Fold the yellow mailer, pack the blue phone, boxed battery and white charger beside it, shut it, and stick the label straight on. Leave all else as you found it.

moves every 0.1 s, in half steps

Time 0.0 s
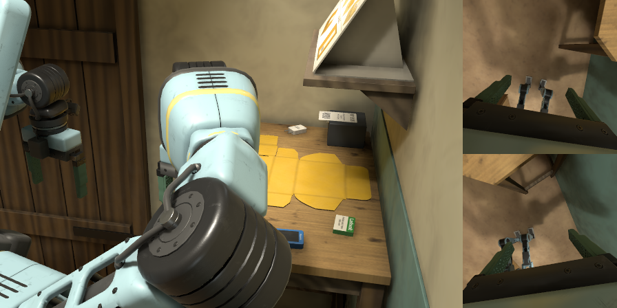C526 R488603410500600501589501454110e495559334 L412625472500600500589500455110e336582485

hold
hold
L502500496499498498500
L504502492495498497500
L506502488491496495500e496500501
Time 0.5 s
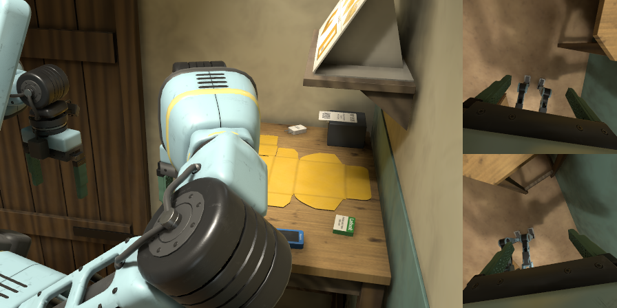C526 R488603410500600501589501454110e495559334 L412625471502600497590497456110e336582485

L508502481488492494500e494496499
L510500474484490493500e493498501
L513500469480488491500e490496500
L516498466477484488500e488498502
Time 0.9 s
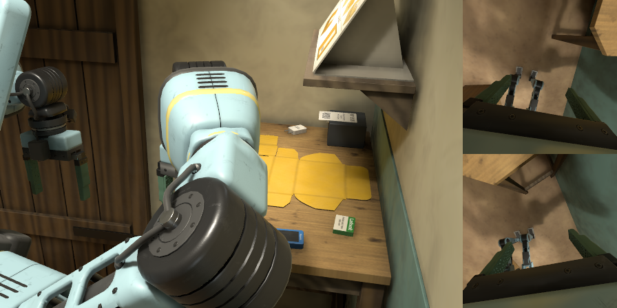C526 R488603410500600501589501454110e495559334 L415625465508598485593487465110e335581485

L520494461474482487500e487502503
L520490458469478487500e487502503
L522486454463476486500e484500503
L526480453459472487500e481498502
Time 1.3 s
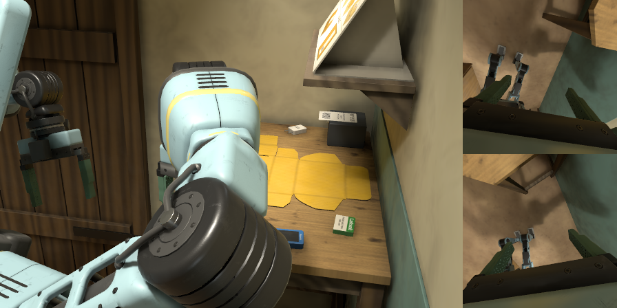C526 R488603410500600501589501454110e495559334 L419623455522591464595471486110e331581486

L528472455457468488500e481500502
L530464458453464489500e478500502
L534456462448460490500e478500502
L537448470446456490500e478500502
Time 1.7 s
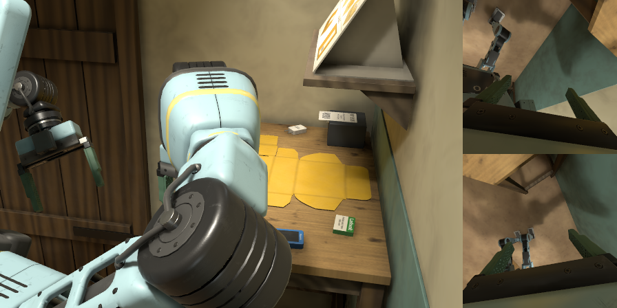C526 R488603410500600501589501454110e495559334 L427614446542571443591466525110e327581486

L538442480442454492500e476500502
L538438493438452496500e474504503
L539434507433448497500e471504503
L539436525430446500500e473502501
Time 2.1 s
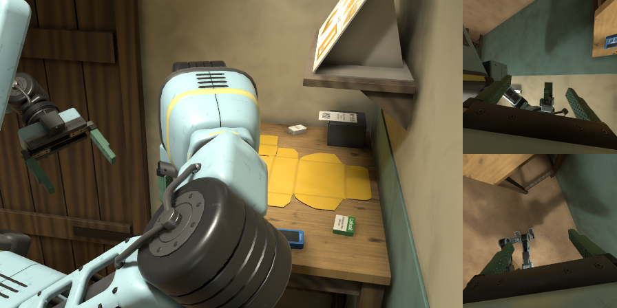C526 R488603410500600501589501454110e495559334 L435601446567540438571488569110e322581487

L537438542427444502500e473504501
L535442562427442505500e473506501
L529452577425440506500e473500499
L521466593421438507500e470500498
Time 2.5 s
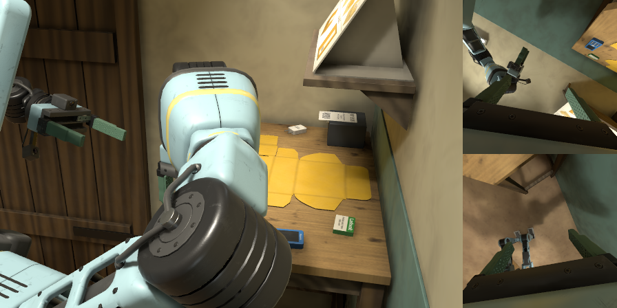C526 R488603410500600501589501454110e495559334 L442589460590514458535536586110e316581486

L511482606419436508500
L499500617419436511500
L486518619421436510500
L471536621422434512500
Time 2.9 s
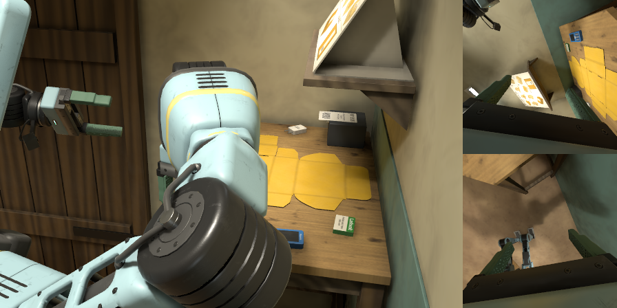C526 R488603410500600501589501454110e495559334 L441591486600509500493583555110e309582486

L459554618422434514500e469504497
L444570609424434515500e471502495
L431586596426432516500e472506497
L418592579430432518500e473504496
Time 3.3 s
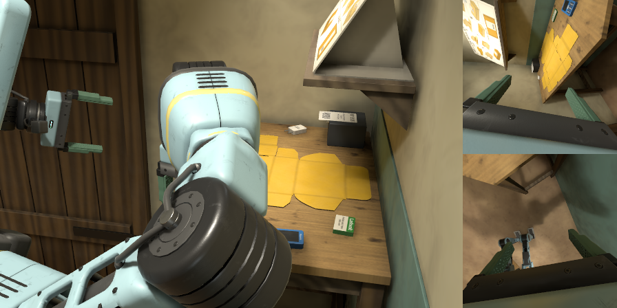C526 R488603410500600501589501454110e495559334 L428607508587531538470595492110e303583485

L407602560431436520500e475504494
L399604543435436521500e475504494
L394602524439436523500e478502495
L388596508443438525500e479500494
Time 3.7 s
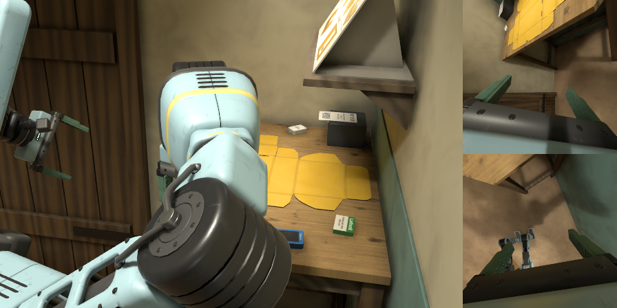C526 R488603410500600501589501454110e495559334 L405629516557565550474572436110e297584484

L387588491449442526500e479500494
L389580477452446526500
L393570466456450528500
L398560456459454528500
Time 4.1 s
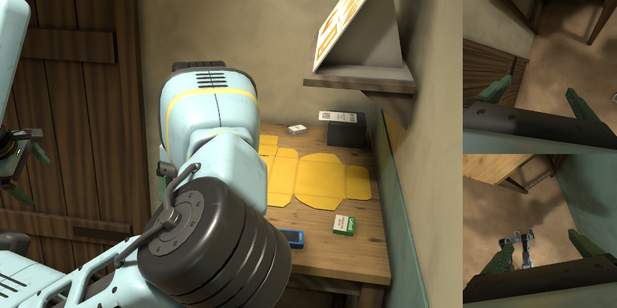C526 R487603410500600501589501454110e495559334 L381646511523589539495541409110e292585483

L404546451463458530500
L410536449467462529500
L419526450470466527500
L427518451473470527500
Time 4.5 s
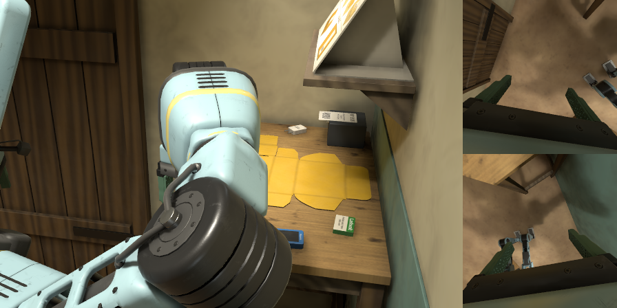C526 R488603410500600501589501454110e495559334 L361653500495598519516519403110e288587482

L437512453476476524500
L445508457479480522500e493496495
L453504464484482518500
L462500469487486516500
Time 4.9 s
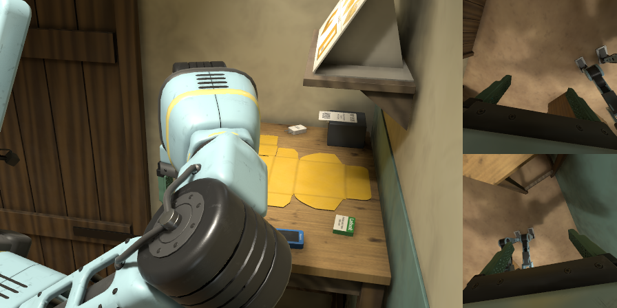C526 R488603410500600501589501454110e495559334 L350654491478598503528509405110e286587481

L470498475488490514500
L478498482492492512500
L486498488495494507500
L493500495497498503500
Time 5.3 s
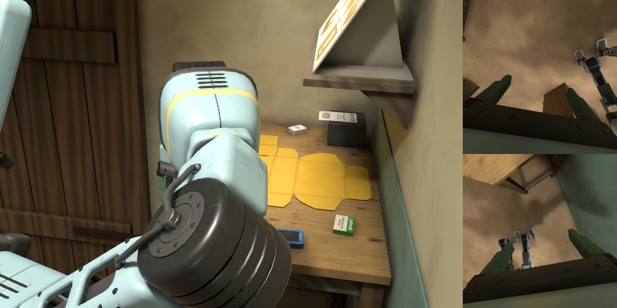C526 R488603410500600501589501454110e495559334 L345654487472596496533506406110e285587481

hold
L500500500
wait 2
B501501499
B502503496
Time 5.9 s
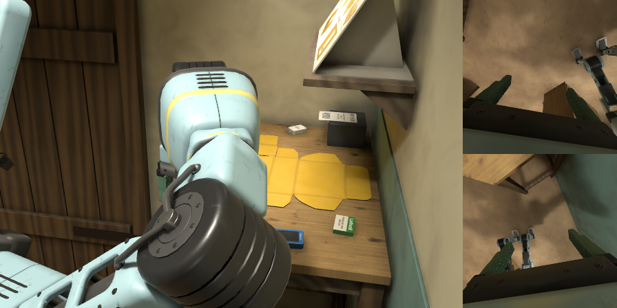C526 R488603410500600501589501454110e495559334 L345654487471596496532506406110e285587481

B505506491
B509510486
B512514480
B515517475
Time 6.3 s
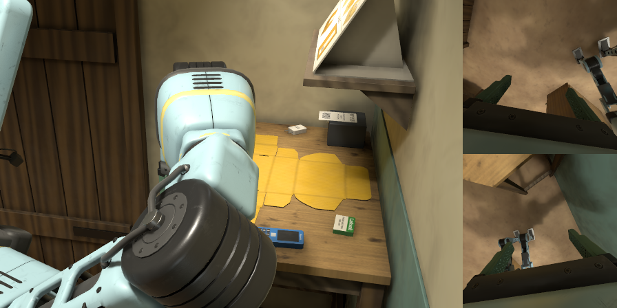C526 R488603410500600501587501450110e492559334 L349654494471596497528506404110e288587489

B518520471
B521522467
B523525463
B526528459
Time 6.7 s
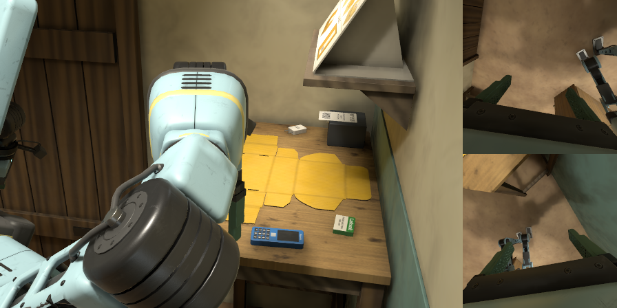C526 R488603410500600501581501441110e484559334 L359654508471596500518506402110e297587508

B528530456
B530532453
B531533450
B533535448
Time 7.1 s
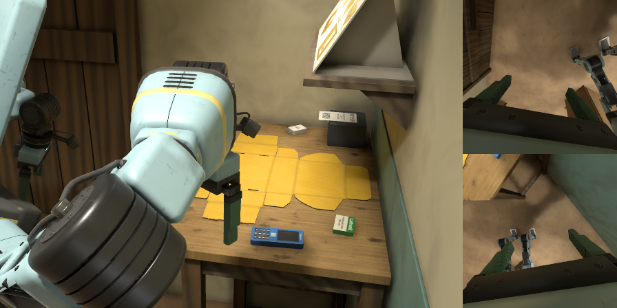C526 R488603410500600501571501430110e474559335 L375654526472596505503506400110e313587534

B534536447
B535536446
B535537445
B535537444
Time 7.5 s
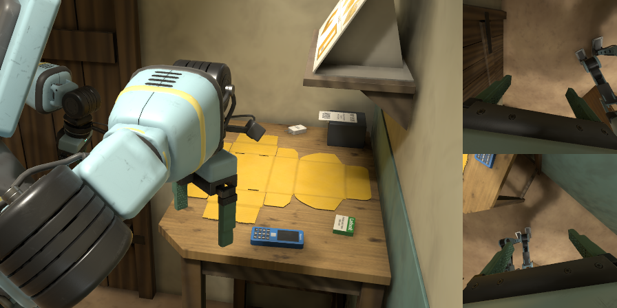C526 R488603411500600501559501419110e462559339 L395654543473596509487506401110e336587561

B535537445
B534536446
B533535447
B533534448
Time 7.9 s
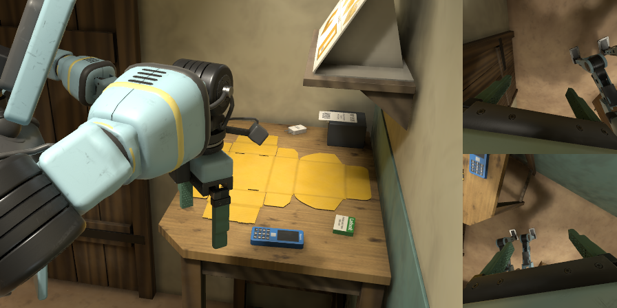C526 R488603411500600501545501411110e450559344 L418654557475596513471506405110e363587584

B532533450
B529532453
B527530457
B525527461
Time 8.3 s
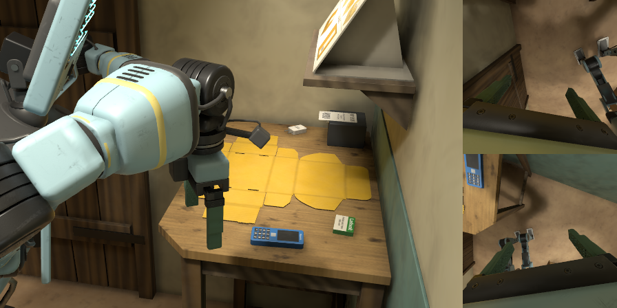C526 R488603411501600501532501405110e441559350 L439654565477596517458506410110e389587601

B523524464
B520522467
B517519472
B514516477
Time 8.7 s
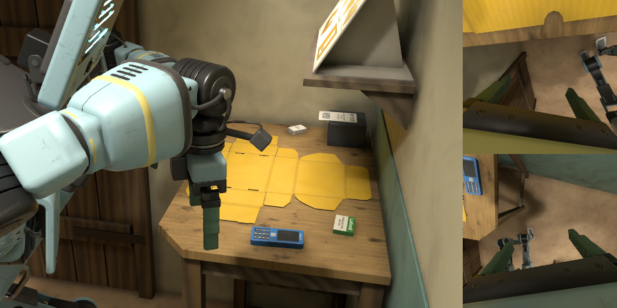C526 R488603411501600501523501403110e435559355 L454654569478596519449506414110e409587610

B511513482
B508509486
B505506492
B502502497
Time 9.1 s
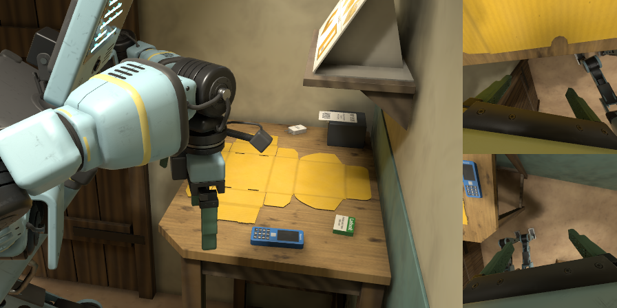C526 R488603411501600501520501402110e433559357 L460654570479596520446506416110e417587613

hold
hold
hold
hold
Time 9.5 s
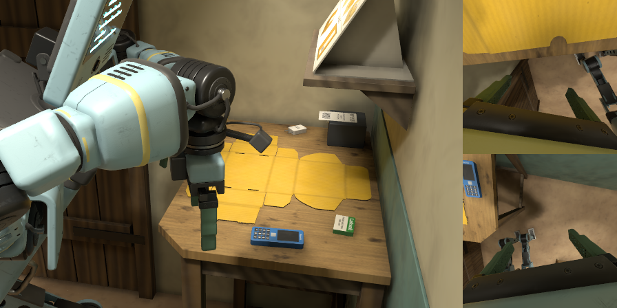C526 R488603411501600501520501402110e433559357 L460654570479596520446506416110e417587613

hold
R500500498
R498500494502502500500
R498502488502506500500
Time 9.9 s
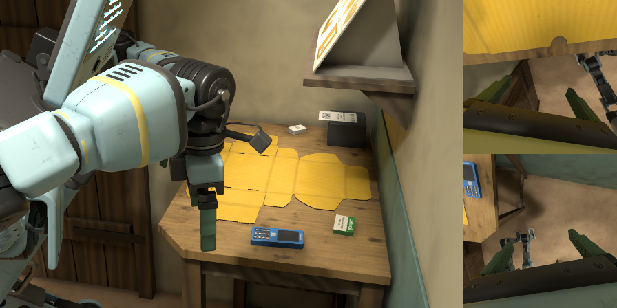C526 R488603410501600502518502402110e433560357 L460654570479596520446506416110e417587613

R496504480504510500500
R494506476506512502500
R492508470506514502500e482520478
R492510468508516502500e478524476
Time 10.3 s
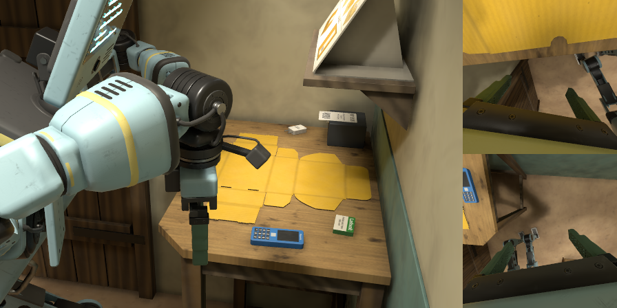C526 R486605404500600506509506401110e430564353 L460654570479596520446506416110e417587613

R490512466510518504500e478532470
R488518464512520506500e480540468
R488524466514520506500e480548466
R486528470514520506500e484556466
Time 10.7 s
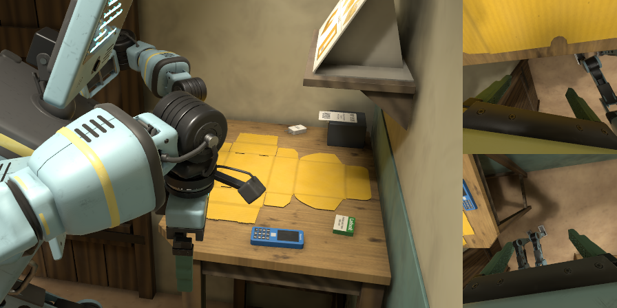C526 R484609397498599516494516402110e425573346 L460654570479596520446506416110e417587613

R486532476514518508500e488562468
R486536482516516510500e490566470
R488540490518516512500
R488544500518514514500
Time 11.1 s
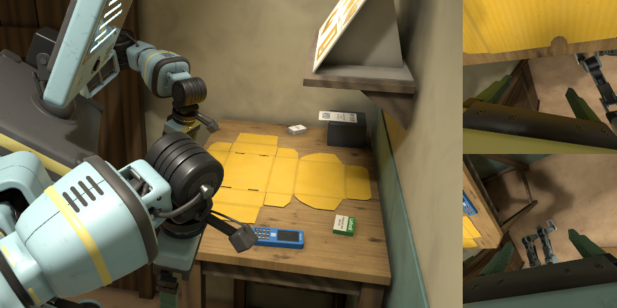C526 R481617394493595530480528406110e423588339 L460654570479596520446506416110e417587613

R490546510516510514500
R492544522516506514500e524578492
R492542534514502516500e534580498
R494540544512498516500e544578504
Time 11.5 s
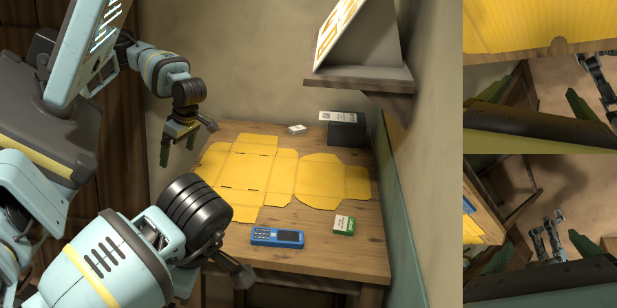C526 R479627400484590541473536410110e428605337 L460654570479596520446506416110e417587613

R496538554510494516500e554572514
R501532564510492514500e562566523
R509524574508492512500e576562535
R521518582508494510500e580554543
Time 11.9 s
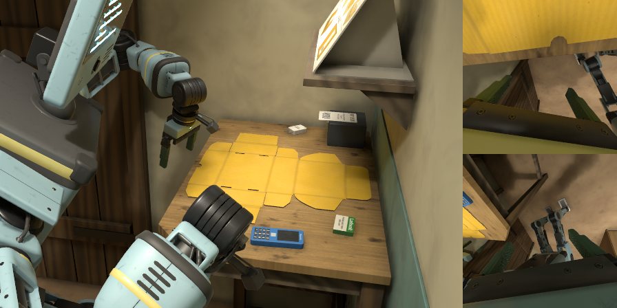C526 R480633414473585545474539412110e442620342 L460654570479596520446506416110e418587613

R535510588510498508500e580542551
R541506592510500508500e580536559
R543502596510502506500e577526563
R539500600506502506500e573516565
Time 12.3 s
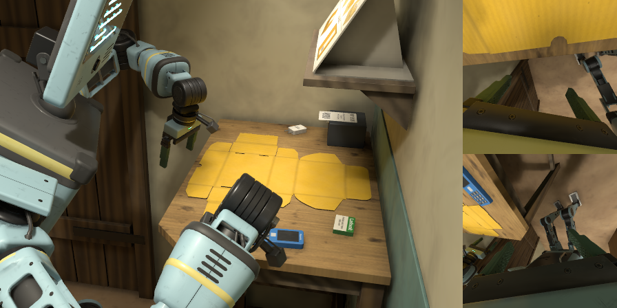C526 R489634434468580551472543414110e460628354 L460654570479596520446506416110e418587613

R533496600504502504500e571508571
R527494600502500502500e565500571
R521494596500500502500e559492572
R515492594498500500500e553488574
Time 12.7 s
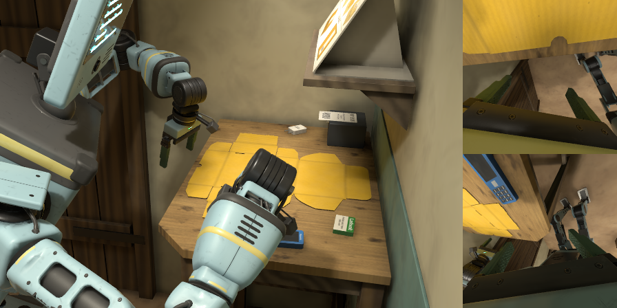C526 R495633456465579551471542414110e474628370 L460654570479596520446506416110e418587613

R509492590496498500500e547484572
R503492586494498498500e541478568
R501494578494500498500e533478562
R499494570494500496500e526478558
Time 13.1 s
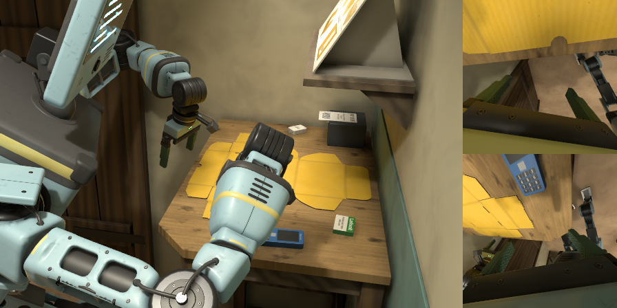C526 R496631474466582546473539412110e483623385 L460654570479596520446506416110e418587613

R495496562494500496500e522478554
R494496556494500496500e518480548
R494496548496500496500e514480542
R494496538496500498500e510484534
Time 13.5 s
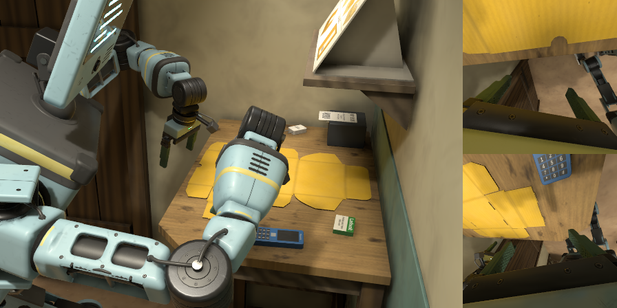C526 R494631486468585543474535410110e488619396 L460654570479596520446506416110e418587613

R496498528496500498500e506488524
R498498520
R498500514498500498500
hold
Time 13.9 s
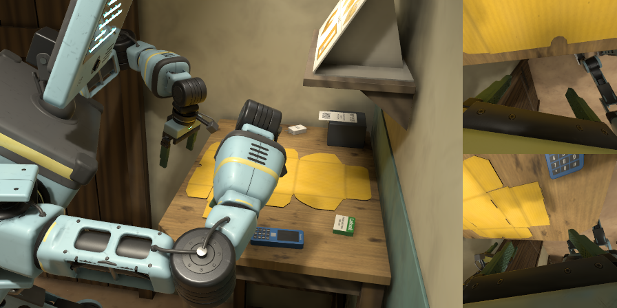C526 R494631490469586541474533409110e489617401 L460654570479596520446506416110e418587613

hold
hold
hold
R480514534488500486460 L532490524492490494460e488520512
R463530570478500474460 L564478545486478488460e484528516
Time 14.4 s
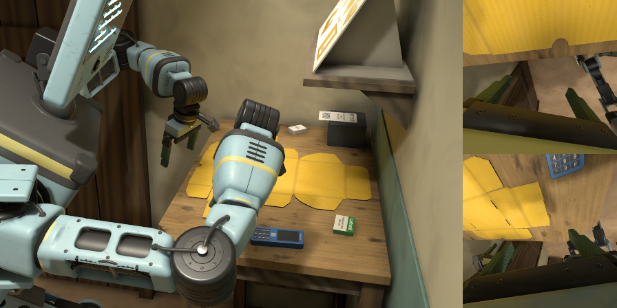C526 R492632492472588538475531408109e489616404 L463653571480596517449505414104e417589614

R453534590472500468460 L575476559482474486460e488518510
R455534586472502468460 L576476557484476486460
R457532580472502468464 L578474553484476486468
R461530574474502472500 L578474553484474484500
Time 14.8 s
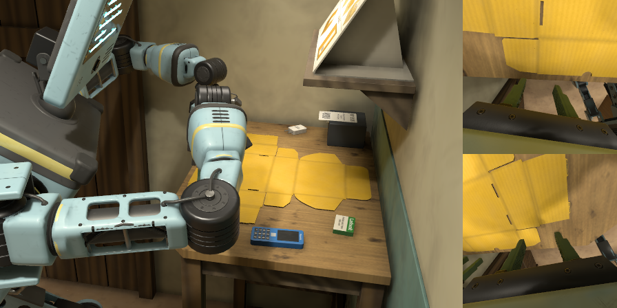C526 R483639511494598517480516403051e490607427 L479648584488599501466497406047e416592615

R474518548486500482500 L578474555484474484500
R490506516496500492500 L572476551484476486500e516498492
L546484530490486492500
L518492510498496496500
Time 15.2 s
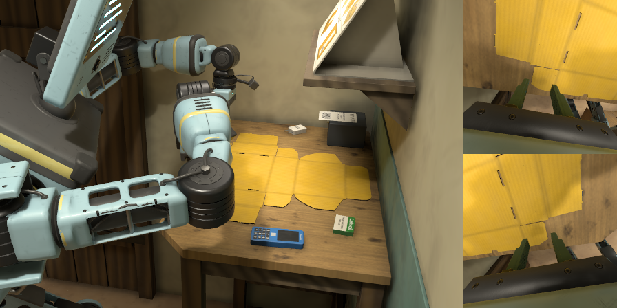C526 R479642517503599510481511402044e488605437 L493643593497599489481489402044e419592614

R500500500
L498500500
R500504500 L500506498
R502528502 L502530498
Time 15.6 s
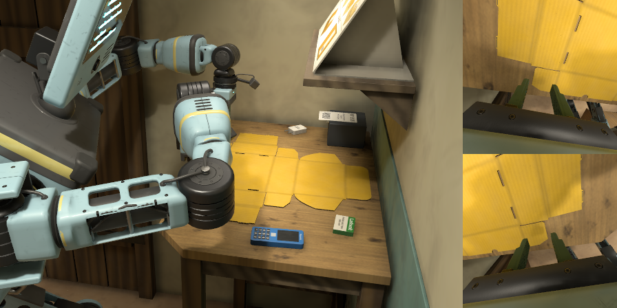C526 R479642517502599511481511402044e488605436 L494643594498599489481489402044e419592614

R502552504 L504554498
R502552504e502522498 L502554498
R500538506 L500538494
R500522506 L498522492
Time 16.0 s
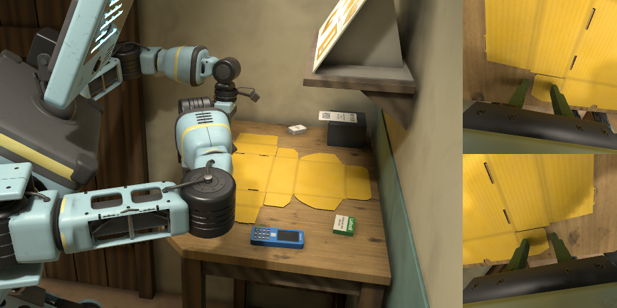C526 R480652518502599511481511402044e489610436 L494653593498599489481489402044e419596614

R500512510 L498512490
R504506514 L498508484e500492498
R504506520 L496508478e502494498
R504506516
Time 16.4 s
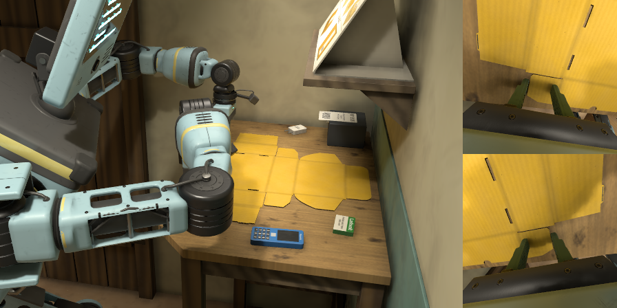C526 R480653520502600510481510402045e488610439 L494654591498600491481491402045e419595614

L498508490
R502506508504500500500
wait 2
R502502508 L498504490
R500500506 L498500488
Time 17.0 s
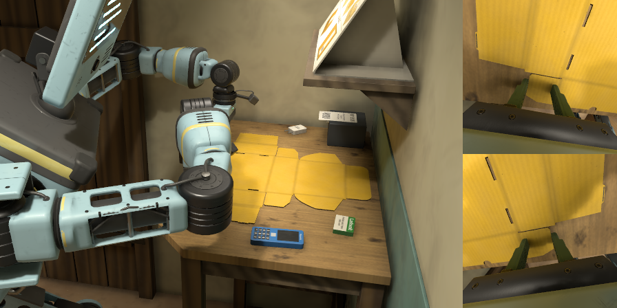C526 R480653520502600509481509402046e488610439 L494654591499600492481492402045e419595614

R494498496 L490500478
R484498484 L482500466
R476498474 L474500454
R472498468 L470500450
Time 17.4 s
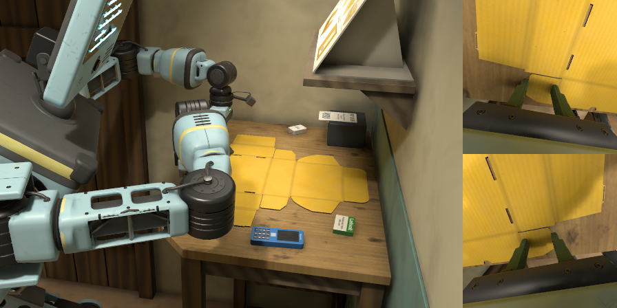C526 R477653516502600509481509402046e489610436 L490654586499600492481491402046e418595615

R472498466 L468500448
R472498466 L468500448
R474498472 L472500452
R480498478 L476500460
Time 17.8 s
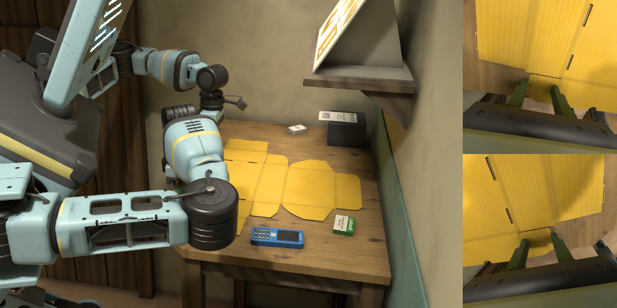C526 R471653508502600509481509402046e490611429 L484654578499600492481492402046e415595616

R490492492 L484494470e498488498
R496484506 L492486478e498488498
R500474514 L496476482
R502470518 L496472480
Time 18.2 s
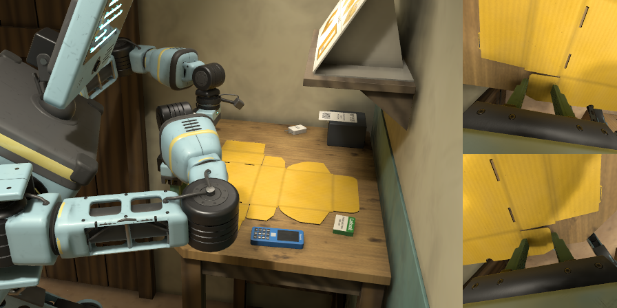C526 R469650506502600508481508402047e490610428 L483651576499600492482492402046e415593616

R504470522 L496472476492500502500
R504472526510500500500e498482506 L496474474
R506474528512500498500 L494478470490502502500
R504482524512500498500 L496484474488502504500e502510502
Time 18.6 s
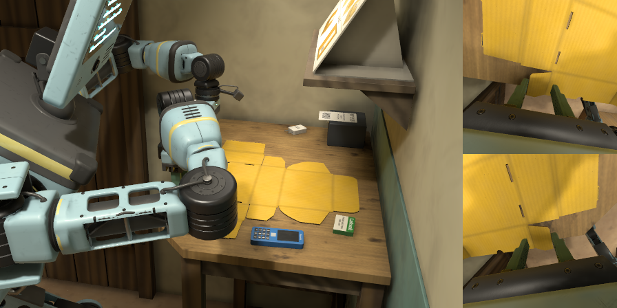C526 R470643509502599511481511402046e490605430 L482644573499600490482490402046e415591615

R498498492512500498500 L502500508488502504500e500524506
R494514460512500498500 L508518540488500504500
R494534460510500498500 L508536540490500502500
R494548478506500500500 L502548522492500500500
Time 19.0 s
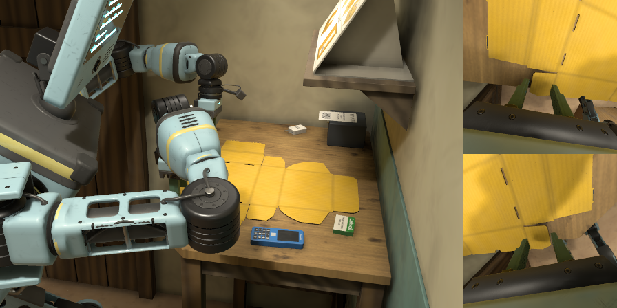C526 R469646504504598517481518403044e491609422 L483647577496598483481483403044e414596617

R498540498504500500500 L500540504
R504520510 L498520492
R504504516 L496502482
R504494520502500500500 L496492478498500500500
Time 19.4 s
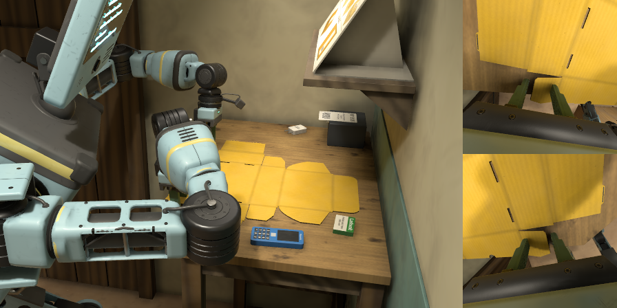C526 R469651505504598519481520404044e491612422 L483653576497598481481481404044e413598618

R502482520504500500500 L498482480496500502500
R502472518506500498500 L498474484494500502500
R506466528510500498500 L494468472490500502500
R508466542514500498500 L492466458486500502500e502484496
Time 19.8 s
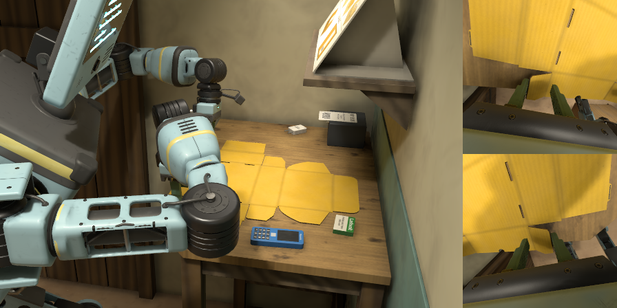C526 R470646509504597523482523405044e490610425 L482647572496597477482477404044e414597617

R510472554516500498500 L492472446484500502500
R510484558516500498500 L490484442484500502500
R510500560514500498500 L488500440484500504500
R510514558514500496500e496510526 L490514442486500504500
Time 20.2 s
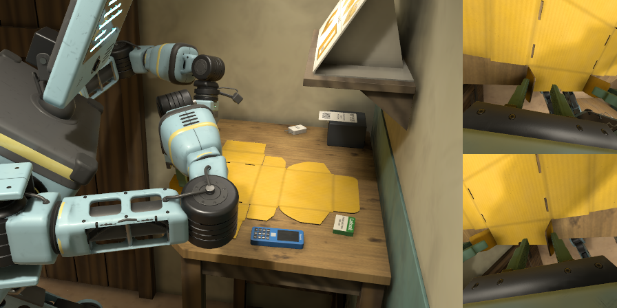C526 R472642521506594533482534408044e490610431 L480643560494594466483466408044e415596616

R510532548 L492532452
R506534532 L496534468
R500490498494500502500 L500490502506500498500
R498440466486500502500 L508440534514500496500e496464494
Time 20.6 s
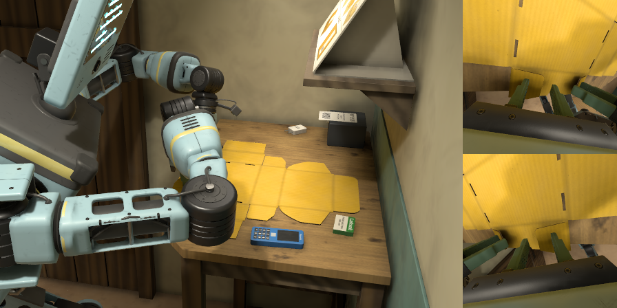C526 R473646527506594535482535408044e489612435 L479647554493594465483465408044e417597616

R510424444482500502500 L528424548518500496500
R529440436480500504500 L550440548520500496500
R557468436482500504500 L576468539518500498500
R577488437488500504500 L594486529512500498500
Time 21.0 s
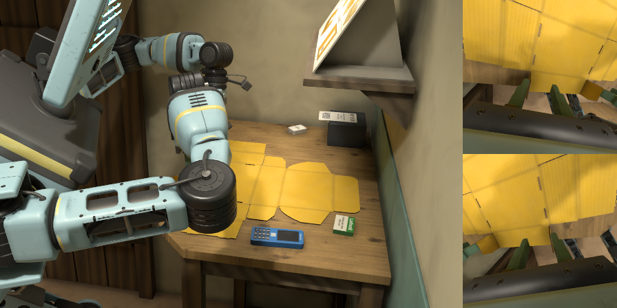C526 R479633514504597522482523404044e489603429 L489634564496598478482478404044e423589611

R585500439490500502500 L600500523508500498500e574490449
R586508443490500500500 L600510521510500498500e574494443
R586522449492500500500 L600522519510500498500e575502437
R586534453492502502500 L598534513508500498500e573512433
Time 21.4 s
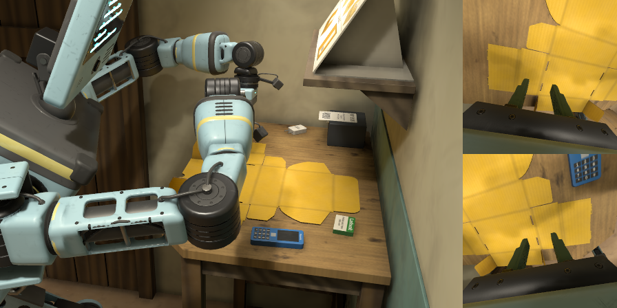C526 R498635502503599516482516403044e490604420 L510636568496599484481484403044e439589599

R582536459492502502500 L592538511508500498500
R574534463492500500500 L586538509508500498500
R552524474 L562528507506500498500
R522512488 L528514504
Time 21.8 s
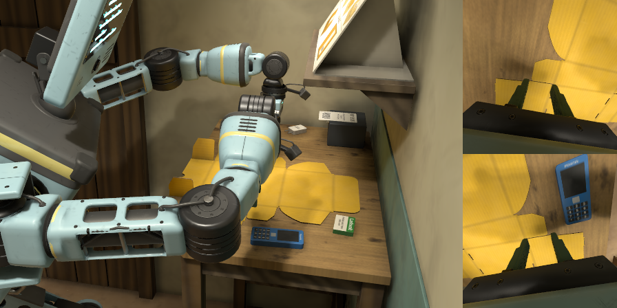C526 R513642494502599511481511402044e491608417 L528643570497599489481489402044e452593583

hold
hold
R500502500 L500504500
R504526500 L504528498
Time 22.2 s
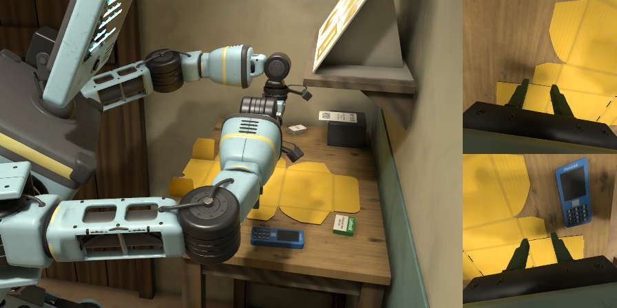C526 R514642494502599511481511402044e491608416 L528643570498599489481489402044e453594583

R506550500e502520498 L508552498
R504552502e502520500 L506554498
R502538504e500518500 L502540496
R500522508500500500500e500508508 L498520492500500498500
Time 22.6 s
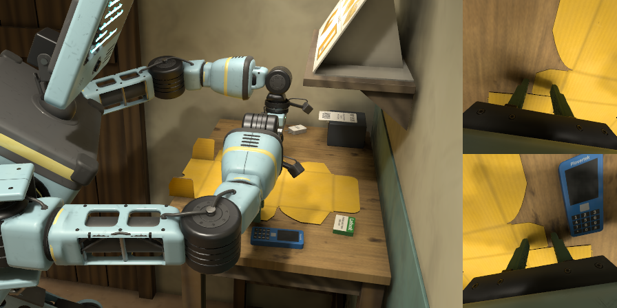C526 R515652494502599511481511402044e491612416 L529653569498599490481489402044e454599583

R500512510 L498512490
R502506514 L498506486
R502506520 L496506480
R502506518 L498506484
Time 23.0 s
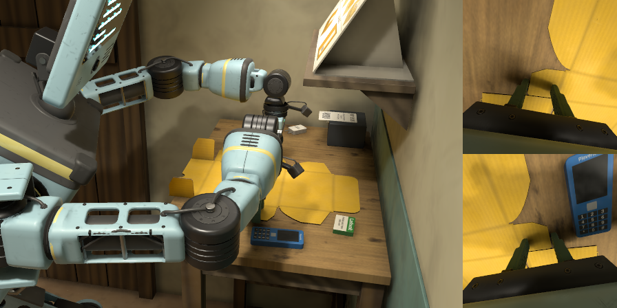C526 R515653496502600509481510402045e491612419 L529654567499600491481490402044e453599584

hold
hold
R502502508 L500504492
R502498508 L500500492
R502492510 L498494490
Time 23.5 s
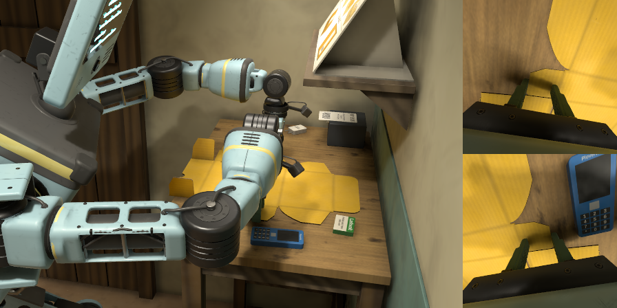C526 R515653497502600509481509402045e491612419 L529654567498600491481491402045e453599584

R502484512 L498486488
R500474514 L498476484
R500470516 L498472480e502480492
R502468520506500500500 L498470476494502502500
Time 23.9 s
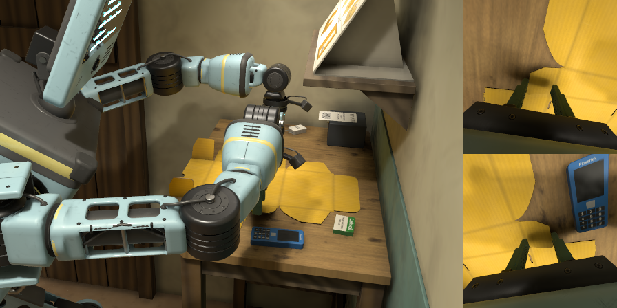C526 R516647498502600509481509402046e491609421 L528649566499600491482491402045e453596584

R502470524508500500500 L496472472492502502500
R502476526508500498500 L496478472492502502500
R502482522510500498500 L498484476490502502500
R496494492512500498500 L502498506488502502500
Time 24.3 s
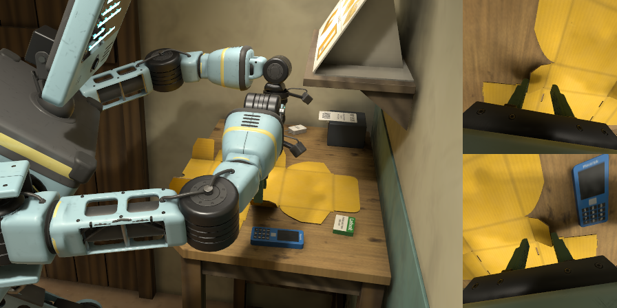C526 R516642501503599513481514403044e490607423 L528643563498599487481487403044e453593582

R490512460512500498500 L508514538488500502500
R494534456510500498500 L508536542490500502500
R496550478 L504550522494500502500
R500542498 L502542502
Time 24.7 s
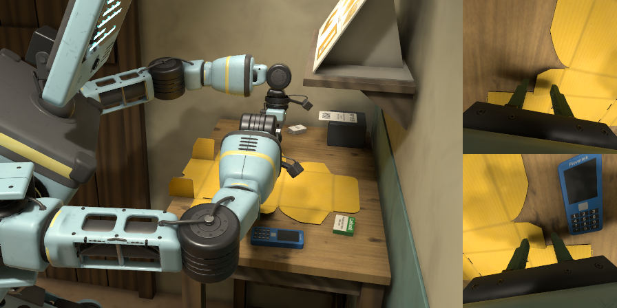C526 R514650494504598518481519404044e490613412 L529652570496598481481481404044e454599583

R502520510 L500520492
R502502518502500500500 L496502482498500500500
R502492522 L494492478
R504482518504500500500 L496482482496500500500
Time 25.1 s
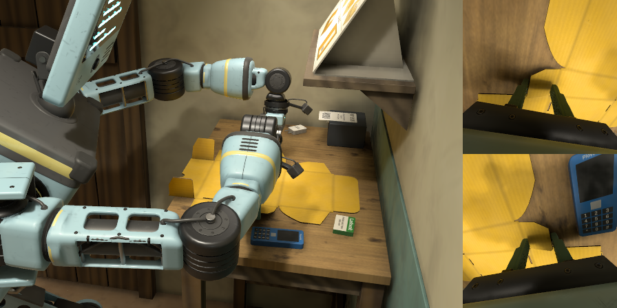C526 R515650497504598519481520404045e491614414 L528652566496598481481480404044e454600583

R504474516506500500500 L498472484494500500500
R504468528510500498500 L496466472490500502500e502482494
R508464542514500498500e502480522 L494466458488500504500
R510472554516500498500 L492474448486502504500
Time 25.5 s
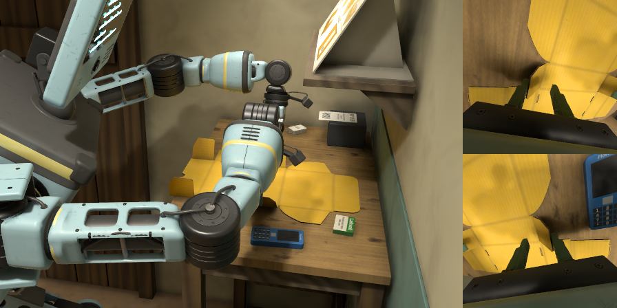C526 R517643504505596527481527406044e491611417 L527645560495596474482473405044e454597583

R512482558516500496500 L489482440484502502500
R511500560514500496500 L487498440484500502500
R510514558514500496500 L490514444486500502500
R508532548 L492534454490500502500
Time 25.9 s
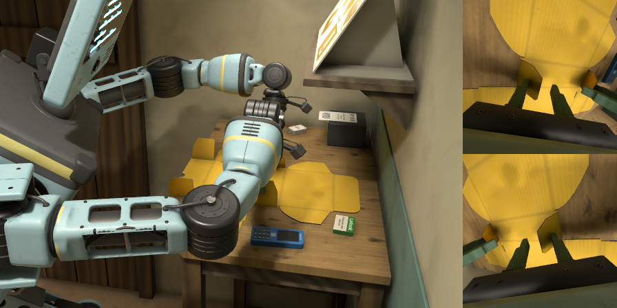C526 R519644516507593536482537409044e490612425 L525645547493593464482463409044e453598583

R506536532 L494536468
R500494502494500502500 L498494500506500500500e498486498
R490446472488500502500 L500446528514500498500e496458496
R474426450484500502500 L486426538520500496500e482444506
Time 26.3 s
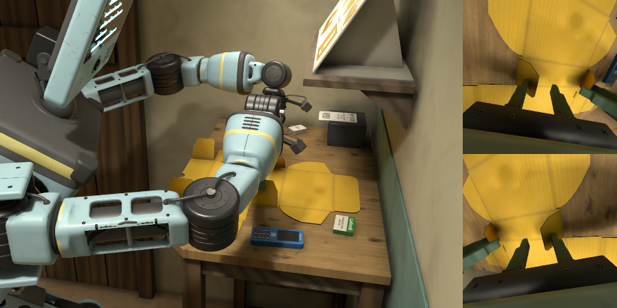C526 R518640515506595531482532407044e490610428 L524641549494595469482469407044e453596583

R462440440480500504500 L466440536526500496500e468448524
R455464434482500504500 L444466516528500496500
R449488426488500502500 L428492495524500496500
R447502420490500502500 L420516493516500496500
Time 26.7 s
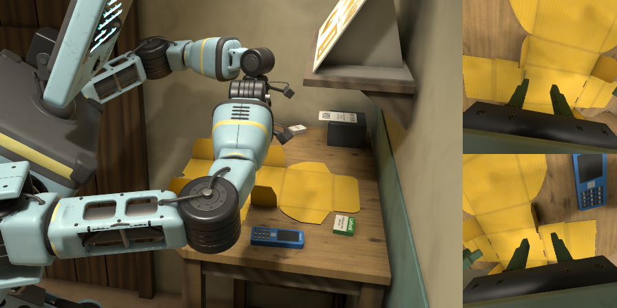C526 R507633500504598521482521404044e491605419 L511635551498599488481487403044e445587591

R445508420490500502500e499504432 L420528503508500498500
R441518428490500502500e495504434 L446524506e466500534
R439528431490500504500e493510438
R437534433492500504500
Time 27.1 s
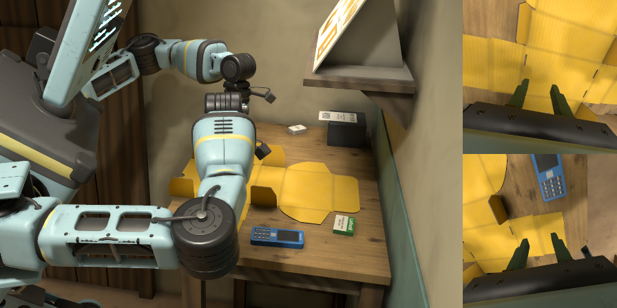C526 R495637485503599514481514403044e490606405 L502639552499599490481490402044e438586599

R439538436492500504500
R460524460494500502500
hold
R498502498
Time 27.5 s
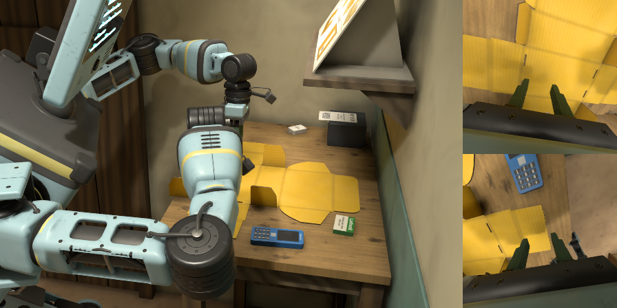C526 R488641478502599511481511402044e488609398 L502639552498599489481489402044e438587599

L500502500
R500504500 L500506500
R500526502 L498540502
R498552504 L496578504500498500500
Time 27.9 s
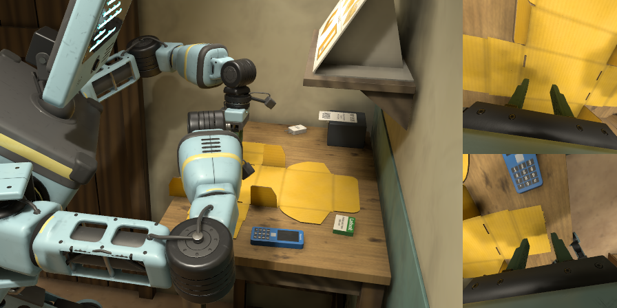C526 R488645478502599511481511402044e488610398 L502645552498599490481489402044e438588599

R500554504 L498576504
R500538504 L498548500
R500522504 L500530498
R502514508 L498528498e504504498
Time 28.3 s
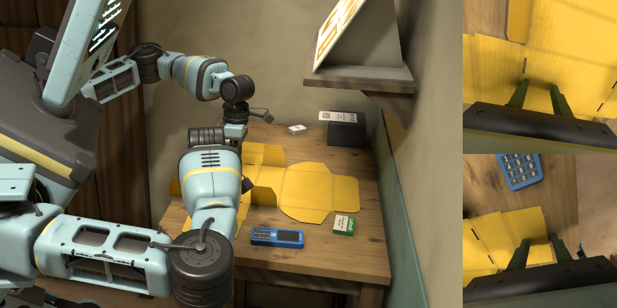C526 R488653479502599511481511402044e488616398 L502653552499600490482490402044e438594601

R504510520 L498530498e502506500
R508508532
R508508530
hold
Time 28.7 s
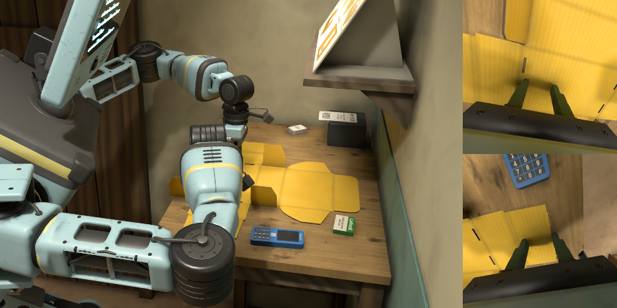C526 R488653481502600508481508402047e489615401 L502654553500600492482492402044e438593600

R506506518506500500507
hold
hold
hold
R504492516
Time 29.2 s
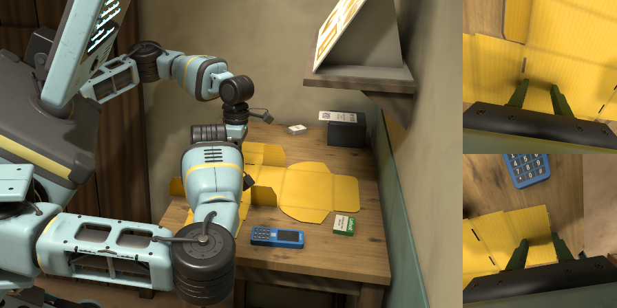C526 R488653481501600507481508402047e489615402 L502654553500600492482493402044e438593600

R504480514
R502482500
R500494488
R500510486
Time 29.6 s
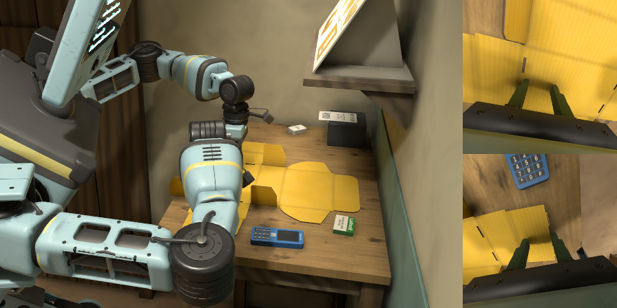C526 R488650480502599511481511402044e489615399 L502654553500600492482492402044e438592600

R502518496e498502492
R504514514 L498528498
R506502526
R506492526
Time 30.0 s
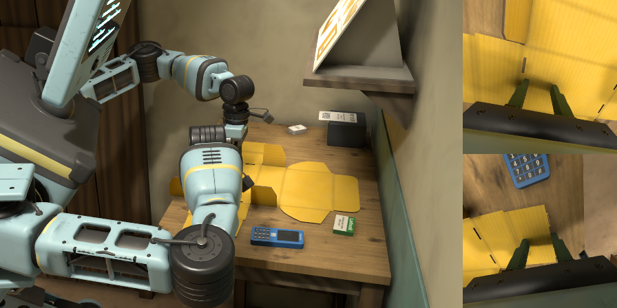C526 R488653481502599510481510402046e489615400 L502654553500600492482492402044e439593600

R506482524
R506474524
R506472524
R508470524508500498500
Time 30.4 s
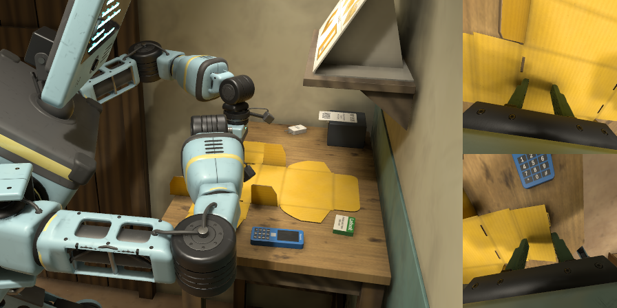C526 R488647483501600509481509402046e490612404 L502654553500600493482493402045e438592600

R508470528510500498500
R510472534510500498500
R510478540510500498500
R510502544510500498500
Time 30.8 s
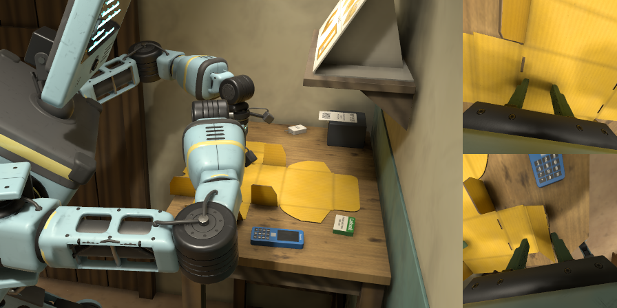C526 R489641489502599513481513403045e490609407 L502654553500600492482492402044e438593600

R510528546510500498500
R510552540508500498500
R508560534506500498500
R506538526
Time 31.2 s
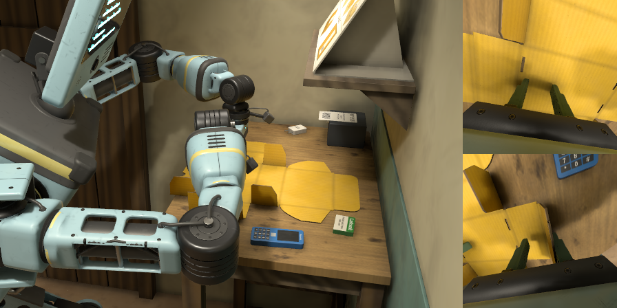C526 R491650497504598518482518403044e491615412 L502654553500600492482492402044e438592600

R506506522
R506480518e502480514
R506464518
R508454528
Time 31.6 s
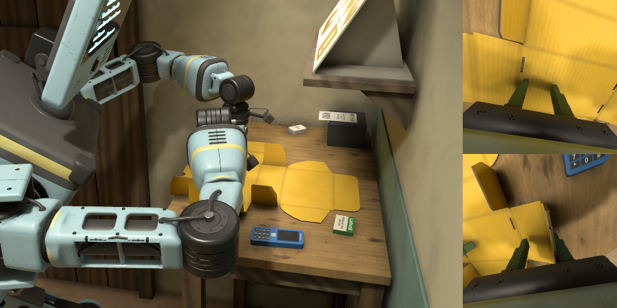C526 R491647499503598518481518403045e491612415 L502654553500600493482493402044e438593600

R510448538
R512452552
R515462560
R515476562
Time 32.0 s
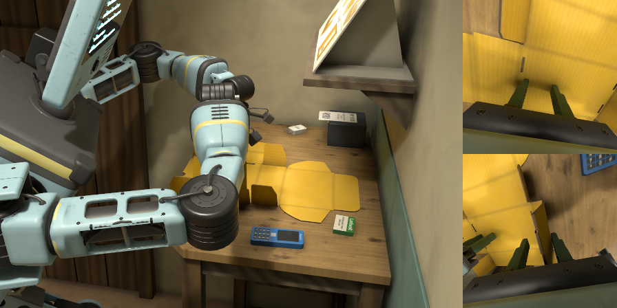C526 R493636509503598518481519404044e490606425 L502654553500600492482492402044e438593600

R512482550
R502470498
R492450444500500500500e504472452
R491428428496500502500e500446444
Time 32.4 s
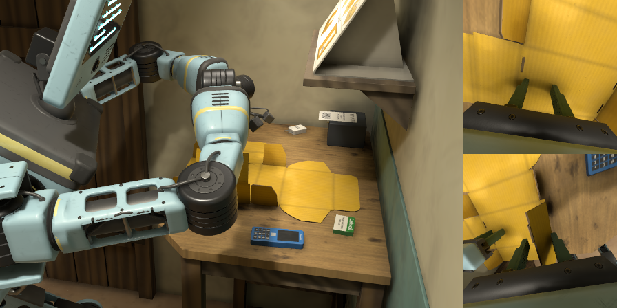C526 R493629509504598518481519404044e490602426 L502654553500600492482492402044e438593600

R494420450490500502500e490426472 L498522496e502512502
R504446510490500502500e484442528 L498492504e498494502
R513484564492500502500 L502462518
R515528576494500502500 L510456552
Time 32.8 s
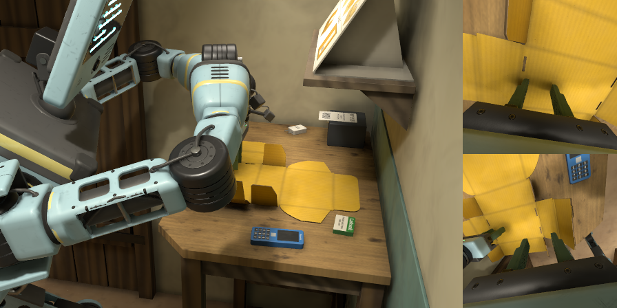C526 R494618509502599512481513403044e487591430 L502650555498600491482491402044e438591601

R511552564496500500500 L515474580
R508576540 L517492592
R504588522 L517496594e484504514
R502596512 L517496594e492500508
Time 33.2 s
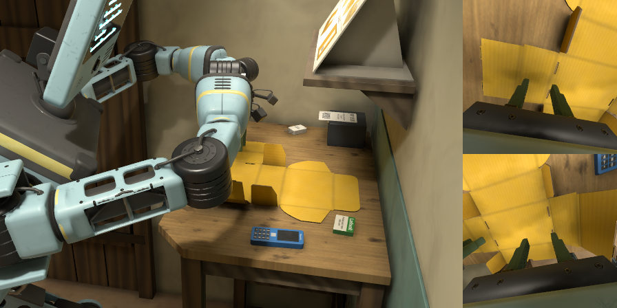C526 R496633519502599510481511402044e487598439 L506647573498599489482489402044e434593605

R500590510 L517498592
R500556506 L517508592
L515516584
R500500500 L508510550
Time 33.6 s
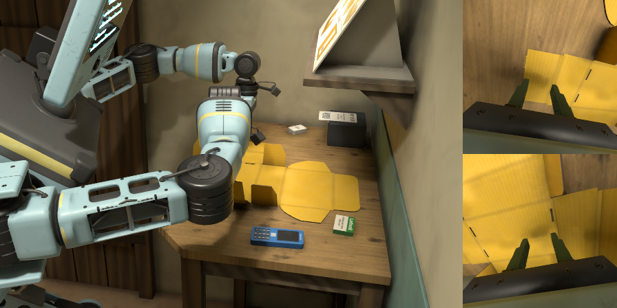C526 R496645521502599511481511402044e488604439 L509648593498599489482489402044e433595605

R500500500 L504504516
L502500500
hold
hold
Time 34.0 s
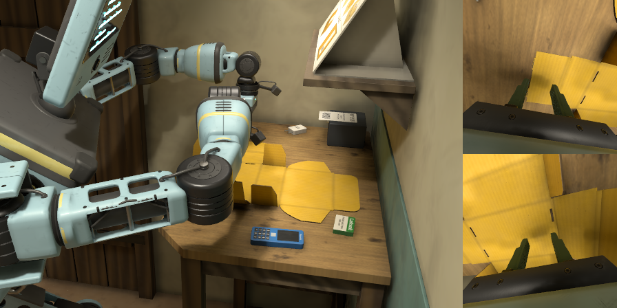C526 R496645521502599511481511402044e488604439 L510649595498599489482489402044e434596605

hold
R502516506 L502510504
R504532510 L504520506
R504536508e500512504 L502528504
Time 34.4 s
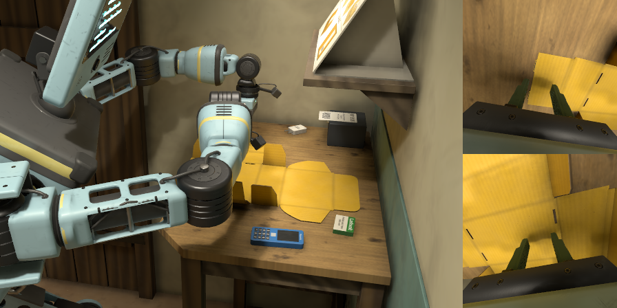C526 R496649522502599511481511402044e487606440 L510651596498599489482489402044e434597605

R502532502 L500528500e498504500
R500528500 L498522496e498502502
R500526498 L500512490
R500526500 L498512478
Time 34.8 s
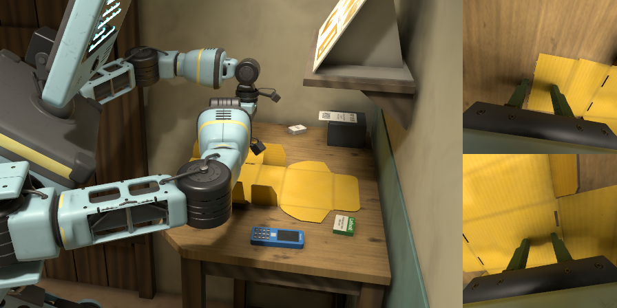C526 R497652522503599511481511402043e488607440 L510654595499600491482491402045e434597606

L496512466
R500526500 L496512470
hold
hold
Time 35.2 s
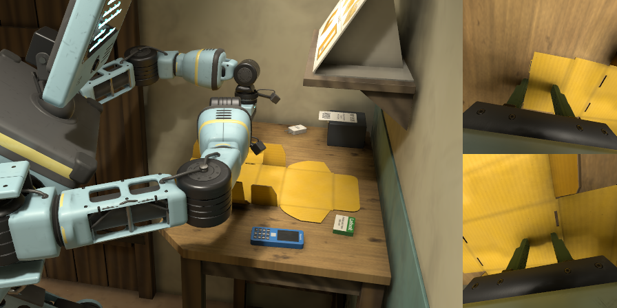C526 R497652522502600509481510402044e487607441 L510654593500600492482492402046e433597606

L498498482
L498486484
R500526502 L504484498
L506494512
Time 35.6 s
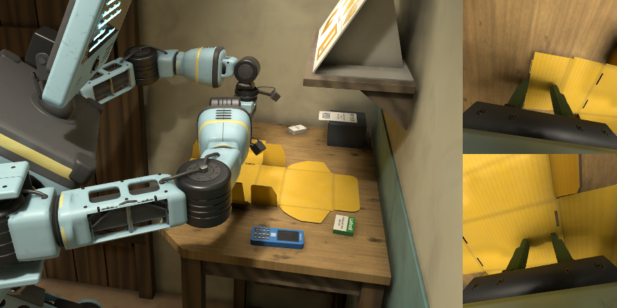C526 R496652522502600509481510402044e487607441 L510652593499600491481491402044e433597606

L506510514
L502520506
L500516488
L498502476
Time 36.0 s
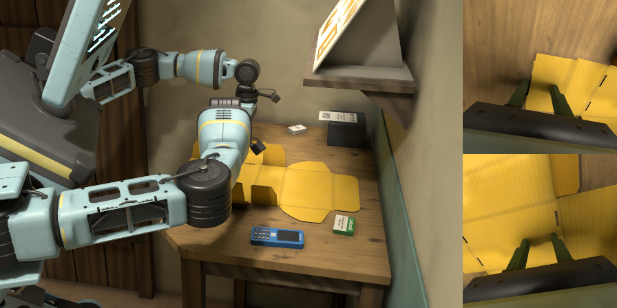C526 R496652522502600509481510402044e487607441 L510654593498599490482490402044e434598606

L498496472
L498486476e498486498
L498476474
L500472472
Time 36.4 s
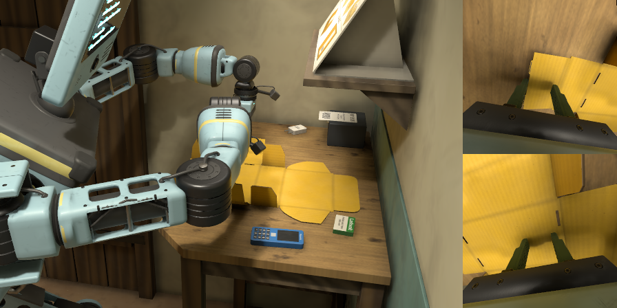C526 R496652521502600508481508402045e487607441 L509650591499600491482491402046e433596606

L500472474492502502500
L500470470490502502500
L498472464490502502500
L498478458490502502500
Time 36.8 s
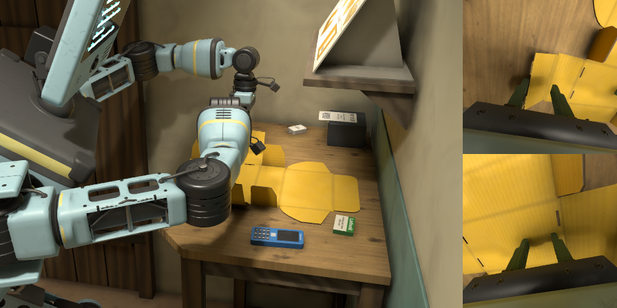C526 R496652521502600508481509402044e487607441 L508643587498599488482488402044e433593605

L496504452488502504500
L494528454490502504500
L496552462492502502500e498516504
L496560470494500500500
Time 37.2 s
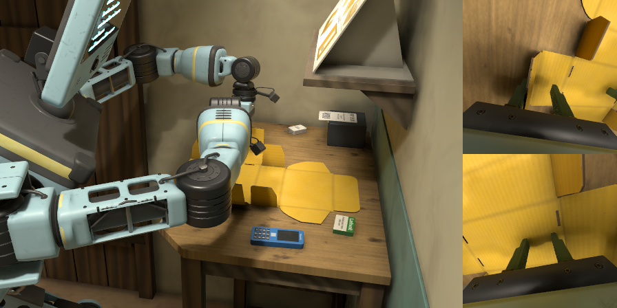C526 R496652521502600509481509402044e487607441 L507650578497598482481482403044e434595605

L498538476
L500504480
L500478484
L498466482
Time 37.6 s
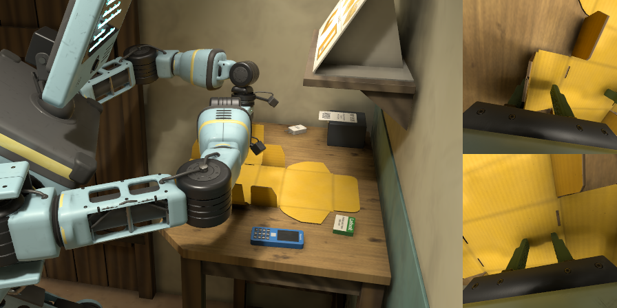C526 R496652521502600508481509402045e487607441 L506649575497598482482482403045e433596606

L496454472498502502500
L494448460
L492454448e504472488
L490464440e506472486
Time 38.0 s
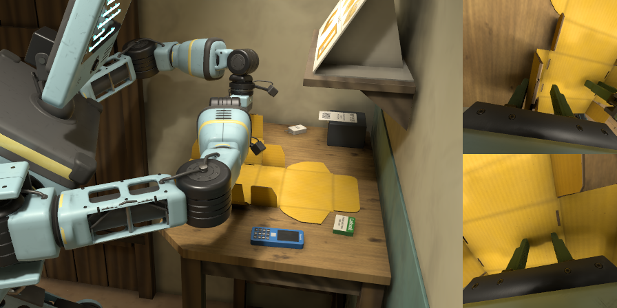C526 R496652521502600509481509402044e487607441 L504639566497598482482481403044e434591604

L489476438
L494486450
L502484496
L510474542
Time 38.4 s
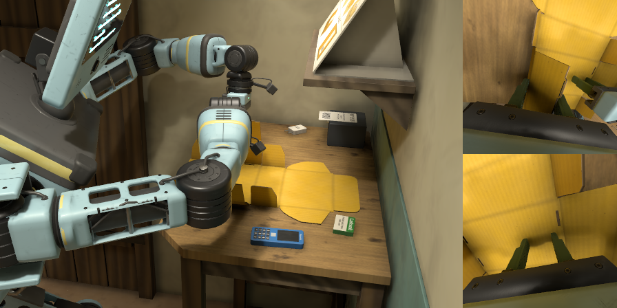C526 R496652521502600509481509402044e487607441 L503635560496598482482481404044e435588602

L513460560502500500500
L510450552504500500500
L510442542506500498500e498470490
R502518506 L504444536508500496500
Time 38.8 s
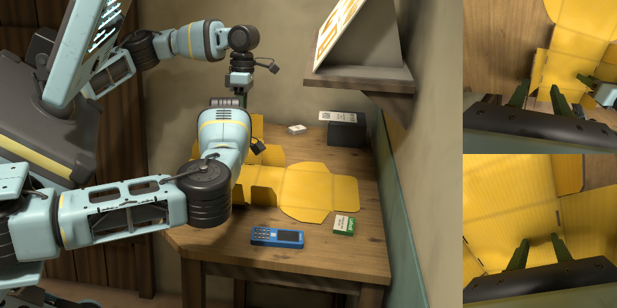C526 R496652521502600509481509402044e487607441 L505623571498599485481484403044e434584601

R502486504 L480468522506498486500
R506446502 L454498508504498474500
R522416492502500502500 L438512501502498466500e411536571
R540416476496500506500 L434514497502498464500e413552565
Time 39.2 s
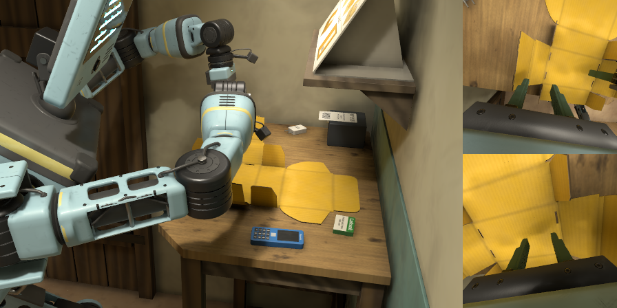C526 R500640520501600509481509402044e487603441 L495622572518598488480491402044e421586611

R558434462494500508500 L442526494504496464500e412554555
R568452453492500510500 L448542492504498466500
R570484445492500510500 L450560488502498466500
R566512441492500510500 L454568486502498466500
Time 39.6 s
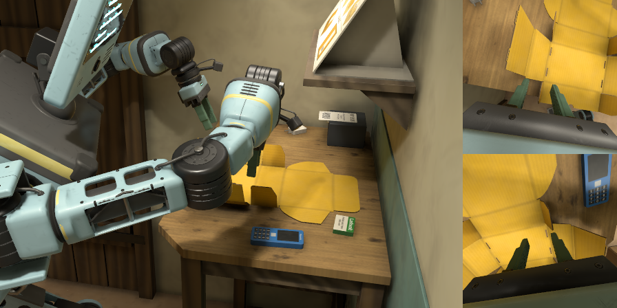C526 R514633509493600504481503402044e487597440 L484632571544589491482499402044e402597621

R542520460494500506500 L472548488500500480500
R516508484 L490518494
L498502498500500500500
hold
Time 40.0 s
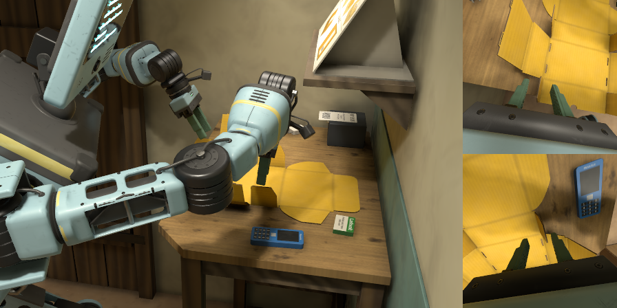C526 R517634506491600502481500402044e487599438 L481636570549587491482500402044e395602623

L500502500
R500506500 L500504500500500500500
R504534494500498504500e504516492 L488528498498500492500
R508566488502498510500e508534486 L476556498498498482500
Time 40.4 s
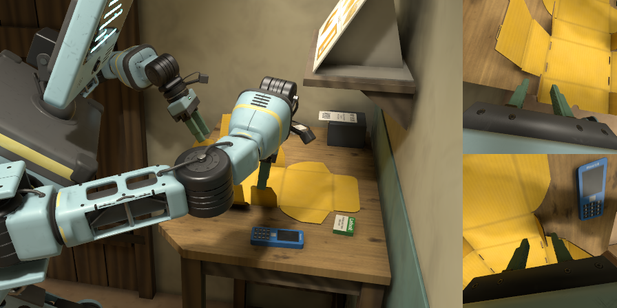C526 R518639505489599502482500402044e487600438 L480640570553584490482500402044e393603623

R506562492504498520500 L486558494496498478500
R504534500504500528500 L504542490496500478500
R500514504504500520500 L510524492498500486500
R498506502502500508500
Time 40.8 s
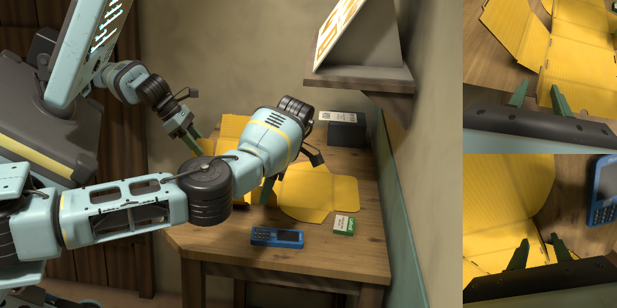C526 R518646505475597505482501402044e487606440 L480648568563577489483500402044e386608624

R500500500
hold
hold
R500500502500500500460 L500502500500500500460
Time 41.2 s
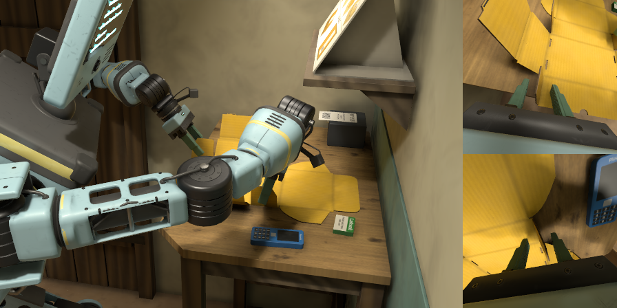C526 R518646505474597505482500402044e487606440 L480648568563577489483500402043e386608624

R502500502500500500460 L500500496500500500460
R502500504500500500461 L498500496500500500463
R500500504 L498500496
R500500506 L500502496
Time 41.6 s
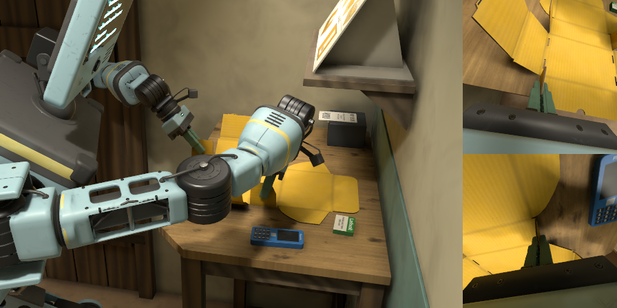C526 R518646506474596506482501402002e487606442 L479648567563577488482500402002e387608624

R502500502498500496500 L500502498500500502500
R498498502496500484500 L504500498502500516500
R494494502494500472500 L508496498504500530500
R490494500494498466500 L510494498506498536500
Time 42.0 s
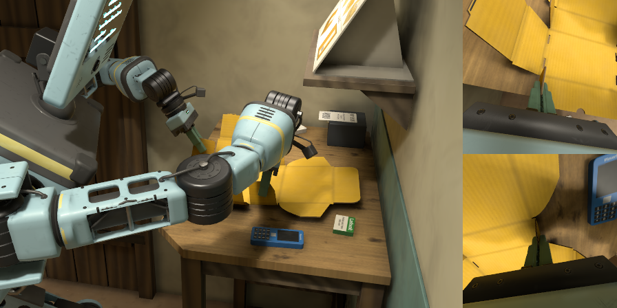C526 R518645506489599502481500402002e488605439 L480647567552585490482500402002e393606624

R490494502496498464500 L512496498506498536500e572466483
R488496502494498464500 L512496498506500536500e568464481
R488496502494500464500 L514498498506500536500
R488498502494500464500 L514498498506498538500
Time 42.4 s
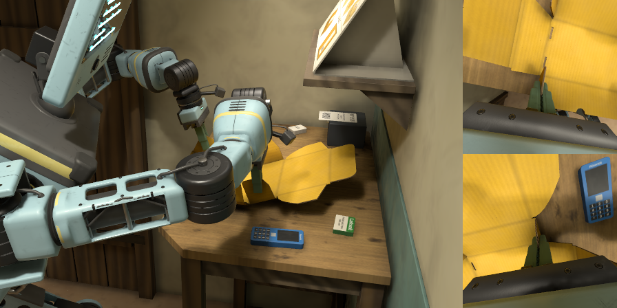C526 R515643507516599498481501402002e488601434 L483645566528596495482500402002e407599620

R488498502494498464500e498474496 L514498498506498538500
R488500504494498464500 L514500498506498538500
R488500504494498464500 L514502498506500536500
R488502504492500464500 L514502498506500536500
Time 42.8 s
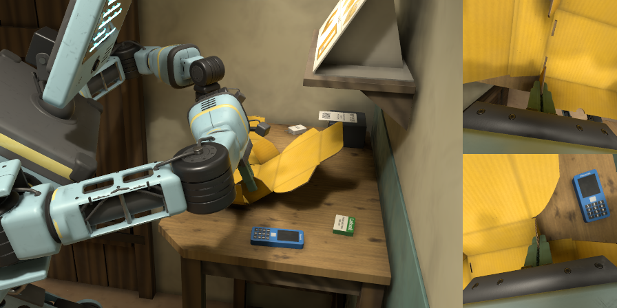C526 R512642507542590493482501402002e488596433 L485644566500600500482500402002e422595613

R488504504494500466500 L516504498506500536500
R492508502496500480500 L516504498506500536500
R494512502498500494500 L516506498506500536500e558490454
R490516502 L514508498506500536500e558492450
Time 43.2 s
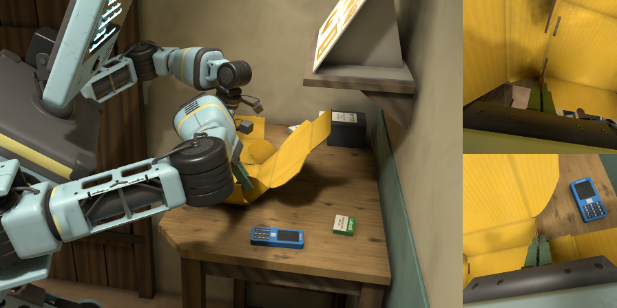C526 R511642507555583490482501402002e487594436 L488644565473596504482500402002e435593604

R482522504 L514508498506500536500e558494446
R476528506 L514510498506500536500e554492442
R470534506 L514510498506500532500e550494442
R468540508 L510508498504500520500e530498462
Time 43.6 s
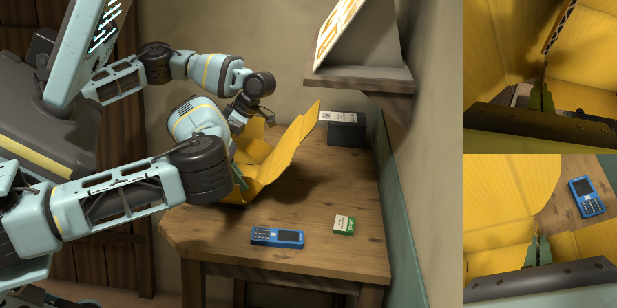C526 R507643508558581490481501402003e487594437 L491644565450586509482500402002e446591591

R468542508
R470546508
R476546506
R486538504
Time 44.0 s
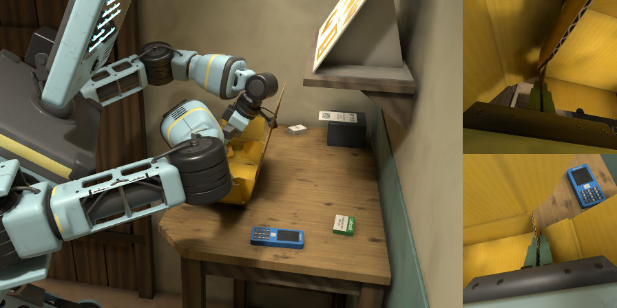C526 R503646509558581489481500402002e486595439 L491644565449586510482500402002e448591589

hold
R498528502
hold
hold
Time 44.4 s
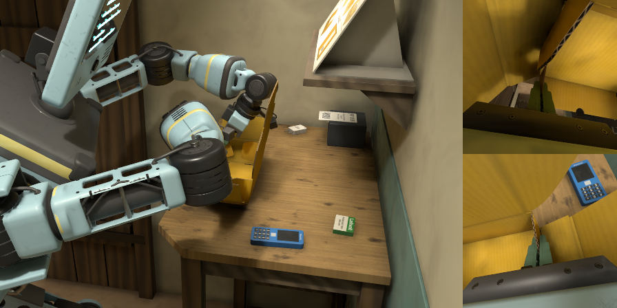C526 R502647509557582490481501402002e486596439 L491644565449586510482500402002e448591589

hold
L502502500
hold
hold
L504502500
L502502500
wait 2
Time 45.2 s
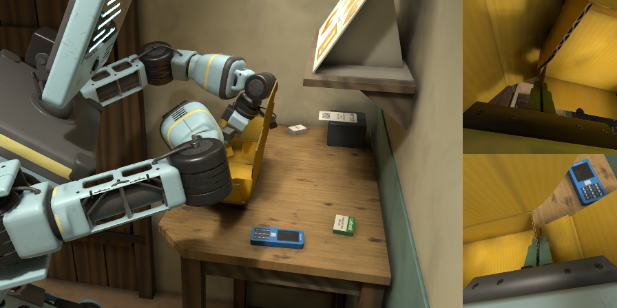C526 R502647509556582490481500402002e486596439 L490644565450586509482500402002e447591590

hold
L504502500500500500540
L504502500500500500540
L502502502500500502540
L502502502500500502540
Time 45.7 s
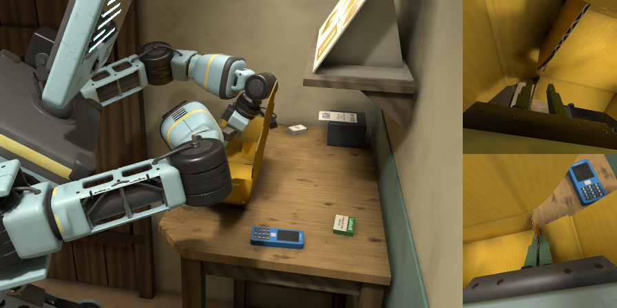C526 R502647509556582490481500402002e486596439 L491644565450586510482500402036e447591589

L502502502500500500536
hold
hold
hold
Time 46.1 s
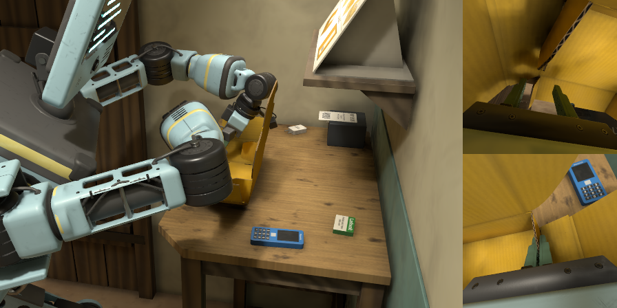C526 R502647509556582490481500402002e486596439 L490644565450586510482500402060e447591590

hold
hold
hold
L506480502498508498500e496476494
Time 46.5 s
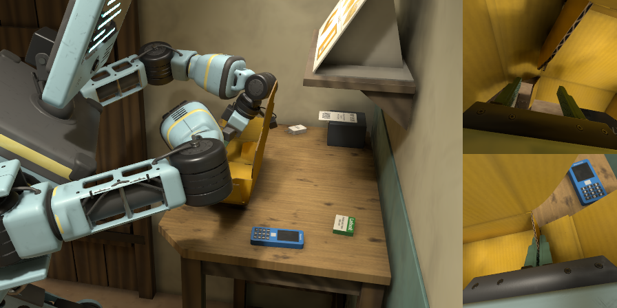C526 R502647509556582490481500402002e486596439 L490644565450586510481500402072e447591590

L508448502494520494500e488454492
L506442504490534488500e478456504
L498464508488548484500
L494482510488554480500
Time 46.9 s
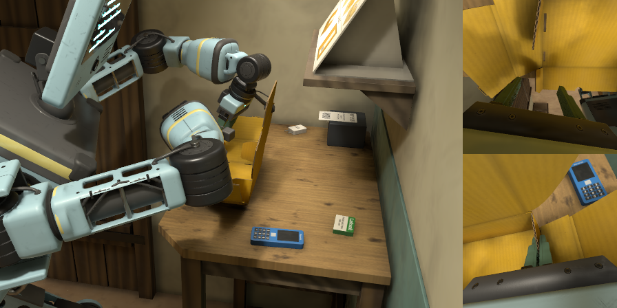C526 R502647509556582490481500402002e486596439 L491634566462591516454496412072e443583591

L492492510486556480500
L492496508486558480500
L492496506486556480500e456500540
L492494506486556480500e456506540
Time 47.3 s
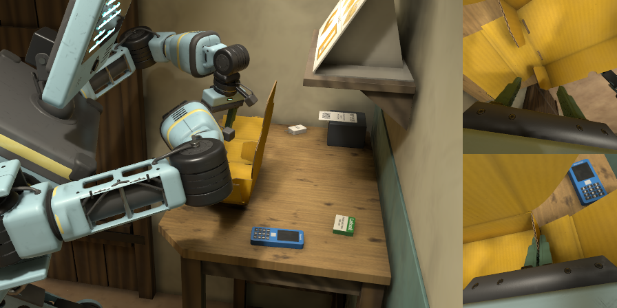C526 R502647509556582490481500402002e486596439 L488632567484597517420498439072e434582600

L492494506488556482500
L490496506488556482500
L490496504486556480500
L490498504486556480500
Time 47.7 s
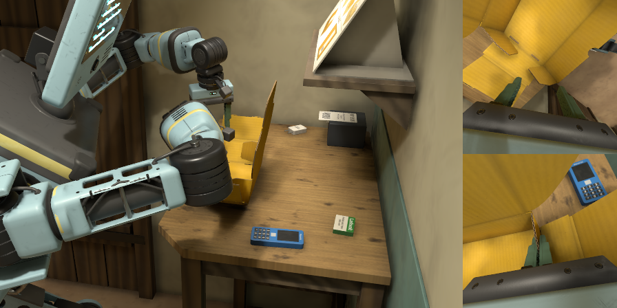C526 R502647509556582490481500402002e486596439 L486631568505599509403507478072e424586609

L490500502486556482500
L492518502488548484500
L494546502490536488500e462528524
L498546502494522494500e476524516
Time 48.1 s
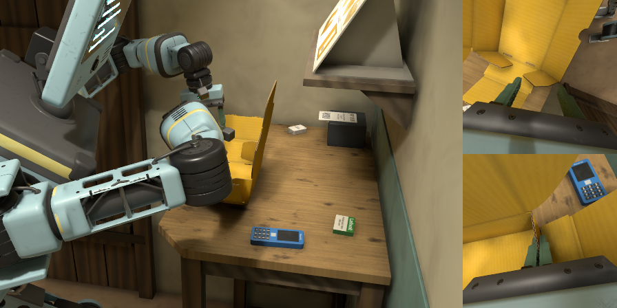C526 R502647509556582490481500402002e486596439 L483637569516599497402517509072e414592616

L500524500e492512506
hold
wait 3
L504502502500500500500
L506504502
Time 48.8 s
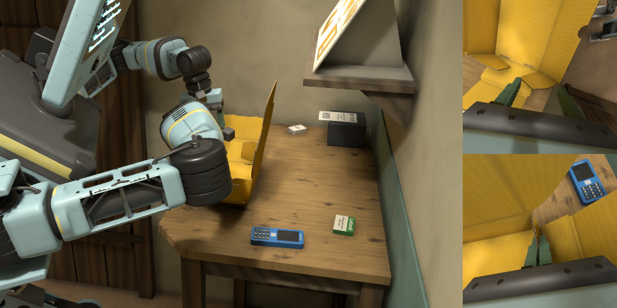C526 R502647509556582490481500402002e486596439 L483638568517599497402517511072e413594617

hold
hold
L504502502
L514500500
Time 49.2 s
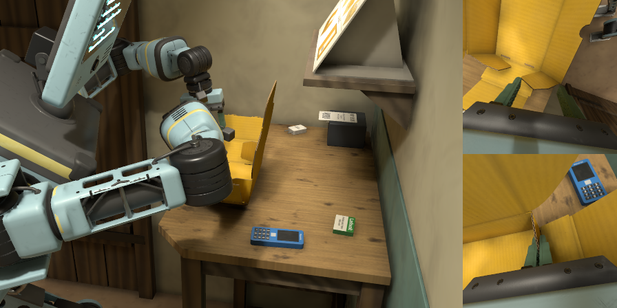C526 R502647509556582490481500402002e486596439 L484638569517598497402517511072e413594617

L526498496
L536494494
L540492494
L540494492
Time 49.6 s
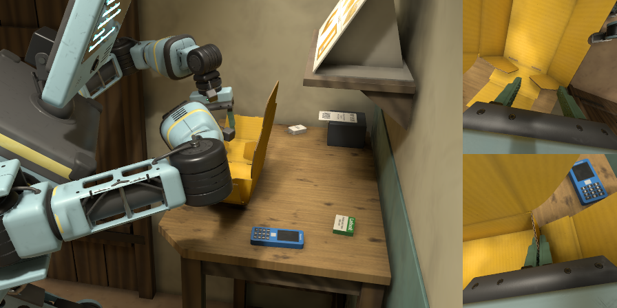C526 R502647509556582490481501402002e486596439 L491636567517599497402517511072e419593614

L542498492
L544502490
L542508490e528494482
L528512494e514494490
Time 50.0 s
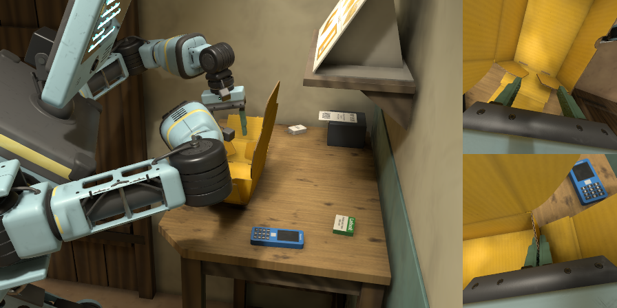C526 R502647509556582490481501402002e486596439 L499635565516599497402516511072e426591610

hold
hold
hold
L512516502500504500500
L520518502500510502500
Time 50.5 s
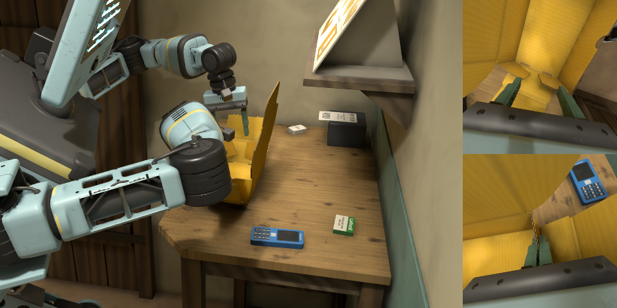C526 R502647509556582490481501402002e486596439 L500635565516599497402516512072e427590609

L522520500500508506500
L520522500502502510500
L516526500504500512500
L512526502504500514500
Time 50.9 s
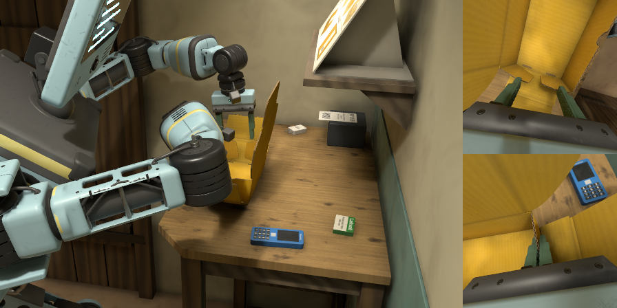C526 R502647509556582490481501402002e486596439 L503636564508600498402509515072e433590604

L508528502504500516500
L504528504504502516500
L502526504502502510500
hold
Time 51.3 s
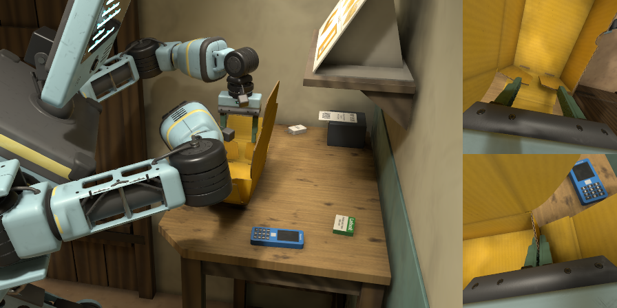C526 R502647509557582490482501402002e486596439 L504637564498600500401498516072e438590600

hold
hold
R504504502500500500500
hold
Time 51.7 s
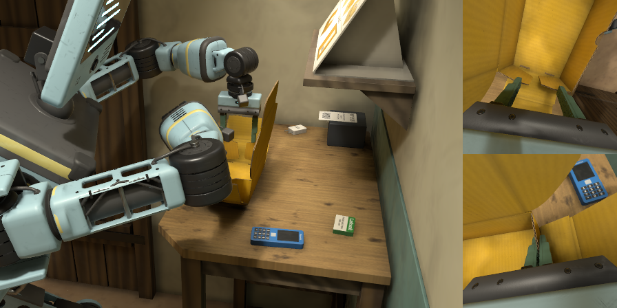C526 R502648509557581490482501402002e486596439 L504638564498600500401498516071e437590600

hold
hold
R502502502
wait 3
R502502502500500500520 L500524500502504502500
R498498502500500502500 L500524496502508502500
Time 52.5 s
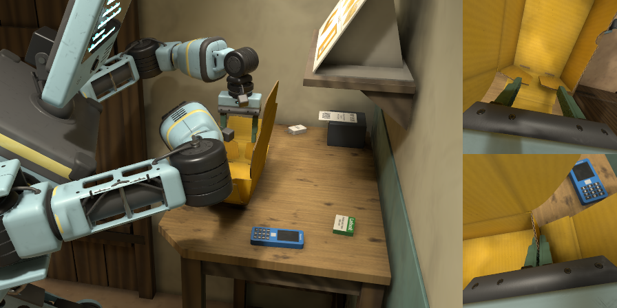C526 R502648509557582490482501402007e486596439 L504637564498600500401498517071e437590600

R478472506500498508500 L500524494500512502500
R460442504e486444502 L500524492500512502500
R460424488506502500500e484428490 L498524494500508504500
R472420468512506494500e492442464
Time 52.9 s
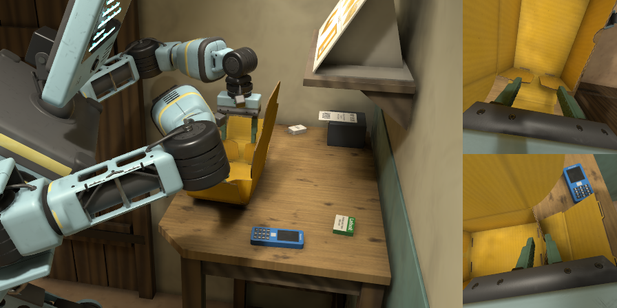C526 R494637509555583492482502402022e484587439 L504637563500600501403499523072e437590600

R488422446516508492500e499456436 L500524498
R495430428518508492500e501464416
R499452414516506494500e503480402
R497480406510504496500e501492400
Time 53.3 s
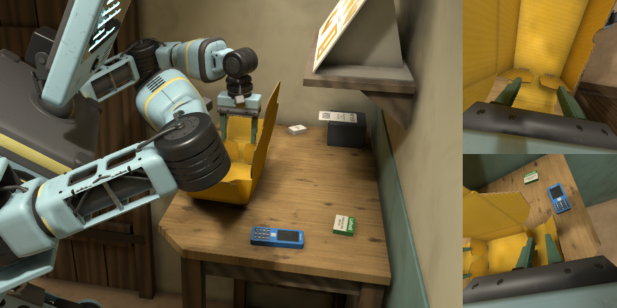C526 R492622494560580499477516404022e484579421 L504637563499600501403499523071e437590600

R497510406504504498500
R499532420502502498500
R502554458504500500500
R506562502510500500500
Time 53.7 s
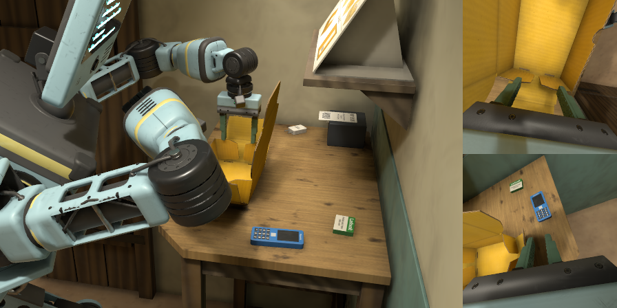C526 R491627478561579502477520405022e485584405 L504637563499600501403499523071e437590600

R512534536518500496500
R514498554526500494500
R514484558532500492500e504508510
R514486552534500492500e504512504
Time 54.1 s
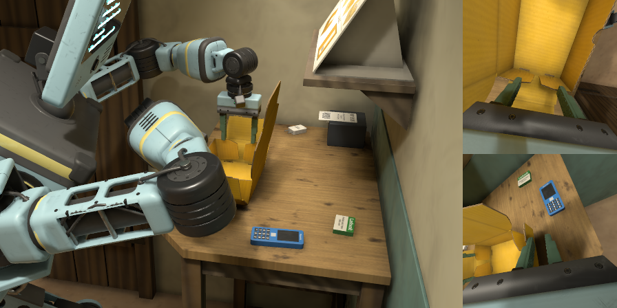C526 R493630487565575516478538410022e487588407 L504637563499600501403499523072e438590600

R510494532522500496500e502508502
hold
hold
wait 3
R506504502
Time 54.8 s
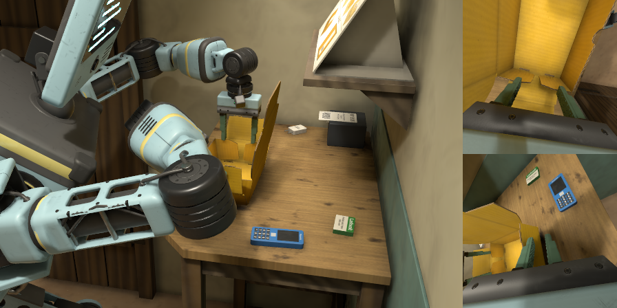C526 R494629491566571523479547414022e487589407 L504637563499600501403499523072e437590600

hold
hold
hold
R508512524506500500534 L502526500500502504481
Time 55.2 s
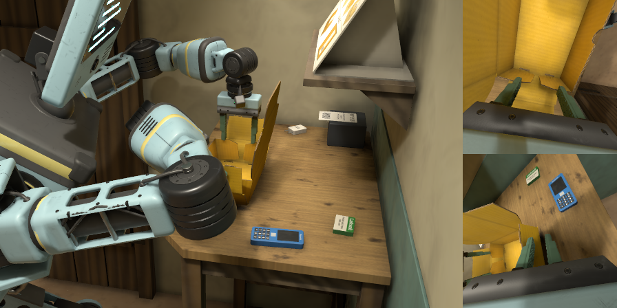C526 R495629492566571523479547415022e487590407 L504637563499600501403499523071e437590600

R514522546510500498500
R516528556508500498500 L502526500
R514524554506500498500 L502522498
R514516556e502508546
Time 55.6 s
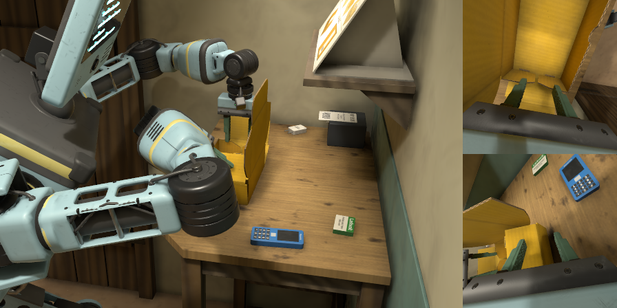C526 R498634503568568527479553418056e489594415 L504638563499600501403498524052e438590600

R514510556e500502548
R514506554496498502500e496498550 L502522500
R512506548490498504500e494496552
R510510534478498506500e490488554
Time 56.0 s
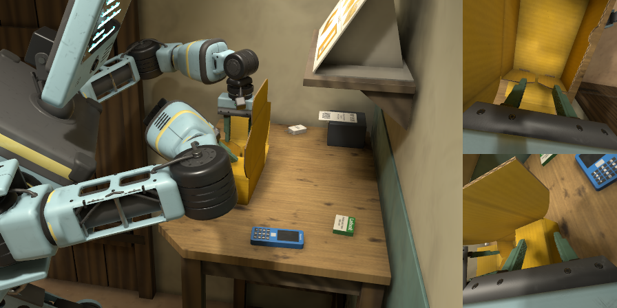C526 R500634514566571524479548415056e488594426 L504638563499600501403498524052e438591600

R506514518468500508500
R504518506462500508500
R504518504462498510500
R504518502464500510500
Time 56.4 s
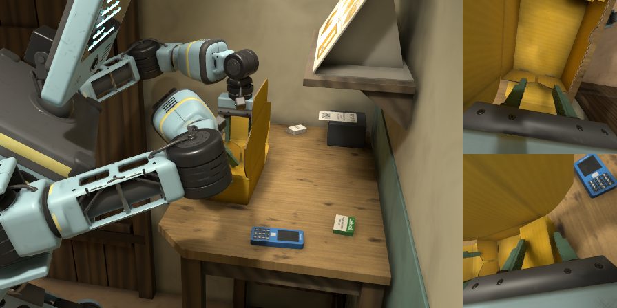C526 R500637515561579504477522405056e486591437 L504638563499600501403498524052e438590600

R502520498464500508500
R500526492466500508500
R500532486470500508500e486490530
R498540480480500504500e490484514
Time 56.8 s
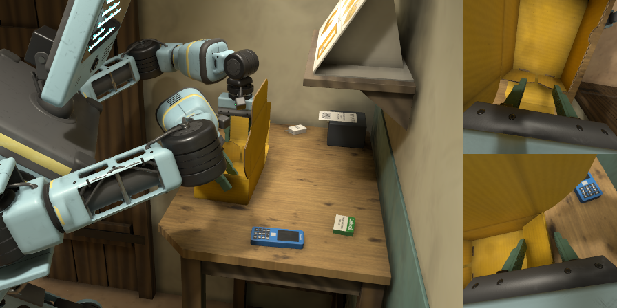C526 R500643513557581485476498403056e483590446 L504638563498600501403498524052e438590600

R498538476492500502500e500494496
R500526482
R502512494498500502500
hold
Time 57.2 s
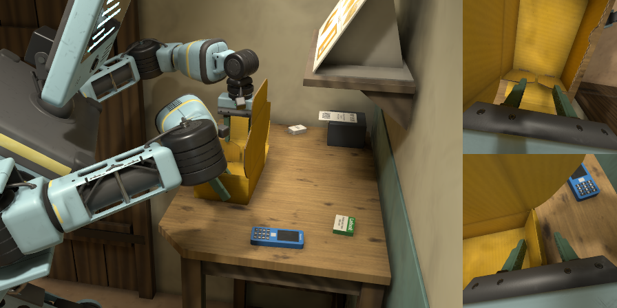C526 R499647510556581483476496403056e483590445 L504638563498600501403498524052e438590600

hold
R502504502500500500460
R502506504500502500460
R502504502500502500460
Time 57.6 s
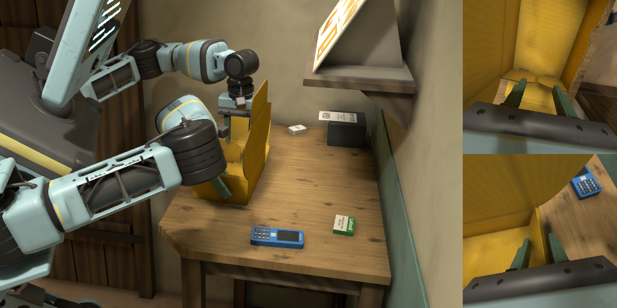C526 R499648511556581483476497403029e483590446 L504638562498600501403498524052e438590600

R504502496498500500472
hold
R504504504
hold
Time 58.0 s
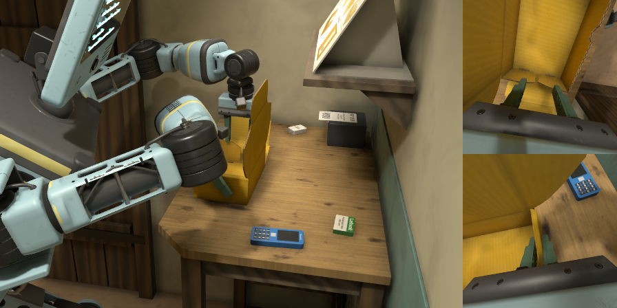C526 R499647510557581484476497403012e483590445 L504638562498600501403498524052e438590600

hold
R502502500
R502500496498500502490
R502500496
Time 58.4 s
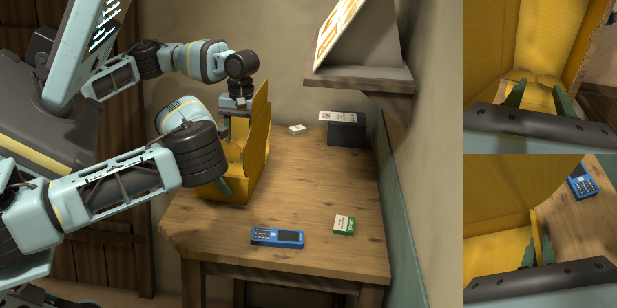C526 R499647509557581484476498403009e483590444 L504638562498600501403498524052e438590600

L500522502
R502502498496500502497
hold
hold
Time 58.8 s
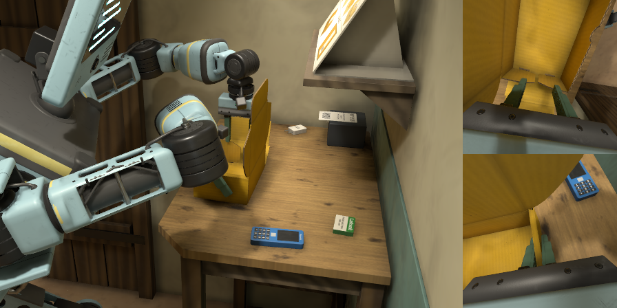C526 R499647509556581484476497403008e483590444 L504638562498600501403498524052e438590600

hold
hold
R502506498
R502510498
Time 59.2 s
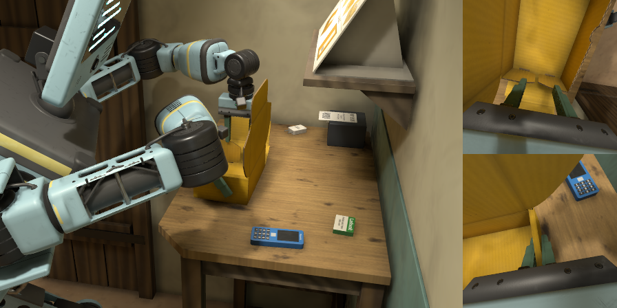C526 R499647509556581484476497403008e484590444 L504638562498600501403498524052e438590600

R502516498
R502522498
R502528498
R502538498
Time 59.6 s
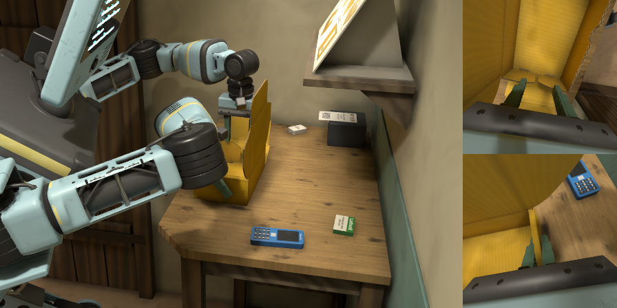C526 R499648509557581484476499403009e484591444 L504638562498600501403498524052e438590600

R502544498494500502500
R502548498494500502504
R502546498
hold
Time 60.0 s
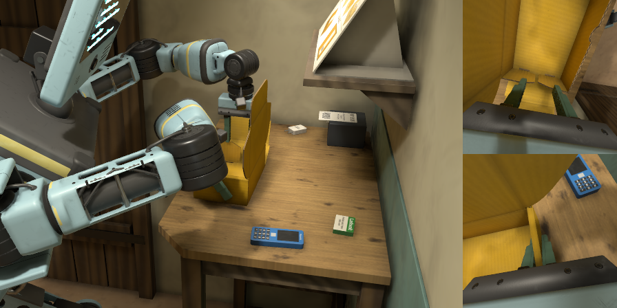C526 R499649509557581484475499403009e484592444 L504638562499600501403498524052e438590600

R502542498
hold
hold
hold
hold
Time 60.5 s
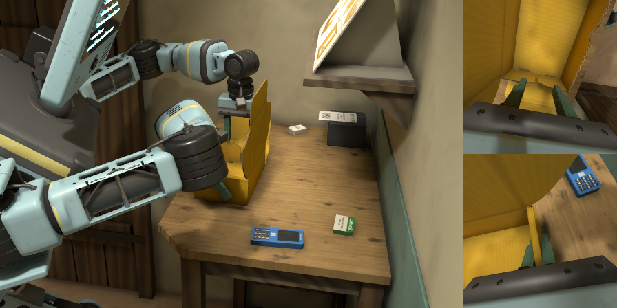C526 R499649509556581484475499403009e484592444 L504638562498600501403498524052e438590600

R504542498
hold
R504542498
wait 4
R504546498
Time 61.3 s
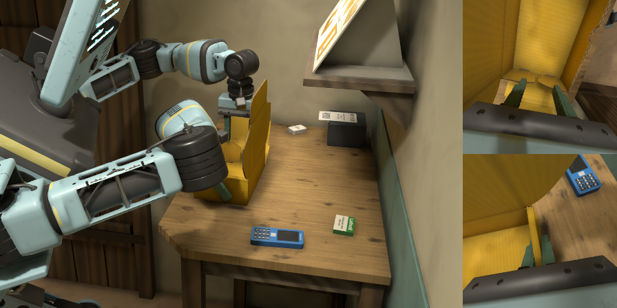C526 R499650509556581484475499403009e484592444 L504638562498600501403498524052e439590600

R504548498
R504548498
hold
hold
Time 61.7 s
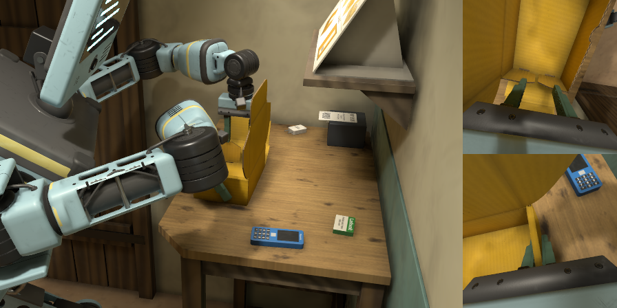C526 R498650509555582485475499403009e484592444 L504638562498600501403498524052e439590600

hold
hold
R504546498492498498500
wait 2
R504544498492498498510
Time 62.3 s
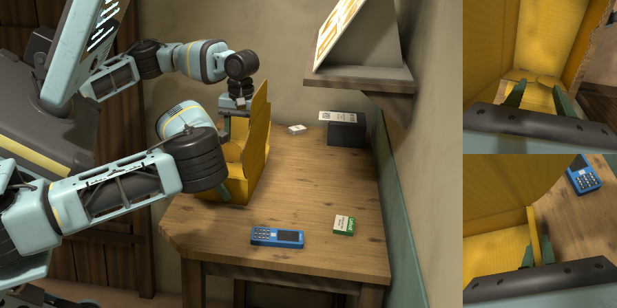C526 R498650509555582485475499403009e484592444 L504638562498600501403498524052e439590599

R504542498492498498504
R506542498
R508540498
hold
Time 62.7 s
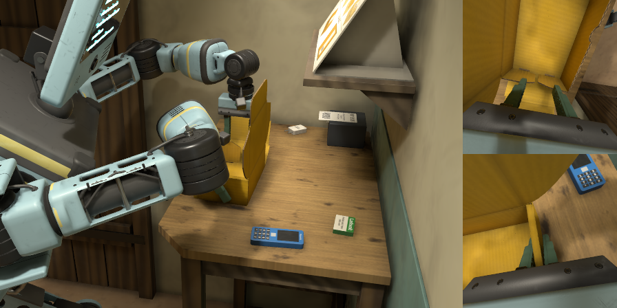C526 R498651510553583486476499403014e485593443 L504638562498600501403498524052e439590599

R506540496
hold
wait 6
R508522496490502492504e492496518
R508506496
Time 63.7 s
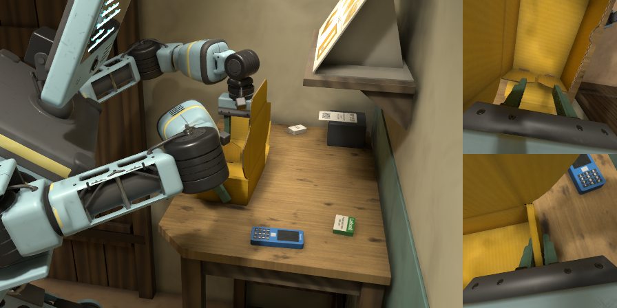C526 R498650510553584485476498403018e484592443 L504638562498600501403498524052e439591599

R508494496
R508490498
R506488500
R504488500
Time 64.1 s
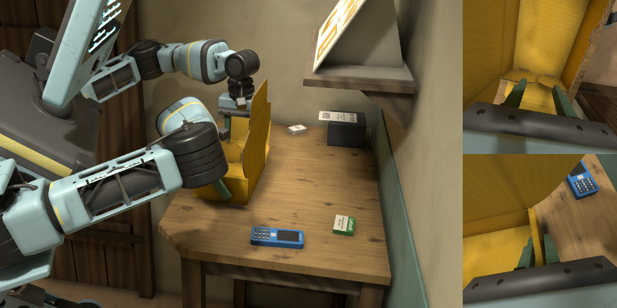C526 R499648509555581483476496403018e484590444 L504638562498600501403498524052e439591600

R504492500
hold
hold
hold
R502504500500500500489
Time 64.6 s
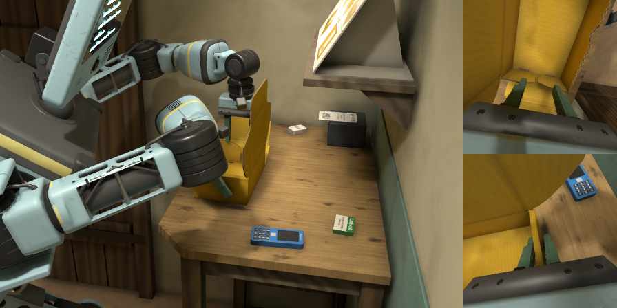C526 R499647509556581482475496403018e483590444 L504638562498600501403498524052e439591600

hold
hold
hold
hold
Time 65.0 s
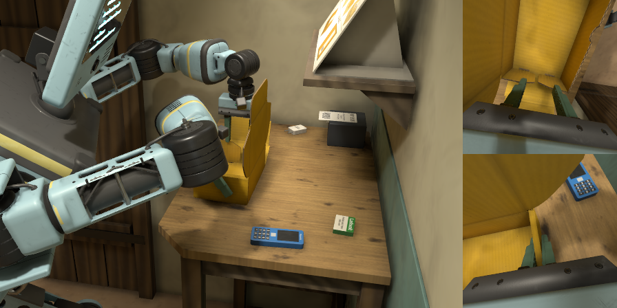C526 R499647509556581484476497403009e483590444 L504638562498600501403498524052e439591600

hold
R502506500
R502508500
R502516500
R502522500
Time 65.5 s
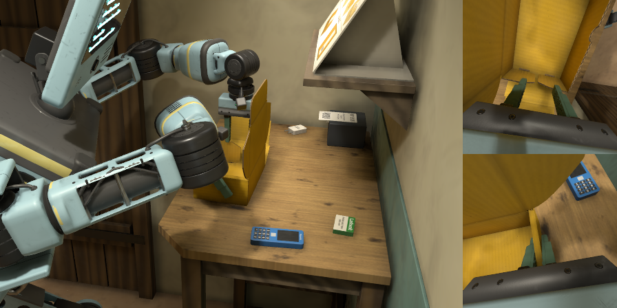C526 R499648509557581484476498403009e484590444 L504638562498600501403498524052e439591599

R502530500
R502538500
R502544500
R502544500
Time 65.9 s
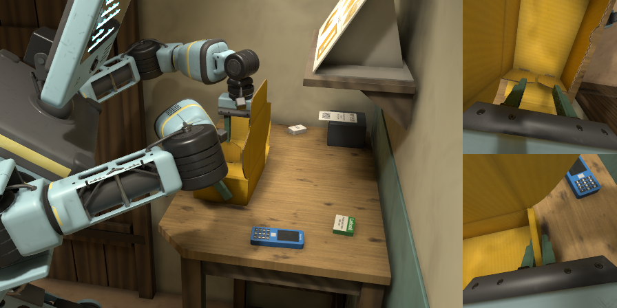C526 R499649509557581484475499403009e484591444 L504638562498600501403498524052e439591600

R502542500
hold
R502540500
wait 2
R502540500
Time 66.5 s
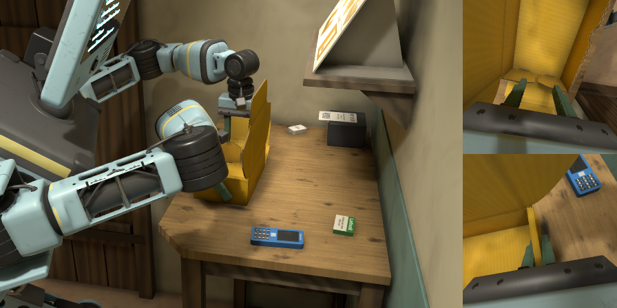C526 R499650509556581485475499403009e484592444 L504638562498600501403498524052e439591599

R502542500
hold
R504542500
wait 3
R504544500
R504548500
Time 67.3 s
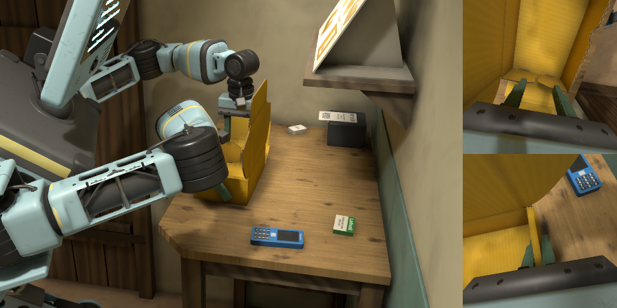C526 R499650509555582485475499403009e484592443 L504638562498600501403498524052e439591599

hold
hold
hold
hold
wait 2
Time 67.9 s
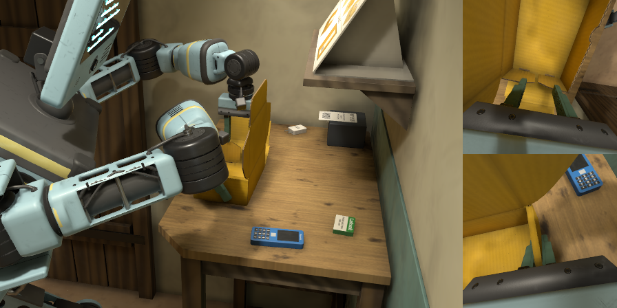C526 R498650509555582485475499403009e484593443 L504638562498600501403498524052e439591599

R504546500492498496500
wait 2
R502532496492500496531
R502518494492502496500e496496508
R502504494e494488508
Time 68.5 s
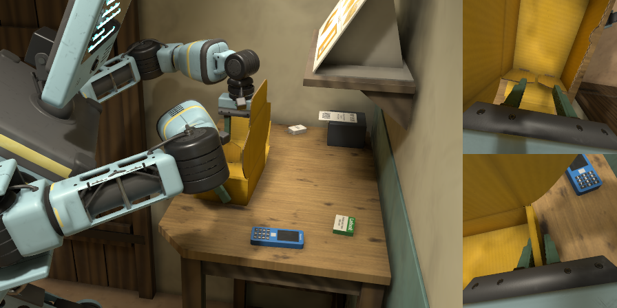C526 R498650509553583484474498403026e484592443 L504638562498600501403498524052e439590599

R504494496
R504490498
R502488500
R502490502
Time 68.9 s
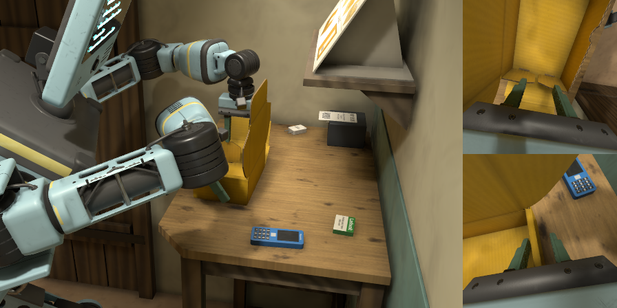C526 R498648508555581482474496403040e484590444 L504638562498600501403498524052e438590600

hold
hold
hold
R504502502500500500468
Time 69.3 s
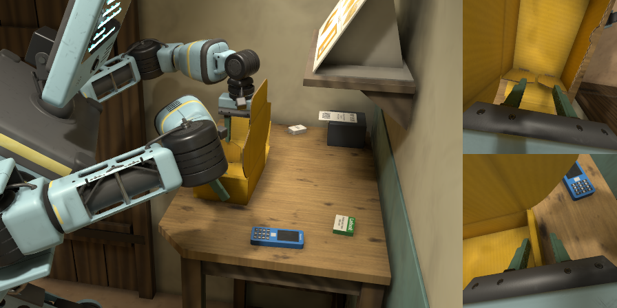C526 R498647508556581482474496403040e483590444 L504638562498600501403498524052e439590599

R504502504
R502502504
hold
hold
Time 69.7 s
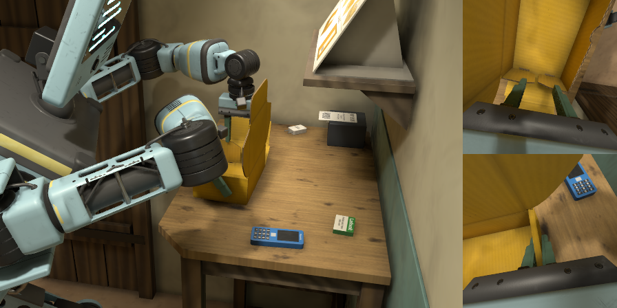C526 R499647509556581482474497403009e483590444 L504638562498600501403498524052e439590599

hold
hold
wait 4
R502508498
R502512498
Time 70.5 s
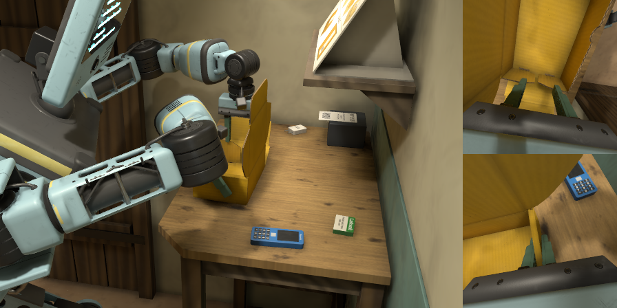C526 R498647509556581483475497403009e483590444 L504638562498600501403498524052e439590599

R502518500
R502524500
R502532500
R502538500
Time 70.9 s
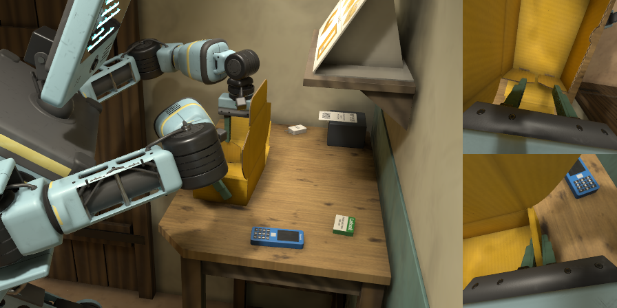C526 R498649509557581484474499403009e484591444 L504638562498600501403498524052e439590599

R502542500
R502546500
R504544498
hold
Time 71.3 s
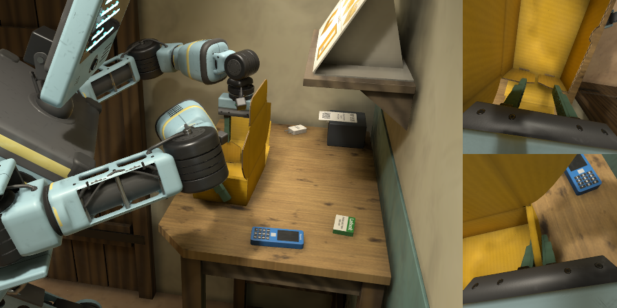C526 R498650509555582485474499403009e484592443 L504638562498600501403498524052e439591599

hold
hold
hold
R506542498
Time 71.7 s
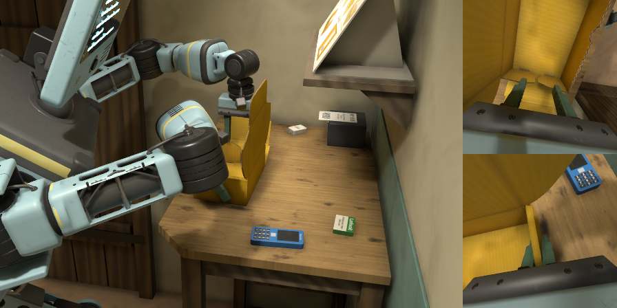C526 R498650509554583485474499403009e484593443 L504638562498600501403498524052e439591599

R506546498
hold
hold
hold
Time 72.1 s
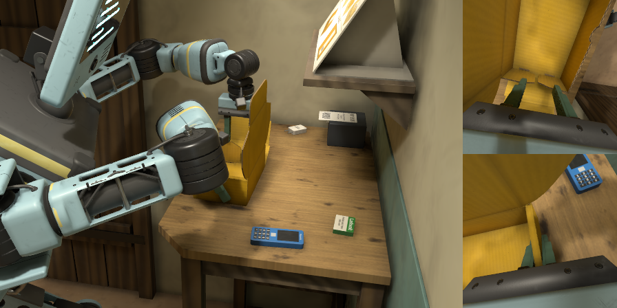C526 R498650509554583485474499403009e484593443 L504638562498600501403498524052e439591599

hold
hold
hold
hold
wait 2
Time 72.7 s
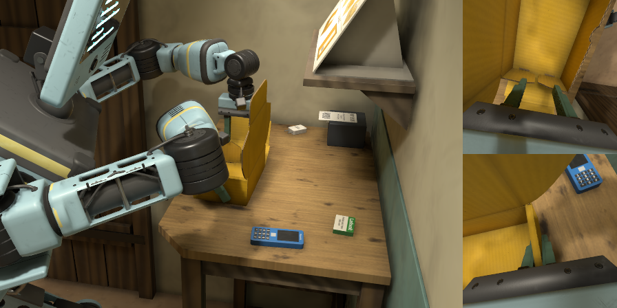C526 R498651509553583485474499403009e485593443 L504638562498600501403498524052e439591599

R508546498
R508548498
hold
R508550498
hold
R508550498
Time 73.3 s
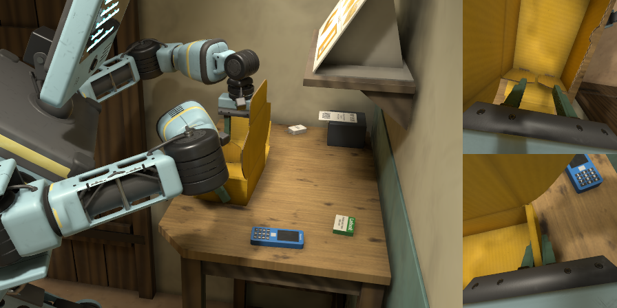C526 R498651509553584485474499403009e485593443 L504638562498600501403498524052e439591599

hold
hold
hold
hold
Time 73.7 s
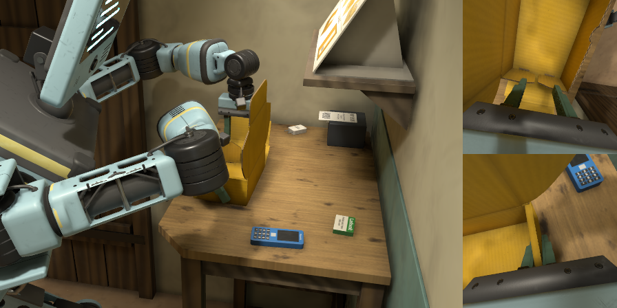C526 R498651509552584485474499403009e485593443 L504638562498600501403498524052e439591599

hold
hold
hold
hold
hold
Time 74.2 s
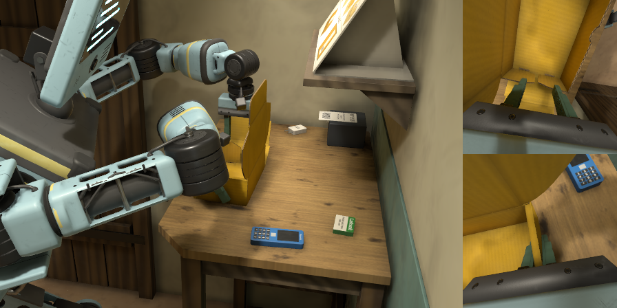C526 R498651509552584485474499403009e485593443 L504638562498600501403498524052e439591599

R510524498 L502488512492484500469
R510504498e490486518 L502458522484466496500
R510500498 L506448528478452492500
L506460528474442492500
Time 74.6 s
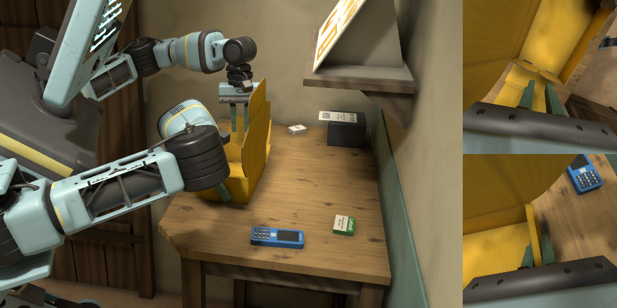C526 R498650509554583484475498403009e484592443 L505630566503599489400503497021e435590603

L508472530472438492500e462502530
L512478532472438492500e458502530
L514478534472438490500
R504508496494502496500 L516480536472438490500
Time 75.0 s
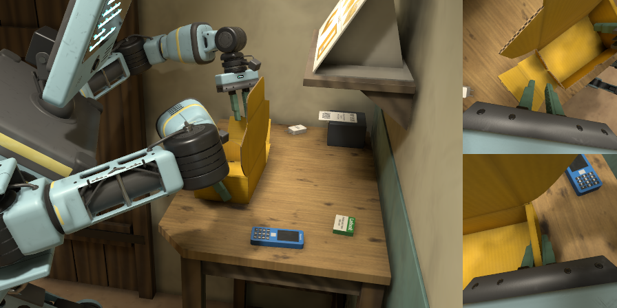C526 R498650509555582484475498403009e484591444 L507625573519595473413503451021e426591609

L522488542472438492500
L530496548472438492500
L538504556472440492500e470516518
L545510564474440490500e476512514
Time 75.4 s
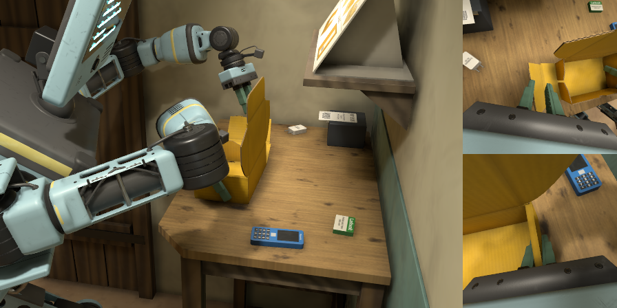C526 R498650509555582484474498403009e484591444 L515624584539586467444494417021e420594614

L547514568474438490500
L543518562474442492500
L526538538480464496500
L508560506488488500500
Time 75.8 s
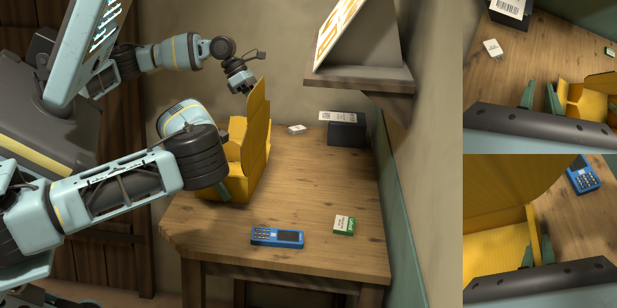C526 R498650509554582484474498403009e484591444 L522631594553579469475480405021e417598616

L498552480490498502500
L492528464488500504500
L490498454482502504500
L488476450476502506500e500496502
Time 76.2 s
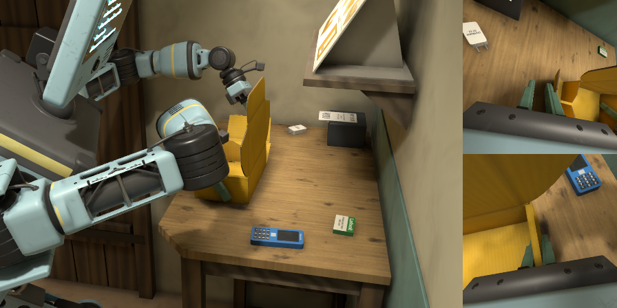C526 R498650509554582484474498403009e484591444 L520634586550577460475469408021e416602617

L486474448470500508500e498496502
L488482448470500508500e498500502
L494494468482500504500
hold
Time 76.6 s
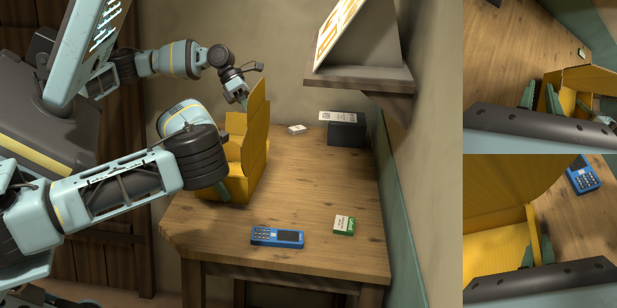C526 R498650509554582484474498403009e484591444 L517631578547571448477453415021e415602617

L500500500
hold
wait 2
L498512476494502502534
L496520454490502504500
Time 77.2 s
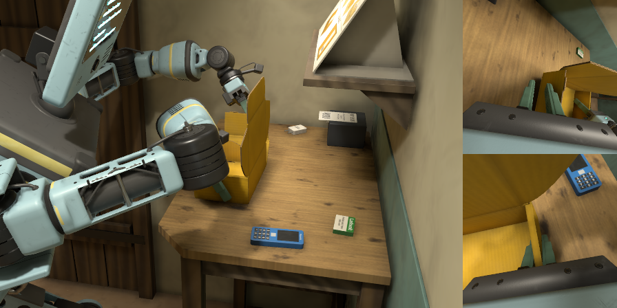C526 R498650509554582484474498403009e484591444 L517632575546570446477451416028e415602617

L496524444490502504500
L494522444492502502500
L490518444
L488512446
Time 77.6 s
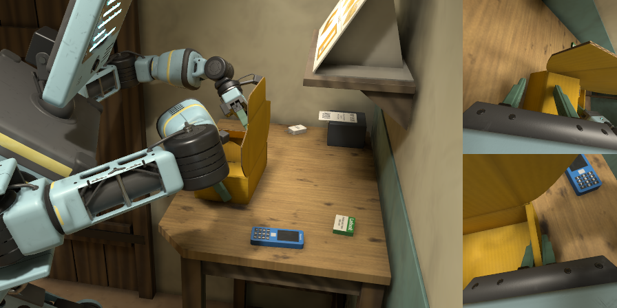C526 R498650509554583484474498403009e484591444 L515635563545568443477447419055e416604617

L488508448506500498500e504486498
L488506450512502498500
L492512466524502496500
L496514484532500492500
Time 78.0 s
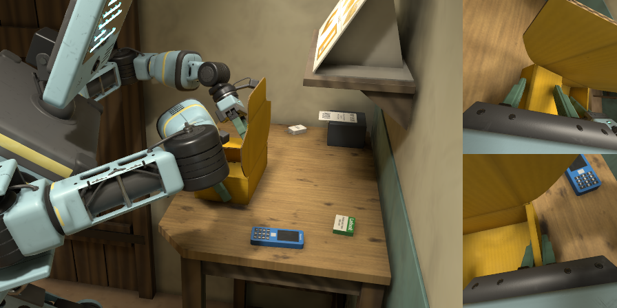C526 R498650509554583484474498403009e484591444 L512637555547574451475458413055e417601616

L500516494536500490500
L500518498536500490500
L502518500538500492500
L502520502536500492500
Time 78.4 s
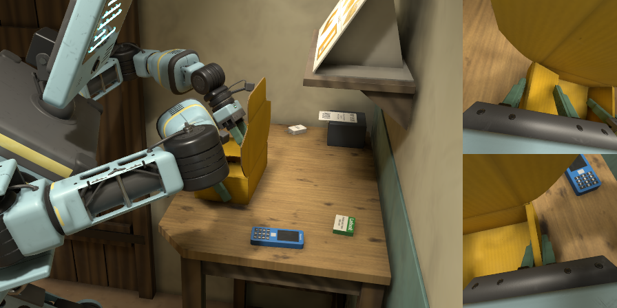C526 R498650509554583484474498403009e484591444 L512640554553580473473485405055e419597615

L504524508532500492500e512480490
L504532516528500492500e510488492
L506536522520500494500
L508542528
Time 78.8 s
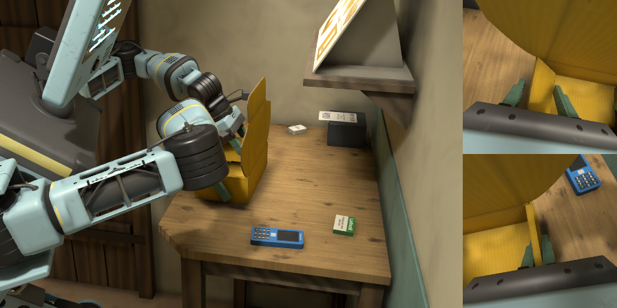C526 R498650509554583483474498403009e484591444 L513647558558580487473504404055e421595613

L506526520
L502510508502500502500
hold
hold
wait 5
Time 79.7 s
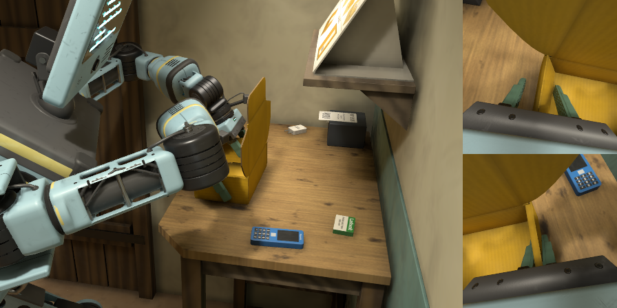C526 R498650509554582484474498403009e484591444 L513649559557581487472504404055e421596614

L500500500500500500460
L500500500500500500460
L502500502500500498461
hold
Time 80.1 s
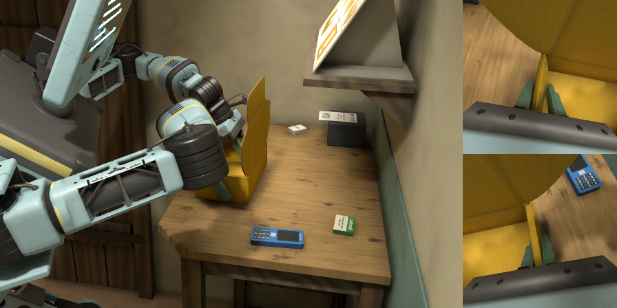C526 R499650510555582484474498403009e484591444 L513649558557581486472504404022e421596614

hold
hold
hold
L500500500502498500497
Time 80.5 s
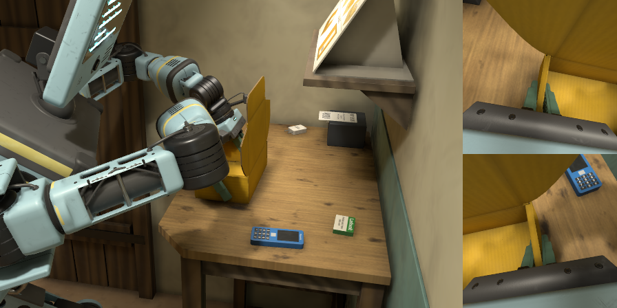C526 R498650509555582484474498403009e484591444 L513649559557581486472503404011e421596614

hold
L500500500504500498500
hold
hold
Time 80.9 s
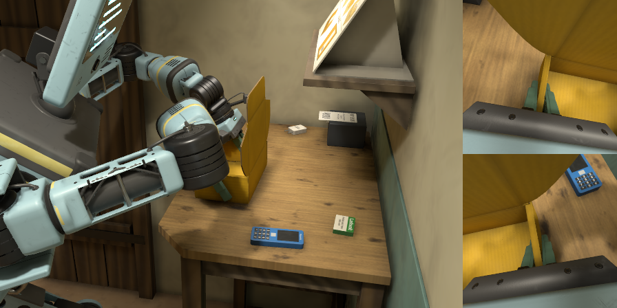C526 R498650509555582484474498403009e484591444 L513649560557581486473503404010e421596614

hold
L500500498
hold
hold
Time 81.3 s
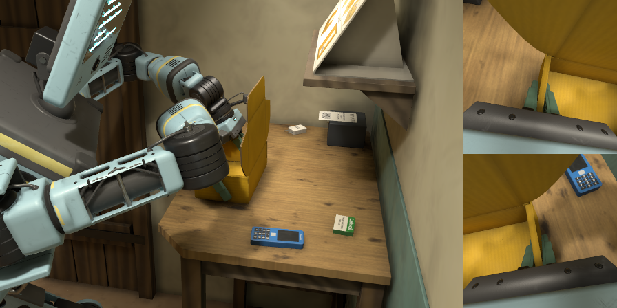C526 R498650509555582484474498403009e484591444 L513649560557581486473503404010e421596614

hold
hold
hold
L502502500
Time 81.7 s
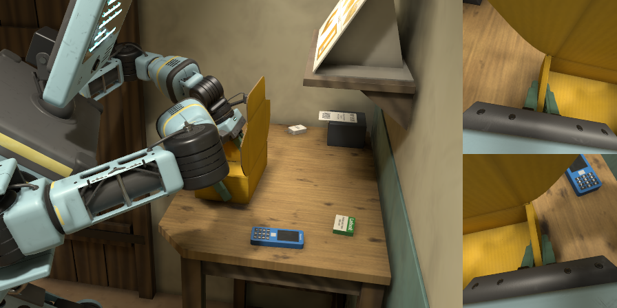C526 R498650509555582484474498403009e484591444 L514649560557581487473503404010e421596614

L504504502
L504504504
L504504504502500498500
hold
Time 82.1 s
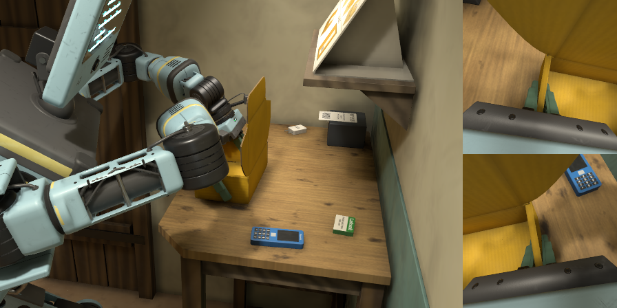C526 R498650509554582483474498403009e484591444 L514649560557581486472503404009e421597614

hold
L502512504
L502518504
L502526504
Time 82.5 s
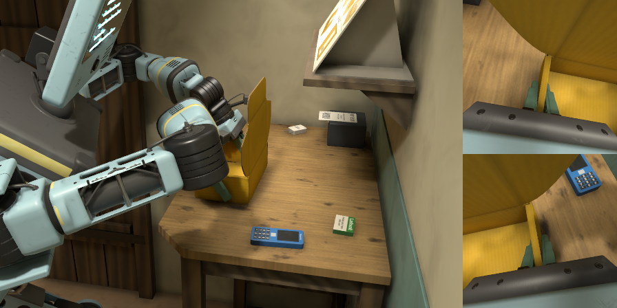C526 R498650509554583483474498403009e484591444 L514649560558580486472503404010e421597614

L502534504
L502540504
L500546504
L500548504502500500500
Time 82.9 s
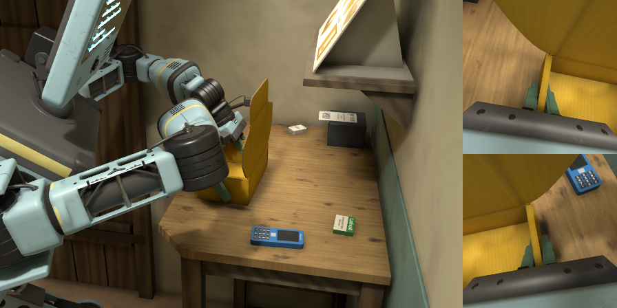C526 R499650509553583484473498404010e484592444 L514651559557581486472503404010e422598614

L500548504
hold
L500546506
hold
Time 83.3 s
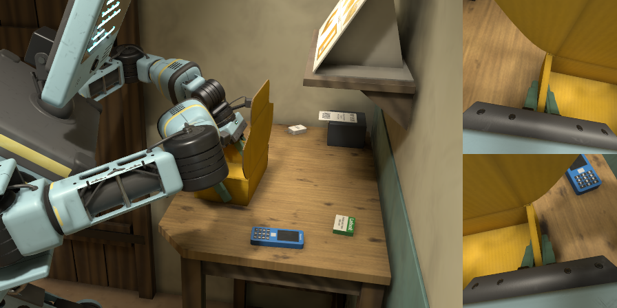C526 R498650509553583483473498404009e484592444 L514651559556582486472503404010e422598613

hold
R500488502494500492512 L500536504502498496512
R492468506494502492500 L498526504
R474442514496502494500e480460524 L496508500500500494500e490500502
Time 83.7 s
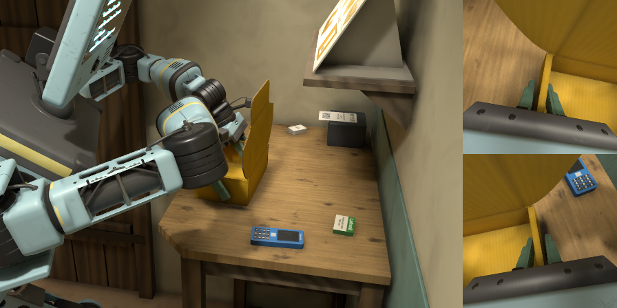C526 R498647509554582482472497404021e483590445 L514652559555583487472504404022e422598613

R458426518498502498500e468434522 L490488500
R456430512502500508500e476442506 L472456504
R466446502508500522500e496472482 L456426510500500494500
R484464488514502536500e516498458 L458414518502504502500
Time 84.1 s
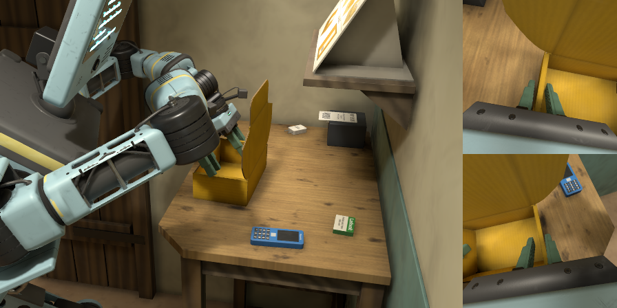C526 R489633512549586483472497404021e479580446 L508643561557581487472504404022e416595616

R494478482516502544500 L472420528506510512500e474486508
R498484480518502546500 L500430542514520524500e514482490
R498486482516500544500 L522440554518528534500e548468470
R500490488510500528500 L532442556518530538500
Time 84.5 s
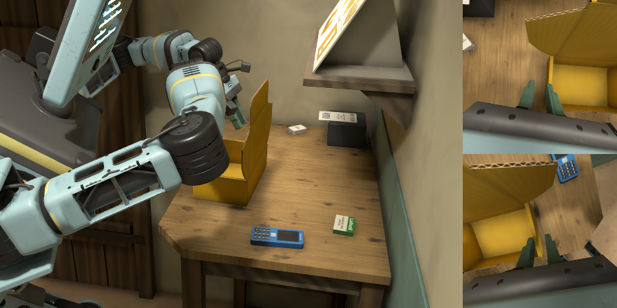C526 R488629508518598495472500404021e484584434 L507627569541590488458507410022e418590614

L532442556520530538500
R498500500 L528444554518528534500
L526450550516526530500
L522460540514522524500
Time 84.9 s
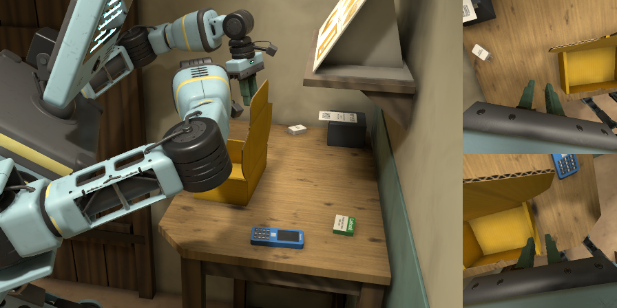C526 R488628507514599496472500404021e485585433 L513615581515599494438504422022e433582601

L512480520510510514500
L502494506504502504500
hold
hold
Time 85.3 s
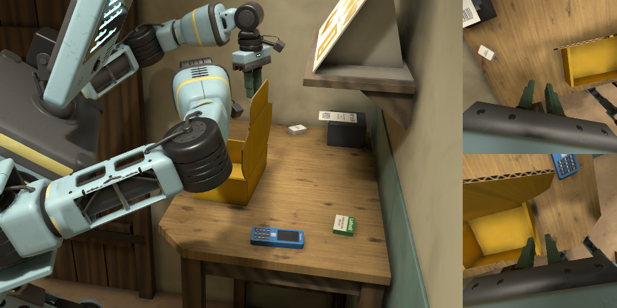C526 R488628507514599496472500404021e485585433 L515612584508600497434503425022e437580596

L502502500
hold
R498500500
hold
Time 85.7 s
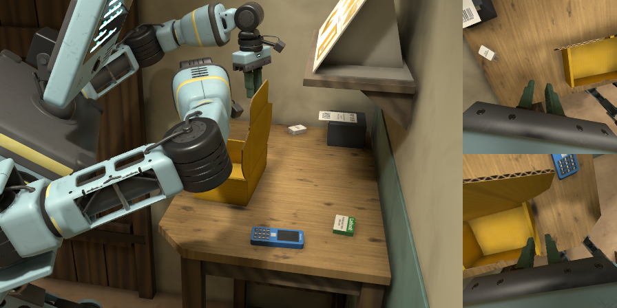C526 R488628507514599496472500404021e485585433 L515612584509600497434504425022e437580596

hold
hold
R500502500500500502500 L500502500
Re500498500 Le498492500
Re500494498 L500502500e498488500
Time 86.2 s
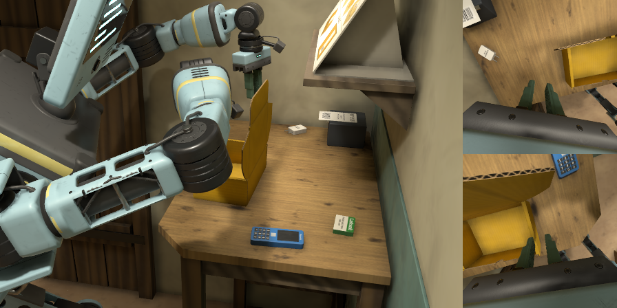C526 R487628507513599496472500404021e485585433 L515613584508600497434503425022e437580596

Re500488498 Le498486502
Re500486498 L500504500e498486504
R500502500e500484498 Le496482504
Re500486498 Le498484504
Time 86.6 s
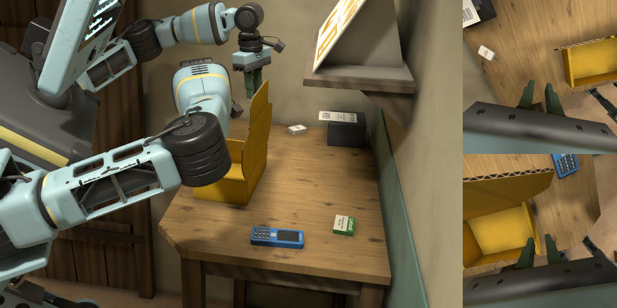C526 R487628507513599496472500404021e485582433 L515613584508600497434504425022e436576597

Re500486498 Le498484504
Re500486498 L500500500e498482504
R500500500e498482498 Le498478504
R500500500e498478498 Le498476502
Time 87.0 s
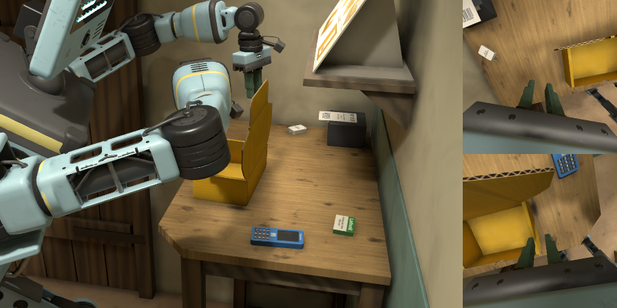C526 R487628507513599496472500404021e484578432 L515612584509600497434504425022e435572598

Re498482500 L500500500e498480502
R500500500e498484500 Le498482502
R500498500e498486500 Le498486502
L500500500
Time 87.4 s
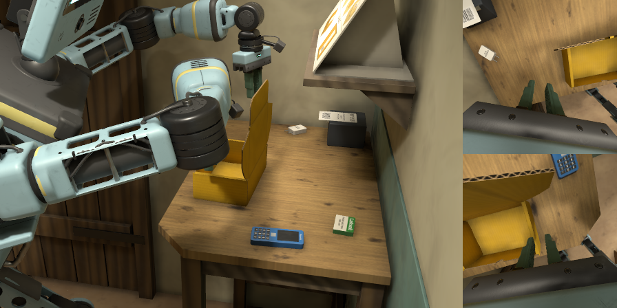C526 R488628507513599496471500404021e484575432 L515612584509600497434504425022e434568598

hold
hold
hold
hold
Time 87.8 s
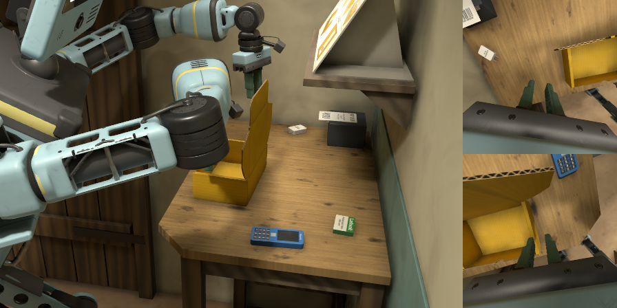C526 R487628507513599496472500404021e484575432 L515612584509600497434504425022e434568598

hold
B501502500
B502507499
B505514498
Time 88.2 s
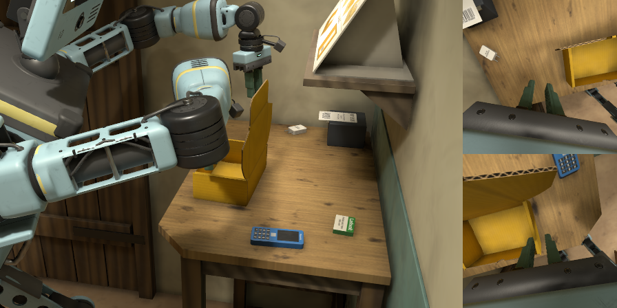C526 R488628509513599497471500404021e484574433 L515612585509600497434504425022e435568599

B507521497
B509527497
B511531497
B512533496
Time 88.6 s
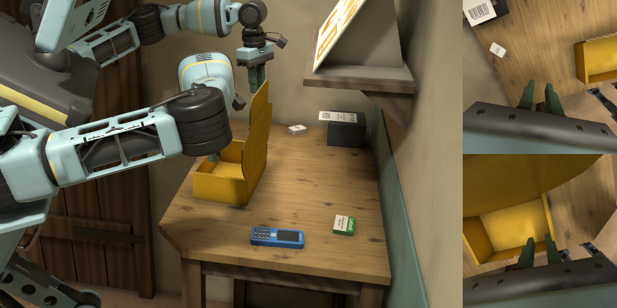C526 R490628520513599496470500404021e485574444 L518612597509600497433504426022e437568610

B512533496
B511532496
B510530496
B509527496
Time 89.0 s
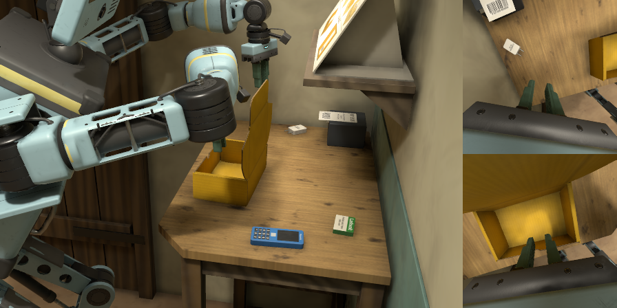C526 R492628534513599496469500405021e487574457 L522612609508600497432504427022e441568624

B508521497
B506515499
B503508500
hold
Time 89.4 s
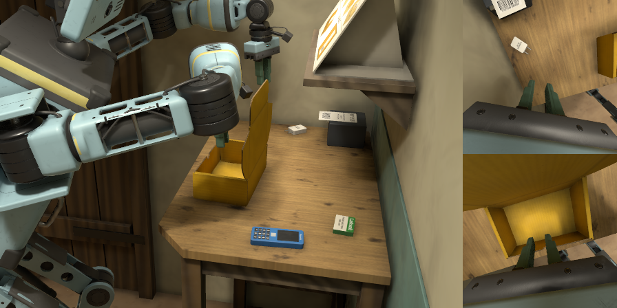C526 R494628539513599496469500405021e488574464 L523613615508600497432503427022e443568631

hold
hold
hold
hold
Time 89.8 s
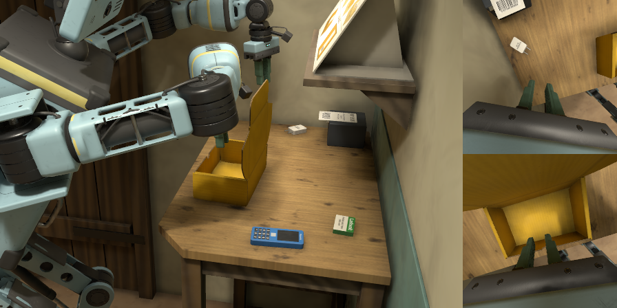C526 R494628539513599496469500405021e488574464 L523612614508600497432504427022e443568631

hold
hold
E502502
E516516
E537538
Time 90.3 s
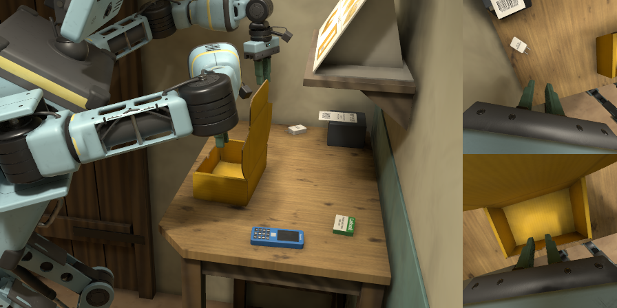C526 R494628539513599496469500405021e488574464 L523612614508600497432504427022e443568631

E553555
E550552
hold
hold
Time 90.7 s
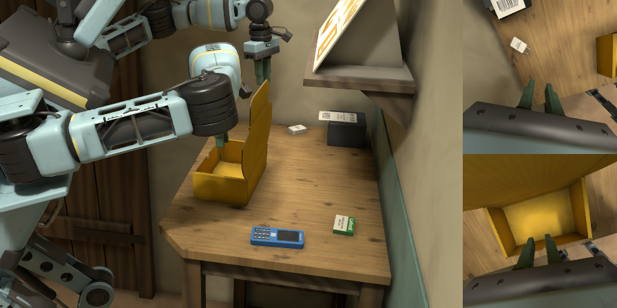C526 R494628539513599496469500405021e488574464 L523612614508600497432504427022e443568631

hold
hold
hold
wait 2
R510502459505494495540
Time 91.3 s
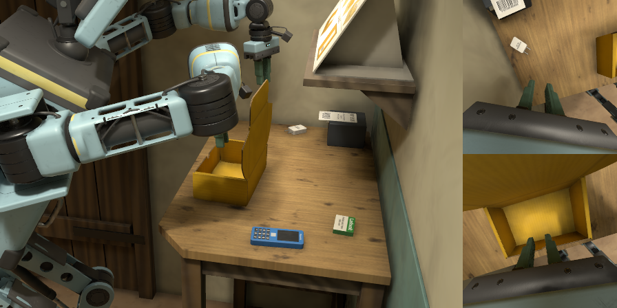C526 R494628538513599496470501405022e488574464 L523612614508600497432504427022e443568631

R518504418510490490540
R512502396508488491540
R498500396503488496533e494498387
R490502398500490500500
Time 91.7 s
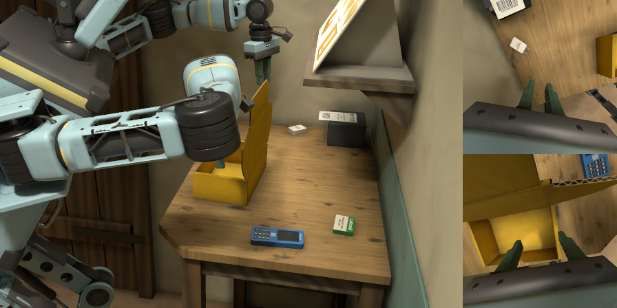C526 R495629516519598503478507403076e489575440 L523612614508600497432504427022e443568631

R487502400498490502500
R492506396497492504500
R498508396495492503500
R510514398495492503500e461510407
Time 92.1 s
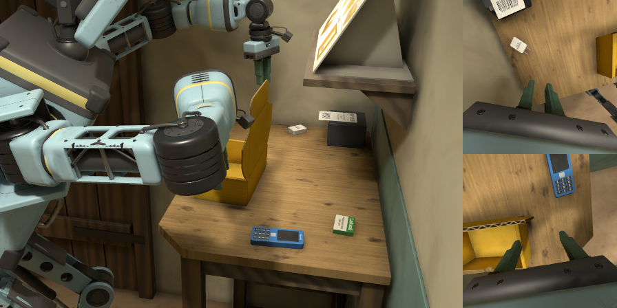C526 R494630494517599502485505401075e483578418 L523612614508600497432504427022e443568631

R523518403496492501500
R540522410496494501500
R557526420496496501500
R574530437498496500500
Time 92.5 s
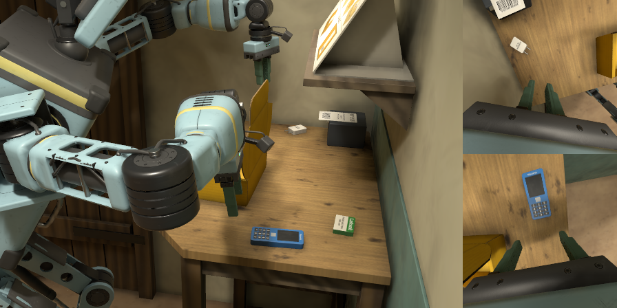C526 R504635475516599501489503401075e475582402 L523612614509600497432504427022e443568631

R586530458498496500500
R591524481495496503500e515508517
R590518499495498503500e527502538
R558508505498500502500e520500531
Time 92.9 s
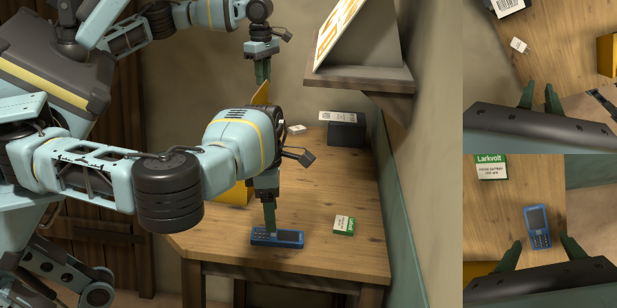C526 R523640471514599499491500400075e476585404 L523612615508600497432504427022e443569631

hold
R502498502
R498502502500500500500
R502504502
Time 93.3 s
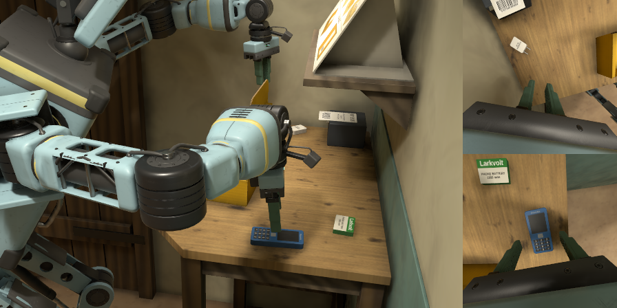C526 R523640472514599499491500400075e477585405 L523612614508600497432504427022e443568631

R508528500500502500500
R513552498500504500500
R508556500
R504544501
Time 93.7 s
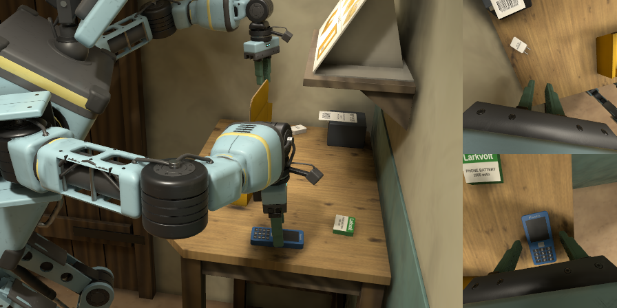C526 R525650472513599499489500401075e478589406 L523612614508600497432504427022e443568631

R502530500
R500518500
R500510500
hold
hold
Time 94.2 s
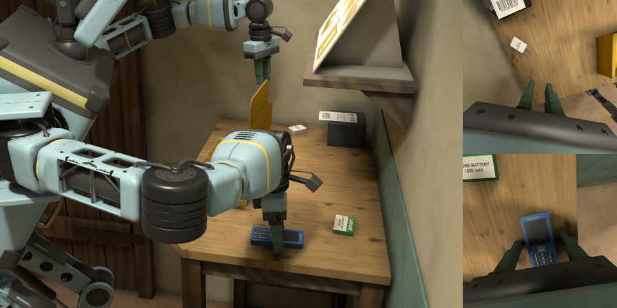C526 R526653472514599499489500401075e478591406 L523612614509600497432504427022e443568631

R500504500500500500496
hold
R500504500500500500496
R500504500500500500496
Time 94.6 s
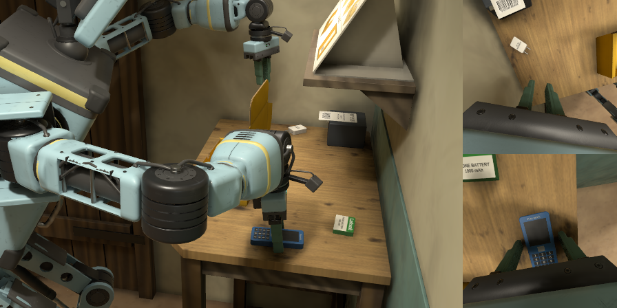C526 R526653472514599499489500401069e478591406 L523612614508600497432504427022e443568631

hold
R500504500500500500496
hold
R500504500500500500496
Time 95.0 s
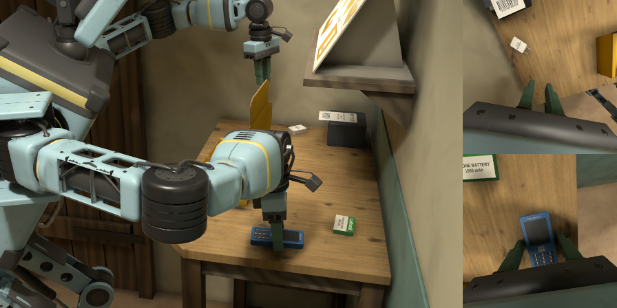C526 R526653472514599499489500401061e478591406 L523612614508600497432504427022e443568631

hold
R500504500500500500496
hold
R500504500500500500496
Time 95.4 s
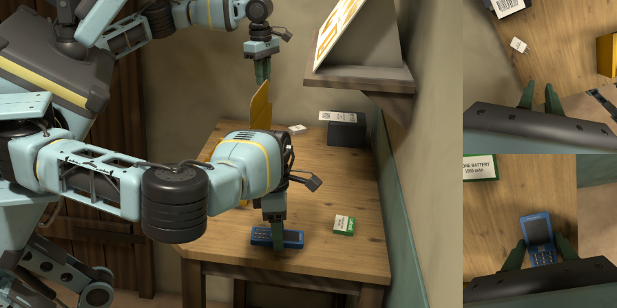C526 R526653472514599499489500401054e478591406 L523612614508600497432504427022e443568631

hold
R500504500500500500496
hold
R500504500500500502496
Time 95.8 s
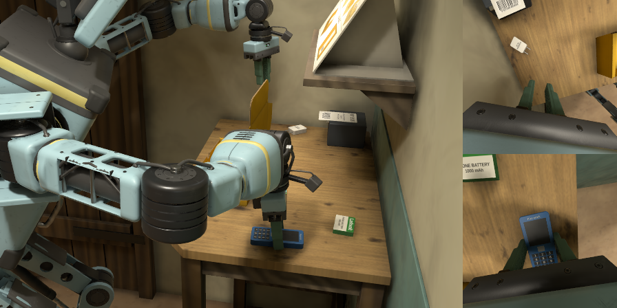C526 R526653472514599499489500401052e478591406 L523612614508600497432504427022e443568631

hold
R500504500500500500500
R500492500
R500468500e498478498
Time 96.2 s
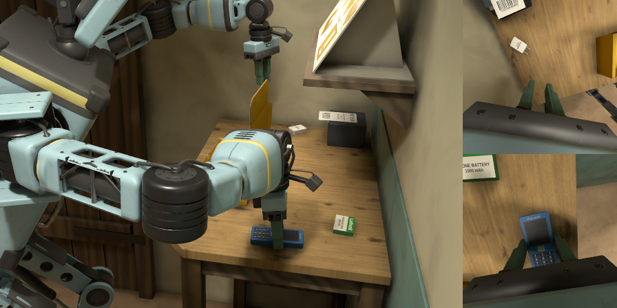C526 R526652472514599499489500401051e478591406 L523612614508600497432504427022e443568631

R500458500
R498474500
R500490500
hold
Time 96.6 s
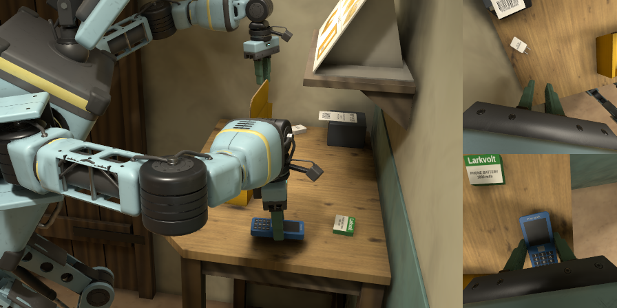C526 R525647471514599499489500401051e478588406 L523612614509600497432504427022e443568631

hold
R458494498504508501500
R413486497506516501500
R398474508504514503500
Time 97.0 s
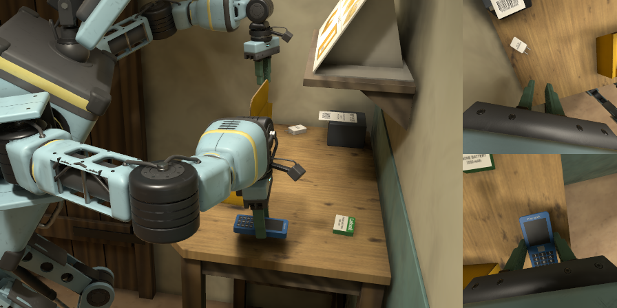C526 R514645471514599500482503402051e475588402 L523612614508600497432504427022e443568631

R401466525501510504500e495480497
R408464543499508506500e509474516
R414464554497506504500e524474535
R422464564498506502500e530472555
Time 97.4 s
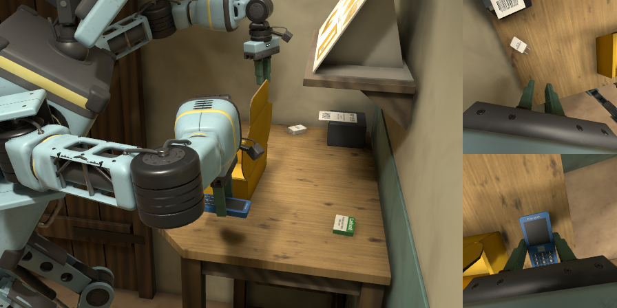C526 R494638481511599499477501403051e476583404 L523612614508600497432504427022e443568631

R434462575498508500500e537468573
R456470587498508498500e541470594
R479476598499506496500e539472603
R504486601498504498500
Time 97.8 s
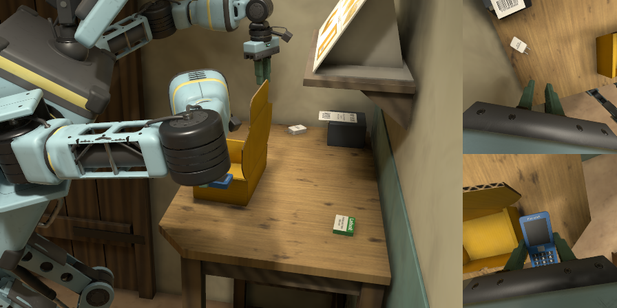C526 R486631501513599496472500404051e485577423 L523612614508600497432504427022e443568631

R529492602501504496500
R546498597500500498500
R552504586
R539530559502498500500
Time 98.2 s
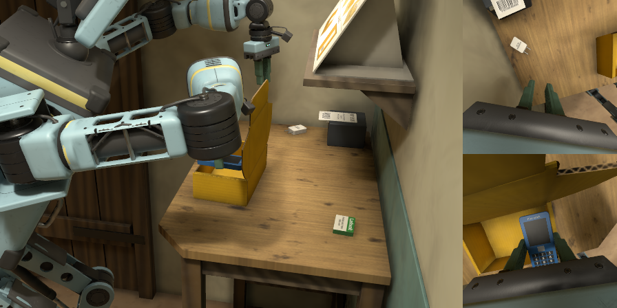C526 R496632520514599496471500404051e489577444 L523612614508600497432504427022e443568631

R521558529502498500500e507526528
R511578508500498500500
R504582501
R500570500
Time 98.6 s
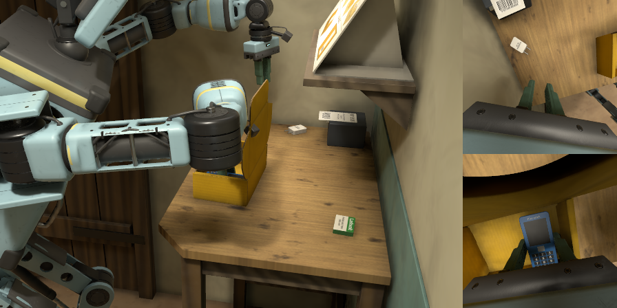C526 R498648523513599496472500404051e491584448 L523612614508600497432504427022e443568631

R500548500
R500522500
R498506500
hold
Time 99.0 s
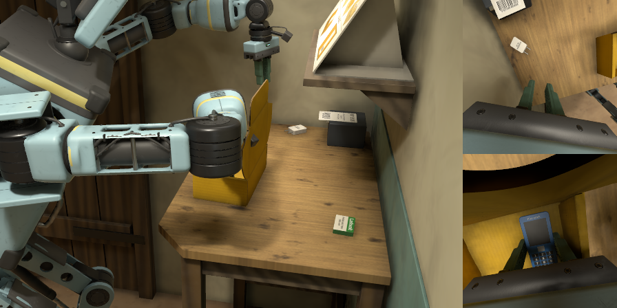C526 R498652523514599496472500404051e491588448 L523612614508600497432504427022e443568631

hold
R500502498500500500510
R500502498500500500508
hold
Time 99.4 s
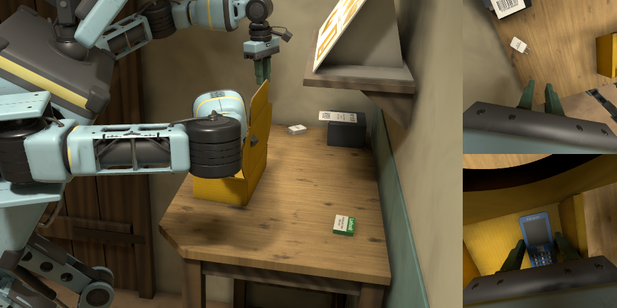C526 R497652522514599496472500404059e491588448 L523612614508600497432504427022e443568631

hold
R500496500
R502466500
R502430500e496458497
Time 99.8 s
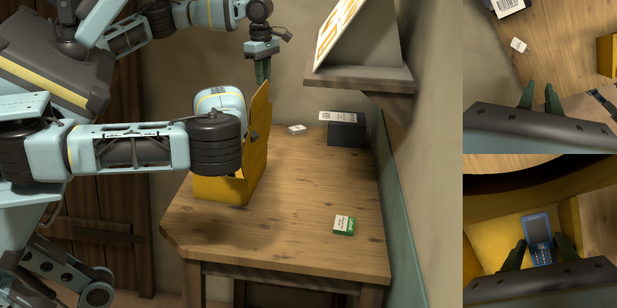C526 R498648523513599496472500404059e491587448 L523612614508600497432504427022e443568631

R501408496500498500500e495444493
R497404485500492498500
R491432451499478494500
R486466418500462490500
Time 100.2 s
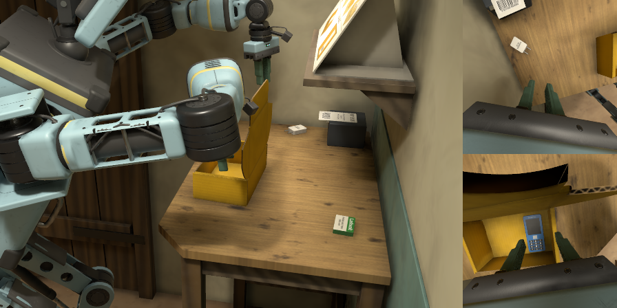C526 R496631516517598498484501401059e489576442 L523612615508600497432503427022e443568631

R487490400504454491500
R496502397505452493500e465510369
R512512400505450497500
R531516406504448499500
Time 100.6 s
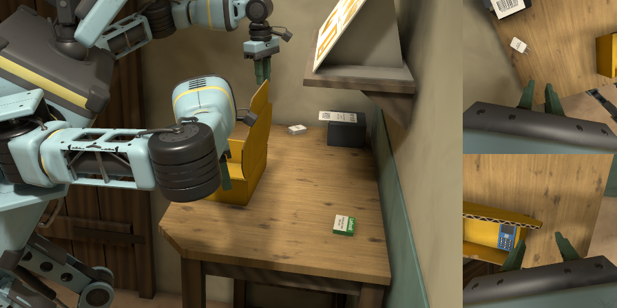C526 R497631494521597509521505402059e482579415 L523612614509600497432504427022e443568631

R551518416506450501500
R569518430506452499500
R584518447505452497500
R595514462503452496500e491512486
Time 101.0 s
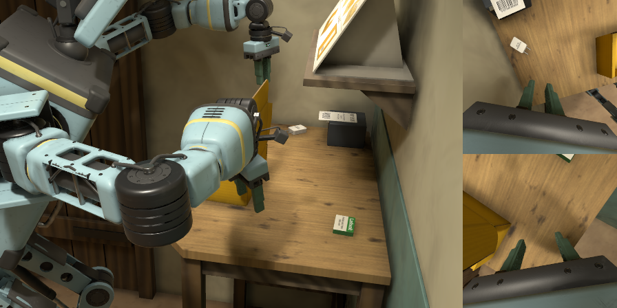C526 R513635480516596521554509416059e472586398 L523612614509600497432504427022e443568631

R603510476503454495500
R605508486504454493500
R604510498504454491500
R606508509504454489500
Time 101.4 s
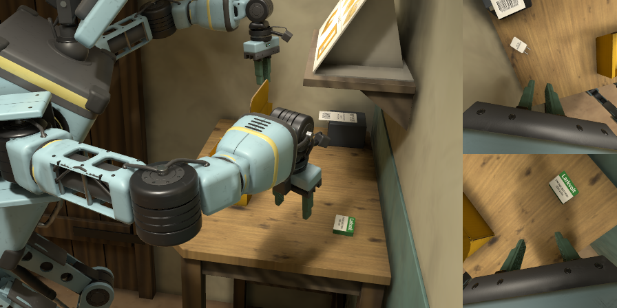C526 R535637477513595528580507440059e476589402 L523612614509600497432504427022e443568631

R606508519504452489500e542510567
R601508526506452489500e542510578
R588506530506458489500
R575508531506462489500
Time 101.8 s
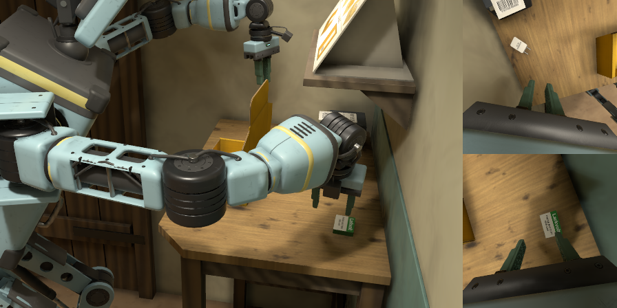C526 R556638481509593537595503469059e485592418 L523612614508600497432504427022e443568631

R562508529506466491500
R535504519505480495500
hold
hold
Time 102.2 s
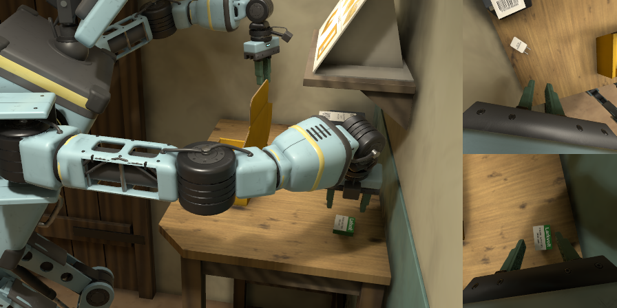C526 R562639484507591540598501481059e489594430 L523612614508600497432504427022e443568631

hold
hold
hold
hold
R500498502
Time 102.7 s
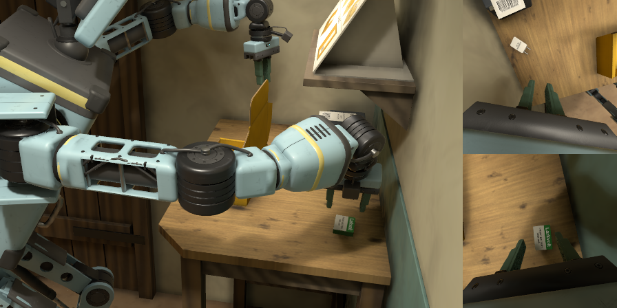C526 R562639485507591540598500481059e488594430 L523612614508600497432504427022e443568631

hold
hold
hold
R504528503500510500508
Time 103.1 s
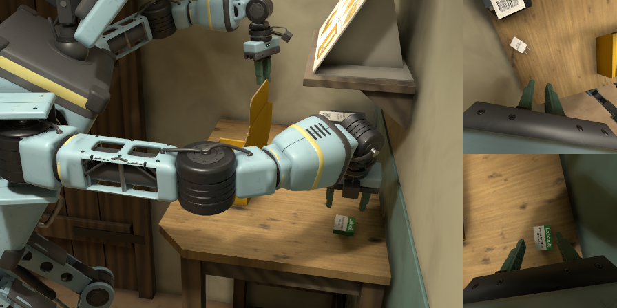C526 R563639485508591540598500480059e489594430 L523612614508600497432504427022e443568631

R507556507500518500500
R505560505500516500500
R504544503
R500530500
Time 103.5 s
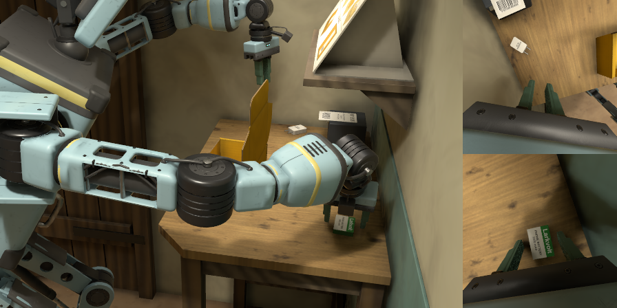C526 R564651486511591539596500471067e488599429 L523612614508600497432504427022e443568631

R500520500e500502500
R500510500
hold
hold
hold
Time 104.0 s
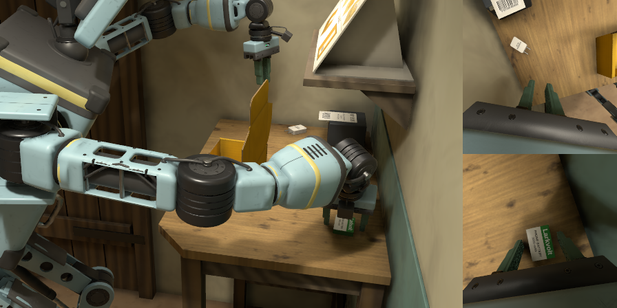C526 R564652486512591539596500471067e488599429 L523612614509600497432504427022e443568631

R500506500500500502497
hold
R498506500500500502497
hold
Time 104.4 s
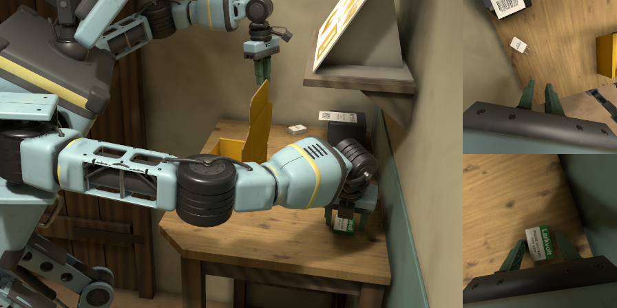C526 R564652486512591539596499471062e488599429 L523612614508600497432504427022e443568631

R498506500500500502497
hold
R498506502500500502497
hold
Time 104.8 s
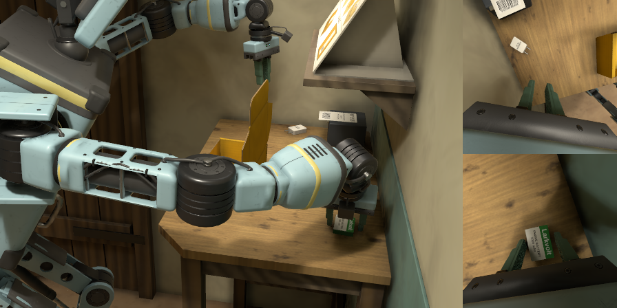C526 R564652486512591539596499471057e488599429 L523612614508600497432504427022e443568631

R496506501500500502497
hold
R496506501500500502497
hold
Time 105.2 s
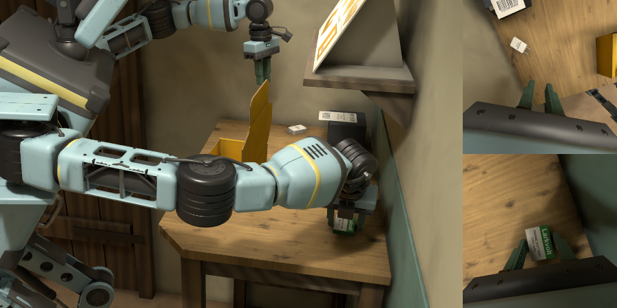C526 R564652486512591539596499471051e488599429 L523612614508600497432504427022e443568631

R498506502500500502497
hold
R498506502500500502497
hold
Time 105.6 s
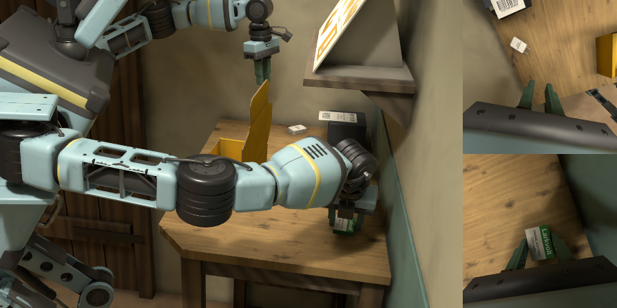C526 R564652486512591539596499471046e488599429 L523612614508600497432504427022e443568631

R496506501500498502497
hold
R498506502500500502497
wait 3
R498492500
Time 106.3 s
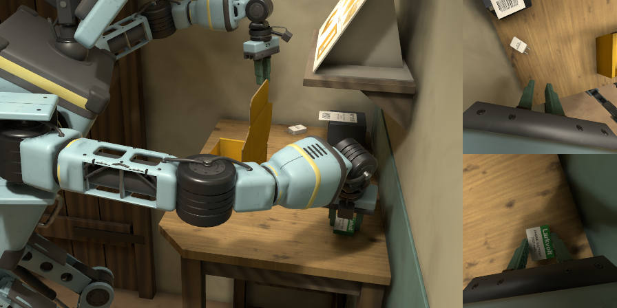C526 R564652486512591539596499471043e488599429 L523612614508600497432504427022e443568631

R498468500
R500458500
R500476500
R500494500
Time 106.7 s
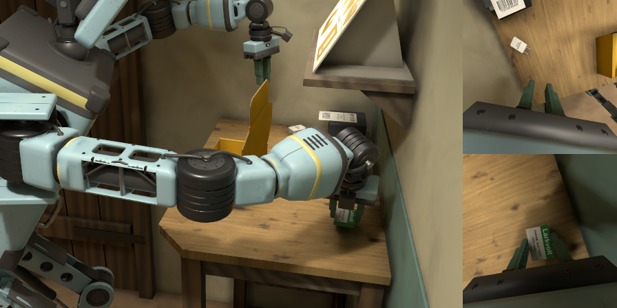C526 R563646486512591539596500471043e488597429 L523612614509600497432504427022e443568631

hold
hold
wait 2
R500500498
hold
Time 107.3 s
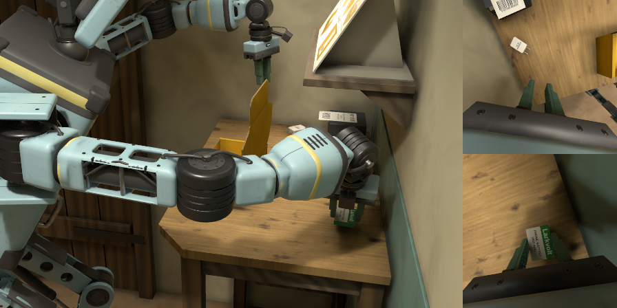C526 R563646486512591539596500471043e488597429 L523612614508600497432504427022e443568631

hold
hold
R465496481505512505500
R428490461510524512500
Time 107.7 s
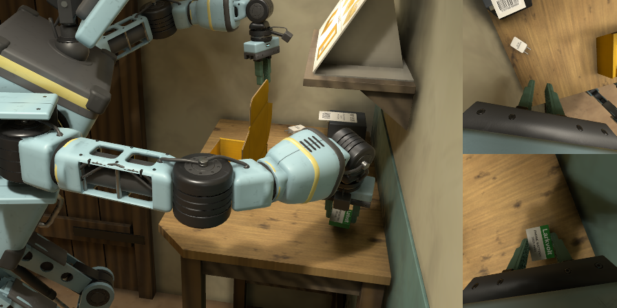C526 R559646483511591540594503465043e487597425 L523613615508600497432503427022e443568631

R407486457509532514500e453492387
R398482470505532515500e450484402
R393480483504532513500e446484412
R391480493502534511500e449484427
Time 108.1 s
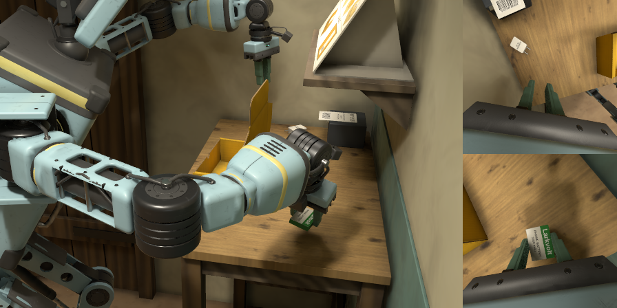C526 R537642477513590541582513444043e476595402 L523613615508600497432503427022e443568631

R394478501498534510500e460482447
R396476510496534509500e465480458
R396478518495536507500e478482475
R401474527495538505500e491478492
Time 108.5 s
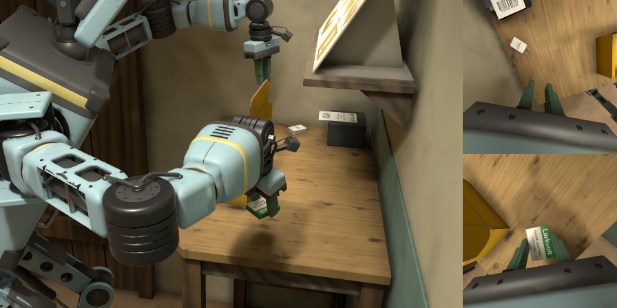C526 R515637480519592534563515424043e468590393 L523613614508600497432504427022e443568631

R403476538495538505500e508476512
R411472546493540505500
R422476556491542504500
R434478564491544502500
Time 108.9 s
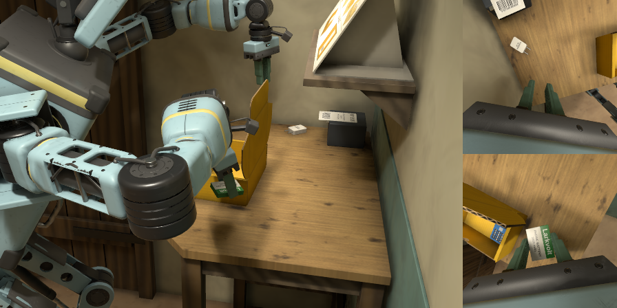C526 R496632491525594522537512408043e473585400 L523612614508600497432504427022e443568631

R453482574494546501500
R473484582494546501500e556460617
R497488589494544499500
R518494595495542497500
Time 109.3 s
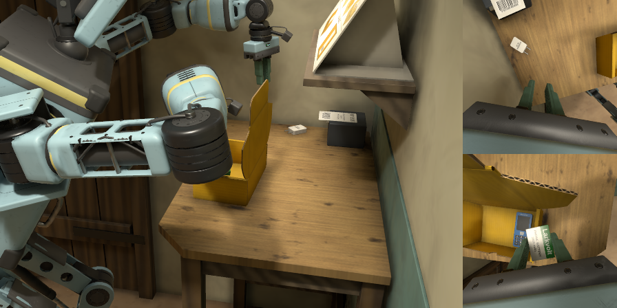C526 R492629509531595508505507400043e486577425 L523612614508600497432504427022e443568631

R536500595495540495500
R549502591493536495500
R556504589492530490500
R561506585492526488500e494492611
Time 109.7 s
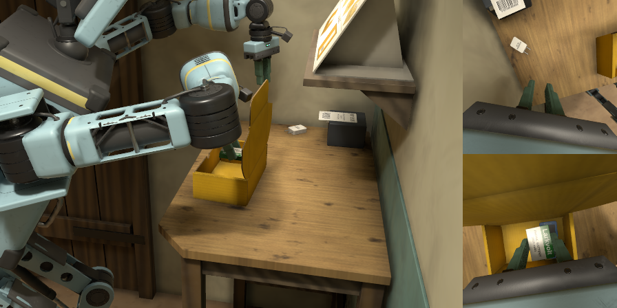C526 R503629529536593493479501402043e489575453 L523612614508600497432504427022e443568631

R547526560494518491500
R526552532497510493500
R512576513
R504586503
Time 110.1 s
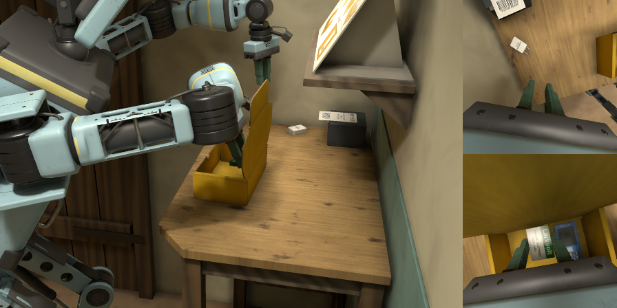C526 R508642536539591488472500404043e489580465 L523612614508600497432504427022e443568631

R500574500
R500552500e502522502
R500528500
hold
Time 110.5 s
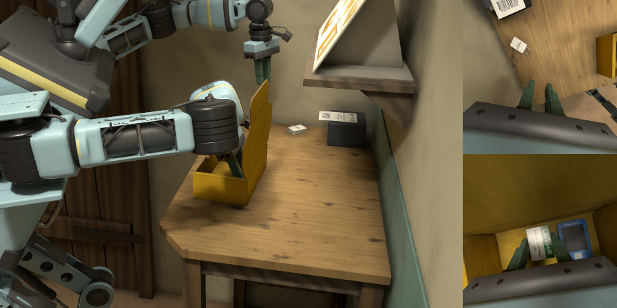C526 R508652536539591489472500404043e490586466 L523612614508600497432504427022e443568631

hold
hold
hold
R500500500500500500508 L500500500500500500538
hold
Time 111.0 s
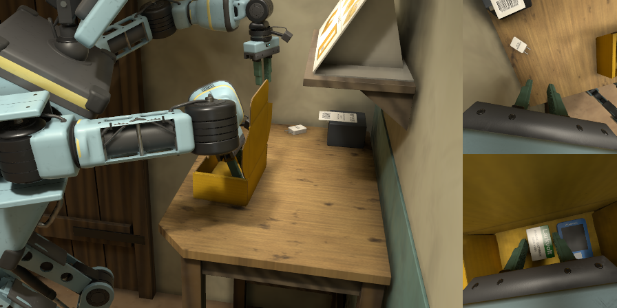C526 R508651536539591489473500404051e490586466 L523612614508600497432504427037e443568631

hold
hold
R500498500 L502502500500498500500
R500472500 L516516503498482498500
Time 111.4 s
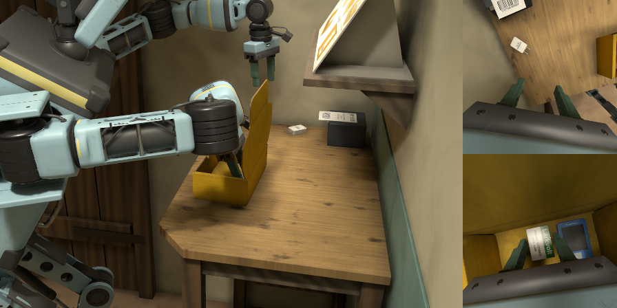C526 R508651536539591489472500404051e490586466 L524613615509600497434504425060e443568631

R500440500 L532532504497462493500
R500416498 L542542506498452491500
R499404496500498502500e493446493 L545544509497448493500
R487418471497486505500 L545544509497448493500
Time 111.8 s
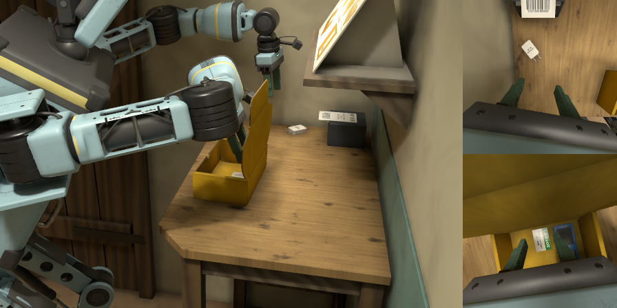C526 R508632535539592490474500403051e489578464 L532622616514599499465505407060e447572628

R474440438495472513500 L543544509498448491500
R465458418495464517500 L544544507498448491500
R462462413494460519500 L546542507496448491500e526516471
R461464411494460519500 L543542509496448491500
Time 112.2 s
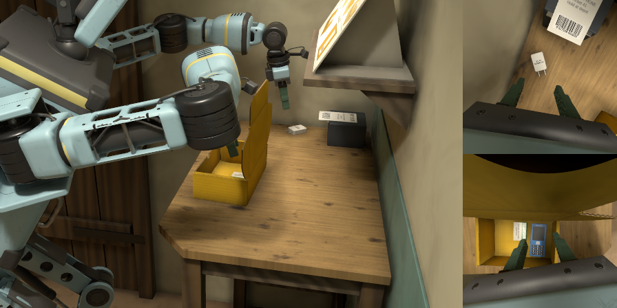C526 R500623517529596495502495400051e489573446 L542631618520598504504503400060e453577623

R461464411494460521500 L543542511498448491500
R459464410494458521500e478490406 L543544509498450491500
R459464408494458521500 L541542508498450491500
R459464408492460519500 L527528505499466494500
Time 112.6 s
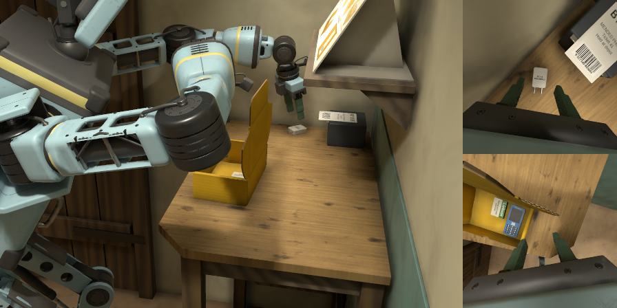C526 R491614498516599498533493406051e484571425 L551641619523597510540500408060e460583613

R461464411492460519500
R473476440495472513500
R488492477 L500498502500500500500
hold
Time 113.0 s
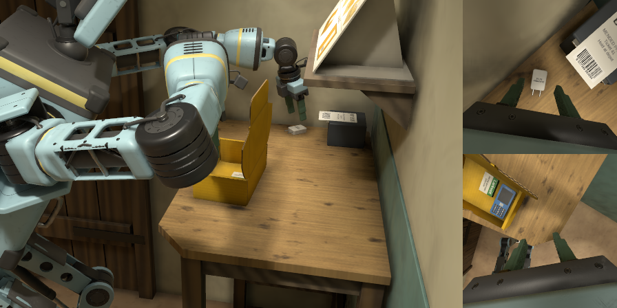C526 R486610488509600498548494413051e479572413 L551641620523597511543500409060e461584611

hold
R502502500500500502500
hold
R500500500
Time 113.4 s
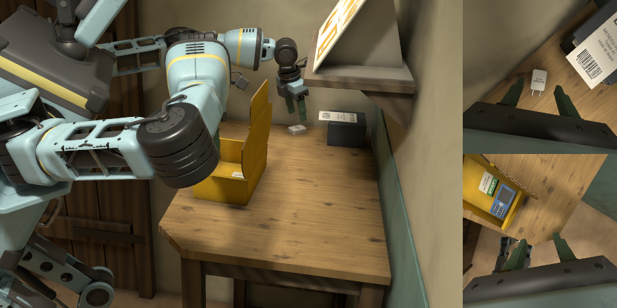C526 R487610488508600498549494413051e480572413 L551641620523597511542500409060e461584611

L498498500
hold
hold
hold
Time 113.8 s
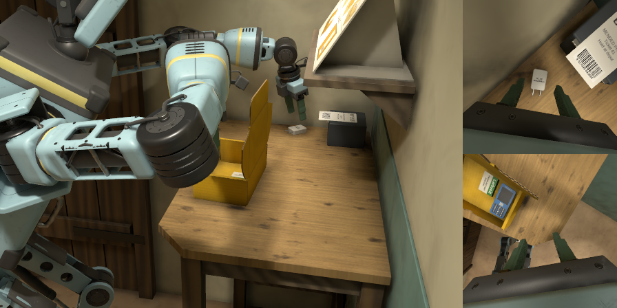C526 R487610488508600498549494413051e480572413 L551641620523597511542500409060e461584612

L506530501500494500500
L509558506500490500500
L507560505500492500500
L504542503
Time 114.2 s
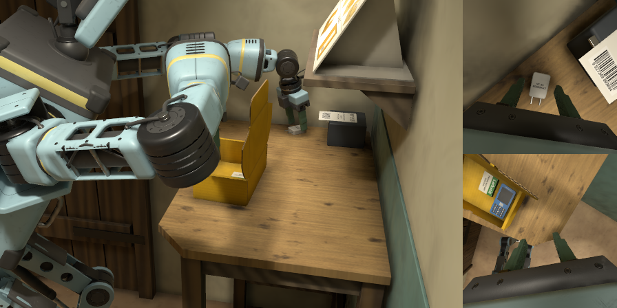C526 R487610488508600498549494413051e480572413 L552651620523597512547500412060e463590608

L500528500
L500520500
L500510500
L500504500
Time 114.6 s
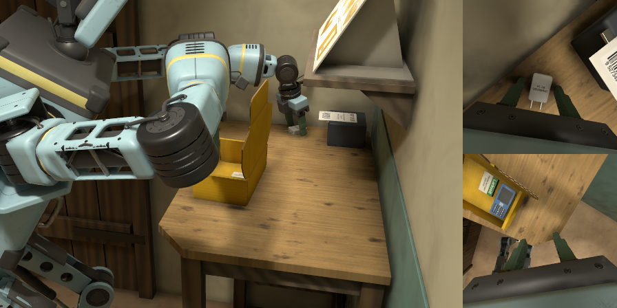C526 R487610488508600498549494413051e480572413 L552654620523597512547500412060e463593608

hold
hold
L500502500500500500496
hold
L500502498498500500496
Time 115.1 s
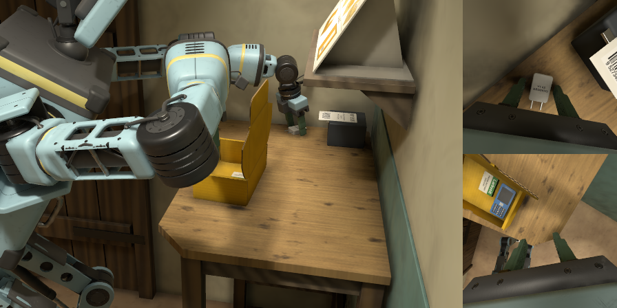C526 R486610488508600498549494413051e480572413 L552654621523597513547501412052e463593608

hold
L500502498500500500496
hold
L500502498500500500496
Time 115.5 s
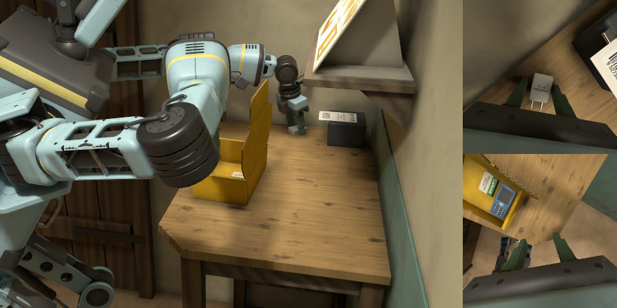C526 R486610488508600498548494413051e480572413 L552654621523597513547501412045e463592608

L501502496498500500500
L500502498498500500496
hold
L502502498500500500496
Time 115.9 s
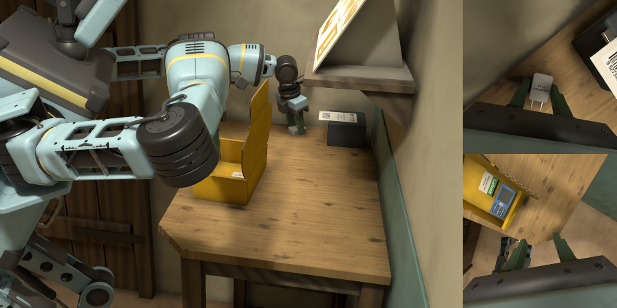C526 R486610488508600498548494413051e480572413 L552654621523597513547500412037e463592608

hold
L502502498498500500496
hold
L500502500500500500496
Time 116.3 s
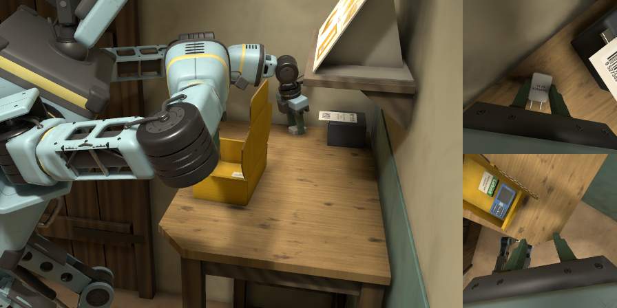C526 R486610488508600498548494413051e480572413 L552654620523597512547500412035e463593608

hold
L500488500
L500464500
L500456500
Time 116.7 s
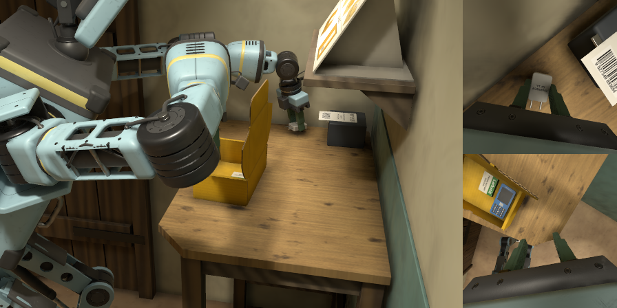C526 R487610488508600498548494413051e480572413 L553649620523597512547500412035e463591608

L500476500
hold
hold
L500500500
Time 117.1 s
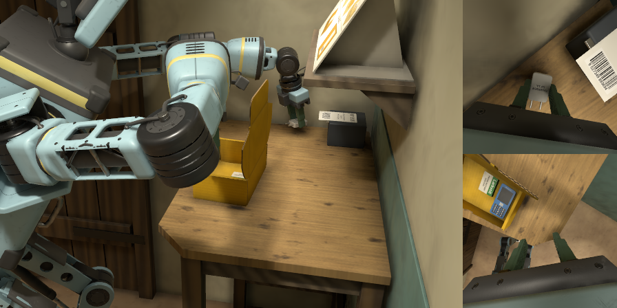C526 R487610488508600498548494413051e480572413 L552648620523597512547500412035e463589608

L494496491500504498500e490480520
L482490476502508498500e473468544
L470488467502512498500e469466553
L469488463503514496500
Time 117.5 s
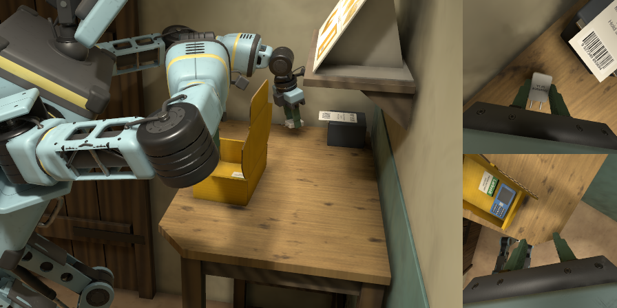C526 R487610488508600498548494413051e480572413 L548646615525596513541501409035e459584616

L462482454502516498500
L445480438502520502500
L434472430501522504500
L430470429501524506500e470464527
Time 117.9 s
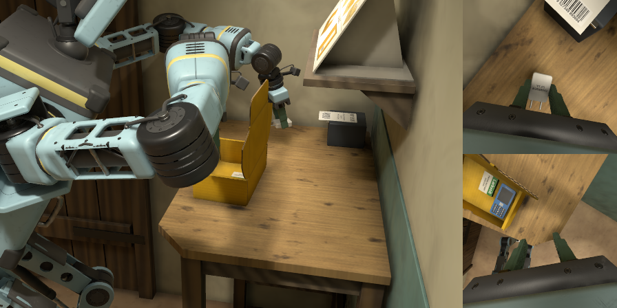C526 R487610488508600498549494413051e480572413 L536641602526596510527503404035e452577625

L431470427499522506500e474464519
L431472427497522505500e478472516
L433472426497522505500e481476513
L436474424495522503500e484478509
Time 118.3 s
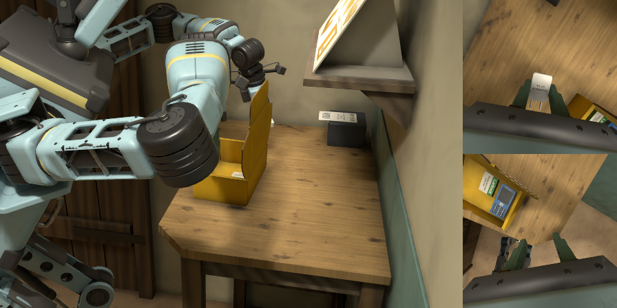C526 R487610488508600498549494413051e480572413 L521635586525597505511502401035e446570629

L443476417496524501500e489478502
L450482413496526499500e499484494
L461486407496528497500e512486480
L472492403498528498500
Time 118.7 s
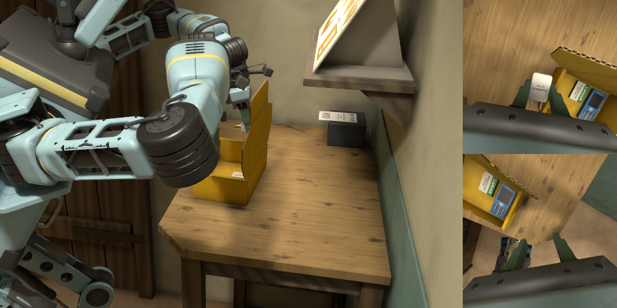C526 R487610488508600498548494413051e480572413 L511631567526596497491500400035e446566627

L481500400500530498500
L489508400500532500500
L495526424500524502500e533508458
L499550463500512502500e523518474
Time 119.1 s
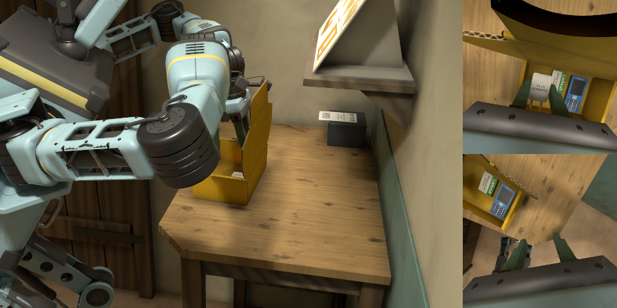C526 R487610488508600498548494413051e480572413 L509635549525597493472500404035e453567618

L500570490e516532493
L500580500e515540497
L500574502e513534494
L500554500
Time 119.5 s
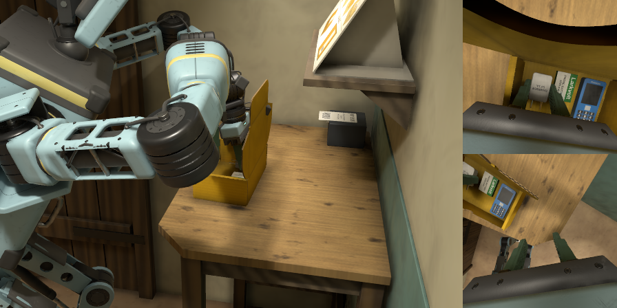C526 R487610488508600498549494413051e480572413 L509651549524597492472500404035e457574616

L500530500
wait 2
L500500500
hold
R500500500500500500497 L500500500500500500510
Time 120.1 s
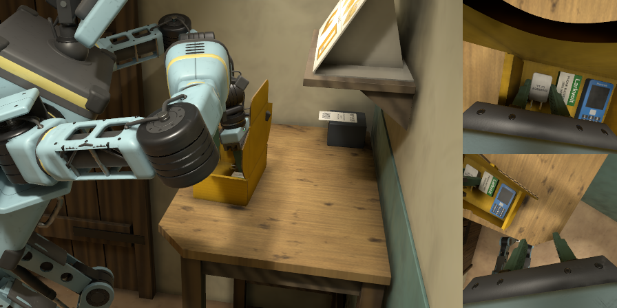C526 R487610488508600498549494413051e480572413 L509653549525597492472500404035e457576616

L500500500500500500508
R500500500500500500497
hold
R500500500500500500497
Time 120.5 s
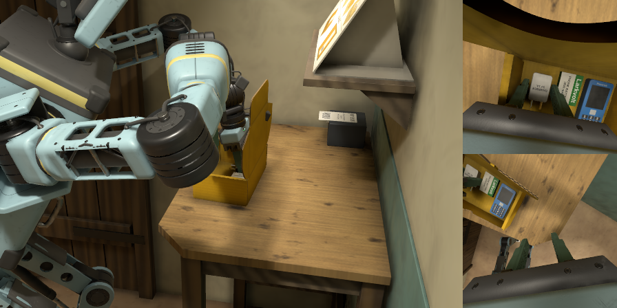C526 R487610488508600498548494413045e480572413 L509653549525597493472500404043e457576616

hold
R500500500500500500497
hold
R500500500500500500497
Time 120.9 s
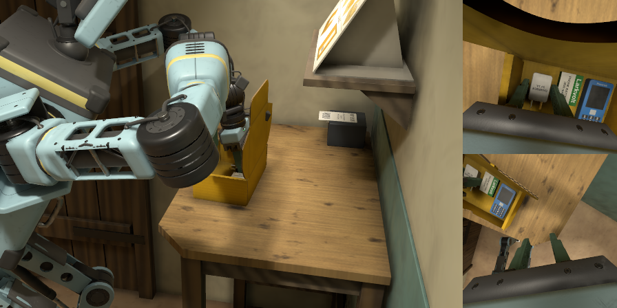C526 R487610488508600498548494413039e480572413 L509653549525597493472500404043e457576616

hold
R500500500500500500497
hold
R500500500500500500497
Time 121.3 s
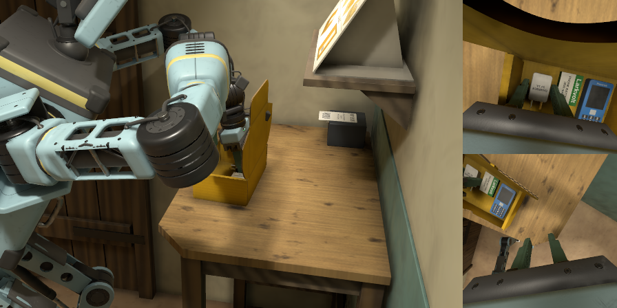C526 R487610488508600498548494413033e480572413 L509653549525597492472500404043e457576616

hold
R502510513500512498500 L500482500
R508528534504534493500 L500450500
R510542551504548489500 L500420502
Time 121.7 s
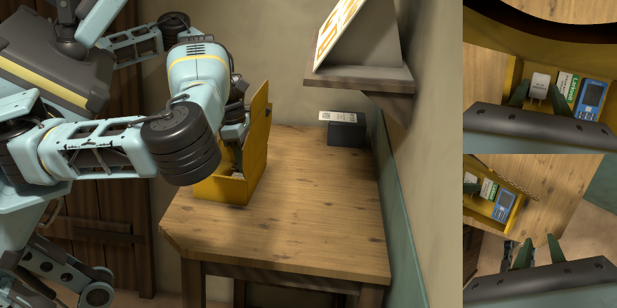C526 R487613491511599498538494408030e481572416 L509648549525597492472500404043e456574617

R509544557505550487500 L500406502e483452503
R509544557507552487500e520498555 L492408511504512501500e478452508
R509544555507552487500 L476420530509530504500e468464526
R510544553506552489500 L464434548513544507500e464476536
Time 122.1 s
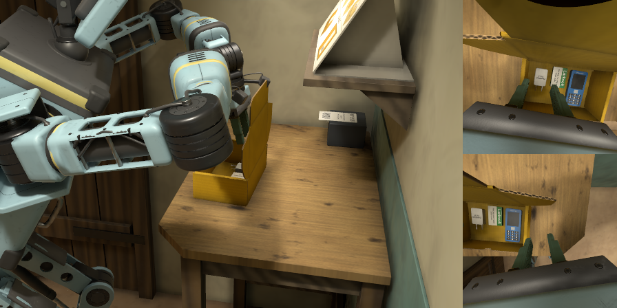C526 R490623503519598496499496400030e486572429 L507629552523597493462502408043e451565620

R508544555506552489500 L463440554515550509500e462480537
R506534542506540491500 L471454541511540506500
R504516519503518495500 L484478519505520503500
hold
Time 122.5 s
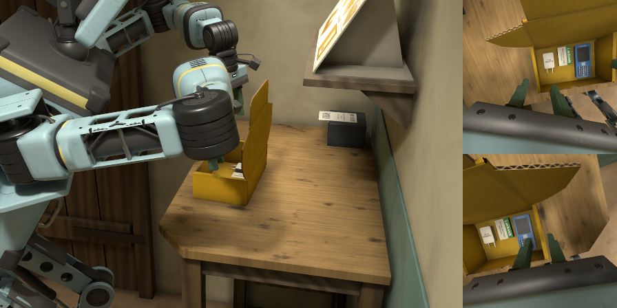C526 R491630512523597493472500404030e488574439 L501620560517598495438507422043e445562626

R500500498
R500500500500500500500
hold
hold
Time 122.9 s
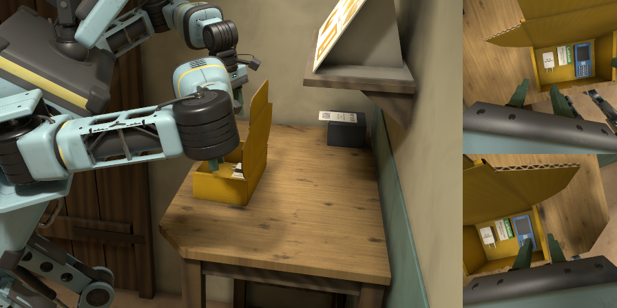C526 R491630512523597493472500404030e488574439 L501620560517598495438507422043e445562625

R500524498
R500548498
R501558496500498500500 L502500500
R499554496
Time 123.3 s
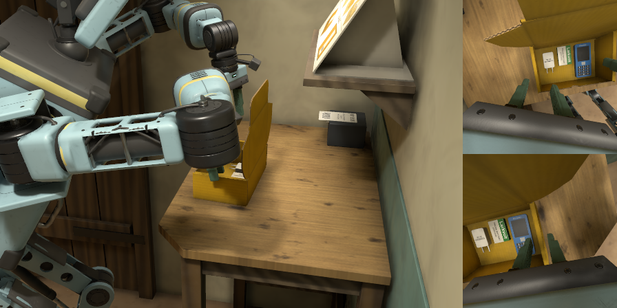C526 R491638511523597493472500404030e489579439 L501620560517598495438507422043e446562625

R498534498
hold
hold
hold
R500500500500500500496
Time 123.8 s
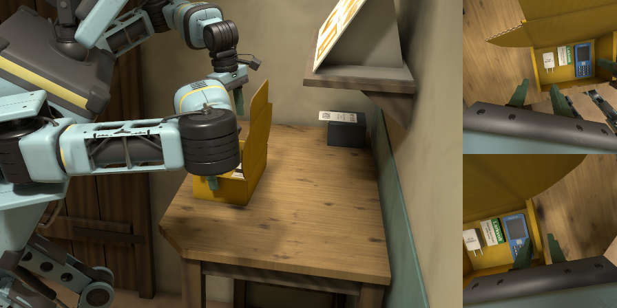C526 R491643511523597493473500404030e490581439 L501620560517598495438507422043e446562625

hold
R500500500500500500496
hold
R500500500500500500496
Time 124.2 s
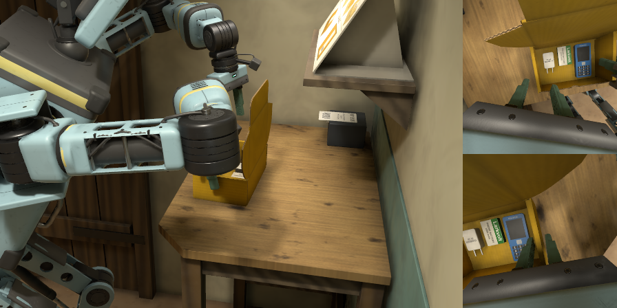C526 R491643511523597493473500404022e490581439 L501620560517598495438507422043e446562625

hold
R500500500500500500496
hold
R500500500500500500496
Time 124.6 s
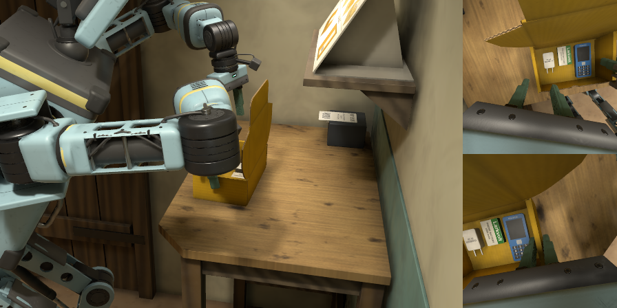C526 R491643511523597493473500404014e490581439 L501620560517598495438507422043e446562625

hold
R500500500500500500497
hold
hold
hold
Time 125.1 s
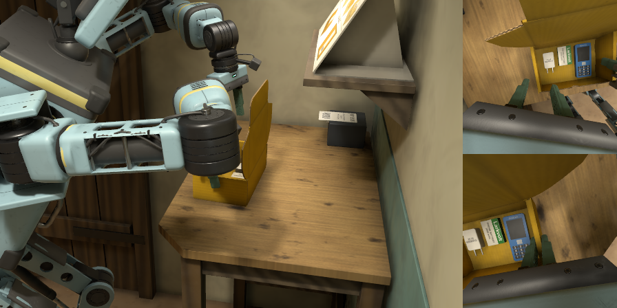C526 R491643511523597493473500404009e490582439 L501620560517598495438507422043e446562625

R500500498500498500500
R502500492500496500500
R503500484500494500500
R505500474500492500500e495490473
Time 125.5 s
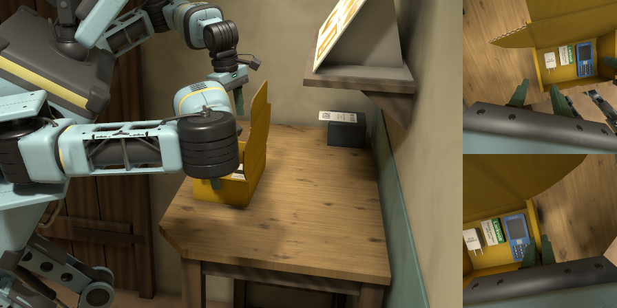C526 R492643509524597494476500403009e489582436 L501620560517598495438507422043e446562625

R506500469500488500500e491492462
R507500463500486500500
R506500460500486500500
R508500461500486500500
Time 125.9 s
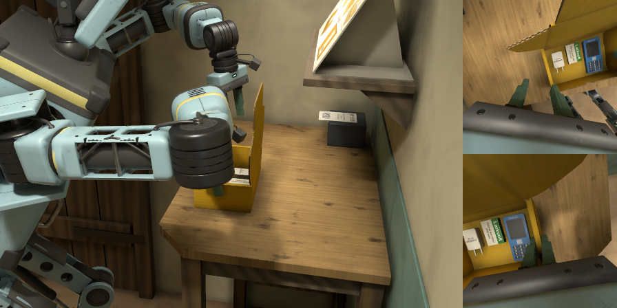C526 R493643501524597497486500401009e487581427 L501620560517598495438507422043e446562625

R507500463500486500500
R507500467500486500500
R505500474500490500500
R504500482498492500500
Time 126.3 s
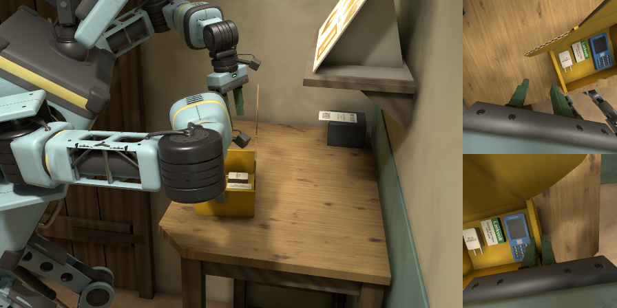C526 R494643494524597499495500400009e484582418 L501620560517598495438507422043e446562625

R502500490
hold
hold
R500500500500500500519
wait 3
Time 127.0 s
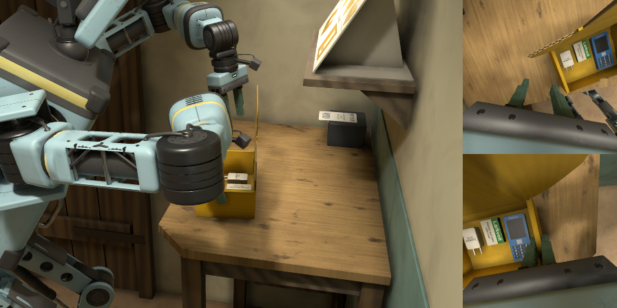C526 R495643493525597499496500400009e483582417 L501620560517598495438507422043e446562625

hold
hold
hold
hold
R502494500
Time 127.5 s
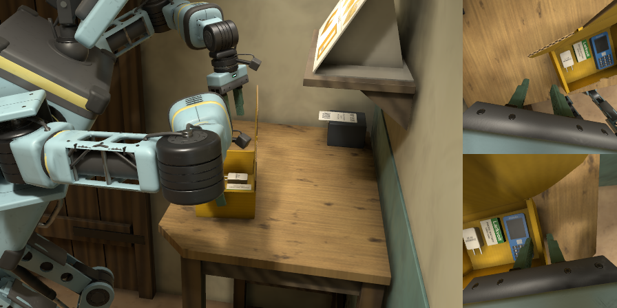C526 R495643493524597499496500400028e483582417 L501620560517598495438507422043e446562625

R502464500
R501434496500498502500
R500424482497484504500e482460478
R501430465495468507500e473464460
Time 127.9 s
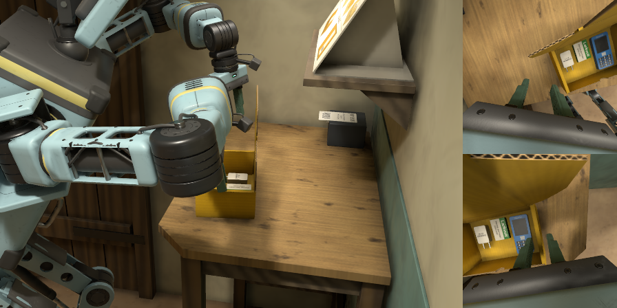C526 R495631492523597500501499400028e481576415 L501620560517598495438507422043e446562625

R503440452492456509500
R505450444492448511500
R503454442491446513500
R503454442489446512500
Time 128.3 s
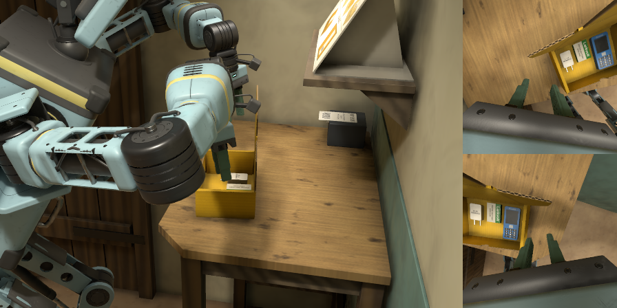C526 R495619480516599501537495407028e474574404 L501620560517598495438507422043e446562625

R503454442490444510500
R503458445492448511500
R501474465495468507500
R500492488
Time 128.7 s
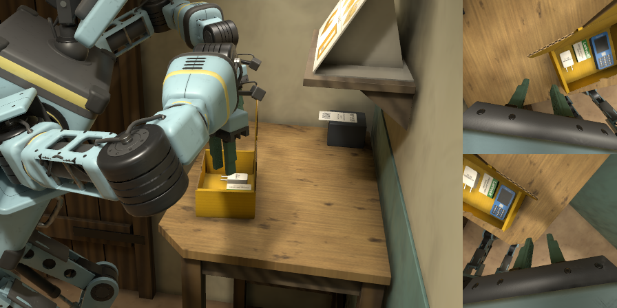C526 R496611470508600500567495426028e469574398 L501620560517598495438507422043e446562625

R502500500498498500500
hold
B499500500
B491502497
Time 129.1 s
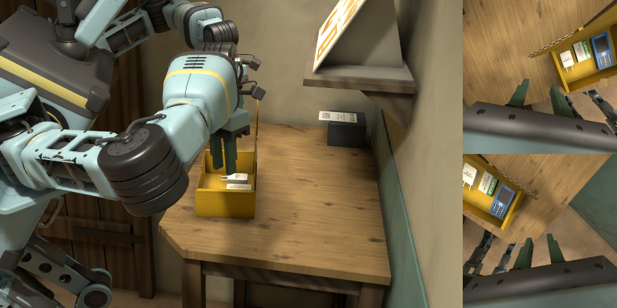C526 R496611470509600500567494426028e469574398 L501620560517598495438507422043e445562625

B477507491
B463512485
B453515482
B451516481
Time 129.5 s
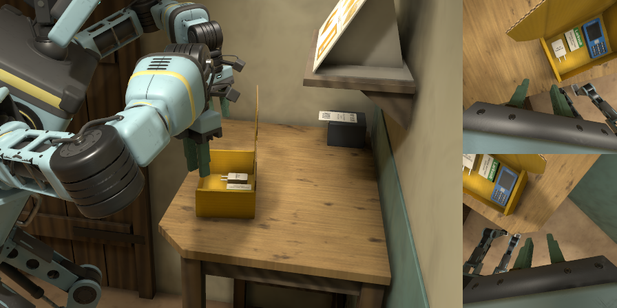C526 R479611467508600499565494424028e451574396 L488620558517598494435506424043e435562625

B456514483
B467510487
B483505493
hold
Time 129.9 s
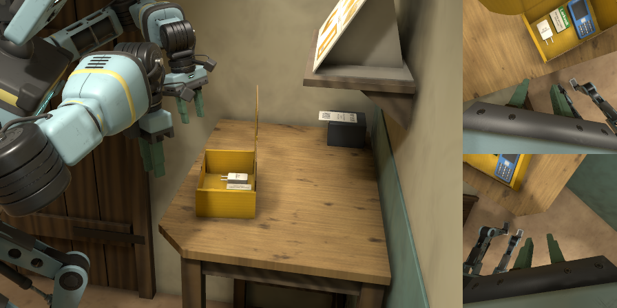C526 R461610466509600499561493421028e430574396 L473619555517598494432507427043e424562625

hold
hold
hold
hold
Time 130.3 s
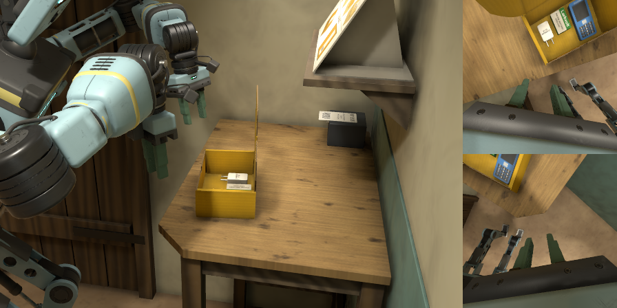C526 R463611465509600499561494421028e431574396 L475620555516598494432507427043e425562625

hold
hold
R543496515506478499512 L523500509491518495497
R585490530510458499500 L546502516479536491500
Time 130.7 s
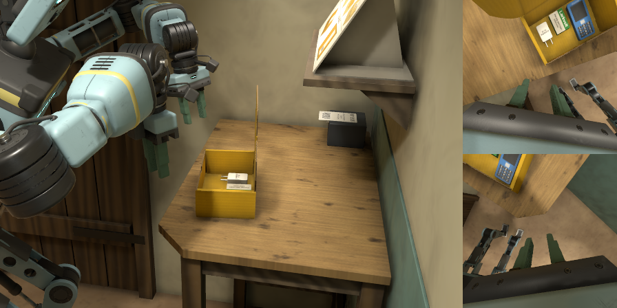C526 R466610466509600501566495425029e432574397 L477620556517598490428506430040e425563626

R604492538512450499500 L567514526475542491500
R604492540512450497500e539506547 L577522529477540489500
R600490536512450497500e538504551 L583506528477538487500
R598488536512448497500e539502559 L584482524477538487500
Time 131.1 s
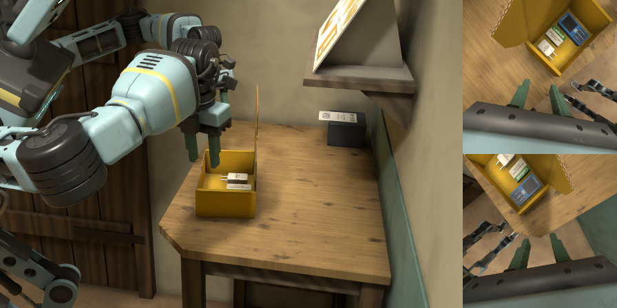C526 R488608474507599513589500454040e441576407 L492622561517593467411501454040e425575631

R600490538513448495500e540504567 L582468518477542489500
R598494536513452495500e538504573 L575468513477544491500
R577500529510462497500 L564472504479540491500
R553508524508472499500 L549484496482534496500
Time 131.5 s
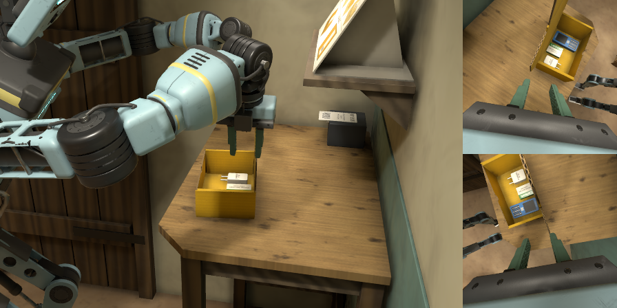C526 R508607481502597523599501487040e449577422 L508616564509584447401500483040e433581622

R536516520506480499500 L540490489486532498500
R518538516502490498500 L529510479488526499500
R507544513 L519526472492518499500
R501526506 L509536471
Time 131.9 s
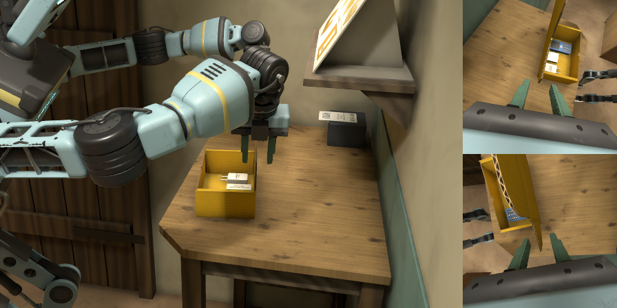C526 R513613485500597526600501496040e452580427 L515618559498579439400500503040e440585607

L501532474500502500500
L499518488
L500504496
hold
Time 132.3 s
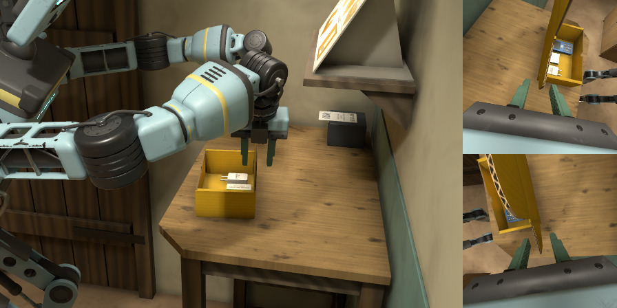C526 R513614485501597526600500496040e452581427 L515622556497579439400500504040e441587605

hold
R494500501500506500493 L500500498500494500493e492492513
R488500503500514500500 L499500494500488500500
R488500503500520500493 L495500495500480500493
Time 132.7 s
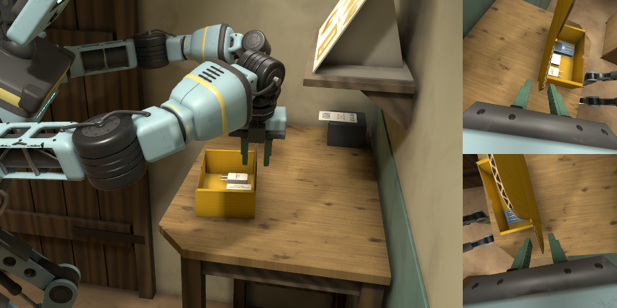C526 R512614486502597526600500491033e451580426 L515622555500579439400500500033e440586607

R490500503500526500493 L490502499500474500500
R489498505500532500500 L486500500500468500493
R487498507500540500493 L482500498500460500500
R485500506500548500500 L479500493498452500493
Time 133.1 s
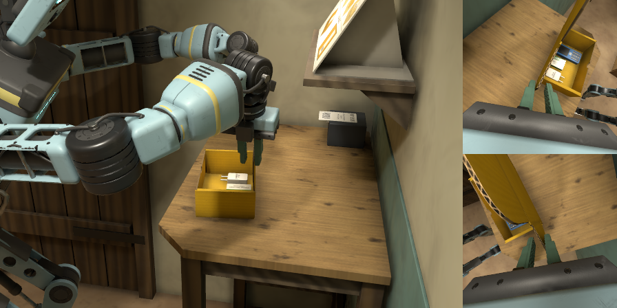C526 R509614487508597525595500467019e450580422 L512622555515579441403500476019e434585620

R485500508500552500493e492488485 L477498491498448500500e464472552
R485500510500554500500e493482491 L475498487498446502495e469462537
R484498512500556500497 L476500483498444502500e475458523
R486502514500556500500 L480500482498444502497e483454508
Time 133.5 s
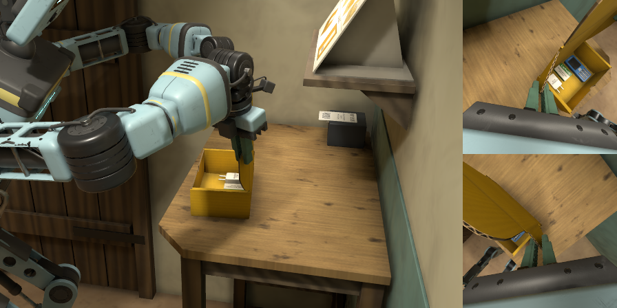C526 R506614488517597519574500433010e448578420 L507622553538579451421500439006e427578629

R490498517500556500500 L482498480498446502500
R492502517500556500500 L484500480498444502500
R494498519500556500500 L485500476498442502497
R493498521500558500500 L487500472500444502500
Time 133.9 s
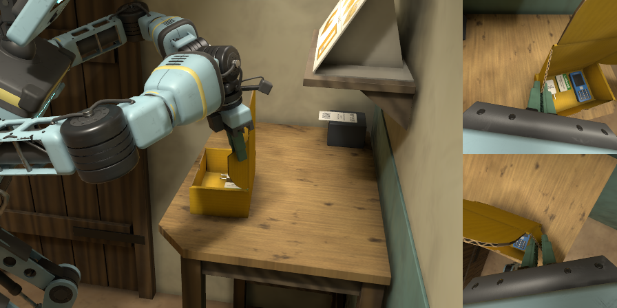C526 R504614492523597510540500408009e449575423 L504622549555579471453501412002e427568625

R495500522500556500503 L491500473500444502500
R499500522500552498500e508482535 L493500473498448502504
R499502522500548500500 L495500471498454502500
R499502522500544500500 L497502473498462500500e523484440
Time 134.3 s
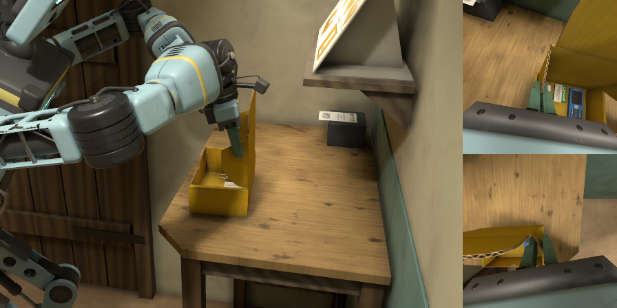C526 R503613495526596501500501400013e451572429 L503622545562579496493500400002e432563614

R500506520498540498500 L497502475498470498500
R494508515497526492500 L492506481499484492500
R484512512496510481500 L488512486498496482500
R479516510495500473500 L483516490499502474500
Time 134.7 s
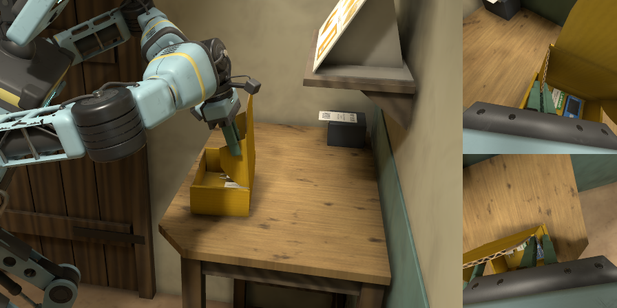C526 R502614497534594496479503402013e451571430 L501623543568573506510499401002e434562608

R475520507494496469500 L483520492500504470500
R475520503494498465500 L484526496500504464500e508522503
R475524503497498461500e496498485 L484528496500504462500e511526495
R477526503499498462500e497502490 L488530497502502464500
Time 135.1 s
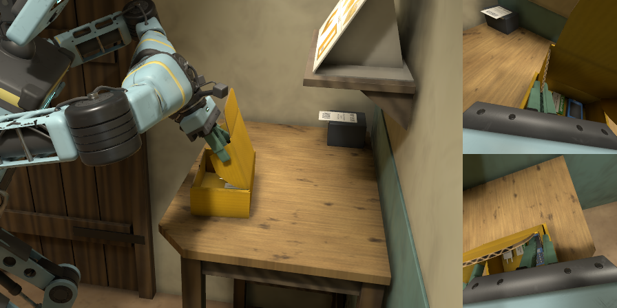C526 R497618498558581493480505402013e450571426 L498627542586551504508495400002e435566609

R479528504498498464500e502510496 L490530497502504466500
R483526504500498468500e505514505 L492530499504504468500
R485524504500498470500e507514511 L496528500505504472500
R489518505499498478500 L498522498504502480500
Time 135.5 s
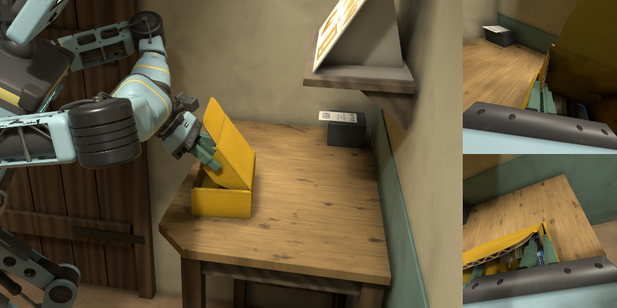C526 R493623498577563492482509402013e450573427 L496631542596526501503493400002e439574606

R493512505500498486500 L498516498503502490500
R498506504501498492500 L500512498504500496500
hold
hold
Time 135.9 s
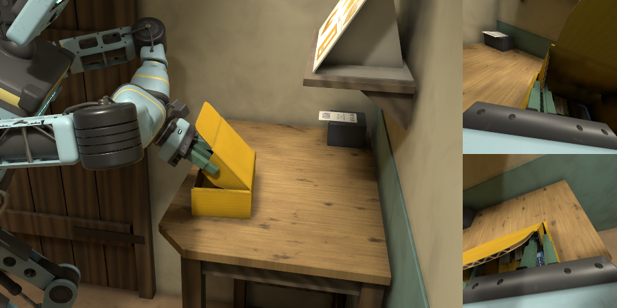C526 R492625498582557492483510402013e451575428 L495633542598519501502493400002e440578605

R500500502500498502540
R500500502500498502540
R500500502500500500540
R502500500500500500540
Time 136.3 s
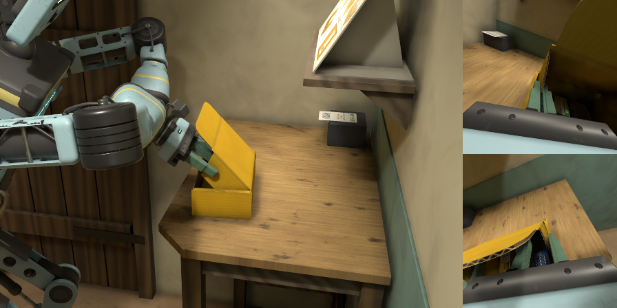C526 R491625499581557492484510402041e451575428 L495633542598520500502493400002e440578605

R502502500500500500528
hold
R500500500
R478484501
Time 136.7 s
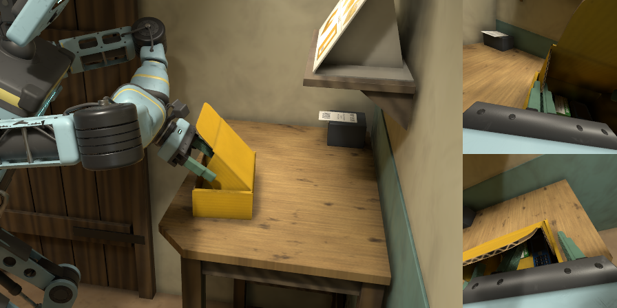C526 R492625499582557492484510402069e451575428 L495633542598520500501493400002e440577605

R443458503
R433456502493488507500e489464495
R450476498480470516500e481462472
R466490500473454523500
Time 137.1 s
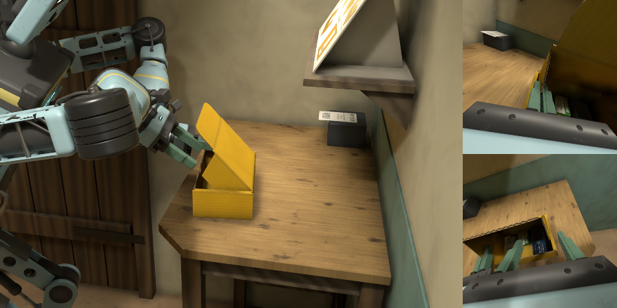C526 R480618499579561497494503400069e449569426 L495633542598520500501494400002e440577605

R471488511473448527500
R469476521472446529500
R467464526470446529500
R465454524470444529500
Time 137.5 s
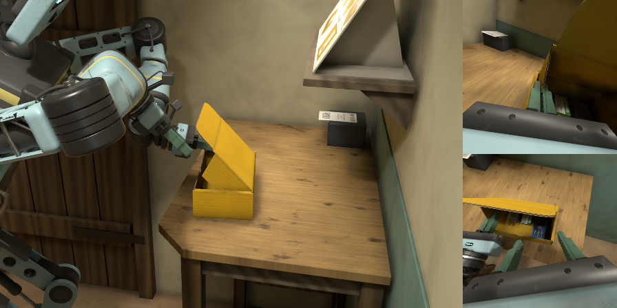C526 R473613503562577511534485407069e444563420 L495633542598520500501494400002e440577605

R469444521472444529500e484464500
R484442512472446529500
R502444504470446529500
R526454503470446531500
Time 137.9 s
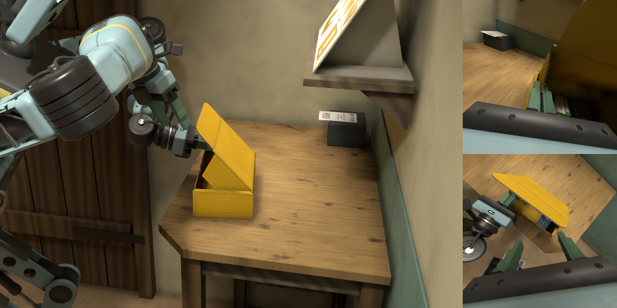C526 R469600506539591514572480433069e442557422 L495633542598520500501494400002e440577605

R549466508472446531500
R564484518476448529500
R573498529481454528500
R572506537485460524500
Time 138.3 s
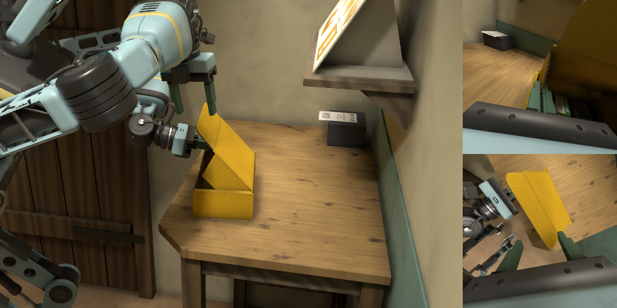C526 R481595510513599507594490468069e448559436 L495633542598520500501494400002e440577605

R566510540488466519500
R560512541490470515500
R548520536492476513500
R528538521497486508500e505516547
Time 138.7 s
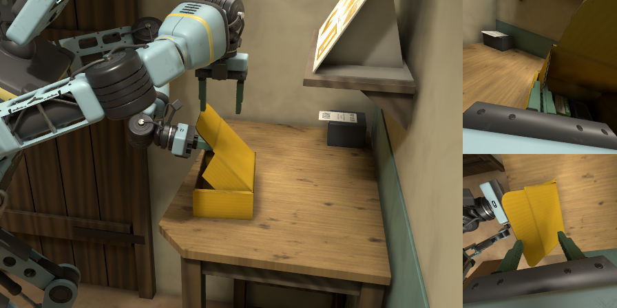C526 R494598518497600501600503491069e452563457 L495633542598520500501494400002e440577605

R505554509498494502500
R482556502
R476558501
R488564501
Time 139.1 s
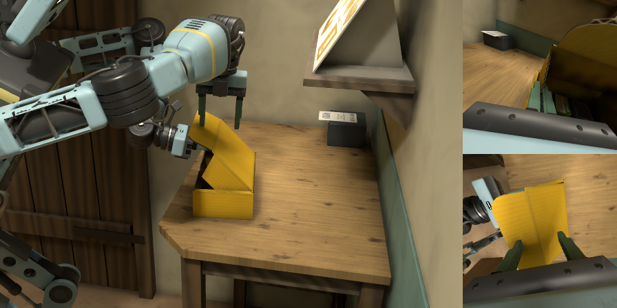C526 R491609520496600500600504494070e453568455 L495634542598520500501494400002e440578605

R506566499
R520556498
R524542499
R516522498
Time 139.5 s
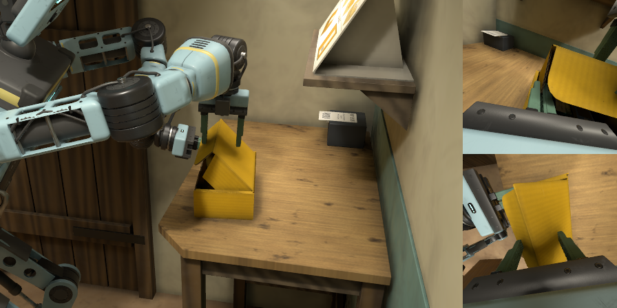C526 R494619520495600500600505494070e455574455 L495634542598520500502494400002e440578605

R506512499
hold
L500500500
R504504498500500498496
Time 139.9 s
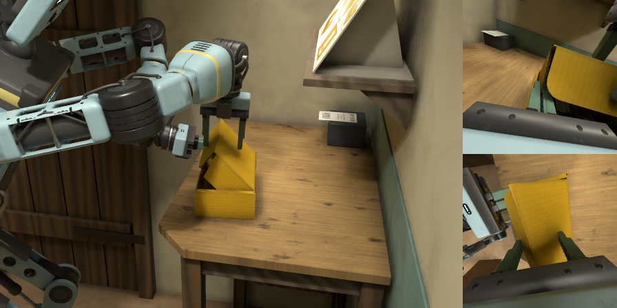C526 R494620520496600500600504494070e455574455 L495634542598521501502494400002e440578605

hold
R504502498500502498496
R502502500
R502502500498502498496
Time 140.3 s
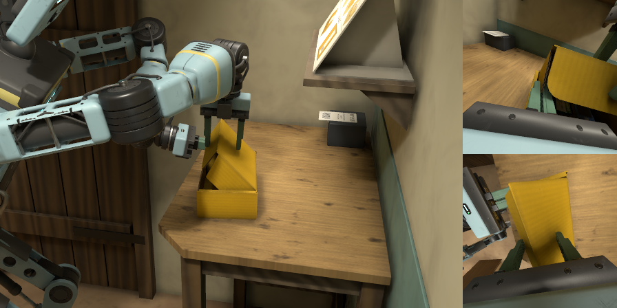C526 R494621519495600501600505494062e455575455 L495634542598521501503495400002e440578605

hold
R504502500500500498496
hold
R502500500500500498496
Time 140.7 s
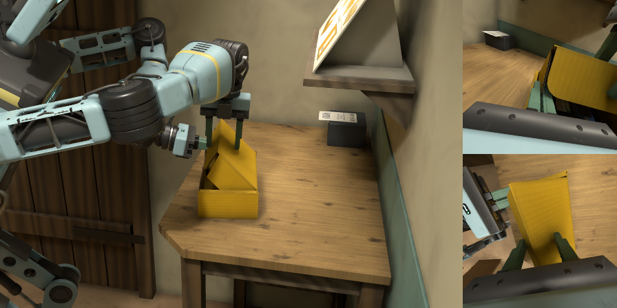C526 R494621519496600500600504494056e455575455 L496634542598521502503495400002e440578605

Re498490500
R502500500500502500496
hold
R500502500500500500497
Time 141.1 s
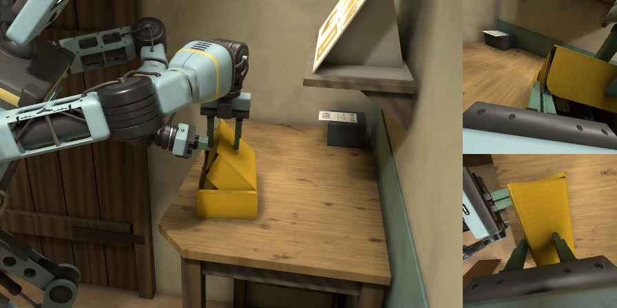C526 R494621519496600500600504494050e455573455 L495634542598521501503495400002e440578605

hold
hold
hold
L500500500500500500510
hold
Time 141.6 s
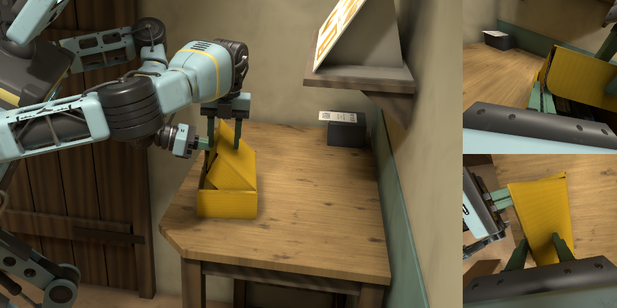C526 R494621519496600500600504494049e455573455 L495634542598521501502495400002e440578605

hold
hold
L490498499
L462492500
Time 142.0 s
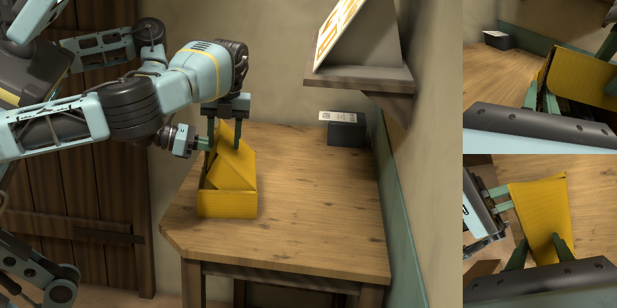C526 R494621519496600500600504494049e455573455 L495633542598521501503495400012e440578605

R498504500500502496500 L437484505e495488505
R494512501500502484500 L431476524e487480521
R488520501501500474500 L443474536e482480532
R488522501499500472500 L471484527
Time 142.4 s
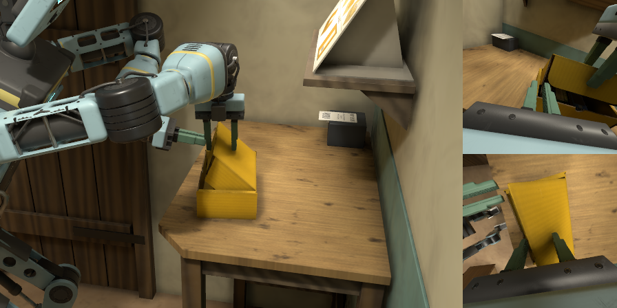C526 R493623519507600500600493494048e455573451 L481629546598521501502495400012e438574609

R488524501499500472500 L493496509
R490526499500500470500
R492526499499500472500
R494526499499500472500
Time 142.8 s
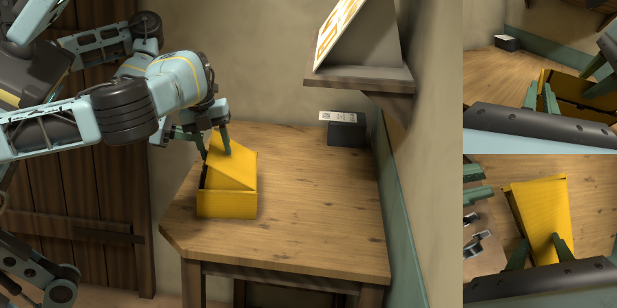C526 R491628520529596499595471494048e454572446 L480628547598521501502495400012e437574610

R496524500501500476500
R498514500500500486500
hold
R500502500500500500500
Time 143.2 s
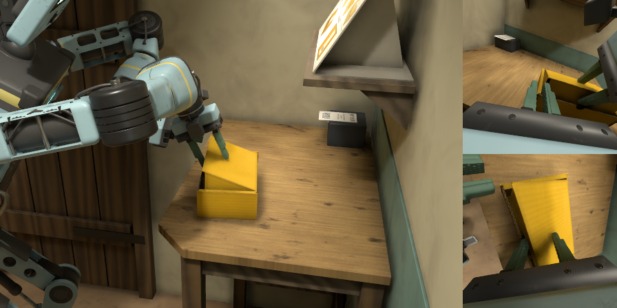C526 R490631520541591499591459494048e454572445 L480628547598521501503495400012e437574610

hold
hold
hold
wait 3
R493504495499498510517e498494498
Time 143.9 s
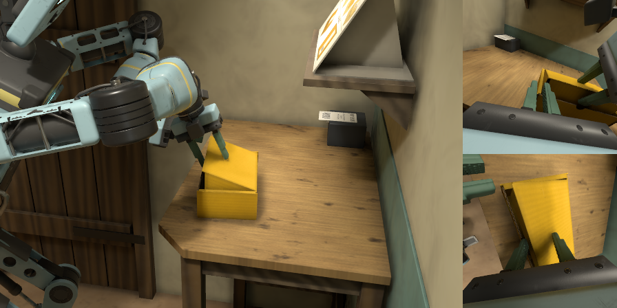C526 R490631520540592499591460494049e454572445 L480628547598521501503495400012e437574610

R483508492498496520500e500500498
R485508492498498530500
R490506497500500534500 L502502500
R492512499501500538500
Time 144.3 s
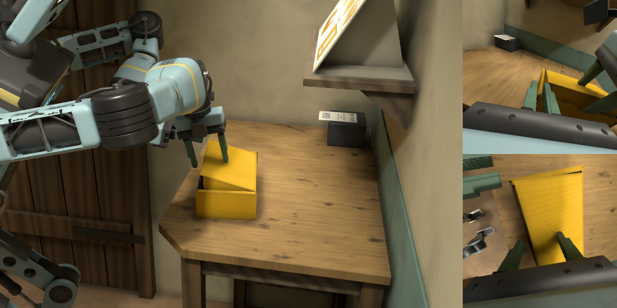C526 R487632518519598499598481496066e454573445 L481629548598521501503495400012e437574610

R492514501501500538500
R494516499500500532500
R496516500499500526500
R498518500500500516500
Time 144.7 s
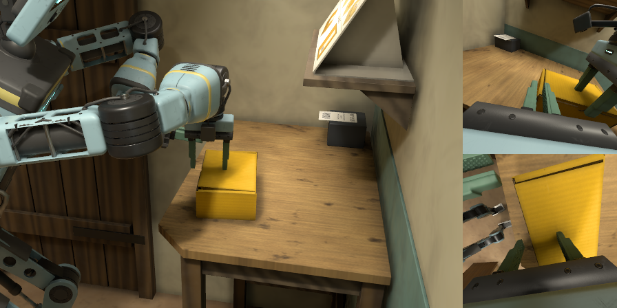C526 R486634519497600500600503496065e456579448 L481629548598521501503495400012e437574610

R500516500501500508500
R500516500500500504500
R500514500
hold
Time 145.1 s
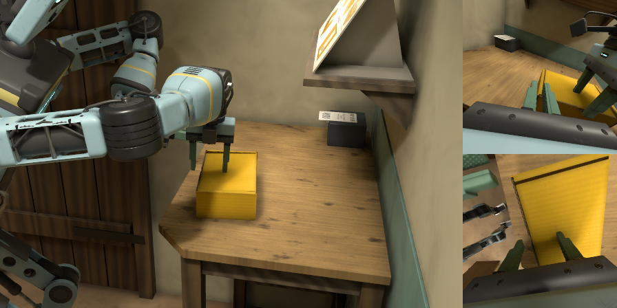C526 R486636519496600500600504496065e456580448 L480628547598521501502495400012e437574610

R500514500
hold
hold
R506480499502518502496e496484498 L535502526518504504528e485492528
R514452498502536500500 L569502550538508506500e471500559
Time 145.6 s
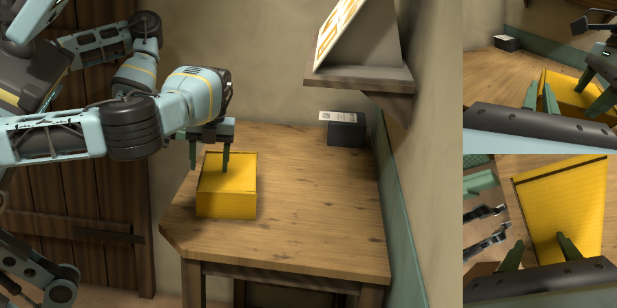C526 R486635518496600501600504491062e456579448 L483629549598522501501500400016e436573613

R521444496502550496496 L579502564546510505500e466516568
R521460496503558494500 L577504563546510505500e466522566
R523472493505562493496 L579504562545510507500e472520547
R525472493505562493500 L579502562545508507500e478508534
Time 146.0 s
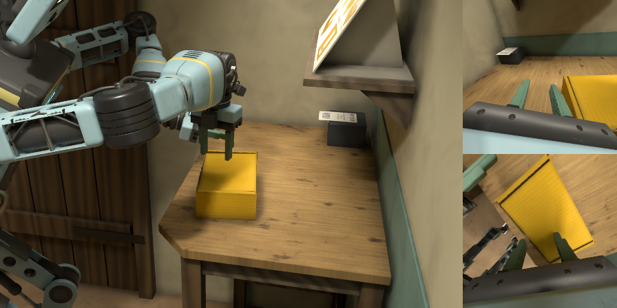C526 R491625517501600504587501452054e454573447 L501629563597526503494533406040e429577626

R525472495503562492496 L577502562546510505500e483508524
R525476495503562494500 L577504562546510505500e488510519
R525474495503562492496 L579502562545508507500e492510513
R525474493503562492500 L577504562545508507500e500506502
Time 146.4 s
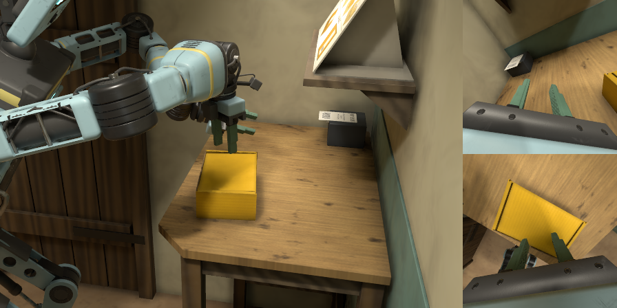C526 R496619516508600504556499417046e453569447 L518630576596529506486563423040e427579630

R525474491503562492496 L575504561546510505500e504506496
R525474491503564492500 L577504562546510505500e509514493
R525472493503562492496 L578502560545508507500e514512486
R521478492503558492500 L577506562547508508500e518512480
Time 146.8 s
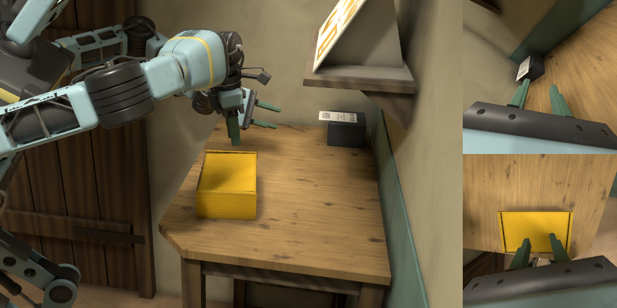C526 R502614514515599501512499401038e452564449 L535631589595531509478584450040e429581628

R513484495503536494496e498494504 L580502560546510505500e521514472
Re500496504 L578504560545510507500e522522466
R502498500500502500500 L577502562545508507500e531528459
L572506557542508505500e527530455
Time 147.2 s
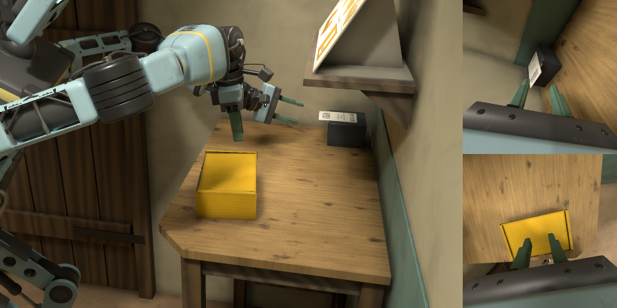C526 R503611514518598499495500400034e452563450 L553632603594532513471594483040e434585621

L544502533526504503500e522518464
L515500510
R498500500 L500498498502500500500
hold
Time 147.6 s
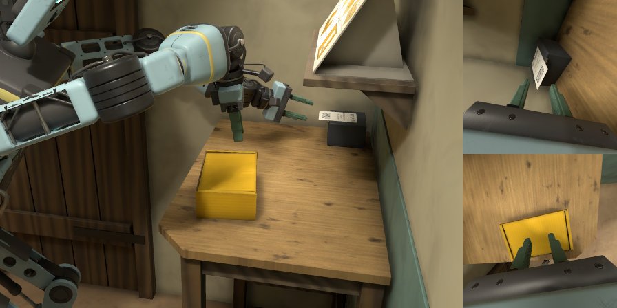C526 R503611514517598499495500400034e452563450 L558631607594531515469595495040e436587616

L504504500500500498500
L520510504502500486500
L533518508505500474500
L537520508505500472500
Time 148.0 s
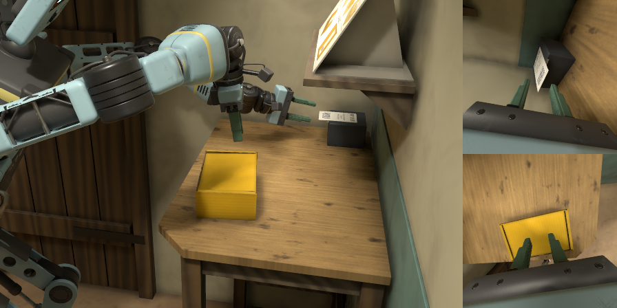C526 R503611514517598499495500400034e452563450 L562633608596522515479598497040e438596614

L533514508503500476500
L528510505502500482500
L524506505502500486500
L518504502503500490500
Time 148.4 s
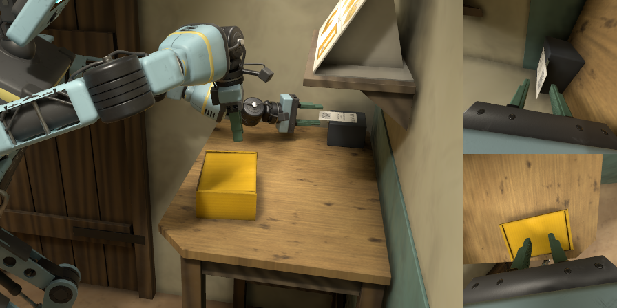C526 R503611514517598499495500400034e452563450 L569635609599507515493600498040e441609601

L508504501
hold
hold
hold
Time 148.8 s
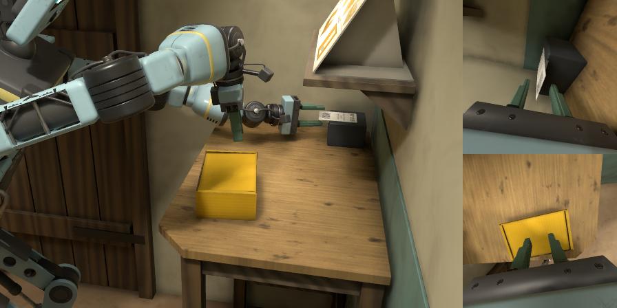C526 R503611514517598499496500400034e452563450 L570636610599506515494600499040e441612596

L500500500500500500460
hold
hold
hold
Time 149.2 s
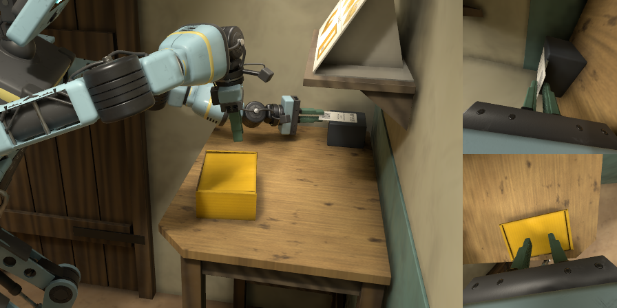C526 R503611514517598499496500400034e452563450 L570636610599506515494600499004e441612596

hold
hold
L500498500
L500488500
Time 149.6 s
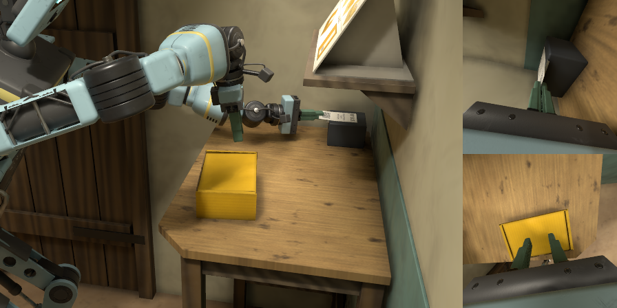C526 R503612514517598499496500400034e452563450 L570635610599505516495600500000e441611597

L498470500
L494454497498500500500
L485450490
L471466474498498500500
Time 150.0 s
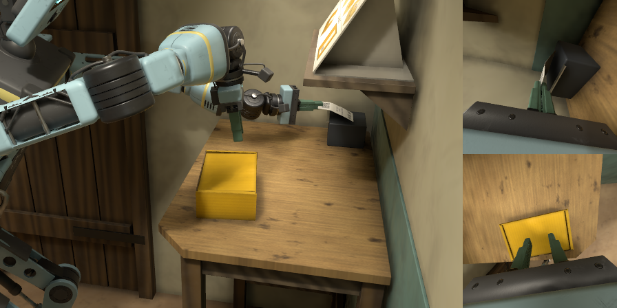C526 R503611514517598499496500400034e452563450 L567626608599505516495600499000e440604607

L460478463498494502500
L451484454498494502500
L436486442498494502500
L423490433500496504500
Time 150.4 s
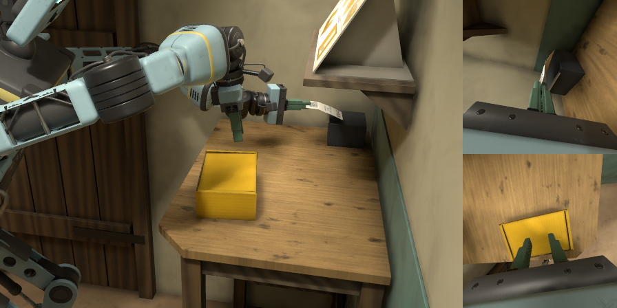C526 R503612514517598499496500400034e452563450 L555623597598507521493600497000e435598618

L418494428500496504500
L418496428498496502500e487484521
L420498426498498502500e495486509
L422498426500498504500e498490504
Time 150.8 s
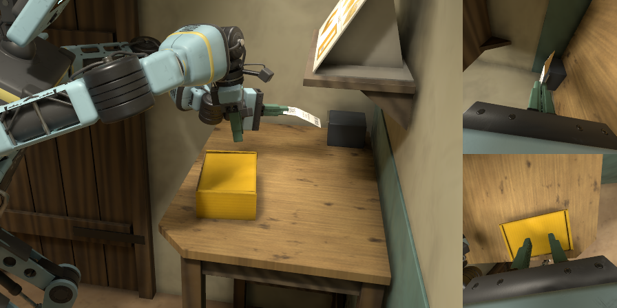C526 R503612514517598499495500400034e452563450 L537623582597510523490599496000e433594623

L422498424e505494493
L423498422498500502500
L427500419498500502500
L429500417498500502500
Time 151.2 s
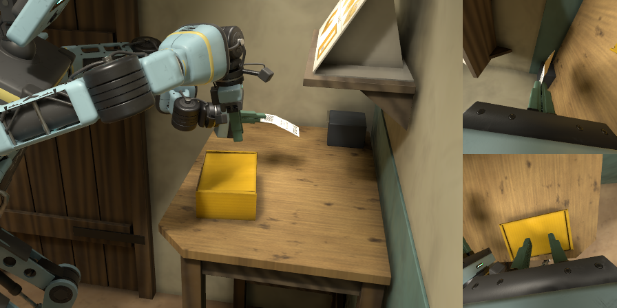C526 R503611514517598499495500400034e452563450 L520622566596513523488599496000e434594621

L432500413496498502500e526502453
L434500412
L440498410498498500500
L442500409498498500500
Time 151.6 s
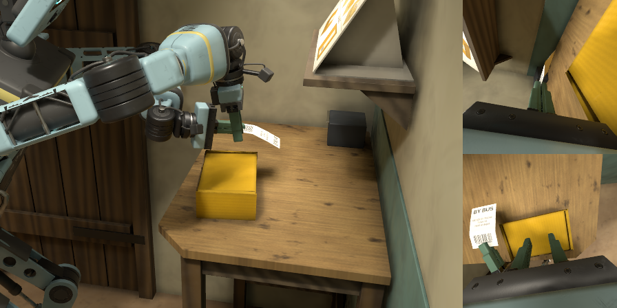C526 R503611514517598499495500400034e452563450 L505622547596514524487599493000e439595610

L445502407498496500500e528512415
L447504405e525510406
L451506404502496498500
L455512404504496498500
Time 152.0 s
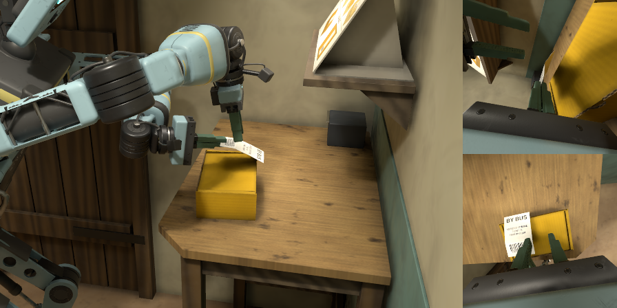C526 R503612514517598499495500400034e452563450 L494623526595513527488599493000e445599590

L459520405508496499500e507466372
L465520421510496497500e499416371
L481508457e494432417
L495504489502498500500e497478477
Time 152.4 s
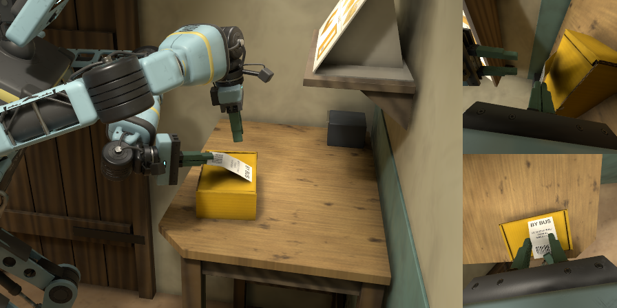C526 R503611513517598499495500400034e452563450 L488626513595510530490600499000e445589567

hold
hold
R508528497 L500508502
R516554498 L500514502500502502500
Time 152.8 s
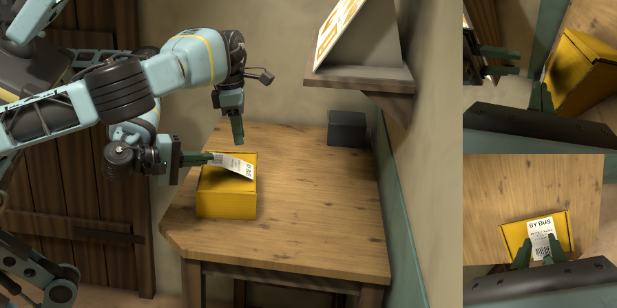C526 R504615513517598499495500400034e452564450 L488627514595510530490599499000e445589567

R522566499 L500520502500502504500
R522562499 L498522502500500504500
R516558498 L494522501501500506500
R510550499e505520505 L494520499501500506500
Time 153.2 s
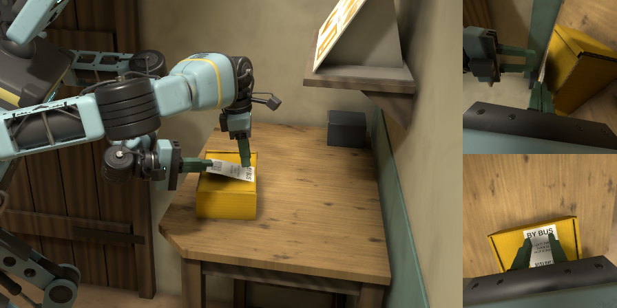C526 R509629513517599499495500400034e454572450 L487632514595514529486599499000e445591567

R506540501 L496520500499500506500
R502532500 L496518500499500506500
R500526498 L498510502
R500518498
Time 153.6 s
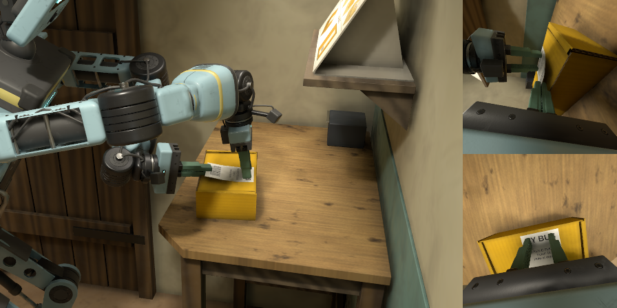C526 R509635513518598499496500400034e455575451 L487634514594517529483599499000e445593568

R500510500
L500504500
hold
hold
L500500500500500500513
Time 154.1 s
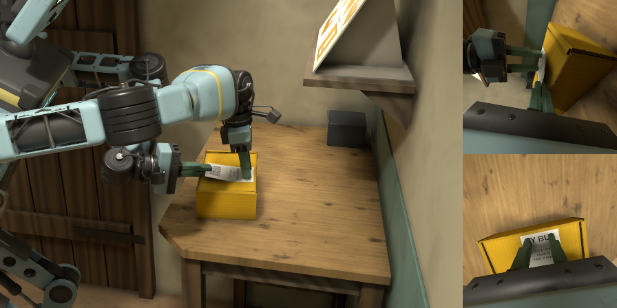C526 R509635513518598499495500400034e455575451 L487634514594516529483599499001e445593568

L500496500
L500498500
L500498500
R500508500
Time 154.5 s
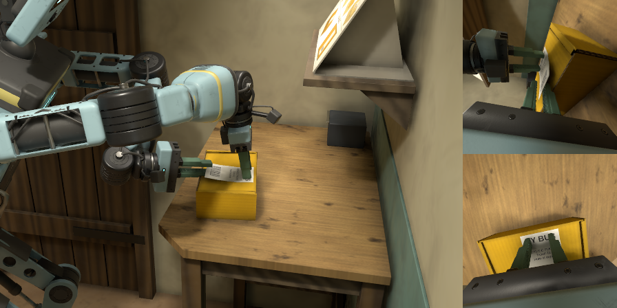C526 R509635513518598499495500400034e455575450 L487633514594516529483599499013e445593568

L494498499e499492494
L473494491e495466473
R498506500 L457490491e491436461
R494498499e502504500 L464490528e493436493
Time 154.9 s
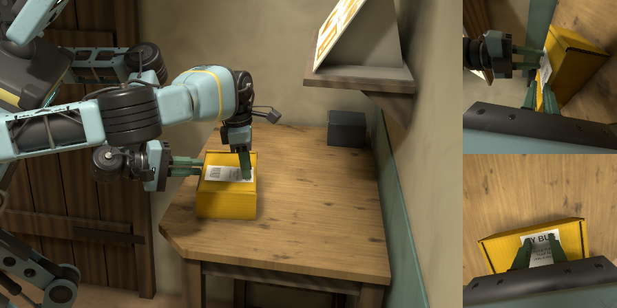C526 R509635513518598499495500400034e455575450 L480632513594516529483599499013e444585563

R484488500e497486494 L482490570e501450538
R461488503 L493490592e502460567
R441496505 L495490592e496448564
R454514501 L493492590e493452562
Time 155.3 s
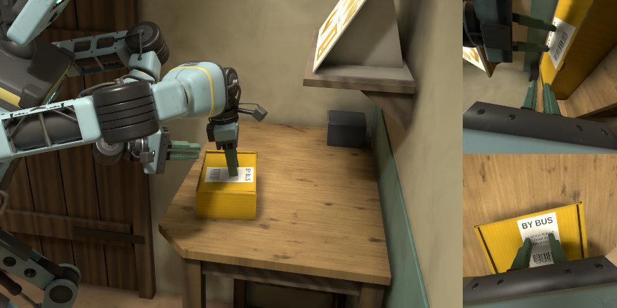C526 R500634514518598499496500400034e454572447 L478630532594516529483599499013e443575574

R480518500 L493490590e492462571
R496512502 L497490592e489472577
R498506502 L496494586e486474569
R492496501 L498496554e489484541
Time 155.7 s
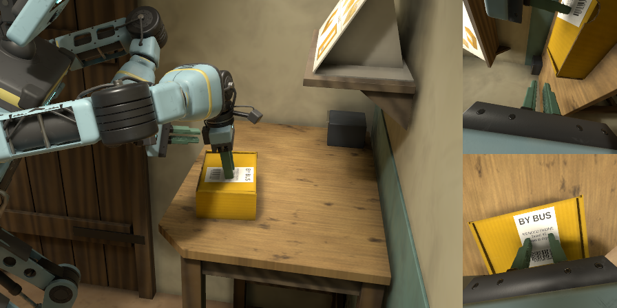C526 R498635513518598499495500400034e454572445 L477628551594516529483599499013e441567589

R484488502 Le496496516
R464488500
R445498502
R456510501
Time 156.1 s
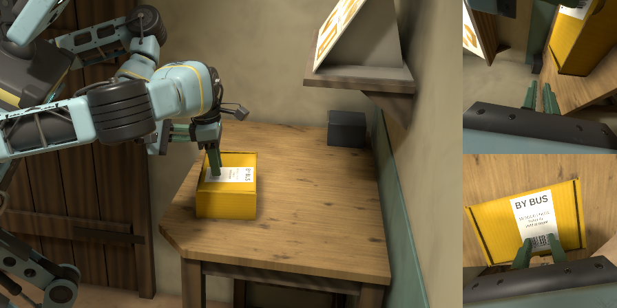C526 R490634514518598499496500400034e453570443 L478628552594516529483599499013e441567591

R480520502
R496516500
hold
hold
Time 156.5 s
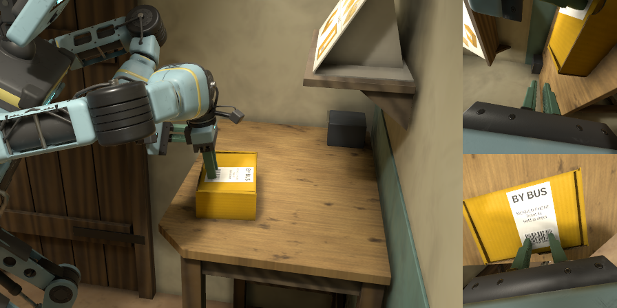C526 R489636514518598499495500400034e453571442 L478628552594516529483599499013e441567591

R500510500 L510480533500500500537
L521464563
R500512500 L516474548
R500504500 L506492517
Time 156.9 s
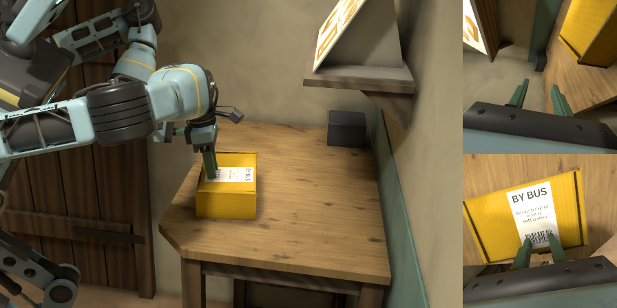C526 R489636514518598499495500400034e453571442 L480623560594516529483599499050e437562601

R504472500
R510432499e490466501
R518406500e487456507
R524404501e488460513
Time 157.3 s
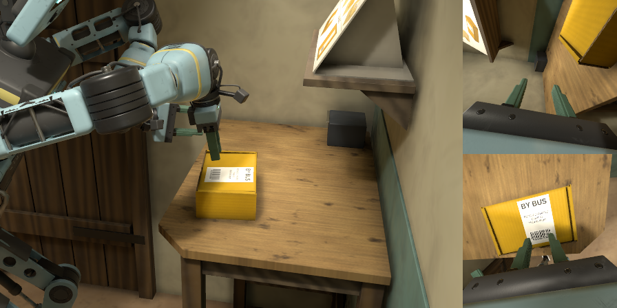C526 R491621514518598499495500400034e452565443 L480623560594516529483599499050e436561601

R528410499e488466515
R526416499e490468519
R514448500
R506480501
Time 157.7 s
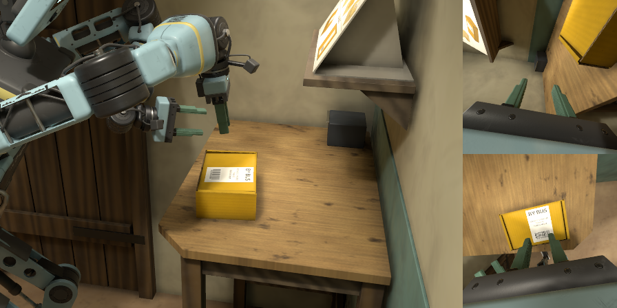C526 R495607514517598499496500400034e450559446 L480623560594516529483599499050e436561601

hold
hold
hold
hold
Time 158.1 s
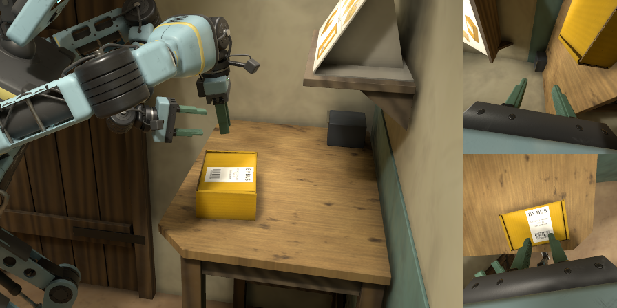C526 R496607514517598499496500400034e450559446 L480623560594516529483599499050e436561601

hold
hold
hold
hold
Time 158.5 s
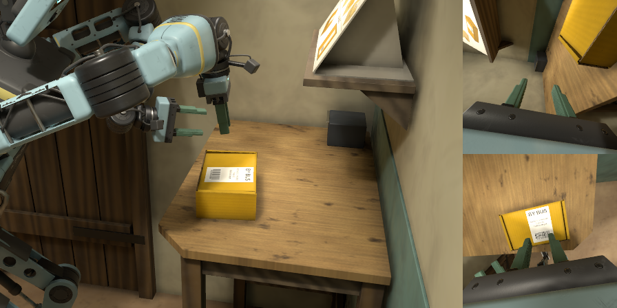C526 R496607514517598499496500400034e450559446 L481623560594516529483599499050e436561601

done
